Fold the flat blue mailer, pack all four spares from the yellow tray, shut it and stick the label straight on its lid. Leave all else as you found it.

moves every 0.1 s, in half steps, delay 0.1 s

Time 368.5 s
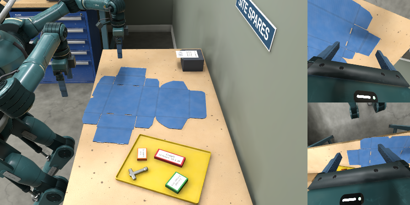C538 R423647472501600500492500600110e413606398 L463656556500600500492500600110e404611602

hold
R500496500 L500496500
R500482500e500482500 L500482500e500482500
R500466500e500464500 L500466500e500464500
R500452500e500454500 L500452500e500454500
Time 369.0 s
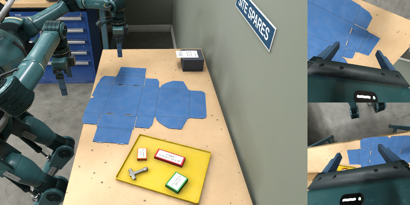C538 R423643472501600500492500600110e413602398 L464652556500600500492500600110e404607601

R500446500e499452502 L500446500e501452498
R500450500e499454502 L500448500e501454498
R500458500e500458500 L500456500e500458500
R500458500e500460500 L500460500e500458500
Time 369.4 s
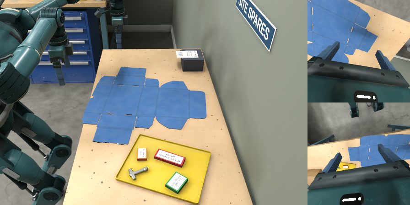C538 R423632472501600500492500600110e413592399 L463641556500600500492500600110e404598601

R500460500e500460500 L500462500e500460500
R500470500e501464498 L500470500e501464503
R500486500e501476498 L500484500e501476503
hold
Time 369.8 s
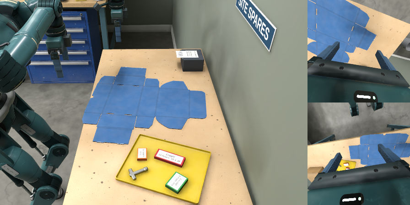C538 R423626472501600500492500600110e413585399 L463634556500600500492500600110e404590602

hold
L500500500
hold
hold
B501503497
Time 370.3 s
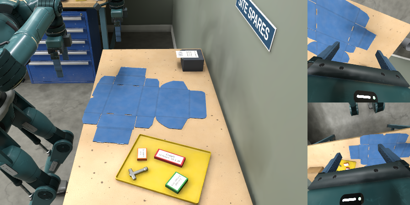C538 R423626472501600500492500600110e413585398 L463635556500600500492500600110e404590602

B503509492
B505517486
B507524480
B509529475
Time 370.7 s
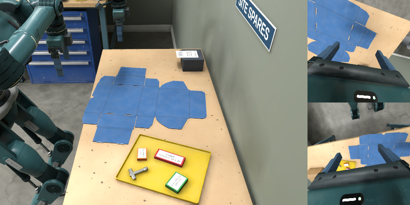C538 R423626475501600500495500600110e410585402 L467635558500600500496500600110e409590605

B510532472
B511533471
B511533471
B510531473
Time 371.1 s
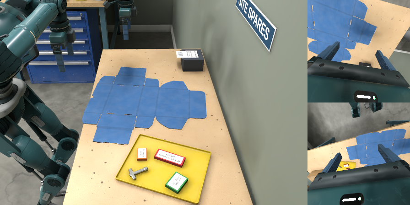C538 R424626482501600500504500600110e405585411 L475635561500600500504500600110e422590613

B508528476
B507523481
B505516486
B503509492
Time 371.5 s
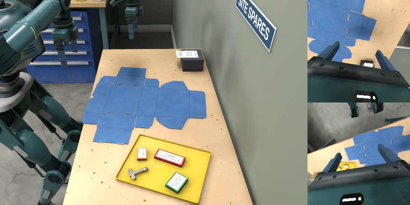C538 R426626488501600500510500600110e402585417 L481635563500600500510500599110e431590618

hold
hold
hold
hold
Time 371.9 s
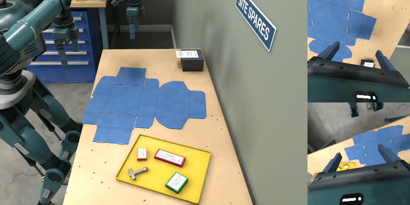C538 R426626488501600500510500599110e402585418 L481635563500600500510500599110e431590619

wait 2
L499502495497500501500
L497504489493498503500
L494506480490494505500
L493508470485492505500e500502500
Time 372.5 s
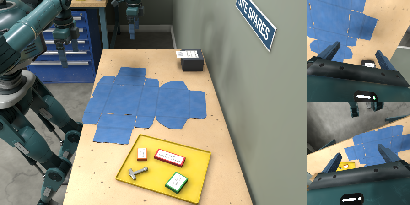C538 R426626488501600500510500599110e402585418 L481635562498600497509503600110e432591619

L489510460480490506500
L485508451475486510500e502504501
L482508445470484515500e502506501
L482504437468480518500e503508499
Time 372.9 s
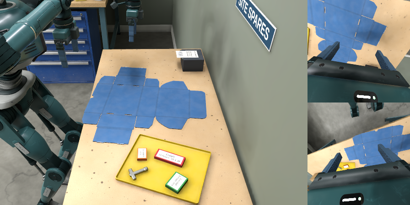C538 R426626488501600500510500599110e402585418 L478637552493598481500519598110e432592619

L480500429463476522500e504512500
L480494425461472525500e503514502
L482486421458466531500e503516502
L486478419457462537500e503516502
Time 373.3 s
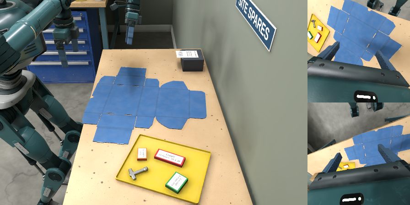C538 R426626488501600500510500599110e402585418 L474637537483587454477542588110e433595619

L491468419455458543500e503516502
L499460422455454547500e502518504
L509454428453450554500e501518505
L522450436454448561500e501520505
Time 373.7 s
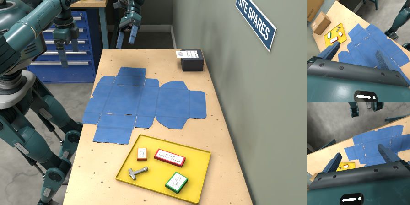C538 R426626488501600500510500599110e402585418 L473629520479560423436552557110e434598619

L538448448456444569500e505526503
L554452461456442576500e502522504
L568460473457440582500e502522504
L580476488459440587500e502526504
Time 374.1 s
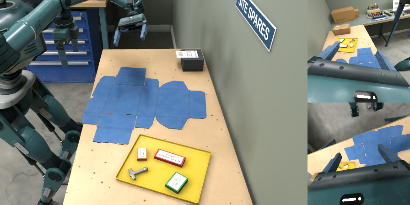C538 R426626488501600500510500599110e402585418 L482619510495524403402518510110e434603619

L590492503460438593500e502526504
L597514517461438598500e501522503
L598534524464438597500
L590554525470438594500
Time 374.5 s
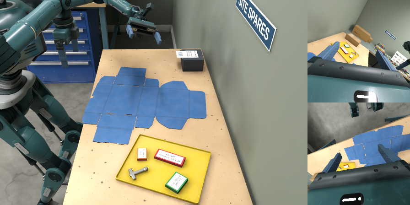C538 R426626488501600500510500599110e402585418 L501619511531505405420448471110e435608620

L574566517479440588500
L552572506489444580500e511496474
L532574498498450572500e515492464
L514576499504454570500e517498461
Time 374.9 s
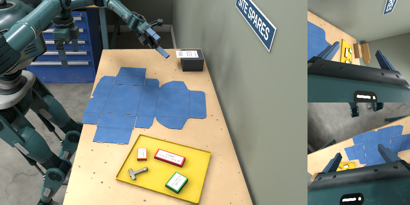C538 R426626488501600500510500599110e402585418 L515634514560523424482411458110e437608614

L509578515499448574500e515502464
L509576538489436580500e509502473
L512572557481426582500
L510560565475422576500
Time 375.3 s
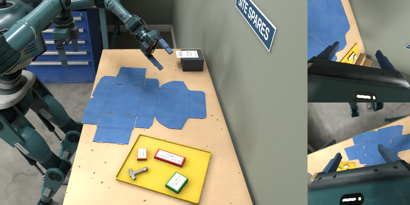C538 R426626488501600500510500599110e402585418 L518650519564557449549418469110e440609608

L503554565473422568500
L497550566475422560500
L490546562478424555500
L483542555480426551500e503520495
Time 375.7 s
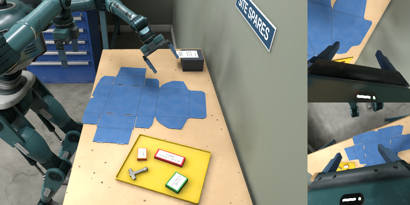C538 R426626488501600500510500599110e402585418 L518661533553579470585452523110e440612607

L477538549482428548500
L473536544486432543500
L469532540489436540500
L468524534492440540500
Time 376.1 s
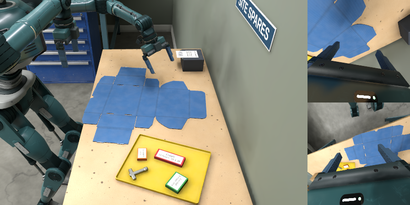C538 R426626488501600500510500599110e402584418 L513669543535592483571485569110e441615606

L468520530494446536500
L469518528496452530500e502516497
L471514524498456527500e502516497
L473512521499460525500e498514499
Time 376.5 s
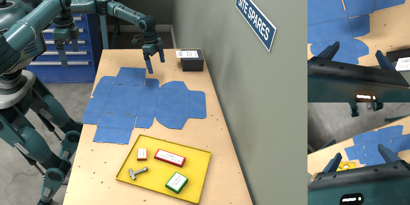C538 R426626488501600500510500599110e402585418 L506673550516598490541503591110e441618605

L475508515501466522500
L478508513501474517500
L482504510501480514500
L488502509500484512500
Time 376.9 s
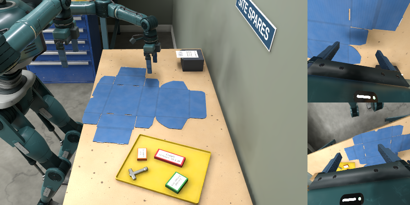C538 R426626488501600500510500599110e402584418 L501675553504600492518507598110e441619605

L491502506500488507500
hold
L497500501502498501500
L500500500
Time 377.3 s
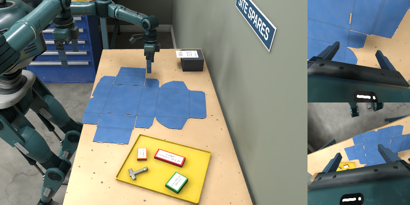C538 R426626488501600500510500599110e402584418 L499675554500600493511507599110e441619605

hold
hold
hold
R499500502502500501500
R499502506503504502500
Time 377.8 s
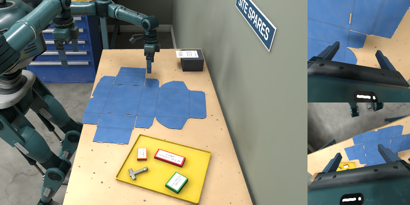C538 R426626488501600500510500599110e402584417 L500675554500600493510507599110e441619605

R498504511510506504500
R497506517513508506500
R494508522516512508500e493504493
R494508529521516508500e489502491
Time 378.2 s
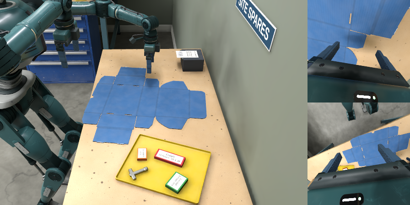C538 R425627491497600509517491598110e402586417 L500675554500600493510507599110e441620605

R494506534526520511500e488506488
R494504536528522515500e491510488
R496500542532526517500e491512485
R500496547537532520500e489514484
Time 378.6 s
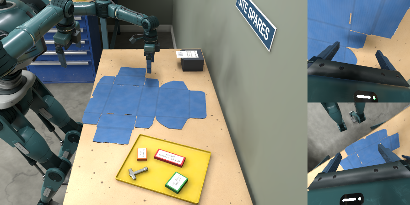C538 R424628499491595531534474590110e400587414 L500675554500600493510507599110e441620605

R503490549540536522500e485516482
R510484548542540523500e484516481
R517476548544544527500e484516481
R527470544547548531500e482518480
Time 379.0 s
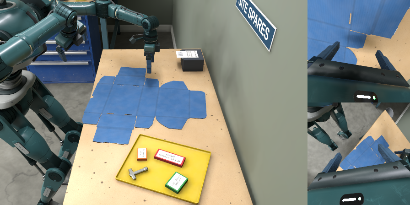C538 R426624510488578561563458565110e397591410 L500675554500600493510507599110e441620605

R538464537549552535500e479520478
R551458529551558536500e478520479
R564456518552562538500e476520478
R576456502554564542500e475522480
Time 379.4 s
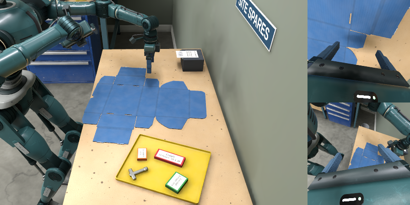C538 R436616516503549587592464517110e392595406 L500675554500600493510507599110e441620605

R593456486555566545500e478522482
R616452486559564545500e500518496
R638452493561564546500
R654466486560566548500
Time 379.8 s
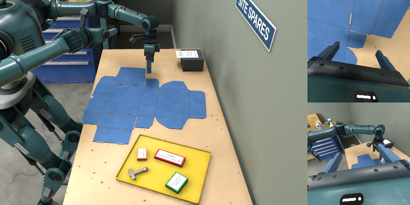C538 R460606514536515592593502464110e393598405 L499675554500600493510507599110e441620605

R660484469558568552500
R658512449555570552500
R649540432551572555500e547524531
R635570421547576557500e543530529
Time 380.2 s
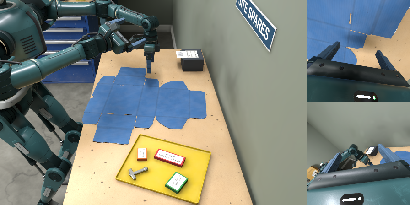C538 R493607504574503567555554437110e402603411 L500675554500600493510507599110e441620605

R616598414541576560500e542534531
R590620410536576560500e542532535
R561638411532576562500e539532536
R533642427531572561500e538538537
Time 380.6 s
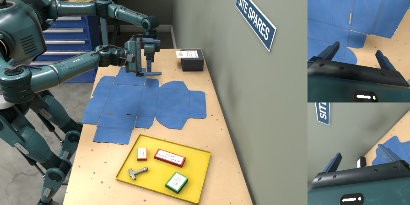C538 R513632485593529523488583445110e411609417 L500675554500600493510507599110e441620605

R522602487546562556500
R517560553564556549500
R506548548572562547500
R489562491568574551500e526516542
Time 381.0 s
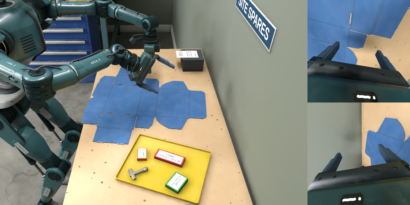C538 R516649488580559504441581498110e421616431 L500676554500600493510507599110e441619605

R476570448561582549500e512506519
R468564445554582547500e505504510
R460558454547578543500e505506508
R456550464542574539500e502502504
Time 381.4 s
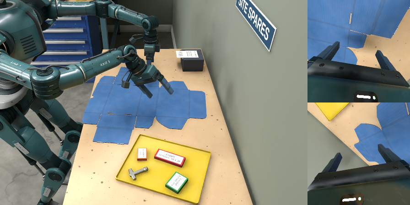C538 R510663477553584494437544564110e422617433 L500675554500600493510507599110e441619605

R457542471535568538500e501500503
R457532478529564537500e501502505
R458524488526558534500e501504505
R459520494522552530500e501502503
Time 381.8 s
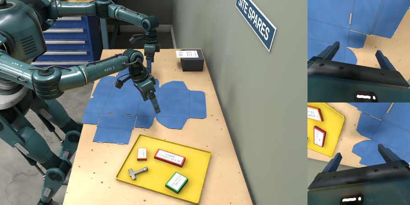C538 R501671473526596497469511594110e423618434 L500675554500600493510507599110e441620605

R464516494517546527500
R470510496513540524500
R472508499513534522500
R477506500510528518500
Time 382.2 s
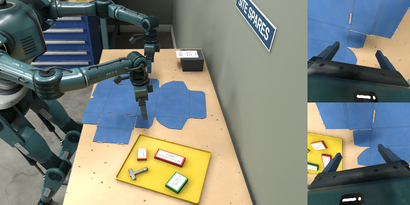C538 R494673472508600503498497600110e423619435 L500675554500600493510507599110e441620605

R484504500506522513500e502500504
R488502500504514509500e502496504
R492500502503508507500e500494500
hold
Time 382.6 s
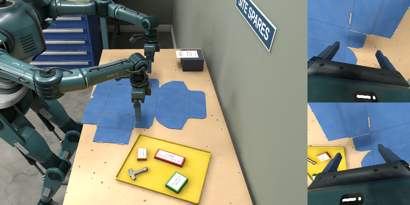C538 R491674472501600507510493599110e423619435 L500675554500600493510507599110e441619605

hold
hold
hold
R501528498500500500460 L500528500499500502460
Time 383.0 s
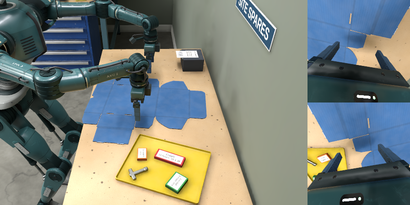C538 R491674472501600507511493599110e423619435 L499675554500600493510507599110e441620605

R501554498498500499460 L500554500499500502460
R500562500498498499460 L498560499500500500460
R502550501500498500461 L499550497500500500461
R500530500 L498530499
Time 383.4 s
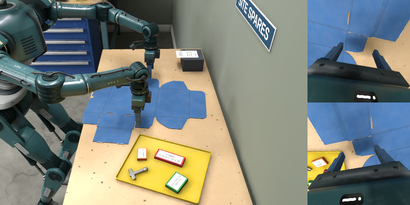C538 R491685472501600507510493599080e423624436 L499686554499600493510507599080e441626604

R500514500 L500514500
hold
hold
hold
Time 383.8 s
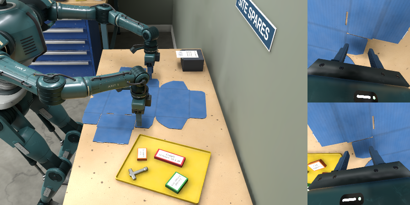C538 R491687472501600507510493599059e423625436 L499688554499600493510507599059e440627603

R504520505 L499522497e500500496
R506540509 L498544496e496512495
R505544508 L499546497
R503532507 L501532498
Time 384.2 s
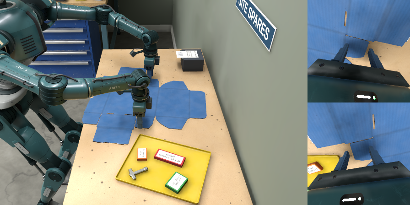C538 R492693473500600507510493599059e424628439 L499695553499600493510507599059e440629602

R501516510 L499514490
R502508515 L496510484
R502508520 L496510479
R502506520 L496508479
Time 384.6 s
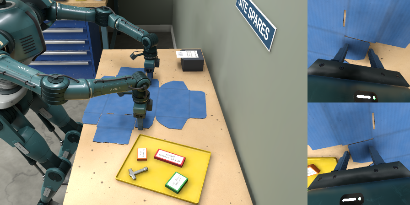C538 R493694475501600505510495599060e425629441 L499696552499600495510505599060e441629600

R500504512 L499504483
R499498509 L498500485
R499490509 L498490485
R500478512 L496478484
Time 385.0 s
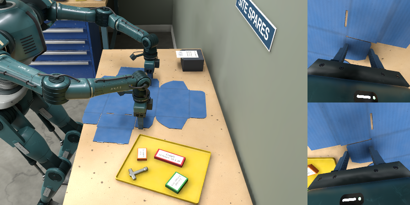C538 R493694475501600505510495599061e425628441 L499695552499600495510505599060e441629600

R501466517 L497466482
R501464522 L496466479
R500478519 L498478480
R500492516 L498492485496502500500
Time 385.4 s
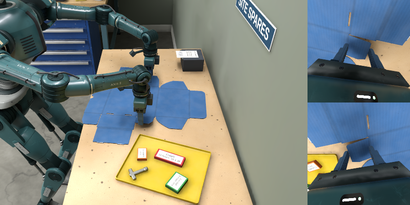C538 R493688476501600505511495599061e425626441 L499690551499600495510505599061e441627600

hold
L498500487
R500504512 L499502490
R498512499 L500510500
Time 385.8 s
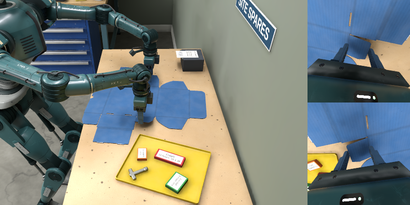C538 R493688476501600505510495599061e425626441 L499689551499600495510505599060e441627601

R498522487 L502522513
R497532486 L501532514
R498534492 L501534510
R500524504 L500522496
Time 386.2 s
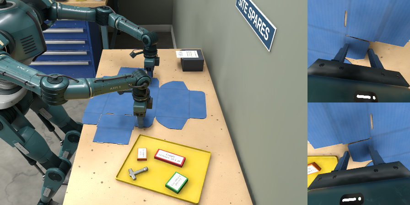C538 R492694474501600506510493599059e424629440 L499695553499600493511507599059e440630602

R501508514 L499506486
R502498515503500499500 L497500482497500501500
R502488513 L498490485495500501500
R502474515505500499500 L497474482
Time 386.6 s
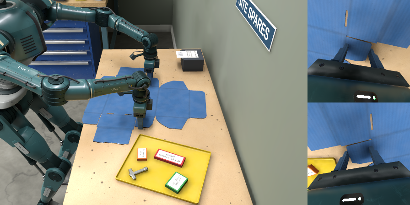C538 R493694475501600506510494599060e424629440 L499695552499600493510507599060e440630601

R503460523e504478500 L497460477
R504456533e508474510 L495456466496502500500e507476493
R504460543 L494460456e507478485
R505470553 L495470447e506486475
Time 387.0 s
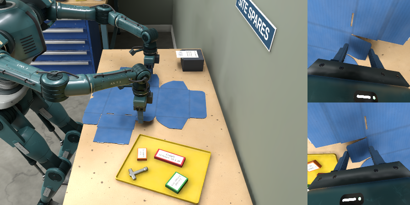C538 R493685478501600506511494599061e425624441 L499686548500600493510507599061e441625600

R505482561 L493484439e505494468
R506492562 L494492440495500501500e505498465
R506494562507500500500 L494492440492500502500e506498464
R506500560520500498500 L493498442480500502500
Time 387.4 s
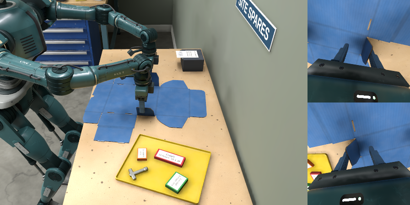C538 R494682491501600509510491599060e428623449 L497683536498599489510511599060e443624593

R504508554533500496500 L495506447468500502500
R504516547540500496500 L495516455463500503500
R503526537537500497500 L497526463465500504500
R503536523528500496500 L498536476472500504500
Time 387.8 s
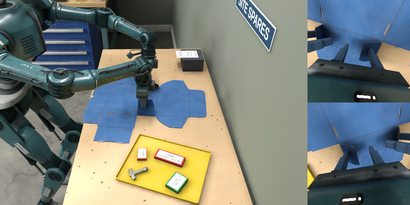C538 R495685501503594534509466594059e427630447 L496686526496594466510534593059e441630594

R501540510520500498500 L500538488480500502500
R501526503 L499526497
R500512500
hold
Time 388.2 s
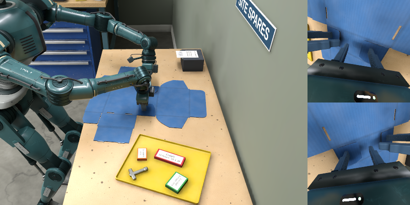C538 R495689502505591542509458590059e426634446 L496690524496590458510543590059e440635595

hold
R500478488 L501482510502500501500
R498448476496500502500 L502450524504500500500
R497420456490500501500e496448465 L506422544507500500500
R491416445487500502500 L502418558513500498500
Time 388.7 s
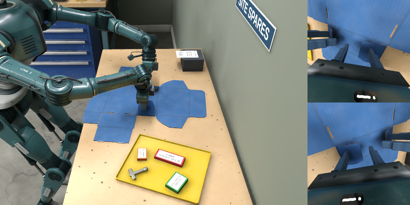C538 R495682499504592540509460591059e425629442 L496684528496591460509540591059e441630599

R480440434485500502500 L493440569515500498500e497454547
R466468430483500501500 L479468576517500499500
R445488417480500502500 L463490592519500500500
R431502406479500504500 L450502605522500499500
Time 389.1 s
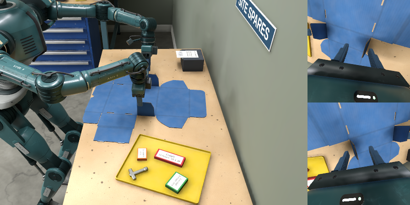C538 R489671485504596529509471595059e420622430 L494673543497595470510530595059e438623612

R423516404482500503500 L443516608520500498500
R421530407482500503500 L443530606517502499500
R426546410485500502500e437504434 L446548600516502500500e449504576
R437558419485498502500 L453558593516500500500
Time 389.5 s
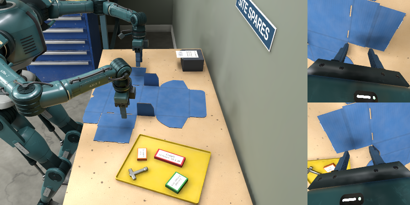C538 R473675465502599515510485598059e407623414 L482677566499599484511516598059e428624630

R452556436487500502500 L465556572513500501500
R467544454492500502500 L476544551509500501500
R483526473 L488528528
R492512490497500501500 L495512511503500499500
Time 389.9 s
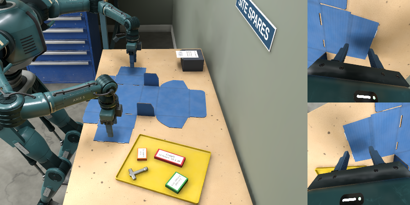C538 R464686452501600507510492599059e399625408 L476688580499600492511508599059e422626637

hold
R500500500
hold
hold
R504520505 L500520504
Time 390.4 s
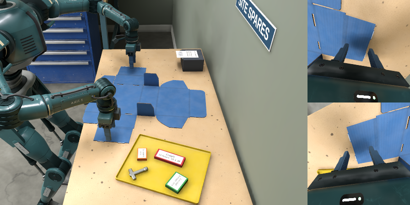C538 R463687452501600506510493599059e399625408 L475688581499600493511507599059e422626637

R505540510500498500500 L499538509
R502544508 L500542507500498500500
R501532505 L499530502
R501516510 L499516490
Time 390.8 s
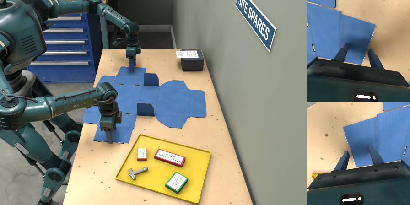C538 R464694453501600506509494599059e401628410 L475695582499600493510507599059e422628637

R502506515 L498508485
R501506517 L496506479
R501504517 L496506479
R500502512 L498502485
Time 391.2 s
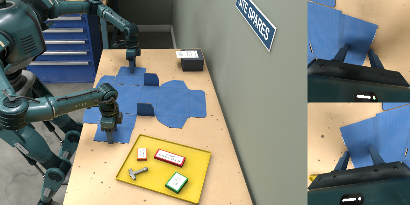C538 R464694455501600505510495599060e402628411 L475696580500600495510505599061e423629636

R500496512 L498498487
R500484512 L498486487
R502472513 L498472485
R501462517e506482501 L498460480
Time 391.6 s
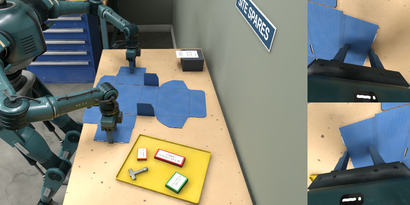C538 R465693455501600505510495599061e402627411 L475694580499600495509505599061e423628636

R502460524e508480502 L498458476
R503460530 L497460470
R502466532 L496466467e509484494
R502480527 L496480472
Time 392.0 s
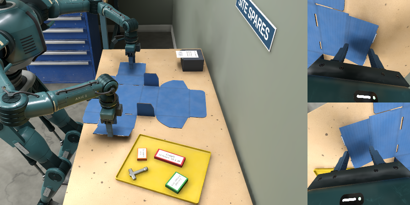C538 R465684457501600504510496599061e403623411 L475686578500600495509505599061e424625635

L498494480
R501502514
hold
hold
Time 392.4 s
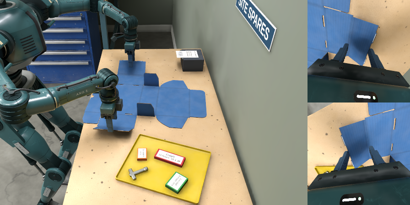C538 R465682459501600504510496599061e404623412 L475683576500600495509505599061e425624635

R498520492 L500520507
R497538475 L502538524
R496560472 L502558527
R497564482 L503564518
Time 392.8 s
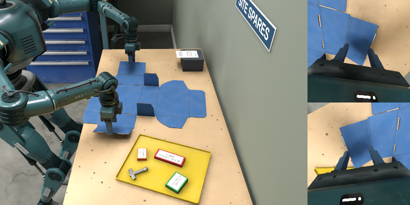C538 R465687455501600506509494599060e401626410 L475689580499600494510506599059e423626637

R498544496 L500544504
R501514510 L497514489
R502496515503500499500 L498496485497500501500
R502486513504500500500 L498488487495502501500
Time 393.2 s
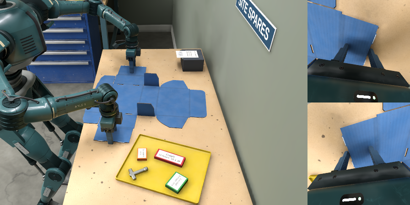C538 R464694455501600506510494599060e401628410 L475696580499600493510507599060e422629636

R501470517 L499470483
R502456524 L498454476
R503450537 L497450463
R506454548e517478510 L496454453
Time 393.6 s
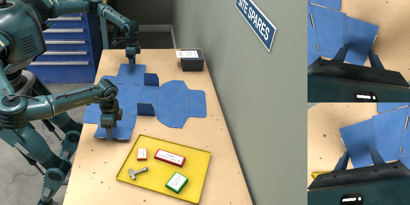C538 R464688456501600506510494599061e402625411 L475689579499600493510507599061e423626636

R506466560 L494466440
R508480568507498500500 L494480433e524492472
R507492572509498501500 L495490431493500500500e526492469
R507494572510500499500 L495492431490500501500e523498470
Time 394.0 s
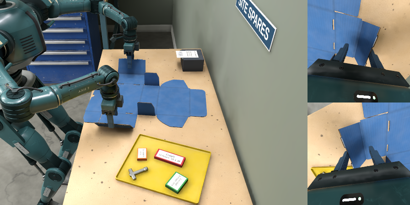C538 R466681466501600507510493599060e408623415 L474682568499600492510508599060e428624630

R505500569521500496500 L493500435480500502500e511512481
R505508561533500496500 L494508440468500502500e497524498
R503524549539500498500 L494522452463500503500
R501536536537500497500 L496536465463500503500
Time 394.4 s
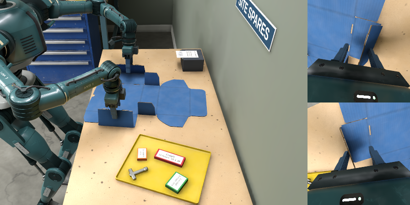C538 R467681480503597524509476597060e409627417 L472683555498597476510524596060e428628629

R502544520530500497500 L498544480470500503500
R501544510520500498500 L501540491480500502500
R501530503510500499500 L500526496
L500514500497500501500
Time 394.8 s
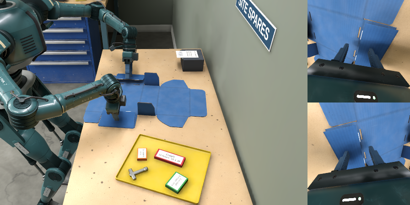C538 R467689485505591541508458591059e405633415 L472690551496591458509542590059e425634631

L502508501
hold
hold
R501466498499500502540 L500464500500500500540
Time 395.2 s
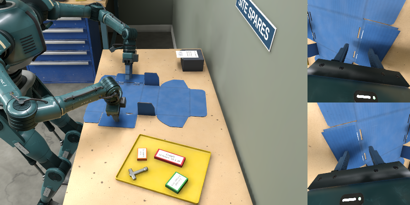C538 R467689485505591542508458590059e405634415 L472691551496590457509543590059e425634631

R500424496497500501540 L502422501502500501540
R499402478490500501540 L504402521510500499540
R497414456480500502540 L503414544520500498540
R496450446472500504500 L504450554528500496500
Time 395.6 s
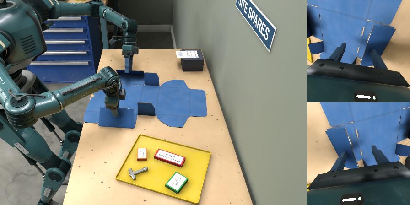C538 R467674481504593537509462592084e406626414 L472675554496592462509538592084e426627632

R496490449467500504500 L505492550533500496500e505470499
R498540473475500503500 L503542525527500498500e509494489
R501574503486500501500 L502574497516500500500e511520481
R500588519493500500500e515528518 L498586480e511532478
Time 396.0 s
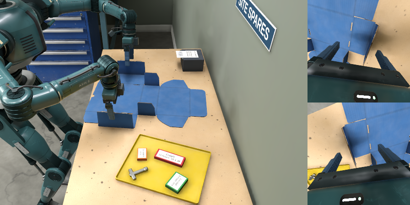C538 R466676474502598519510481598110e408625415 L473677561498598481510519598110e428625630

R501578522 L499578478e510528480
R501560517 L498562485e503526488
R502546513 L498546487e502522489
R501524517 L499524483
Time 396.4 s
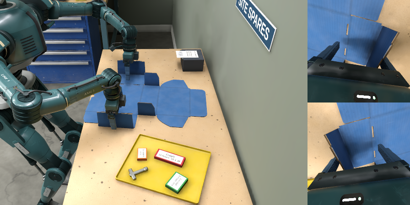C538 R467691478502599517510483598110e410630418 L473692557497598482510518598110e429631627

R501506522 L497506477
R502492520502498501500 L497494477
R502480513 L498480485
R501462514 L498462485
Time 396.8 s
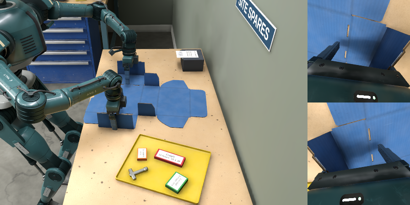C538 R467692480502599515510485598110e411630420 L473693555498599484509516598110e431630625

R501452522 L496452479
R503446530 L495446469
R502448534 L496446465
R502464508 L498464492
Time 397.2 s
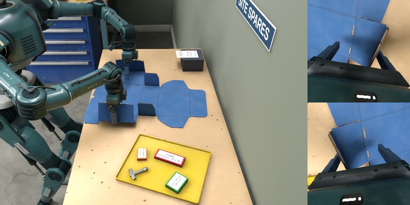C538 R467682483502599515510485598110e413626422 L472683552498599484509516598110e432627623

R498480473 L501480529
R496468449500500500500 L504470551501500498500
R494452452496500500500e482470475 L504452547505500499500e486470527
R497464470496500500500 L503464530
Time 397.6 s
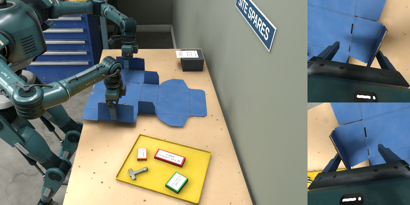C538 R467675477502599515509484598110e410622417 L473676558498599484510516598110e430623628

hold
R501500498 L501500503
hold
R494498499500500500460 L495498501501500498460
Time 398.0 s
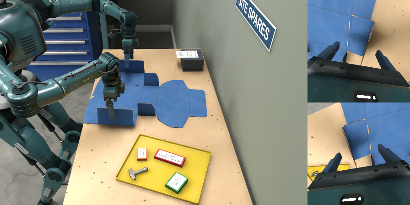C538 R466672475502599514509486599110e409621416 L473673560498599485510515598110e429622629

R468500499500500500460 L468500506501500498460
R434500497500500500460 L436502513500500500460
R403500497500500500464 L406502520500500500461
R388506499 L392506523
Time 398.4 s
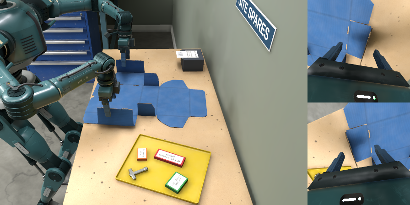C538 R457672474502599514509486599082e403621410 L464673562499599486510514598085e424622636

R399532508495500501500 L400532510504500500500
R422558520492500502500e488514493 L420558493508500502500e489516507
R454568526491500504500 L449568483509500501500e507520488
R478558521492500502500 L474558482507500500500e514522481
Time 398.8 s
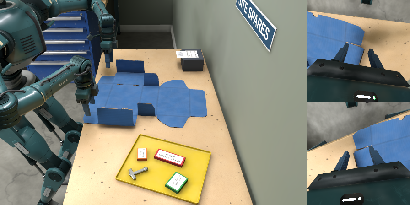C538 R438680477502599510510490599060e399624408 L445681563499599490510511599059e420625640

R492536514 L489536487504500500500e513518482
R499516506 L496516495e506504494
Le502500497
L500500500
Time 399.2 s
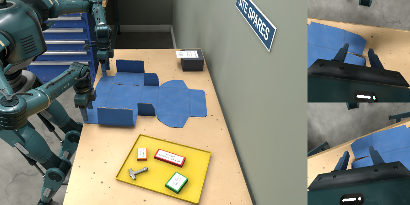C538 R436687480501600507510493599060e400627409 L442688561499600492510508599059e422627638

hold
R500500500
R500504500 L500502500
R502520501500498500500 L499520495
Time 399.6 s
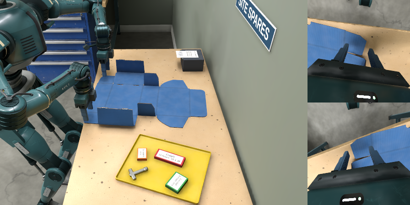C538 R436687480501600507510493599060e400627409 L442688561499600492510508599059e421628638

R504538500 L498538492500498500500
R503540499500498500500 L497540493
R501530503 L499530495
R501514510 L499516490
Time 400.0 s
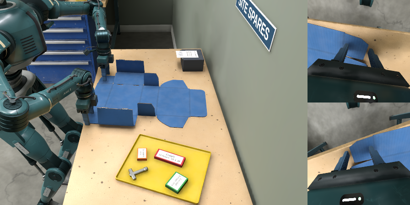C538 R437694480501600507508493599060e401630410 L442695560499600492509508599059e422631636

R501504514 L499506486
R501504517 L499506483
R501502514 L499504483497500501500
R501498510 L499500486
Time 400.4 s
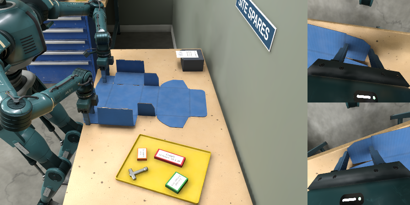C538 R437695481501600505509495599061e402631412 L442696559499600495508505600061e424632634

R501494510 L499496486
R501484510 L498486487
R500476512 L498474487
R500468516 L498466485
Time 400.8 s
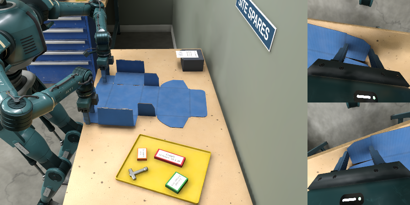C538 R437692481501600505509495599061e403630412 L442693558499600495508505600061e424631634

R500466519 L498466480
R501478517 L497478482
hold
R501500510
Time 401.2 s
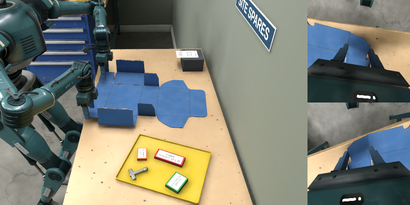C538 R437688483501600505509495599061e404628412 L442689557499600495509505600061e425629633

hold
R500502507 L498502492
R499510497 L500510504
R498522485 L501522514
R499532483 L500532516
R499534490 L499534509
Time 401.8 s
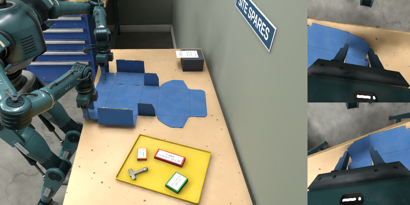C538 R437691481501600507508493599060e401630411 L442692559499600493509507599059e423631636

R500522504500500500500 L500524496
R501508514e513498510 L499508486
R501494514 L500494484497500501500
R501484510504500500500 L500486488496500500500
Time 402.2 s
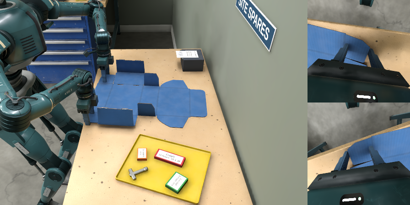C538 R437694481501600506509494599061e402630412 L442695558499600493509507599060e423632634

R501472514 L498472485
R502462520 L496460479e511482493
R503458530 L497458470e519480484
R502460539 L496460460
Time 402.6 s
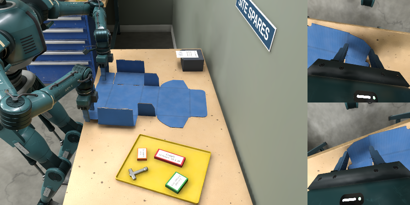C538 R437688483500600507509493599061e404627412 L442689557499600493508507599061e425629633

R504470547 L496470453
R505482553 L496480449
R505488557505500499500 L497486444495500501500
R505492561508500498500 L494492440492500502500
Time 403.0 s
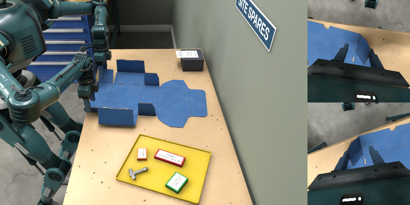C538 R438682492500600508509492599060e411627419 L441683547499600492509508599060e431628625

R504500559520500498500 L494500440480500502500
R505508553532500498500 L497506447468500502500
R503518544537500497500 L497516456463500503500
R502526539537500497500 L497526463463500503500
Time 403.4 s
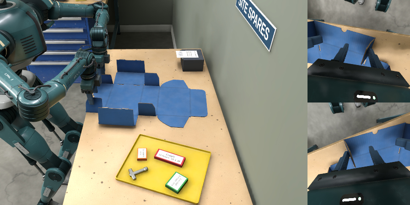C538 R439683504502597524508476597060e410632420 L440684535497597476508525597059e430633624

R500534523530500497500 L497534477471500501500
R499534509518500497500e477518484 L501532491481500500500
R500496493507500500500 L500496507
R500452477499500502500 L503452523500500500500e496466521
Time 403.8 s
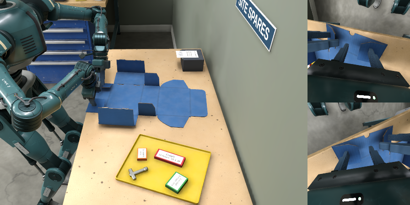C538 R439689508504591541507459591060e406636417 L439689531496591458508542590059e426638629

R497424458493500500500 L503424542508500498500
R496420446487500502500 L503420556514500499500
R495440443483500501500 L504440559516500500500
R496464449483500501500 L504466551517500499500
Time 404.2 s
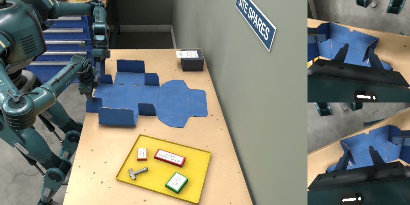C538 R438673499503593535508464593060e403627412 L440674541497593464508536593059e424627634

R498486468489500503500 L503486530
L501496510504500500500
R500500500
hold
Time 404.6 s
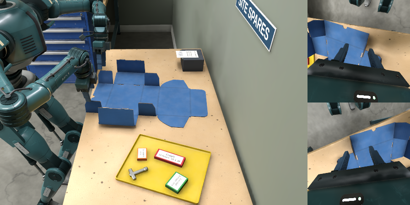C538 R438671493502596529508471595060e402625411 L441672546497595470508530595059e424626635

L500500500
hold
R497500501498490499476 L513500494502514497540
R491502499496474495500 L534500483506538494500
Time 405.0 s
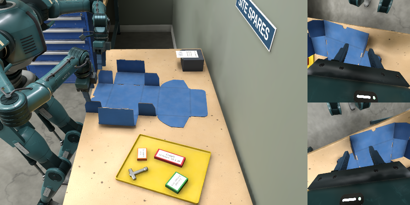C538 R437670494502596529506471596055e403625411 L442672546497596471512529595062e425626635

R483502497493456493500 L557500472508560491500
R478502498491442492500 L573500465510578487500
R475502499491432492500 L582500461512588484500
R473504498489430491500 L585500461512592484500
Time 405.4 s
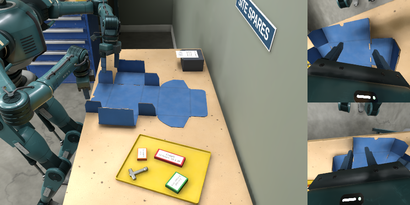C538 R433671493497597522466478592036e404624412 L456672539492598481561520577098e434625620

R474504496489430491500e514488511 L585500461512590484500e541476410
R473502498489430491500 L585500461512590484500
R474502496489430491500 L588508460513590482500
R476502497489430491500 L593524456512586484500
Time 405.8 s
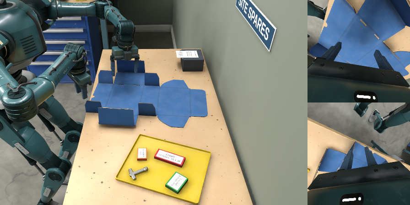C538 R427672493496599512424489564036e407623415 L474672530494600494597507523099e442621600

R476502497489430491500 L584554458508566486500
R476504497489430491500 L566588461505536491500
R479522499490440494500 L544600470503514495500
R481554500493454496500 L529586480
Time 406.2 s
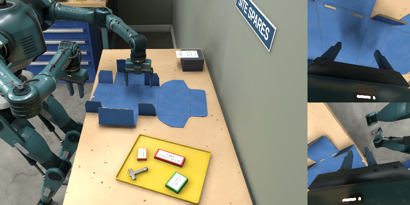C538 R423674492499600502402499521036e410623417 L488687522499600500600501491099e443627581

R486568501497472498500 L516564489
R491560499498488499500 L505546496
R497540501 L500530500e498508496
R500520500 L500524500
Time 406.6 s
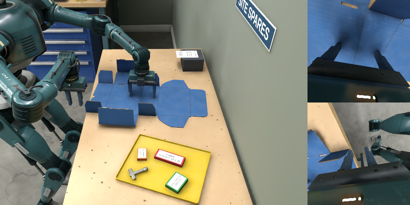C538 R420686492500600500400500508036e410629418 L490695520500600500600500491099e442630577

R503508499
L499526502
hold
hold
hold
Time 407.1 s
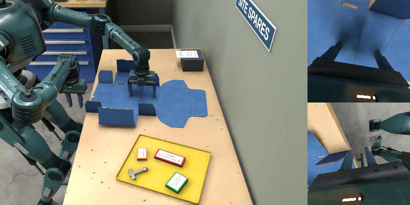C538 R420687492500600500400500508036e409629418 L490695520500600500600500491099e442630577

hold
R505500499
hold
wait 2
R516498496
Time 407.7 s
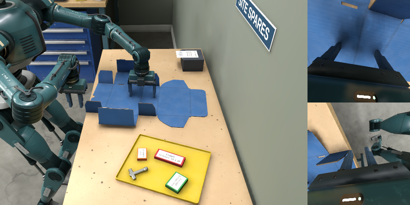C538 R421687492500600500400500508036e409629418 L490695520500600500600500491099e442630577

R531494495
R537486497
R536476499
R544468497e508474502
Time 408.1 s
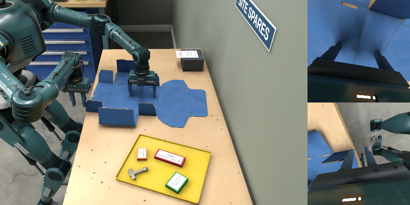C538 R426683491499600499400499508035e410627418 L490695520500600500600500492099e442630576

R549468497
R549472497 L497526501
R543478498
R512490500
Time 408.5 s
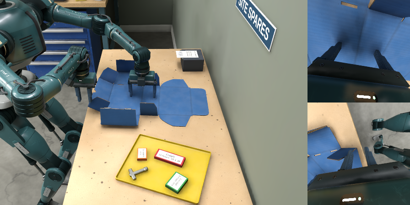C538 R434676491499600499400499508035e412623419 L490695520500600500600500492099e442630576

R475502503
R451520503
R453534509499500497500
R479538541500500488500
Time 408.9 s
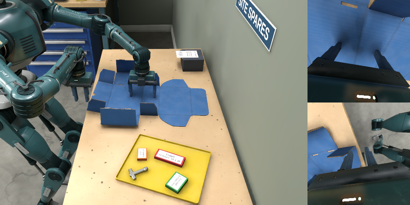C538 R426680492501600499400501508036e411625418 L490695520500600500600500492099e442630576

R511538577500500477500
R541546591496500467500
R559550583497500463500e550526591
R561530561499500464500e534512567
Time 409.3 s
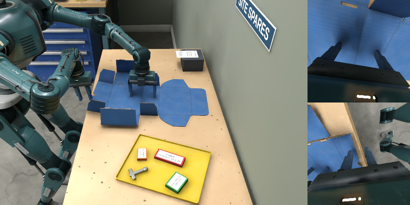C538 R432689509522598497403522508036e421631435 L490695520500600500600500492099e442630576

R556506534498500468500
R553486516498500480500
R560474509501500491500
R575472508502500504500
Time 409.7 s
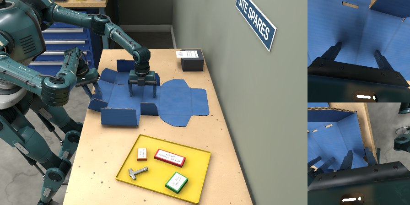C538 R442687514535593496407536507037e424630441 L490695520500600500600500491099e442630576

R579480508502502515500
R573496507502502534500
R559504508503500544500
R536506503504500533500
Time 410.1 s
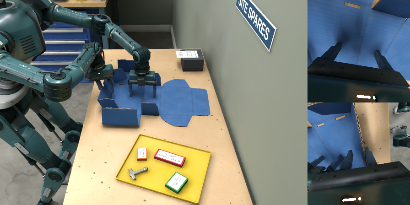C538 R455685516515599498401515508036e426628445 L490695520500600500600500491099e442630576

R516504500
hold
hold
R501502498501500503464
R498502499500500507500
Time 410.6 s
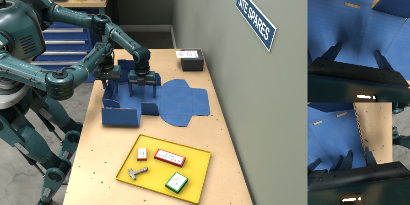C538 R457685516509600499401509508036e427628446 L490695520500600500600500491099e442630576

R497502498501498510500
R499502497502498508500
R499502497502498508500
R502504497500500507500 L501522503
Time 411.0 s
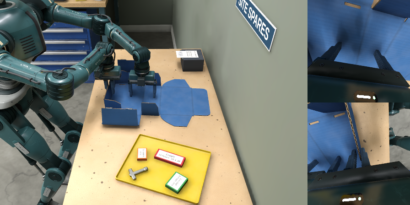C538 R455685516503600500400503506006e427629446 L490695520500600500600500491099e442630576

R508508495500500504500 L524504515500498500500
R508514495 L551484536
R502520497 L562468571500496500500
R499526497 L550464594
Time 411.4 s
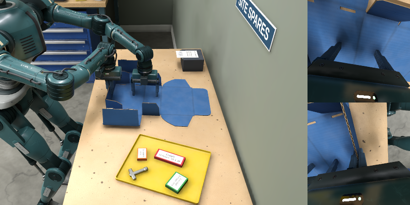C538 R455685516500600500400500506002e427629447 L497693525500600500600500492099e442628576

L532480597
L516494578
L507502546
L505502519
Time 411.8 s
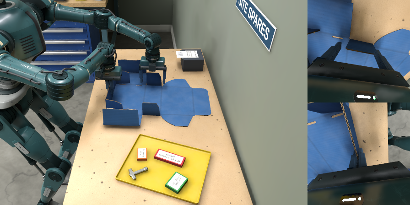C538 R455685516501600500400501506002e427629446 L502689544500600500600500493099e443627589

L502502504
hold
hold
hold
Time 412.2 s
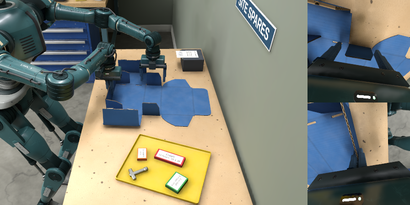C538 R455685516501600500400501506002e427629446 L502689545500600500600500493099e442627589

hold
hold
L504504498
L505506499
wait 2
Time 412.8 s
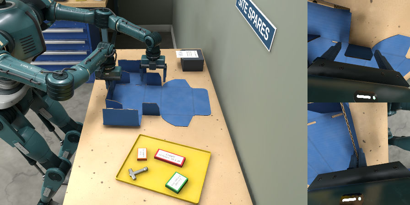C538 R455685516501600500400501506002e427629446 L503689545500600500600500493099e442627588

hold
L494502499500498500500e500494512
L483502497e501490522
L478488498e496490533
L474476500
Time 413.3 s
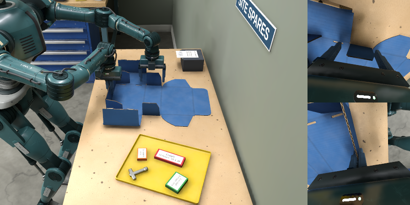C538 R455685516501600500400501506002e427629446 L500689544500600500600500494100e442626592

L464468501
L457466502
L452470501
L445478502
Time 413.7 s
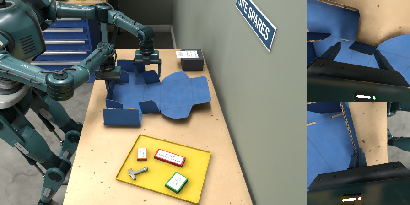C538 R455685516500600500400500505002e427629446 L494681545503600500600497494101e442622601

L440486503
L440494503
L441504501
L447512503e492500525
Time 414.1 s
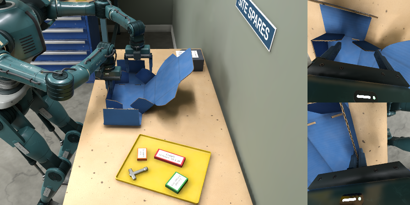C538 R455685516500600500400500505002e427629446 L483675545503600500600497494100e439621609

L466516502
hold
hold
hold
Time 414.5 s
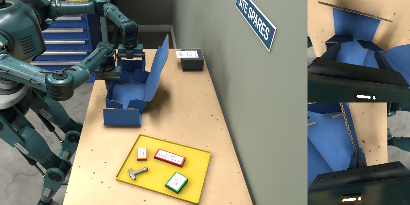C538 R455685516500600500400500505002e427629446 L478675545503600500600497494100e439620611

L488514500500498507464
L481512500500496507500
L481512500500496507500
L486512501
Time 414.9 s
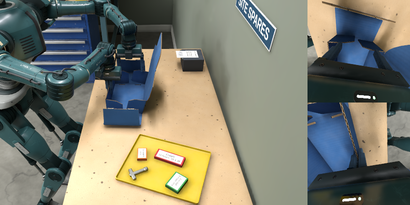C538 R455685516500600500400500505002e427629446 L475676545502600500600498496086e438621612

L490514501
L497518501
L502524501
L504530500
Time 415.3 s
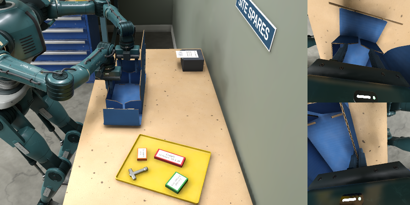C538 R455685516500600500400500505002e427629447 L473677545501600500600499496064e438622612

L504538500
R504526498 L506542501
hold
L506542501
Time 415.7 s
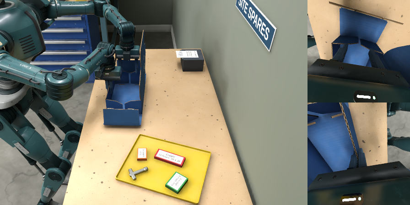C538 R455685516500600500400500505002e427629447 L473677545500600500600500496063e438622612

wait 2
R504510498500502500540
R504490498500502500540
R504452498500504500540e502468492
R509416494500508500540
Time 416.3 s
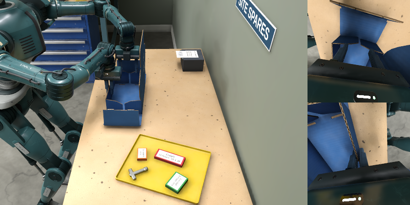C538 R455683516500600500400500505017e427627446 L473677545500600500600500496063e438622612

R519416472502534504540
R531432446506562506540
R538460427509582508540
R542482420510590511540
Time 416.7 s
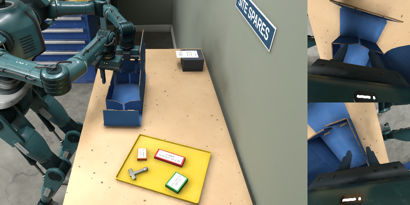C538 R458666508499600503407498536053e425620438 L473677545500600500600500496063e438622612

R543496418510594511540e468502441
R545498419510594511540e468498445
R545500419511594509535e469500451
R543502421508590510500e467502454
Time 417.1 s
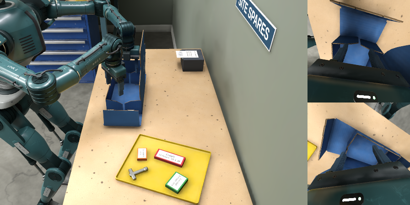C538 R466664491497599514451486586089e418621426 L473677545500600500600500496063e438622612

R537502436506576509500
R529502452506556506500
R519504472502532504500
R512504488501514503500
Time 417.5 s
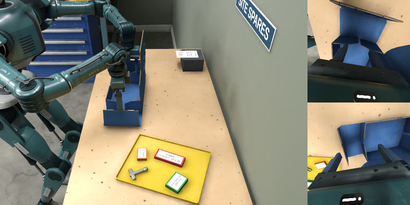C538 R472664478501598521500479598110e413621421 L473677545500600500600500496063e438622612

hold
R506504501500500500500
hold
R505506499
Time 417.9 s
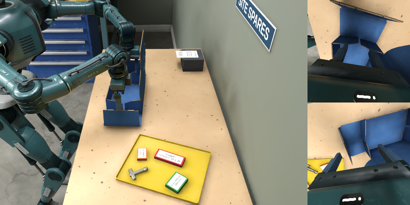C538 R472664477501598521503479598110e413621421 L473677545500600500600500496063e438622612

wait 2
R506506501
R507508500
R507508500
hold
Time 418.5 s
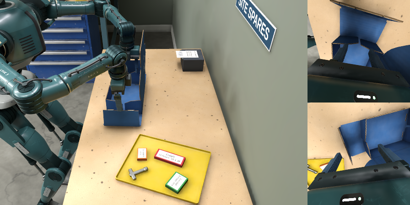C538 R473664477501598521503479598110e413621421 L473677545500600500600500496063e438622612

R506506501
hold
R505508499
R505536496511500502500
R504570493521500501500
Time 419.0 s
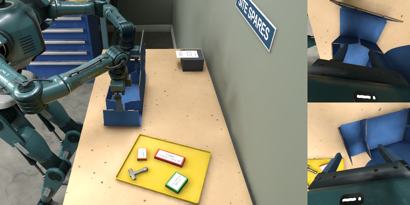C538 R473667477501597523503477597110e413623420 L473677545500600500600500496063e438622612

R504586493526500500500
R504584500526500500500
R505570508519500500500
R505554515512500500500
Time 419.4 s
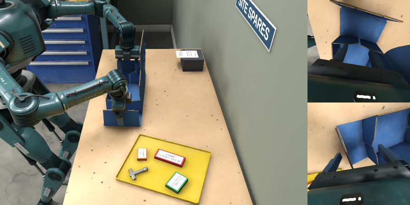C538 R473683477502592539502461592110e407634417 L473677545500600500600500496063e438622612

R506520525e503508507
R505490534502500501500e511492509
R507466535504500500500e512486507
R505456545512500500500e510490506
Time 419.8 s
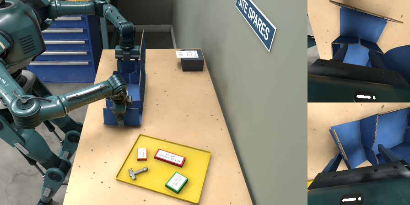C538 R473682480502591541503459591110e409633418 L473677545500600501600500496064e439622612

R505454553522498499500
R506460560531498500500
R503468556537498501500
R502478558540498499500
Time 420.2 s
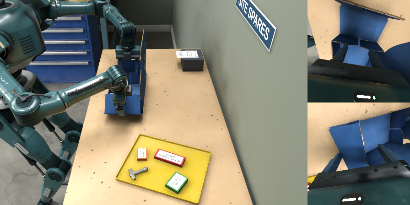C538 R474671487503585553503447585110e409632418 L474677545501600501600499496062e439622612

R502494555539498501500
R502506550537498501500
R503520542 L501542503
R501532529516498500500
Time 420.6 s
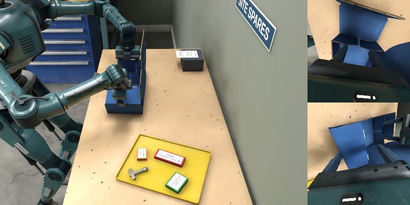C538 R474664493504574567502433574109e408634419 L474677545501600500600499496062e438622612

hold
R502540515
R502542515509498501460
R501550510507498493460
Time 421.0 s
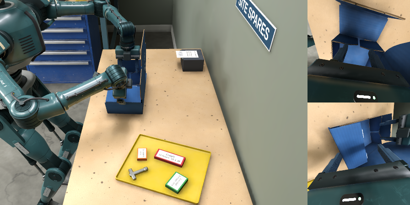C538 R474664494504573568502432573103e408635419 L474677545501600500600499496062e438622612

R501558505507498481460
R504556498505498473460
R506550494501498472468
R509526494494500471500
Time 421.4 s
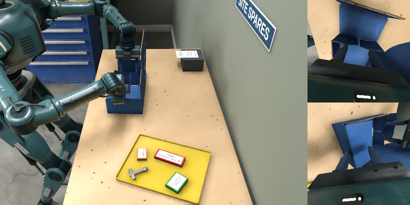C538 R474673493515571569490432573046e403640415 L474677545501600500600499496062e438622612

R510518492489502472500
R510520492480506476500
R511526490469510481500e500480493
R509530496460514489500
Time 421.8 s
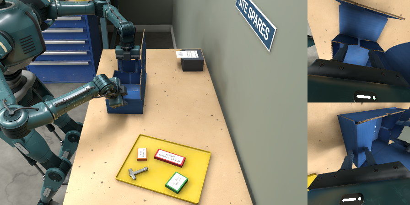C538 R475676491531576557482446582034e400638412 L474677545501600500600499496063e438622612

R508534498454518498500
R507538500450520502500
R508550498449520504500
R508558495447522505500
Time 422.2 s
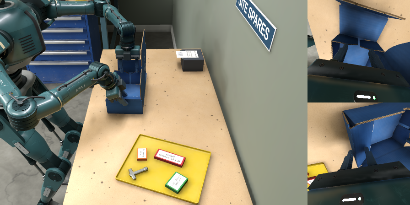C538 R475677493539588526492475597036e409633419 L474677545501600500600499496062e439622611

R508566491446522507500
R507558488461514507500
R507516497
R503508495495502501500
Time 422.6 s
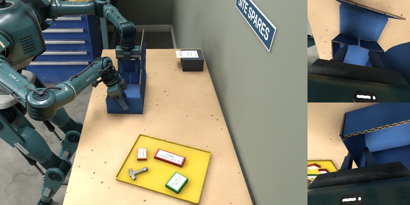C538 R476685492539592500502499600035e416634428 L474677545501600500600499496062e438622612

hold
hold
R504508490498500503473
R503508483
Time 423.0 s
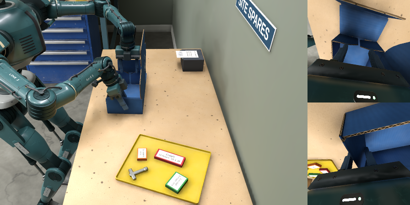C538 R476685492539592500502499600033e416634428 L474677545501600500600499496062e438622612

R504508479
R503504472
hold
R504502482
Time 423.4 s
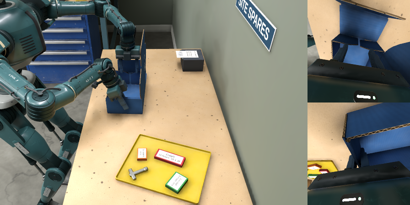C538 R476686491538592500502499600010e415634427 L474677545501600499600499496062e439622611

R504512482
R504524482e495500492
R504532482496502502497
R504546482
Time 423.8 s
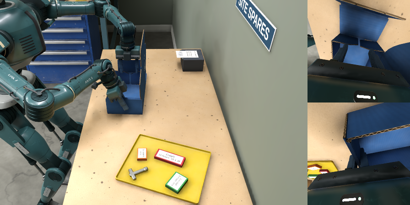C538 R476686490539592500503498600009e415634426 L474677545501600499600499496062e439622611

R504558482
R502570482
R502576482
R500576484
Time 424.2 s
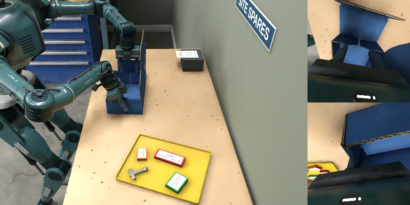C538 R476690490541591499504499600009e415636427 L474677545501600499600499496063e439622611

R500566484
hold
hold
R500564484
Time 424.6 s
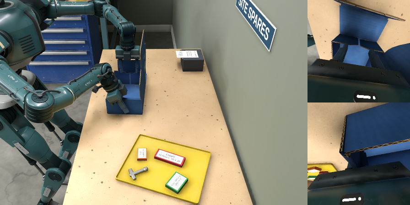C538 R476691490541591499503499600009e415637427 L474677545501600499600499496063e439622611

R500566484
hold
hold
hold
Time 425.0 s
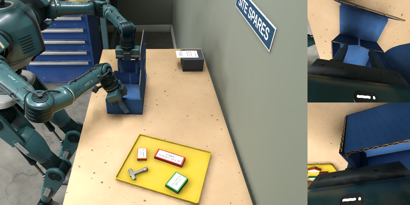C538 R476691490541591499504499600009e415637427 L474677545501600499600499497063e439622611

hold
hold
R500550484
R500536484
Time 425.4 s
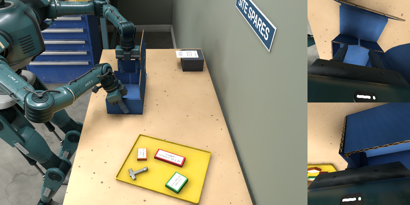C538 R476691490540592499503499600009e415637427 L474677545501600499600499497063e439622611

R500518484
R502502485
R502498485
hold
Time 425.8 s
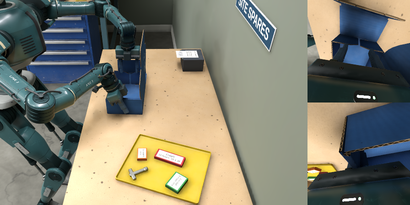C538 R476691490539592499503500600009e415637427 L474677545500600499600500496063e438622612

R502516485e495496492
R502536485e495504497
R502546485
R502556485
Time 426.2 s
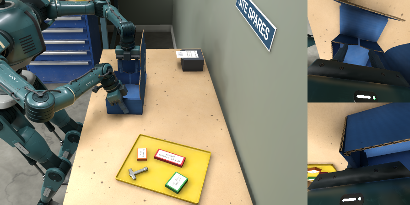C538 R476691490539592499503499600009e415636427 L474677545501600499600499496063e439622611

R500558484
hold
hold
R502562485
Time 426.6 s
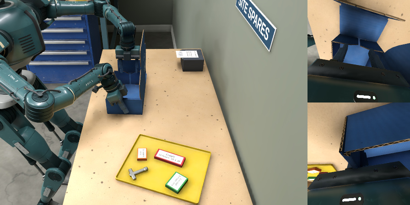C538 R476691490539592499503499600009e415636427 L474677545501600499600499496063e439622611

R502564485
hold
R502564485
hold
hold
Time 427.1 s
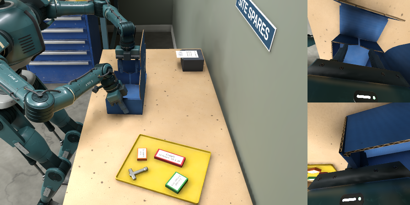C538 R476691490539592499503499600009e415636427 L474677545501600499600499496063e439622611

R502550485
R502534485
R502516485
R502502485
R502496485
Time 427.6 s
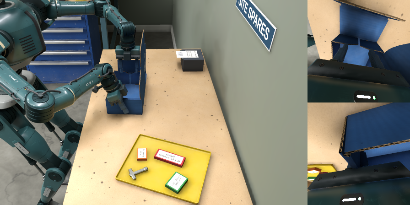C538 R476691490539592499503499600009e415636427 L474677545500600499600500496063e438622612

R504498486
R504516486
R504536486
R504544486
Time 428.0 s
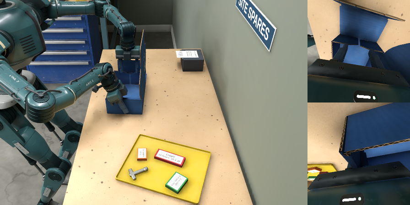C538 R476691490539592499503499600009e415636427 L474677545500600499600499496063e439622611

R502554485
R502556485
R502558485
hold
hold
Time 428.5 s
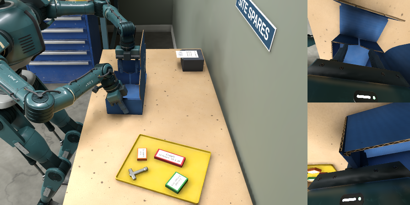C538 R476691490539592499503499600009e415637427 L474677545501600499600499496063e439622611

R502560485
R502564485
hold
R502564485498500503495
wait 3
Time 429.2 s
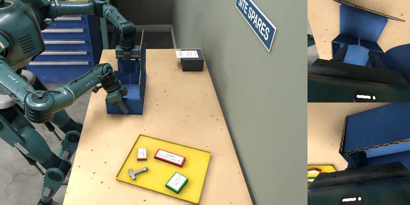C538 R476691490539592499503499600009e415637427 L474677545501600499600499497063e439622611

hold
R508508498501500503500
hold
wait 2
R504504500500500500500
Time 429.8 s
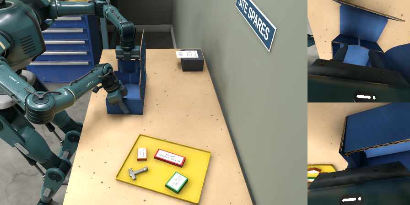C538 R476691490539592500503499600009e415637427 L474677545500600499600500497063e439622611

hold
hold
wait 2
R504504500500500500510
R504504500500500500504
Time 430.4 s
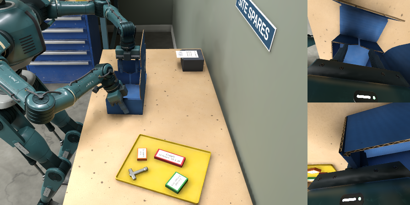C538 R476691490539592500503499600009e414637427 L474677545500600500600500497063e438622612

hold
hold
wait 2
R502524497499500502500
R502554489498500503500
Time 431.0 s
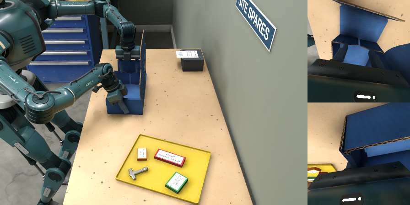C538 R476691490539592500503499600013e414637427 L474677545500600500600500497063e439622611

R499566486
R500564484
hold
hold
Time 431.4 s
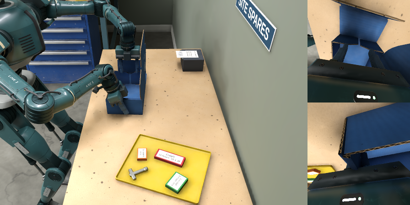C538 R476692490537593500503498600013e414638427 L474677545501600499600499497063e439622611

hold
R507542488496500495496 L501536505
R511526490 L500530504
R511512490 L500524504
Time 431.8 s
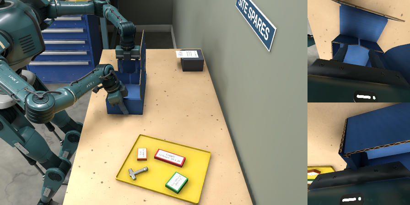C538 R476692490535593500502499600010e415638428 L474677545500600499600499497063e439622611

R511502490 L501518503
R511500493 L501516503
R509500494
R506500494
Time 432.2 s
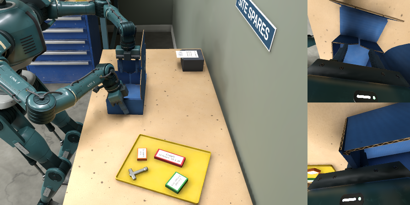C538 R476691490536593500502499600009e415637427 L474677545500600500600500496063e438622612

R504502493498502496500 L501516503
R504502493
hold
hold
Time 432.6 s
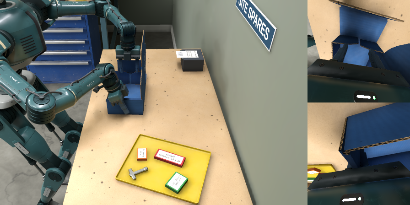C538 R476691490536593500503499600009e415637427 L474677545500600500600500496063e438622612

R504498493 L501512503
R504496493 L501508503
R504494493
hold
L501506503
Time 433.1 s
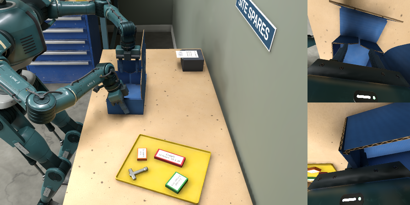C538 R477690489536593499503500600009e415637427 L474677545500600500600500496064e438622612

hold
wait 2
R504504498499500497505
R504508498
R501510498
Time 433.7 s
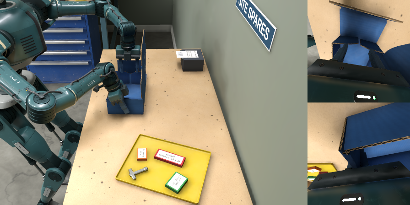C538 R477691489537593499503500600014e415637427 L474677545500600500600500496064e438621612

hold
R498508499
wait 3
L500504500
L500502500
hold
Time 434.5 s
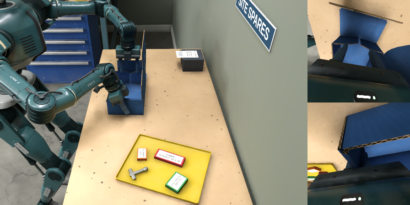C538 R477691489537593499503500600014e415637427 L474677545500600500600500496064e438621612

hold
L502502501500500500504
hold
hold
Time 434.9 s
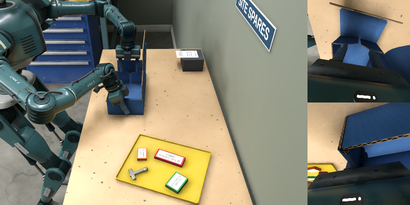C538 R477691489537593499503500600014e415637427 L474676545500600500600500496068e438621612

hold
hold
R498508499500500500494
hold
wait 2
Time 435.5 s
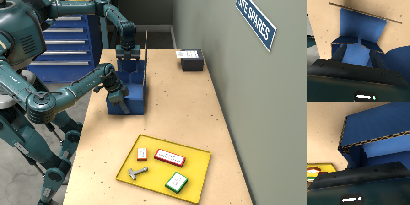C538 R477691489537593499503500600009e414637427 L474676545500600500600500496068e438621612

R502512497498500499500
R505522496498498499497
R507532493
R505542491
R505550491 L504504498
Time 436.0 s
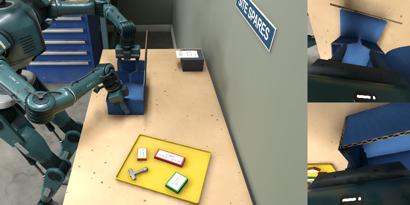C538 R477691489537593500502499600009e414637427 L474676546500600500600500496068e438621612

R505556491e496514500
R505560491
hold
hold
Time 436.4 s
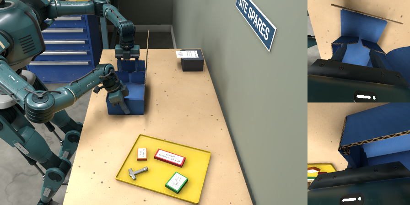C538 R477691489538592500502499600009e415637427 L473676546500600500600500496068e438622612

hold
hold
hold
hold
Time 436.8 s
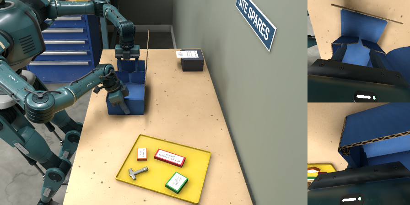C538 R477691489538592500502499600009e415637427 L473676546500600500600500496068e438622612

hold
R504558490499500502505 L508506498499500502496
R501558491499500502503 L510508499
R501554491
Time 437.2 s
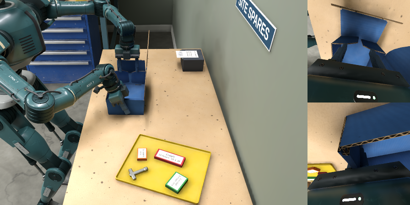C538 R477692489537593500502499600014e415637427 L473676545500600499600500496064e438622612

R501554491
R501556491
hold
hold
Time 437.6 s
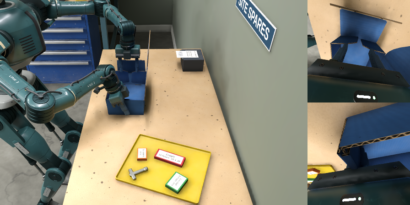C538 R477692489536593500502499600012e415637427 L474676546500600499600500496064e438622612

hold
hold
R504544490 L501488503501486503540
R504536490 L496470507497468505540
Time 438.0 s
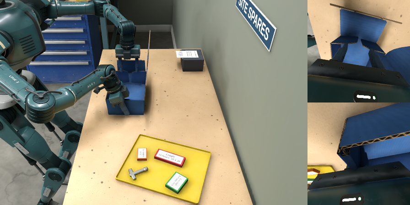C538 R477692489535594500502499600012e415637427 L473675546500600499600500500067e438621612

R504534490 L487466513494444506540
L480474518492426509534
L480480521491416511500e482496538
L486484522491414511500e480492540
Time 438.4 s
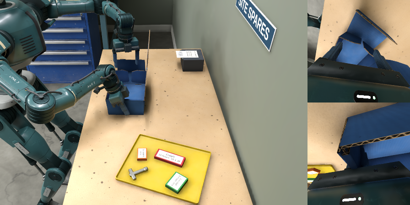C538 R477692489536593500502499600012e415637427 L469668550496600493588507547103e435620619

L499488521491412511500
R501536494498500496500 L513494522491414511500
L525494520491414511500
L528498519491416511500
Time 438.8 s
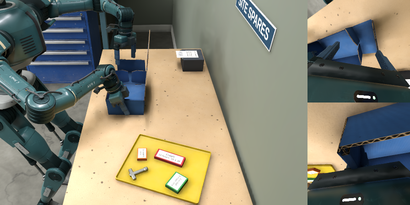C538 R477692489536593499502500600012e415637427 L471666554497599484542516589110e432620626

L527500517492430509500
L522502511496450507500
L515502507498472503500e497494505
L508502502499488502500
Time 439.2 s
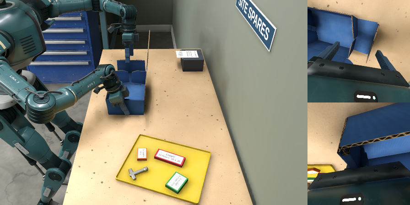C538 R477692489536593499502500600012e415637427 L474665557499598479503521598110e430620628

hold
hold
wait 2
L502540504490500501500
L500576507478500501500
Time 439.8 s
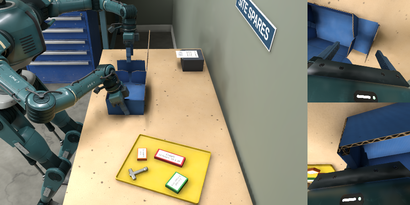C538 R477692489536593499502500600012e415637427 L475666557500597478502522597110e429622630

L500590507474500500500
L503580499477500500500
L504568490481500500500
L503550483488500500500
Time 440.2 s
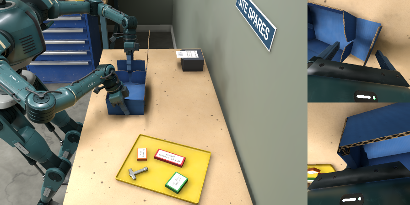C538 R477692489536593500502500600012e415637427 L474683558499592461502539592110e423631634

L502516473495500501500
L503486464497500501500
L504464463496500500500e513486489
L500454453488500500500e512484491
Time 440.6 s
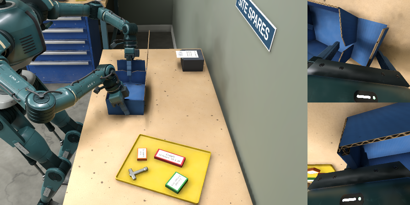C538 R477692489536593499502500600012e415637427 L474685554499591458501542591110e425632633

R501536494 L500454453480500502500
L503456457474500500500
L502462462469500500500
L503470464467500501500
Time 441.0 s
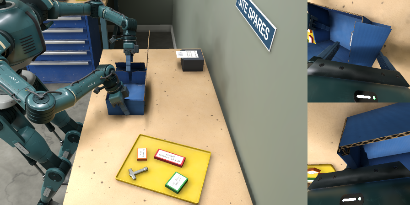C538 R477692489536593500502500600012e415637427 L474675545499584445502555584110e425631632

L504478467468500502500
L503488472476500502500
L503496483486500501500
hold
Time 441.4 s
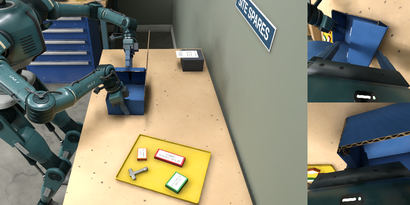C538 R477692489536593500502500600012e415637427 L474670540499572430501570572110e423635633

hold
L503514502499500490460
L504522509499500478460
L504524512501500472460
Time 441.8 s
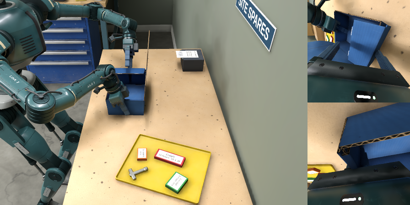C538 R477692489536593500502500600012e415637427 L474671540502571429505571571099e421636635

L505520510503500472460
L509518508508498472460
L509518508514496473460
L509520508522494476466
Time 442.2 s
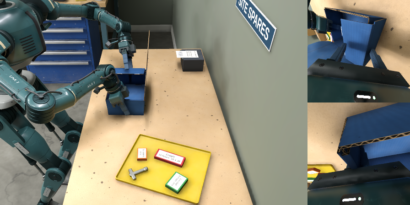C538 R477692489536593500502500600012e415637427 L474675543518571432519565573063e417636639

L509524505531490479500
L509526501540486489500
L508530498546482498500e546488455
L507534497548480501500e554486442
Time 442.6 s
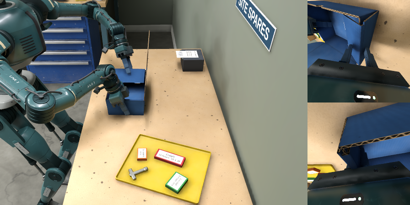C538 R477692489536593500502500600012e415637427 L475679544533582453519543588034e423634634

L507534497550480502500
L508534498550480502500
L507528497547482500500
L505518499529488499500
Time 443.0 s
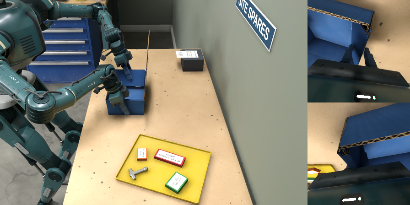C538 R477692489536593500502500600012e415637427 L476685543537592489505509599034e434632618

hold
hold
hold
L504504505502500501474
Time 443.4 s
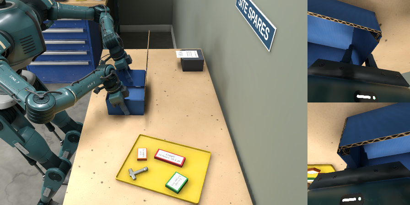C538 R477692489536593500502500600012e415637427 L476687543538593499502501600034e435632616

L503504511
L502504515
L503502518
L504502512
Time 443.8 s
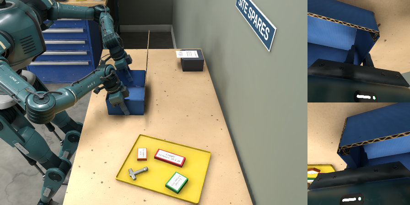C538 R477692489536593500502500600012e415637427 L476687545538593499502501600014e434632618

L505502508
L505512508
L504524509502500501497
L504536509
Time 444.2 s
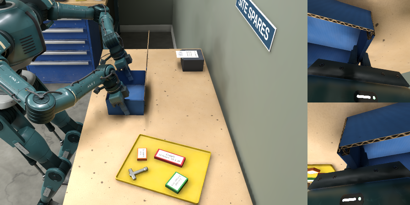C538 R477692489536593500501500600012e415637427 L476687545538593498502501600010e434632618

L505550508
L505560508
L503566507
L503566507
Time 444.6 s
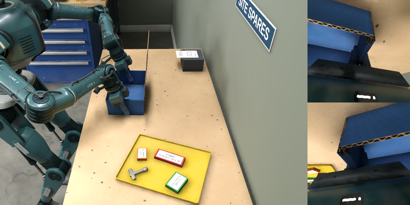C538 R477692489536593500502500600012e415637427 L477690545539592499502500600009e433635618

L500562507
L500560507
hold
hold
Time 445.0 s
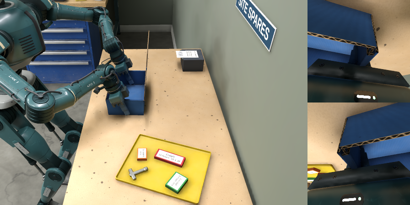C538 R477692489536593500502500600012e415637428 L476693545538592499502500600009e433636617

R507506500499500502500
hold
hold
hold
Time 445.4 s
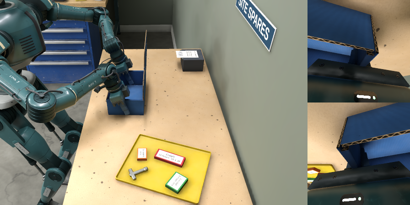C538 R477692489534594499501500600012e415637428 L476693545538593499502500600009e433636618

hold
R504504500499500502500
hold
hold
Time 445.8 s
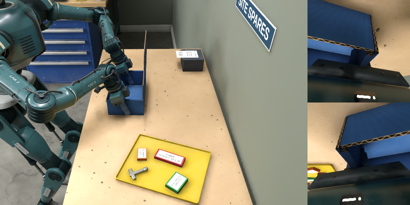C538 R477692489534594499501501600012e415637428 L476693545538593499502500600009e433636618

hold
R506506501500500500540 L503552507500500500525
R504506500500500500540 L503554507
R504506500500500500540 L503554507
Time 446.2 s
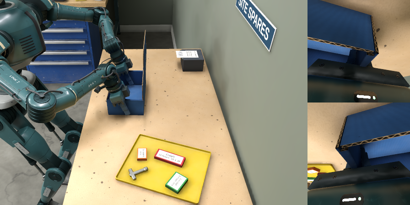C538 R477692489535594499501500600023e415637428 L476693545537593498502501600024e433636618

R503506499500500500540 L504552509501500498500
R497508498500500496540 L499538509
R487504494500500493540 L495520509
R475478494499500497540 L486496508
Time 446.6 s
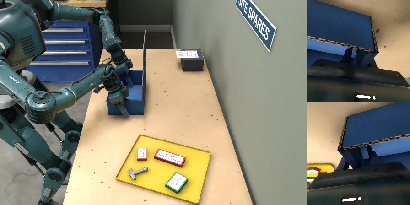C538 R476691489537593499502500600059e414637426 L476694545534594499502501600034e433636618

R467440496500500500540 L477466507
R461400502501500498540 L468426502
R455386496501500498533 L460400501
R453396469500506504500e483446466 L453394504500500500500e504450516
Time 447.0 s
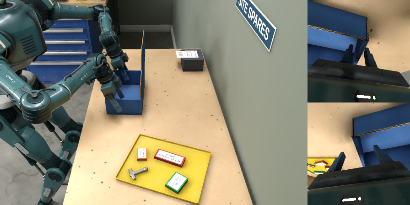C538 R468674488538593500502500600095e412630422 L469680547537593499502501600034e433631621

R452414436501512510500 L449398514501500503500e500444519
R458446404502516515500 L442416537501502510500e484458537
R461474383505520519500 L434436563501504517500e465468561
R466486371504522521500 L428456583501506522500
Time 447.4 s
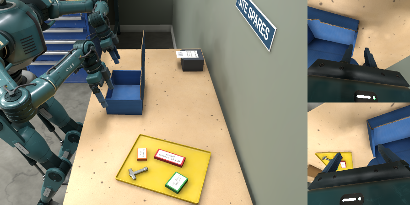C538 R459661470529596498513499599110e401622410 L457662554531595499503500600034e429622629

R467488370504522521500 L428466592502506524500
R468488373504522521500 L427470593502504524500
R468488373504524521500 L427470593502504524500
R468488373504524521500 L428470592502506524500
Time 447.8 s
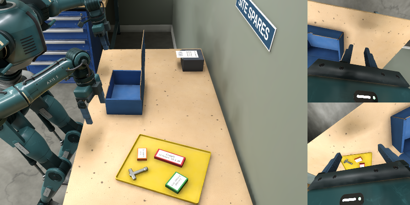C538 R452658442513599498529498596110e385620400 L442655574516599499507500600034e414618646

R469488378505522519500 L431470589502506524500
R472490396504518516500 L442474575501504522500
R478494421502514513500 L454480556501504517500
R489498456 L474490531
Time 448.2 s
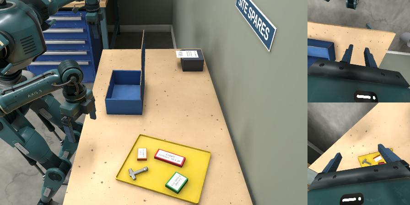C538 R445655420501600500542499591110e375618396 L430649590501600499510501600034e398615656

hold
hold
hold
hold
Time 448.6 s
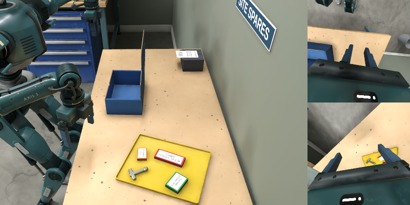C538 R445655418501600500543500590110e375618396 L429649591500600500510500599034e396615656

R500500500
R497498501 L499500502
R497496501
L497498501
hold
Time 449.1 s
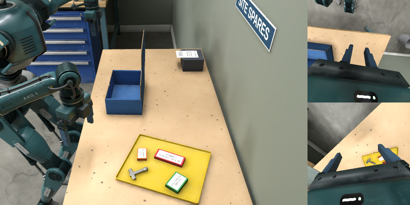C538 R445655418501600500543500590110e375618396 L428648591500600500510500599034e396615656

L500500500
hold
B500499501
B501496505
B502491510
B504485517
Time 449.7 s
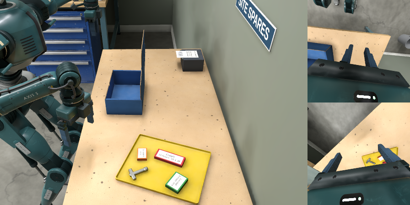C538 R446655418501600500542500591110e377618395 L428648591500600499509501600034e394615655

B506479523
B507475529
B508471533
B509468536
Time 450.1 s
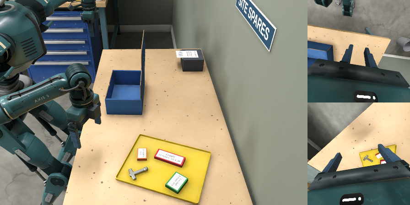C538 R456655416501600500535500594110e390618387 L425648587500600500502500600034e386615648

B510465539
B510464541
B510464542
B510464541
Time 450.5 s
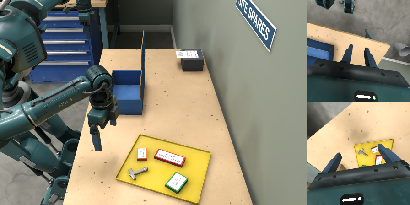C538 R471655414501600500524500597110e409618378 L420648581500600500490500600034e374615637

R499500502 B510465540
B509467538
B509470535
B507473530
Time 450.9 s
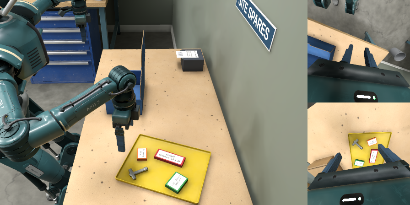C538 R486655414501600500512500599110e429618371 L417648574500600500479500598034e365615624

R500500500 B506478525
B505483520
B503488514
B501494507
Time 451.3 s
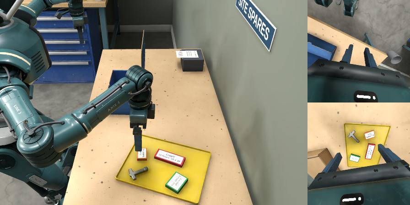C538 R496655415501600500505500600110e440618368 L415648570500600500472500596034e360615617

hold
hold
hold
hold
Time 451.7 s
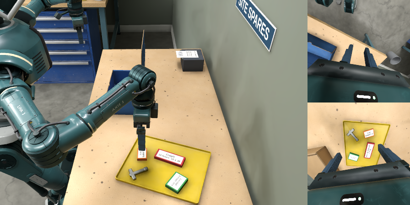C538 R497655416501600500505500600110e440618368 L415648570500600500471500596034e360615617

hold
R523516489500478500460
R550536476500454500460
R572552467501434503460
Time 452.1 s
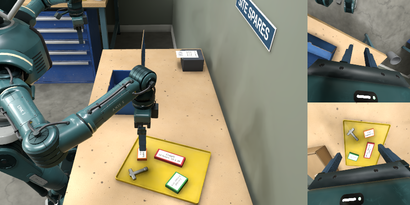C538 R500657414501600500494500600106e442619369 L415648569500600500471501596034e360615617

R582558461502424501464
R588562460502418501500
R585562461500420500500
R569550467500432500500
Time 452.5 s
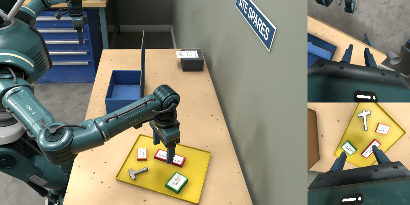C538 R517669406499600501442499582070e450623377 L415648569500600500471500596034e360615617

R551536475498450499500
R530520485499472497500
R513508494501488498500
hold
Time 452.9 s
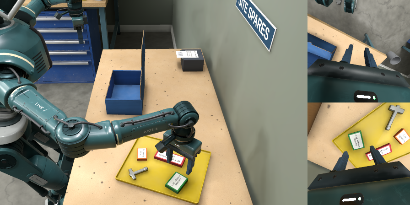C538 R526676401500600500420500560065e454625382 L415648569500600500471500596034e360615617

R502500501
hold
hold
R495534490
R489568479e488516488
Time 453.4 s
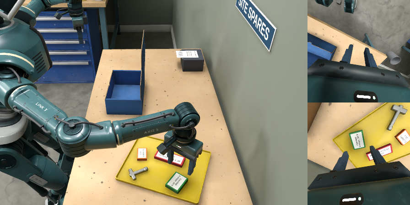C538 R527677401500600501420500560065e453626382 L415648569500600500471500596034e360615617

R491582480
R495568490
R497540498
hold
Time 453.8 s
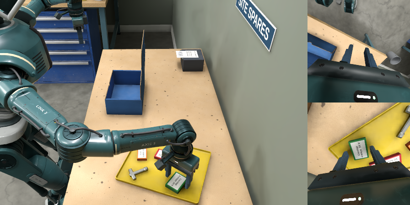C538 R525692398500600500420500560065e452630381 L415648569500600500471500596034e360615617

R502500501
hold
R500500500500500500479
hold
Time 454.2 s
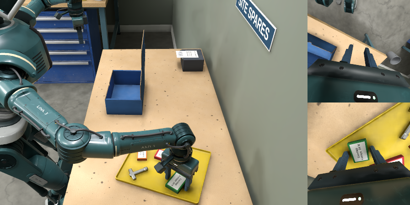C538 R525693398500600500420500560061e452630381 L415648569500600500471500596034e360615617

hold
hold
hold
hold
R500494500
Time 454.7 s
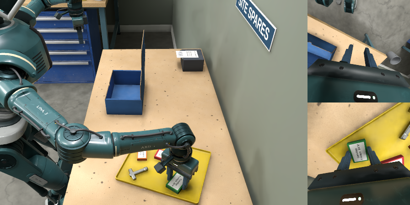C538 R525693398500600500420500560048e452630381 L415648569500600500471500596034e360615617

R501462498
R502426501
R495394509500504500500
R482388522500510500500
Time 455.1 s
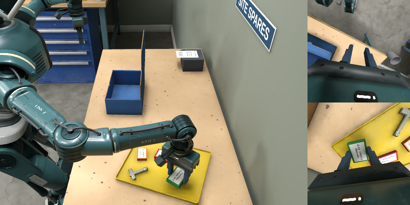C538 R525679399500600500420500560048e452625380 L415648569500600500471500596034e360615617

R455416550498522499500
R427456577497536501500e476482471
R412484594499544502500
R410496597502548501500
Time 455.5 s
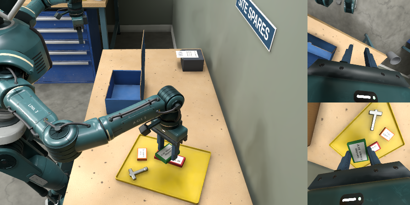C538 R512667413501600499436501577048e447621374 L415648569500600500471500596034e360615617

R409502599502548501500
R406502600502548501500
R408500601502548501500
R410500602500546500500
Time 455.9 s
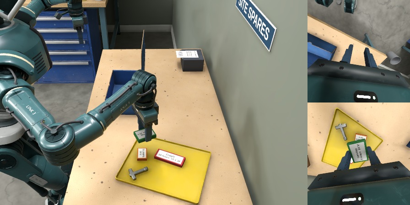C538 R493666434501600500467500594048e447623374 L415648569500600500471500596034e360615617

R415500608499542502500
R426500614502538501500e547510557
R441502619502532501500e555512576
R456502626502524501500e560514598
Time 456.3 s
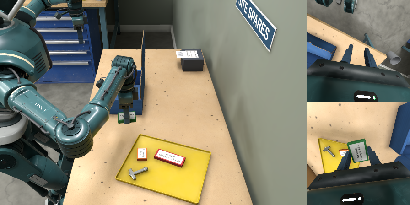C538 R477666457501600500494500600048e456625386 L415648569500600500471500596034e360614617

R474502632502516501500e560512614
R490500632500510500500
R499500633
R502506630
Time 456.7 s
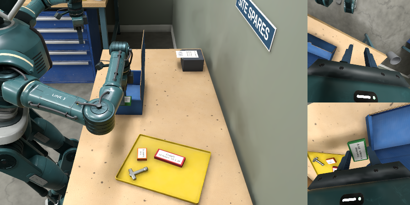C538 R474666485499600499502501600048e468627412 L415648569500600500471500596034e360615617

R503532610
R505562585
R502594546
R501608514e489546507
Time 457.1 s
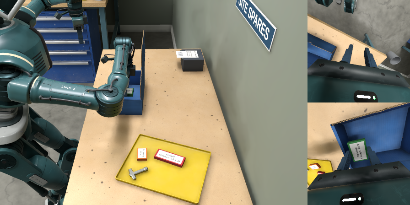C538 R474678504499600499502501600048e469633429 L415648569500600500471500596034e360615617

R501594498e489538491
R500566496
R499534497
hold
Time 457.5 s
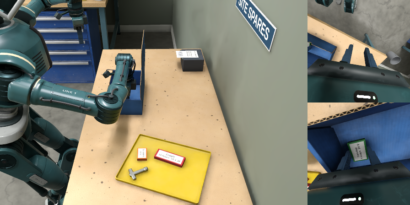C538 R474692504500600500502500600048e467638429 L415648569500600500471500596034e360614617

hold
hold
R500500500
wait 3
R500500500500500500510
hold
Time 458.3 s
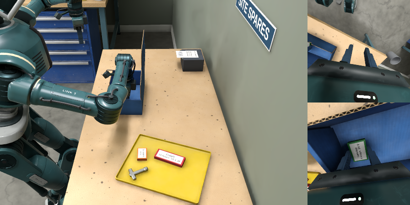C538 R474692504500600500502500600048e467639429 L415648569500600500471500596034e360615617

hold
hold
R502488501
R503456499
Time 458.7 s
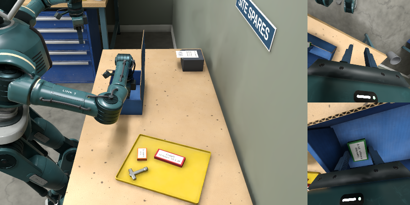C538 R474691504500600500502500600058e467638429 L415648569500600500471500596034e360614617

R501418498
R499388497
R500388477
R499424429e506446433
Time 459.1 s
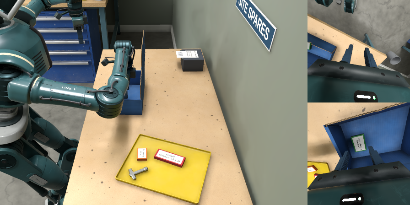C538 R474670502500600500502500600058e469629428 L415648569500600500471501596034e360614617

R497466386e494454384
R495490366
R499500363499502502500
R512504365499504502500
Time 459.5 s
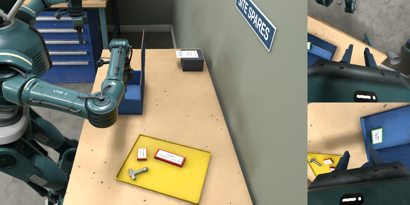C538 R474666476500600500503500600058e465624402 L415648569500600499471501596034e360614617

R531502369499508502500
R556502377499512502500
R577504393500518500500
R596504408498522499500
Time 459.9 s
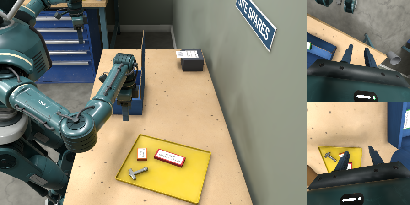C538 R485666450500600501511499599058e454623382 L415648569500600500471501596034e360614617

R608502418498524499500e491490488
R616500425498526499500e506490506
R616504428498526499500e516494519
R614512432498526499500e525500532
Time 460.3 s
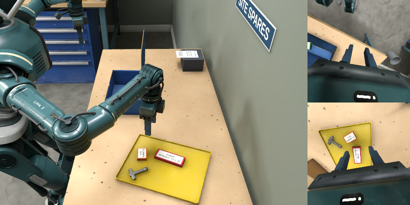C538 R508666433500600500529500596058e454621382 L415648569500600500471500596034e360614617

R599524441498522499500e522504532
R564544464498514499500
R529552483
R510536495499502497500
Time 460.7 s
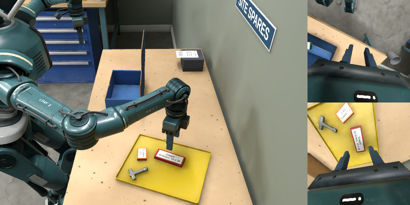C538 R523674424499600500540500592058e457623387 L415648569500600500471500596034e360614617

R504516500
hold
R499500502500500500500
R500500500
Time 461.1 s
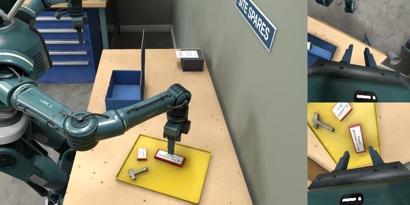C538 R523676424500600500540500591058e457624387 L415648569500600500471500596034e360614617

hold
hold
R487536506
R477570511
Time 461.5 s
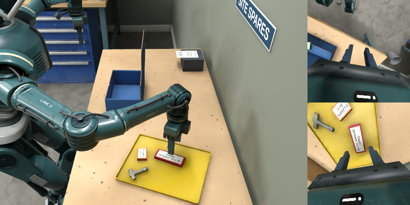C538 R522679425500600500540500591058e457625387 L415648569500600500471500596034e360614617

R480580506
R491566504
R496540502
hold
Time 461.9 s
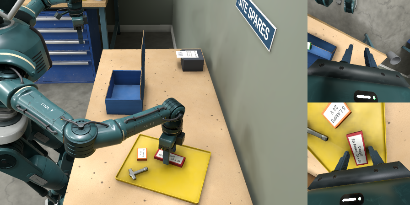C538 R520693426500600500540500591058e456630386 L415648569500600500471500596034e360614617

R500500500
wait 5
R501500498
hold
hold
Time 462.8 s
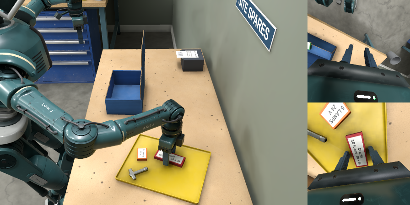C538 R520693425500600500540500591058e456630386 L415648569500600500471500596034e360614617

hold
R500500500500500500480
hold
hold
hold
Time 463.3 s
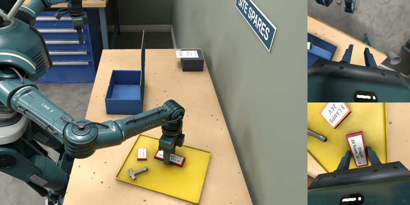C538 R520693425500600500540500591042e456630386 L415648569500600500471500596034e360614617

hold
hold
R500478500500500500497
R500442500500500500497
R495404504500498500497e500458488
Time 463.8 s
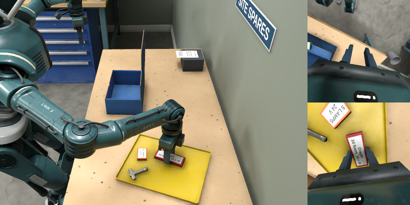C538 R520690425500600500540500591041e456629386 L415648569500600500471500596034e360614617

R484382511500496500497
R457396528500490500497
R422438551500480500497
R395476565499474502497
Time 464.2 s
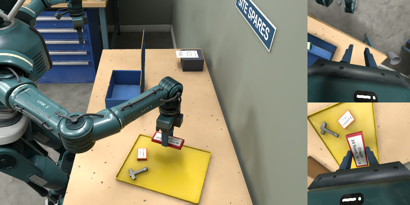C538 R513668430501600500535500594041e454621382 L415648569500600500471500596034e360615617

R384492572501472503497
R385498577502474501497
R391500583502474501497
R402500595501476503497e528504538
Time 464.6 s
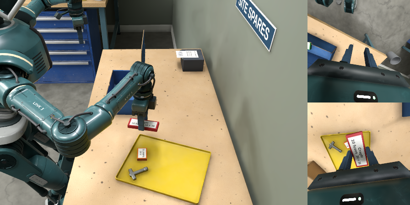C538 R489666445501600500516500599041e453622381 L415648569500600500471500596034e360615617

R419500610501480503497e545506565
R443500624500486500497e557508595
R468500633500492500497e558508615
R488500635502496501497e550506629
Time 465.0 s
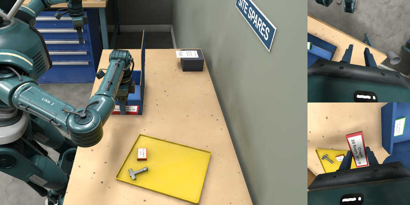C538 R474666469501600500503500600041e464624399 L415648569500600500471500596034e360614617

R499502635502498501497e538500629
R504500639502500501497
R507502638500500500500
R506516628501500498497
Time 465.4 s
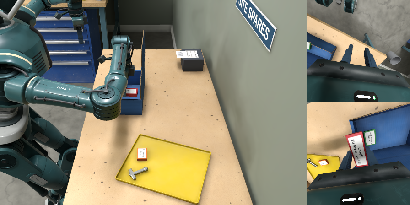C538 R474666498499600499502501600041e470623428 L415648569500600500471500596034e360614617

R506542609501500498497
R504574575
R502604534
R501608505e490548501
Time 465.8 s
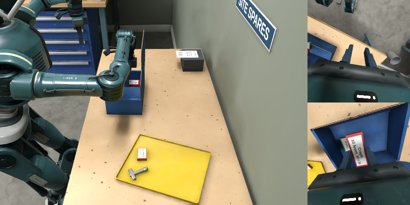C538 R475677518500600499502501600041e468630444 L415648569500600500471500596034e360614617

R502586497
R502552497
hold
R501508498
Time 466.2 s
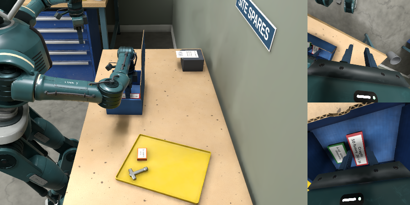C538 R475692518500600500502500600041e467635444 L415648569500600500471500596034e360614617

hold
hold
R500500500
hold
hold
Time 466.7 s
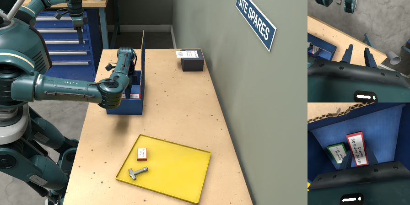C538 R475692519500600500502500600041e467635444 L415648569500600500471500596034e360615617

hold
R500500500500500500510
hold
hold
hold
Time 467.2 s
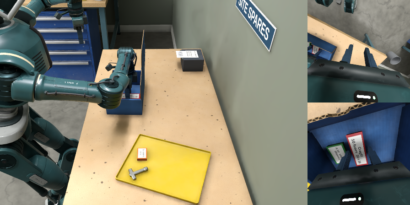C538 R475692519500600500502500600051e467635444 L415648569500600500471500596034e360614617

R503488499
R503456499
R501418498
R501388498
R500388477
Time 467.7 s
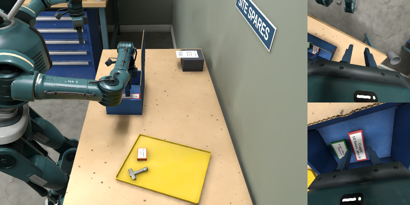C538 R475680518500600500502500600051e468628443 L415648569500600500471500596034e360614617

R498424431e514466436
R495464389e510486391
R496490369e500498369
R495500363e488502366
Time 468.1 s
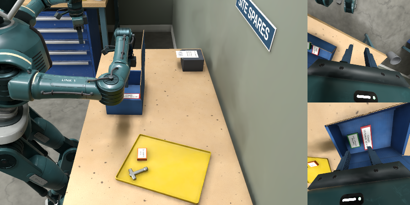C538 R474666502501600500502500600051e470624424 L415648569500600500471501596034e360614617

R495502363499500502500
R495504363499504502500
R499504363499514502500
R510502365499530502500
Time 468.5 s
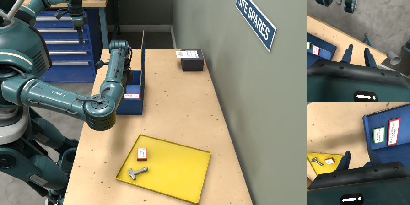C538 R474666473501600501505499600051e462624396 L415648569500600499471501596034e360614617

R523504371499554502500
R534504383497576501500
R543502407497588501500
R548502426498594499500e466488460
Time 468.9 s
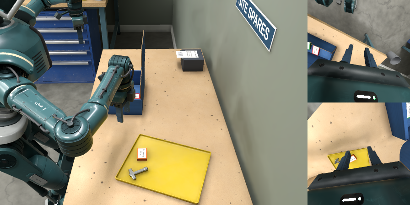C538 R479666447500600500547500588051e450623377 L415648569500600500471501596034e360614617

R548502433498596499500e474490473
R547502435498596499500e477494477
R549508436498596499500e481496481
R542524446498582499500
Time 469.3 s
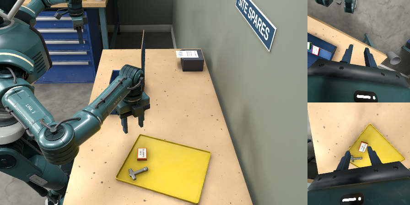C538 R489666433500600500593500537051e445621372 L415648569500600500471500596034e360614617

R526546465498554499500
R510552483498526499500
R504536493
R501514498500502500500
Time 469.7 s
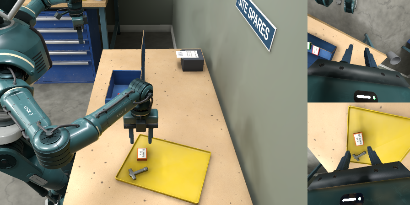C538 R494675426500600500600500503051e443623371 L415648569500600500471500596034e360615617

hold
R500500500
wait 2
R502534515
R502568527
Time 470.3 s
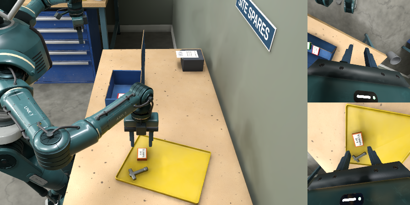C538 R495677426500600500600500502051e444624372 L415648569500600500471500596034e360615617

R502582524500502500500
R500570512
R498540503
R500512500
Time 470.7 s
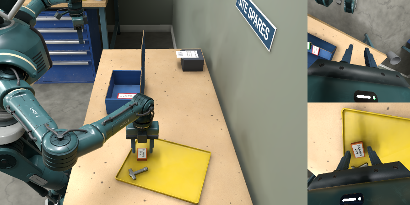C538 R495692430500600500600500501051e446629374 L415648569500600500471500596034e360615617

hold
R500500500
R500500500500500500480
hold
hold
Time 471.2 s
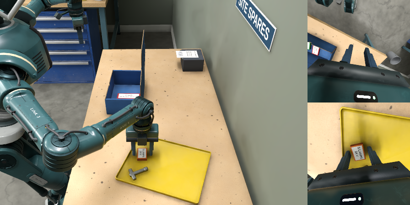C538 R495693430500600500600500501044e446629374 L415648569500600500471500596034e360615617

hold
hold
hold
R500494500
R500460500
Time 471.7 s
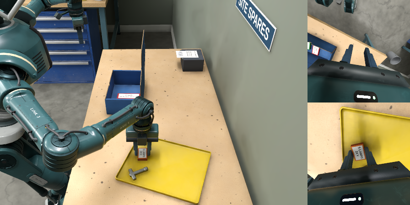C538 R495693430500600500600500501035e446629374 L415648569500600500471500596034e360615617

R499422502500498500500
R496390507500488500500e505464499
R488384516500474500500
R474416531500446500500
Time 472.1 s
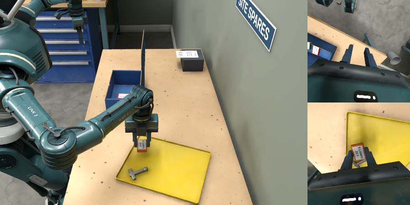C538 R494675431500600500600500507035e446622373 L415648569500600500471500596034e360615617

R457462547501418503500
R451490554501404503500
R451496557502402501500
R450498559502404501500e522500525
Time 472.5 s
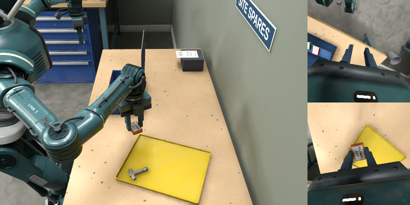C538 R485666441500600500578500562035e449622376 L415648569500600500471500596034e360615617

R453498565502406501500e529500534
R459500587502410501500e545504558
R467500611499422502500
R480500628500446500500
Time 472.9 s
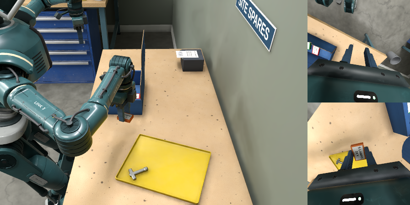C538 R476666458500600500522500598035e458623389 L415648569500600500471500596034e360615617

R495500635502470501500
R505500637502488501500
R510500637
R512500638e522492633
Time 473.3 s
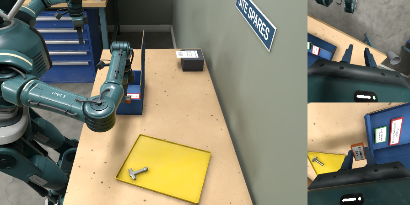C538 R475666486499600499501501600035e469625416 L415648569500600500471500596034e360615617

R512502638
R513502637
R514506635
R512526618502502497500
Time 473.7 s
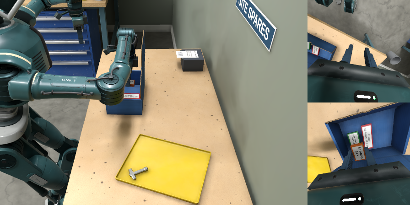C538 R477666516499600499502501600035e469623445 L415648569500600500471500596034e360614617

R510556595
R507590554
R506612518e486544515
R504600498e493542500
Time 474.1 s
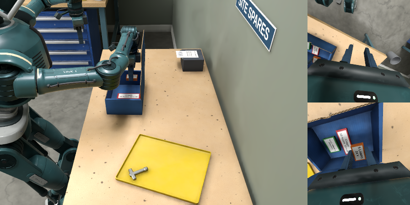C538 R478680532500600500502500600035e464629458 L415648569500600500471500596034e360614617

R502570497
R501536498500500500500
R500512500
hold
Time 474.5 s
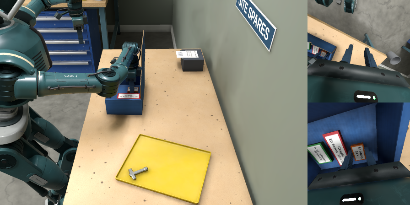C538 R479693532500600500502500600035e463634459 L415648569500600500471500596034e360614617

hold
R500500500500500500510
hold
hold
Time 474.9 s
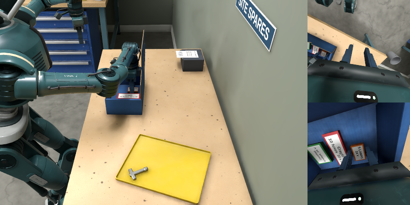C538 R479693532501600500502500600045e463634459 L415648569500600500471500596034e360615617

hold
R500480500
R500446500
R500410500
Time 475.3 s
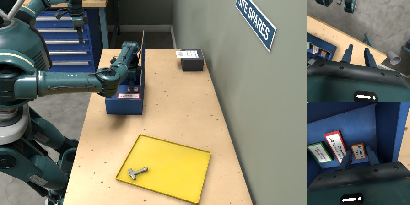C538 R479688532501600500502500600045e463632458 L415648569500600500471500596034e360615617

R503384499
R500394474e517450475
R494430429e528470428
R492466390e530494389
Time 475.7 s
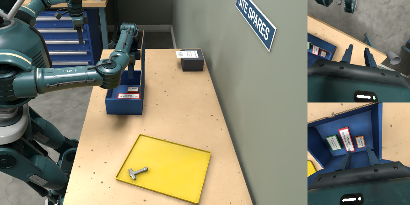C538 R478667526501600500502500600045e467622451 L415648570500600499471501596034e360614617

R491488373e523504374
R490500367e512508369
R489504369
R488504366
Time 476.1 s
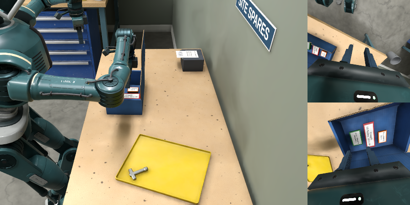C538 R476666498501600501502499600045e470624424 L415648569500600499471501596034e360615617

R488502366498500503500
R490502367
R494504368499498502500
R504504367499492502500
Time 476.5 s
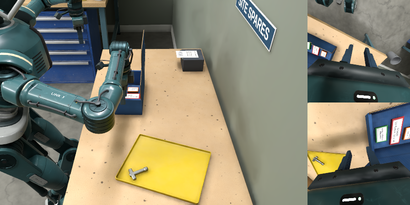C538 R474666471501600500501500600045e463624397 L415648569500600499471501596034e360615617

R515502368499486502500e433484384
R527502371499482502500
R538502376499476502500
R546502378499472502500
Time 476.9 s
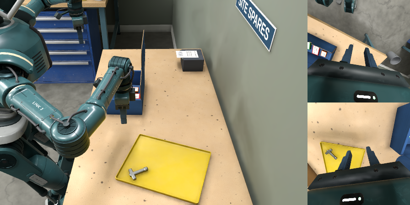C538 R480666443500600500488500599045e448621375 L415648569500600500471501596034e360614617

R553502382499468502500
R558506386500466500500
R559514388500466500500
R546530409500472500500
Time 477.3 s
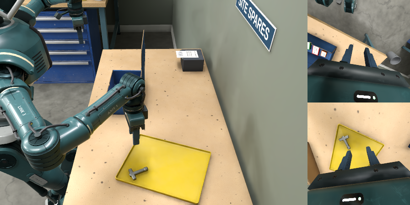C538 R491667418500600501465499594045e437619366 L415648569500600500471501596034e360614617

R528548447500484500500
R511548478498492499500
R503528495
R501510498
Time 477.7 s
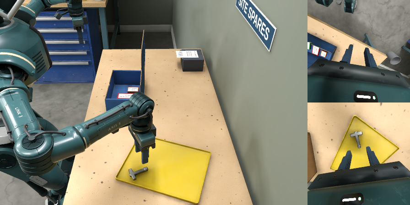C538 R495676411500600500458500591045e435621365 L415648569500600500471500596034e360614617

hold
hold
hold
R490536494500500500484
R482570487
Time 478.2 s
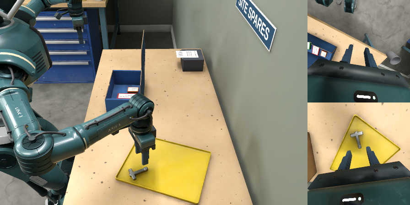C538 R495676411501600500458500591045e435621365 L415648569500600500471500596034e360614617

R484580488
R491568495
R497540501
hold
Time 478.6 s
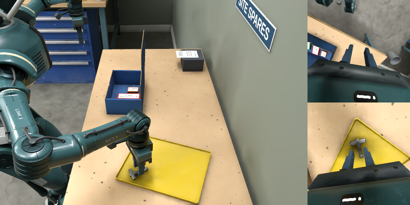C538 R493692409500600500458500591029e434623364 L415648569500600500471500596034e360614617

R500500500
hold
R500500500500500500479
hold
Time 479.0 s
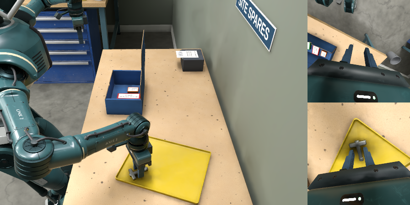C538 R493693409500600500458500591025e434623364 L415648569500600500471500596034e360614617

hold
hold
hold
hold
R500494500500500500496
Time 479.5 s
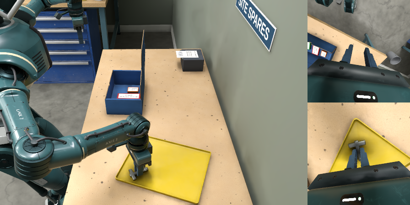C538 R493693409500600500458500591011e434623364 L415648569500600500471500596034e360614617

R500460500500500500504
R501422503500498500500
R495392511500492500500
R483386527499482502500
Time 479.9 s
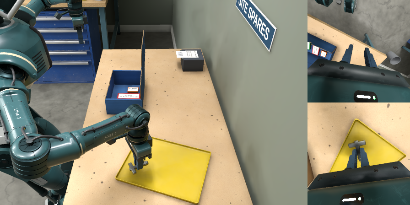C538 R492678410501600500456500590011e433621363 L415648569500600500471500596034e360614617

R461416563501458503500e516484508
R443458597502434501500
R433486614500422500500
R430496619501418503500
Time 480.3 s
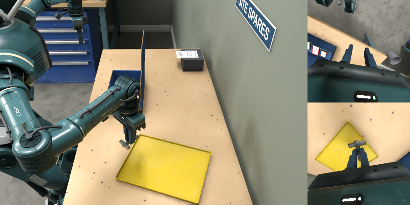C538 R481666428501600500423501563011e438619367 L415648569500600500471500596034e360614617

R433498621501424503500
R438500624502432501500e572512567
R450500629502442501500
R464498632502454501500
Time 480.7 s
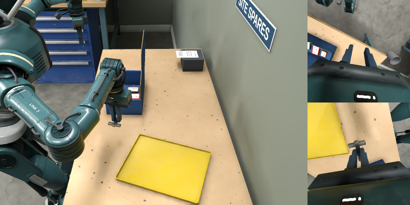C538 R468666454500600500402500517011e453622381 L415648569500600500471500596034e360614617

R479498635502470501500
R488500635500484500500
R496502638501494498500
R500502638e534498636
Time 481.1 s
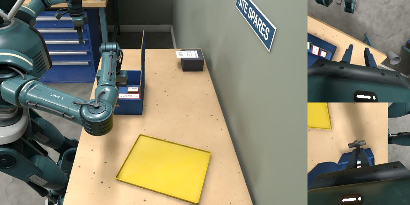C538 R465666483500600499400500502011e467625409 L415648569500600500471500596034e360614617

R502500639e522490633
R504500639
R504500639
R507504635
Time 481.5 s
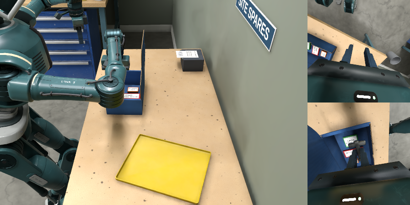C538 R465666513500600499400500502011e470623439 L415648569500600500471500596034e360615617

R504528620
R504556596
R502590555
R503610518
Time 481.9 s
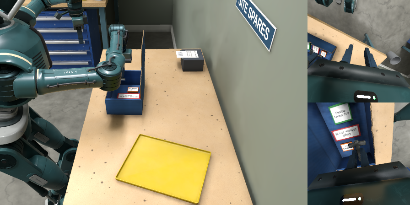C538 R466677533500600499400500502011e464628458 L415648569500600500471500596034e360615617

R503600499e491544495
R502570497
R501534498500500500500
hold
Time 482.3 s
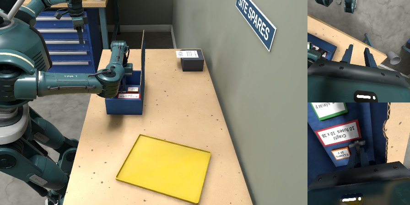C538 R466693533500600500400500502011e463635458 L415648569500600500471500596034e360614617

hold
R501500498500500500510
hold
hold
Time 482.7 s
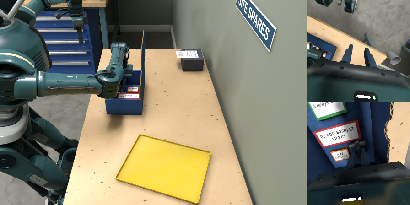C538 R466693533500600500400500502021e463635458 L415648569500600500471500596034e360614617

hold
R502494501 L501498498497498501500
R502462501 L505492489490488505500
R501422503 L512486477478474513500
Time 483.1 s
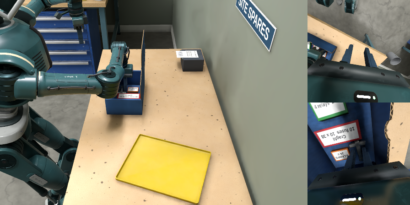C538 R466690533500600500400500502021e463633458 L415648568499600496468503595034e361614617

R500388500 L519478465468460518500
R501374494502500501500 L524474456460452520500
R500382465506496501500e522444460 L526470453456448522500
R498402431512490503500 L526468453455448524500
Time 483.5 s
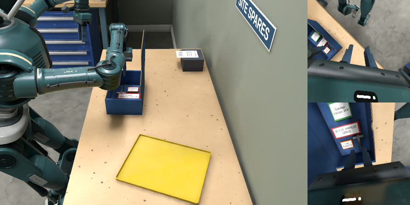C538 R466665530500600502400500501021e466622454 L420642560490594468438519576034e366615617

R496428399520488503500 L529466452455448524500
R493446381523486505500 L531466453456448522500
R492456375525484506500 L531466453456448522500
R492458375525484506500 L532464456455448524500
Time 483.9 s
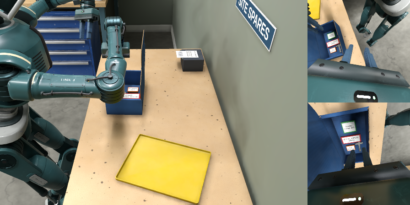C538 R465651507497598518400499491021e470622425 L426635550494576436411525538034e365617617

R493456374525484506500 L533464457455448524500
R493456374524484507500 L535464458458448523500
R492456375522484506500 L536464461458448523500
R492456378523484505500e425494363 L534466464459450522500
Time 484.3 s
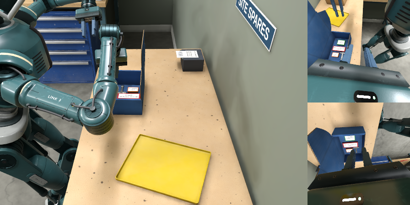C538 R463642480491593535402498479021e461624394 L434627541511553416401512495034e361618617

R494462395520486505500e424492386 L528472473466460517500
R495472420516490505500e435492418 L521480480474470512500
R497484456510494504500e460496454 L513490489
Re487496487 L504496498495494501500
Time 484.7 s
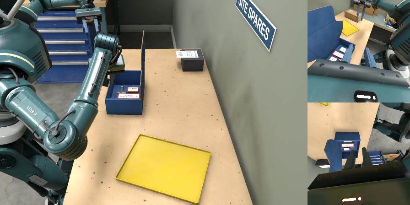C538 R462635463486588545404500472021e448622375 L438623536526538411404499472034e357618617

hold
hold
hold
hold
B499501499
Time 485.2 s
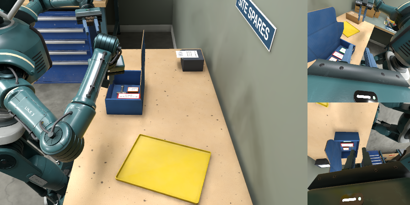C538 R462635463486588545404499471021e448622375 L438623536527537411404499471034e357617617

B498506494
B496512488
B494518481
B491523475
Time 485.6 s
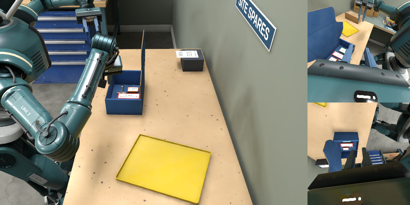C538 R459635463487588545403499474021e442622376 L437623538524537410403499474034e358617621

B490528470
B489532467
B488535465
B488536463
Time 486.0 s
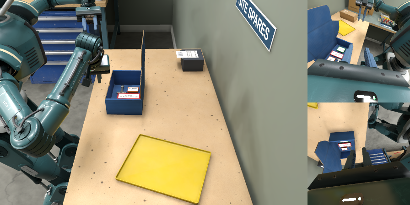C538 R448635466492588546401499484021e423622381 L434623542515537408401499483034e364618632

B488536462
B488536463
B488534465
B489530468
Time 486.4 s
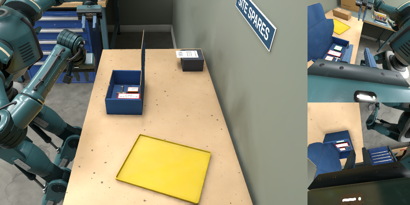C538 R437635470497588547400499495021e403622388 L431623547505537407400499494034e371618645

B491526472
B493521478
B495516483
B496510490
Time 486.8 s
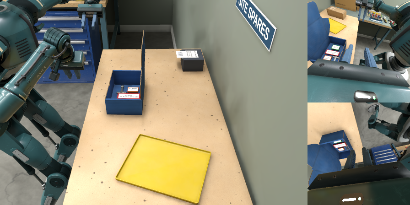C538 R430635474500588547400499502021e390622394 L430623551499537407400499501034e377617652

hold
hold
hold
hold
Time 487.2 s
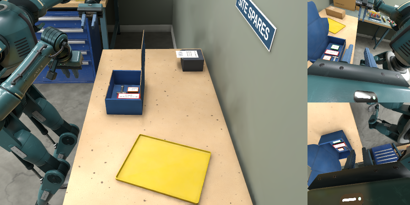C538 R430635474500588547400499502021e389622395 L430623551498537407400499502034e377617653

hold
R539500498500500500515 L538500500
R581502498 L581500498
R616504498 L617502496
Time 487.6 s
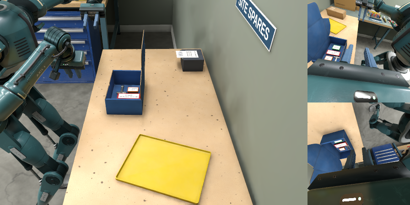C538 R438635473500588547400499502030e394623397 L438623551498537407400499502034e384619650

R630502498 L631502496
R637500495 L637500495e602506440
R639502496 L639500496
R634502495e572476574 L634500495
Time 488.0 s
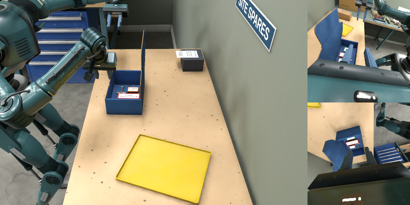C538 R466635472499588547400498502036e410623410 L466623550497537407400499503034e405621638

R629500497498500499500e564466579 L627500495
R610498497e557464579 L610500497500498500500
R588500498e545466572 L588500498
R556498497 L554498500
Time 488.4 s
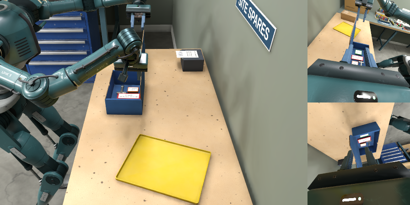C538 R489635472499588547400498501036e422616427 L489623549497537407400498502034e420619621

R525498497 L525500501
R507498500
hold
hold
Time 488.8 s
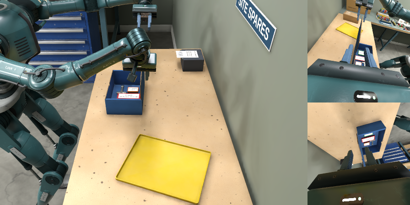C538 R492635472500588547400499502036e424614430 L493623549498537407400499502034e422618618

hold
R503526511 L500510474
R504550524 L501520449502502501500
R504560528 L501526437
R502552524 L501522444500500500500
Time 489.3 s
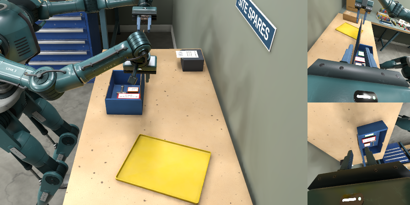C538 R493642475500588547400499502036e424619431 L493626542497538407400498503034e424620615

R498532518 L496514467
hold
hold
hold
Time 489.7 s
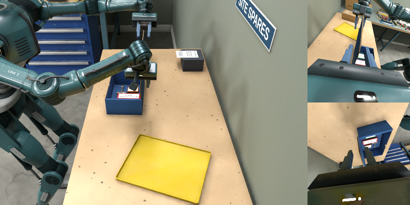C538 R493648478500588547400499502036e424621431 L492628536497538407400498502034e425621614

R500498500500500500464 L500500500500500500466
hold
R500500500
hold
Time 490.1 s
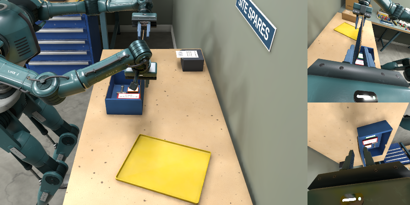C538 R493647478500588547400499502020e424621431 L492628536497538407400498502017e425621614

hold
hold
hold
hold
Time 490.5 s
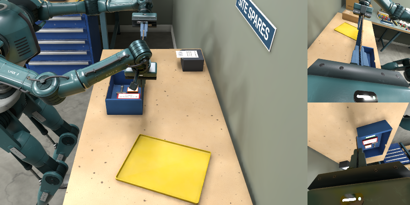C538 R493648478500588547400499502002e424621431 L492628536498538407400499502002e425621614

L498500499499502497500
L491500499500502477500
L482502498499502452500
R500500500500502500500 L474506500499502429500
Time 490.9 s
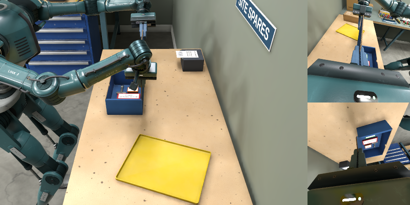C538 R493648478500588547400499502002e424621431 L491628536505537407401516501002e422623619

L469512500498502415500e448540562
L469518500498504403500e445548555
L471524501499504398500
L476530502498504396500
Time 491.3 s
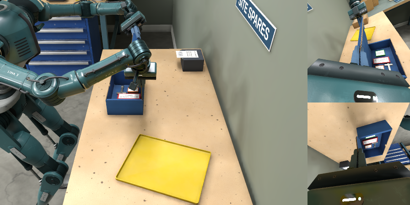C538 R493647477501588547400499502002e424622431 L485631536527525407433575501002e410633631

L480534502500504397500
L488536500499504401500
L494536499500504404500
L499536497500504404500e469620425
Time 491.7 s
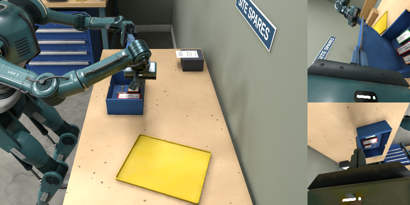C538 R493647478500588547400500502002e424622430 L482638536536499407501600500002e400655627

L505538499499504406500e478608405
L510534499500504411500
L513530498500502420500
L509522496500502446500
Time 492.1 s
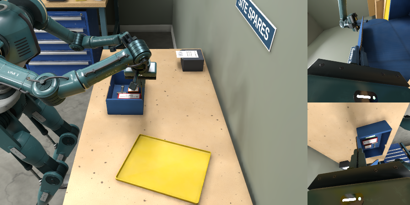C538 R493648478500588547400499502002e424622431 L484644536528477407562579499002e398672609

L502512497500502477500
hold
L499506497500502500500
hold
L500500500500500500500
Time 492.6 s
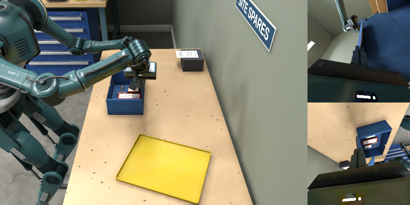C538 R493648478501588547400500502002e424622431 L485645536525474407570571499002e399673606

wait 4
L500500500500500500500
hold
hold
hold
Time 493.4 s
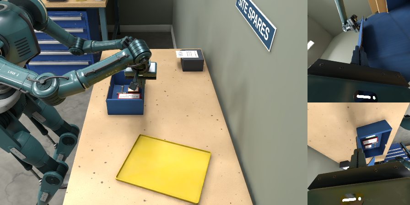C538 R493648478501588547400499502002e424622431 L485645536526474407569572499002e399673606

L500500500500500500534
hold
hold
hold
hold
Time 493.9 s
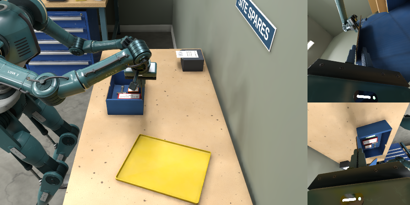C538 R493648477500588547400499503002e424621431 L485645536526474407569572499027e399673606

hold
L494504510500502504500
L483508536500504519500
L478504559511508521500
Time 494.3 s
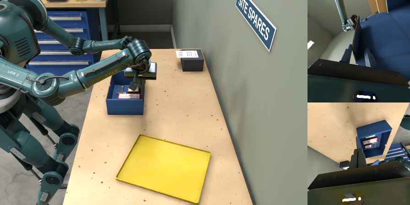C538 R493648477500588547400499503002e424621431 L484645538526475407567574499036e397673609

L486492564535518500500
L501480557557528479500
L509476550569536464500
L514476546573540458500
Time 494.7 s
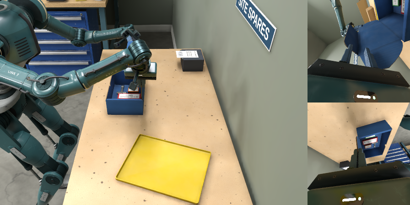C538 R493648478500588547400499503002e424621431 L482644550512503401571570511036e406657620

L517482541574540456500
L522490532574538456500
L526500523574540456500
L529508513573540458500
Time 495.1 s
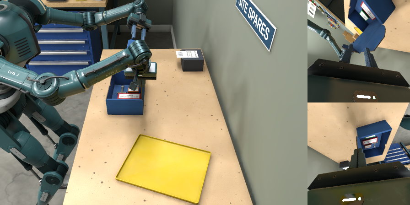C538 R493648478500588547400499503002e424621431 L486641558494553416593535515036e421634615

L531514510573538458500e538420460
L528524503560532464500e523446470
L517540487535518477500
L506548478514506492500
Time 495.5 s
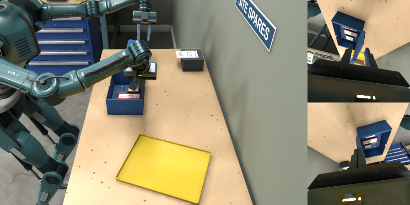C538 R493648478500588547400499503002e424621431 L492645560496587450600503499036e427623608

L500530484
L500508496500500500500
L500498500
hold
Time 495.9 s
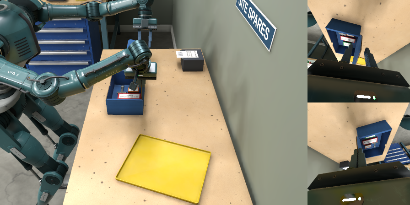C538 R493648478500588547400499503002e424621431 L493650557497588453600502497036e427625608

hold
L500500500500500500464
hold
hold
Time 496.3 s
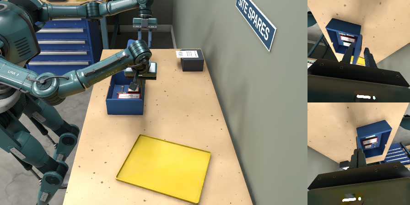C538 R493648478500588547400499503002e424621431 L493650557497588453600502497024e427625608

hold
hold
hold
hold
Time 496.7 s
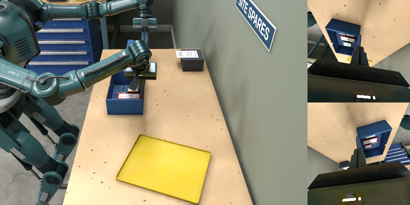C538 R493648478500588547400499503002e424621431 L493650557497588453600502498002e427625608

hold
R500500500500502500500 L498500499500498500500
R490500501500522500500 L489500498500478500500
R479500504500548500500 L479500496500452500500
R469500509498572499500 L467500492500428500500
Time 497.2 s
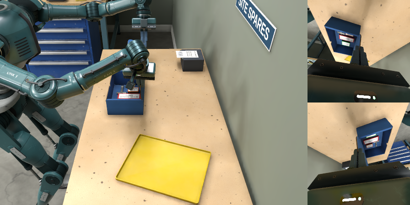C538 R491647478508589546402499519002e421624425 L491650557506589454599501515002e424628613

R463500515497586501500 L463500484500414500500
R462500524497594501500 L462500477500408500500
R466502529497594501500 L466500472499406502500
R472500534496596502500 L471500466501406503500
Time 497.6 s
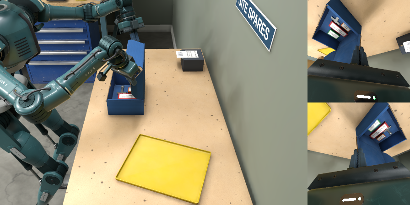C538 R483647482535588531435500576002e414627416 L483650553533589468569500572002e418633621

R479500539498598503500 L477500460501404503500
R487500541497594501500 L485500460499406502500
R494500536497584501500 L492500463500414500500
R491506527499564490500 L489506472499436490500e525500447
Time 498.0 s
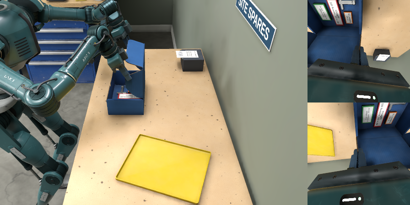C538 R480647491546589502497500600002e422626427 L479650545546589497508499600002e425632609

R474518512500534469500 L475518487496466467500e496516500
R457532502498510450500 L458532500496490449500
R449544499496502437500 L450544505499498436500
R453550500498500433500 L453550504498498433500
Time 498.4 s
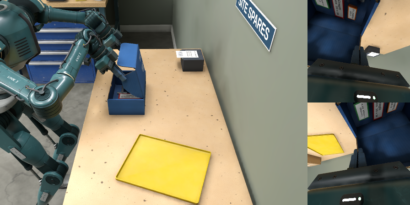C538 R473653492573568494511497599002e418633424 L472656543573569503494502600002e421639613

R461550499498500438500 L461552502498500438500
R472538499498502454500e472556492 L471540501498502454500
R488518500499502478500 L484520500497500477500
hold
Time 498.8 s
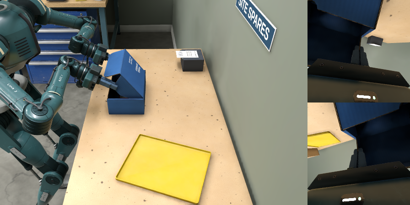C538 R466661493591541494509494599002e412644421 L465664543591541502495505600002e414648617

hold
L500500500
R501498498498502499540
R501500498498502499540
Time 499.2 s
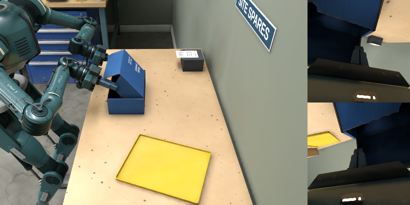C538 R467661492591541494509495599008e412644421 L466664543591541503495505600002e414649617

R499500502500500500540
R499500502500500500538
hold
hold
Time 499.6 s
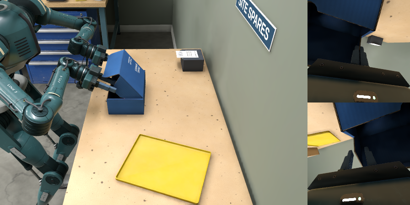C538 R467661492591540494509495599042e412644421 L465664543591541502495505600002e414649617

hold
hold
hold
hold
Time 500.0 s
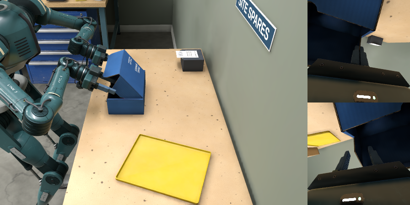C538 R467661492591540494509495599055e412644421 L465664543591541502495505600002e414649617

R488496500501500503500
R462486498501500505500
R456484480497496520500
R477494449490488543500
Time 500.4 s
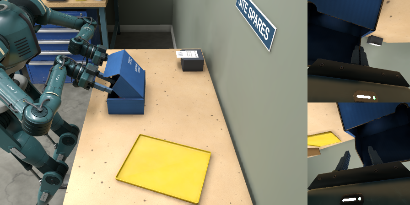C538 R461659491588546495508496600055e411643419 L466664543591541502495505600002e414649617

R498490426482474557500
R497456435473452552500
R494428459469434542500
R498426492468426537500
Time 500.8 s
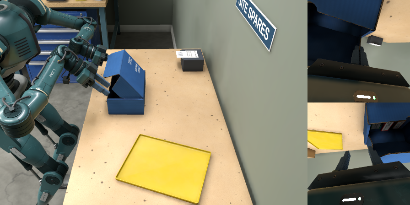C538 R460651478566574507476512596055e402627404 L465664543591541502495505600002e414649617

R510438518466424536500
R519452542465424535500
R523462558465424535500
R527470575466426533500
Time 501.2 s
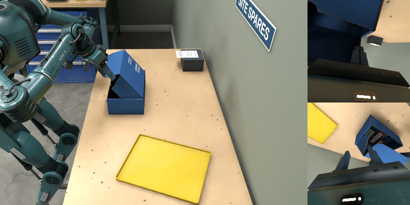C538 R463639486538591516426520564055e413616413 L465664543591541502495505600002e414649617

R528480588469430532500
R526498603474442527500
R525514613479454520500
R524520618481460516500
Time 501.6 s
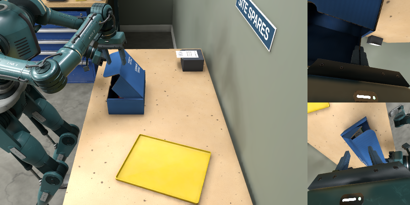C538 R469638507513599508403511522055e428610440 L466664543591541502495505600002e414649617

R521526607484464514500
R512536576489474510500
R503540544494486506500
R501526517497494501500
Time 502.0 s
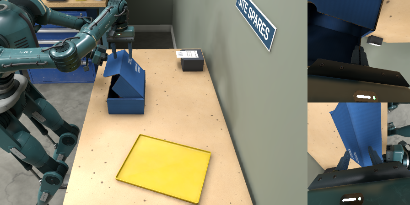C538 R471645524503600500400503501055e431610462 L466664543591541502495505600002e414649617

hold
hold
hold
L500500500498500499534
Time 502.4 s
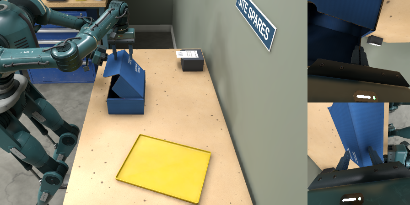C538 R471646525504600500400504500055e431610462 L465664543591541502495505600002e414649617

hold
hold
hold
hold
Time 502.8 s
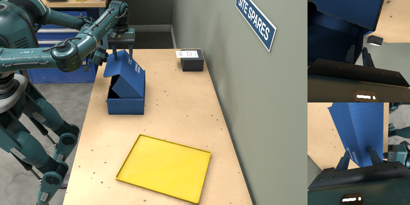C538 R471646525504600500400504500055e431610462 L465664543591541502495506600032e414649617

hold
L490494501
L459482498e505496499
L440476510502508501500e491496515
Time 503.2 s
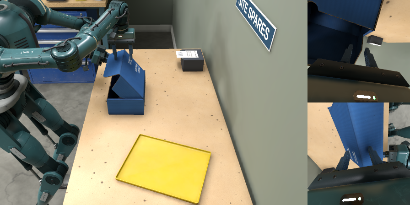C538 R471646525504600500400504500055e431610462 L462662543591541502495506600036e414648617

L460490546508526510500e437490584
L492508579511542516500e382472636
L529524567510552511500e376456626
L560536532505556503500
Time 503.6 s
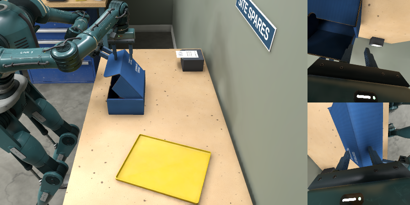C538 R471646525504600500400504500055e431610462 L459663555585548481522500598036e395643639

L567534506500546500500
L553522495498528499500
L532512489500514500500
L517506492500506500500
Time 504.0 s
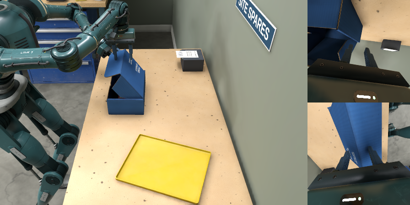C538 R471646525504600500400504500055e431610462 L470668555579548462544500590036e392639643

hold
hold
R500502500500500500504 L504504498
R496506500500500496500 L521514485500508500500
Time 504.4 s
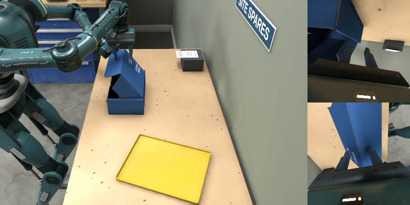C538 R471646525504600500400504501055e431610462 L471669554578548461545500590036e392639642

R489510498501500491500 L536526472500514500500
R492518498498500487500 L530528478500510500500
R497524498499500483500 L514528492
R504526500500500481500e500506481 L505528499
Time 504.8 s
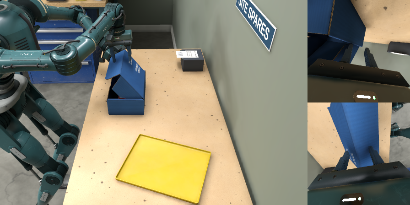C538 R470649524513599499401513501059e431612458 L477673551576548456550500586035e396642639

R509528501502500482500 L500530500
R514534499502500482500 L498532499502500504500
R514538499500500481500
R512536500500500481500
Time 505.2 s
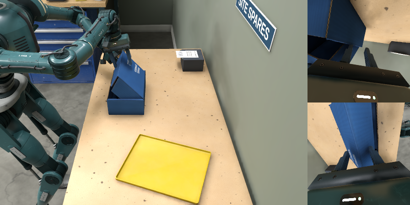C538 R471655524526596500404526501059e431615455 L477674550577545455551500586035e395642639

R504534500500500481500
R498536499499500478500
R491540499500500474500
R484548500500500474497
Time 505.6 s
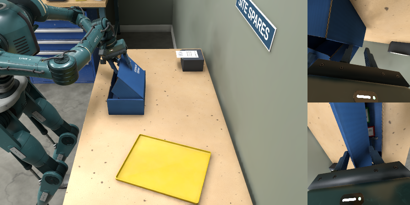C538 R470661524543590500410543501060e430618451 L477674550577545454551501586035e395642639

R479548499499500478509
R487534499499500490500
R496516500
hold
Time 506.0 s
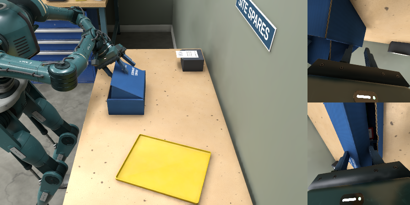C538 R467667524552585500415552501059e430622450 L477674550577545454551501586035e395642639

hold
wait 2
R489506484499500513505
R474508470499502525500
R470508472499502532500
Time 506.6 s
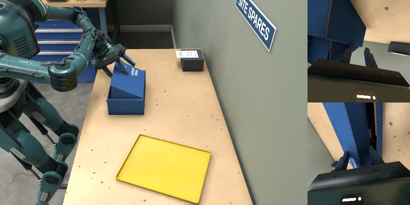C538 R465668523547588500412547501065e429622447 L477674550577545454551501586035e395642639

R471510487500502535500
R476518497499500532500
R481524500499500528500
R490528501501500522500
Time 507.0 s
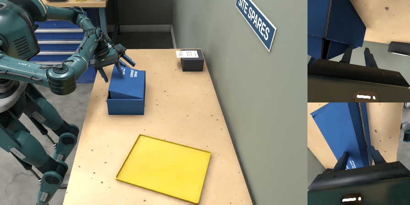C538 R460670520527596500404527501065e429624447 L477674550577545454551501586035e395642639

R496526500500500516500
R500524500498500511500
R502518501500500504500
R503512499
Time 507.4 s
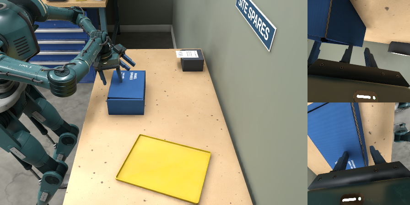C538 R458675520518598499402518501064e429626448 L477674550577545454551501586035e395642639

hold
hold
hold
R503466499499502502473 L499498502507500507491
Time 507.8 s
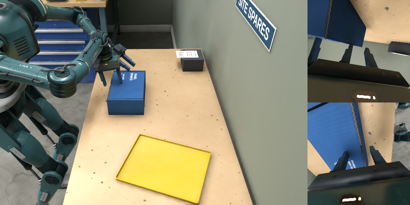C538 R458676520518598500402518501064e429627448 L477674550577545454551501586035e395642639

R509432494501508503500 L505466508511500505500
R529426471503536502500 L535444531532504494500
R546448444506568506500e497472475 L563446557555508482500
R557472429507586507500 L587468576573512477500
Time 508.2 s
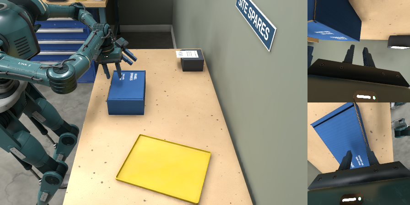C538 R463663514515599498405515527037e429621446 L484665557578551463553480583026e399634639

R561488427507594507500 L596488584580512476500
R561498427506594509500 L598496588581512475500
R561498427506594509500 L598496588582514473500
R560496429506594506500 L598496588582514473500e531478479
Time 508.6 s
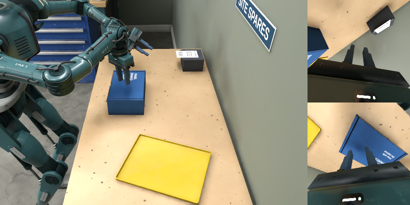C538 R476661499506600497443506582037e428620442 L505663575585551486550429550026e405627636

R558496432506590506500 L593494582579512474500
R547496442506574506500e499488495 L576492567567510478500
R536498456505556503500e501490498 L557494549550508484500
R522498476502532501500 L531498526527504491500
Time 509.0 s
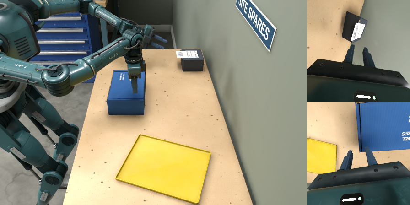C538 R487660486500600500496500600037e428619441 L522661589592539501539408506026e411624632

R508502491500512500500 L512502512512502496500
hold
hold
hold
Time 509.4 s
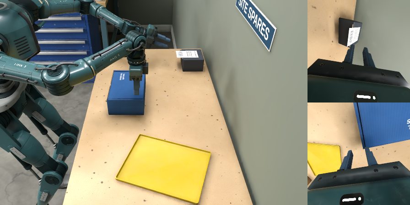C538 R488660485500600500501500600037e428619441 L523662591593537502537407500026e411625631

hold
L513532501499500495500
L528562503499500490500
L542572504501500491500
L551556505500500493500
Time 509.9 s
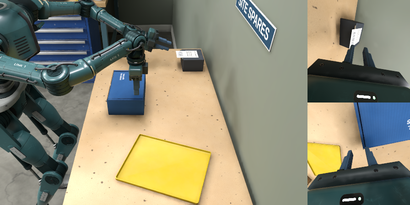C538 R488660485500600500501500600037e428619441 L527670591594533502533406501026e414632626

L552534503
L546514502
L526500500
hold
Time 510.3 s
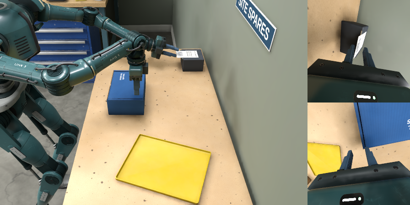C538 R488660485500600500501500600037e428619441 L537676592595531502531405501026e419636618

R500500500 L500500500
hold
L500500500500498500474
hold
hold
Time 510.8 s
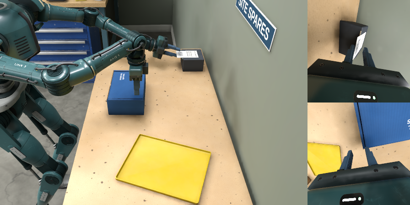C538 R488660485500600500501500600037e428619441 L538676592595531503531405501022e419636618

hold
hold
hold
L500496500
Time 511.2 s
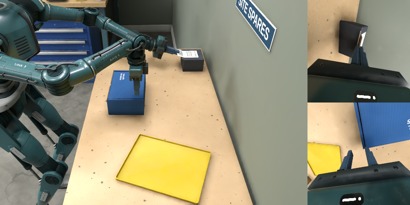C538 R488660485500600500501500600037e428619441 L538676592595531503531405501000e419636618

L500470500500500504500
L500438500499500509500
L498420499500502512500
L493418496500500512500e504420516
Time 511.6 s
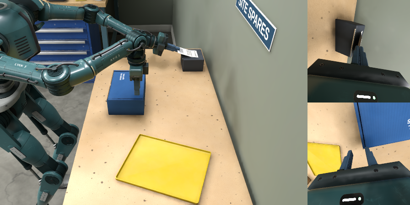C538 R488660485500600500501500600037e428619441 L538667592594535503535406502000e420627621

L478428475500500512500e497430517
L460442450501500510500
L439468420500502507500
L423490399
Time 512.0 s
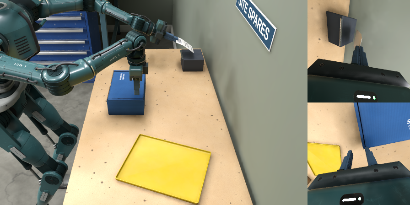C538 R488660485500600500501500600037e428619441 L531653585591542502542409501000e419616624

L417500391
L413500389498502499500e512502484
L413502389
L415500390
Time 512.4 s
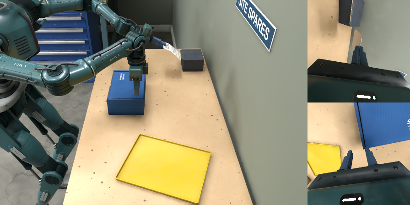C538 R488660485500600500501500600037e428620441 L513653562590543501543410501000e421617621

L416498388500502500500
L416502388
L416502388500502500500e535508428
L416502388e535506416
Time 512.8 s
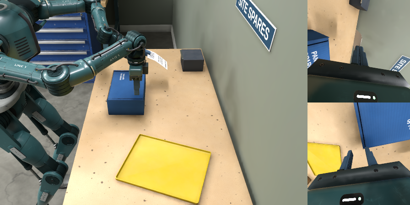C538 R488660485500600500501500600037e428619441 L495653539590543500543410500000e427619609

L415500390e532508405
L417502393500502500500e526512403
L430500411e517510410
L447502433
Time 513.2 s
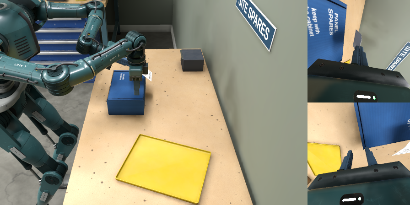C538 R488660485500600500501500600037e428619441 L477653516591542499542409499000e433621589

L471502463
L488500486
hold
hold
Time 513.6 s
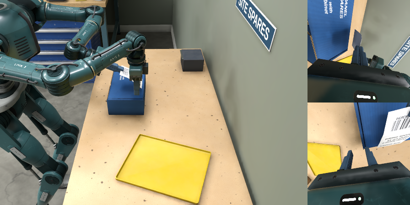C538 R488660485500600500501500600037e428619441 L471653509591542499542409499000e433622584

L501500498
hold
L498502499
R496506510 L493514500
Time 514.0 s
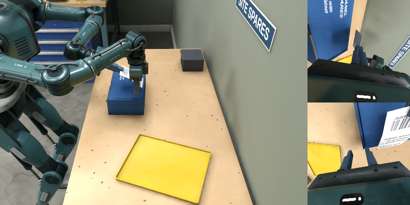C538 R488660485500600500501500600037e428619441 L471653509591542499542409499000e433622584

R493510519500502500500 L486526501
R494512534 L488534500
R496510545 L493538500
R497512559 L492540502
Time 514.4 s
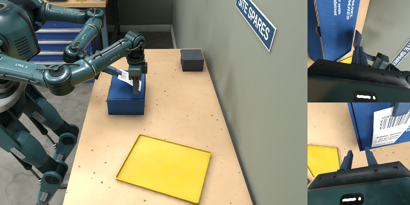C538 R487662491500600500502500600037e429621445 L469659509591542499542409499000e433626583

R496514563 L486542501
R495518565 L481542500
R496522561 L481542500e496518491
R496526549 L486536501
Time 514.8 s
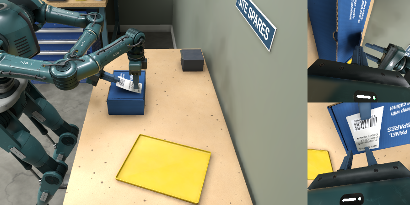C538 R486666505500600500502500600037e431622455 L465668509591542499542409499000e432631582

R497530536 L488530500
R497532520 L493518500
R499532509
R499530502e500508500
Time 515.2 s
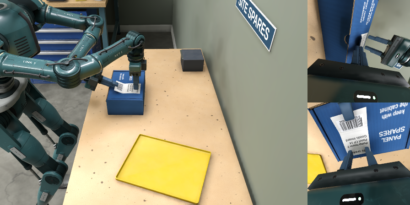C538 R485673510500600500502500600037e431625459 L464672509591542499542409499000e431633581

R499524502
R500518500
hold
hold
R498514499 L498496499500498500510
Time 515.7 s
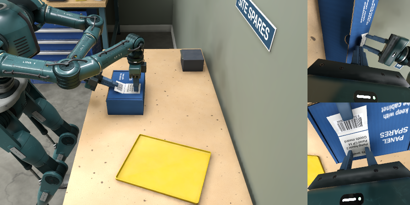C538 R486674510501600501502499600037e431625459 L464673509591542499542409499000e431633581

R498512499 L498494499
L498492499
R500512500 L496492500
L488490500
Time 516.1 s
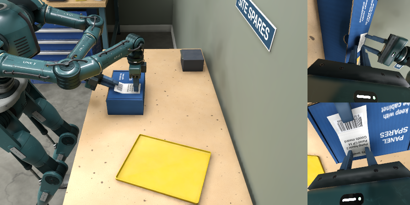C538 R485674510501600501502499600037e431625458 L463671509591542500542409499010e431633581

L484490500
L477490500
L469488500
L457484502499500497500
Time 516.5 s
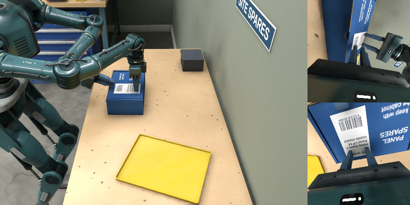C538 R485674510501600501502499600037e431625459 L458669509591542500542409499010e431633580

L451486500500502496500
L461510499500502493500e497510482
L478538501500500488500e494520482
L497556501499500486500e491530485
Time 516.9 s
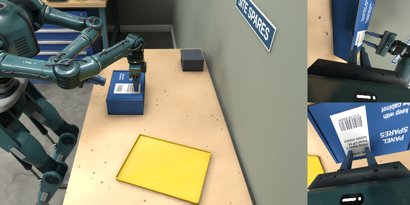C538 R485674510501600501502499600037e431625459 L450671509593537499537407499010e431635577

R498512499 L509560501498500487500e491528488
R494512499 L521546501500500493500
R486512501 L525524501
R468512499 L519510500
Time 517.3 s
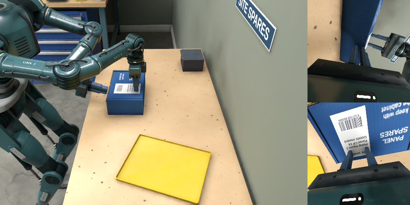C538 R485674510502600501502499600037e430626457 L452679509595531498531405500010e430639575

R452514501
R446514500 L513506501
R439514500
R437514499
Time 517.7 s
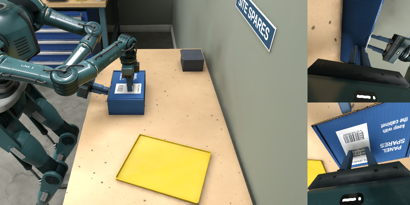C538 R476674510503600501503499600037e429629450 L453680509595530498530405500010e429639575

R437514499
R442512500
R449512499e494506482
R465510500
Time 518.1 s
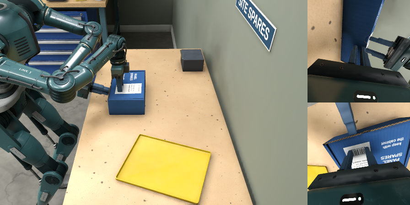C538 R466675511502600501503499600037e427631445 L454680509595531498531405500010e429639576

hold
R494510499498498503500
hold
R494504499498498503533 L503498502501500503540
R496470495 L495490501501500514540
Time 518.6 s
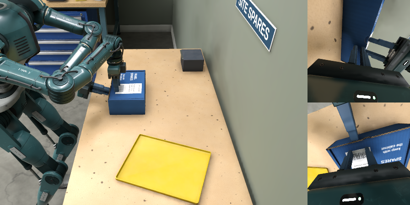C538 R464675510502600501502499600038e427630445 L454680509595531498531405500010e430639576

R498434487 L486476501500500531540
R503412453e499436460 L482456503500498547540
R504418413e487424429 L484436507500500554539
R505430384e473432411 L486422512500502554500
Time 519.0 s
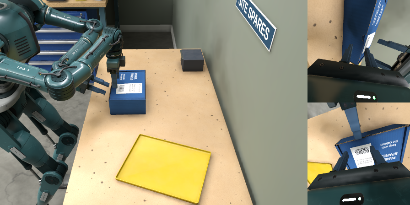C538 R464661504501600500501500600070e427619437 L451674510584554499554416500045e431634581

R503444376e460458408 L487418520500502549500e511432535
R504450371e453460413 L487420525501500545500e512402533
R505452377e451460423 L487424525500500542500e508390533
R504458394e458470442 L487440520500500535500e497410528
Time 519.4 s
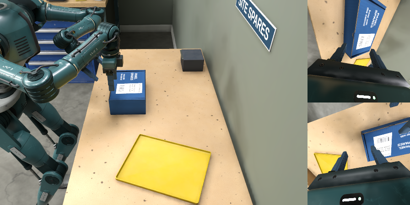C538 R465649477501600500501500600070e417610418 L448656514560580498580440499070e433616589

R503468418 L491454515500500526500e495436523
R502484454 L495476509501500514500e496470510
R502494485 Le499490502
hold
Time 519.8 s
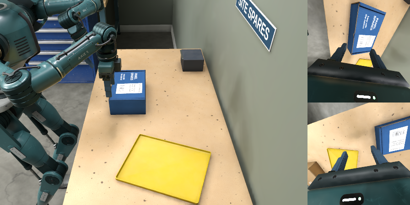C538 R465643463500600500501500600070e412608412 L447648517547588498588453498070e432607592

hold
hold
hold
hold
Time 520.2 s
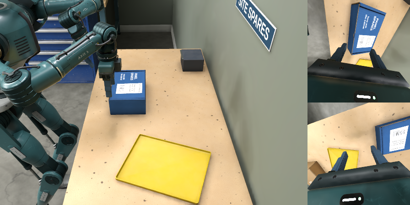C538 R465643463500600500501500600070e412608413 L447648517547588499588453498070e432607592

hold
hold
hold
hold
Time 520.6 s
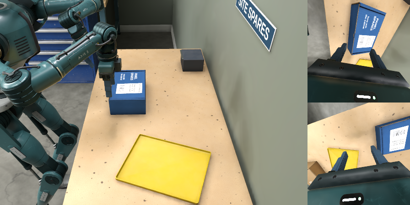C538 R465643463500600500501500600070e412608413 L447648517547588499588453498070e432607592

hold
hold
hold
hold
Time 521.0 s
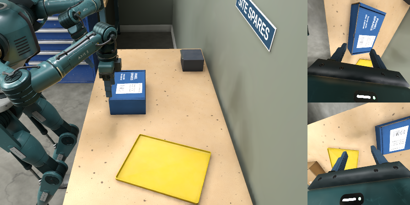C538 R465643463500600500501500600070e412608413 L447648517547588499588453498070e432607592

done
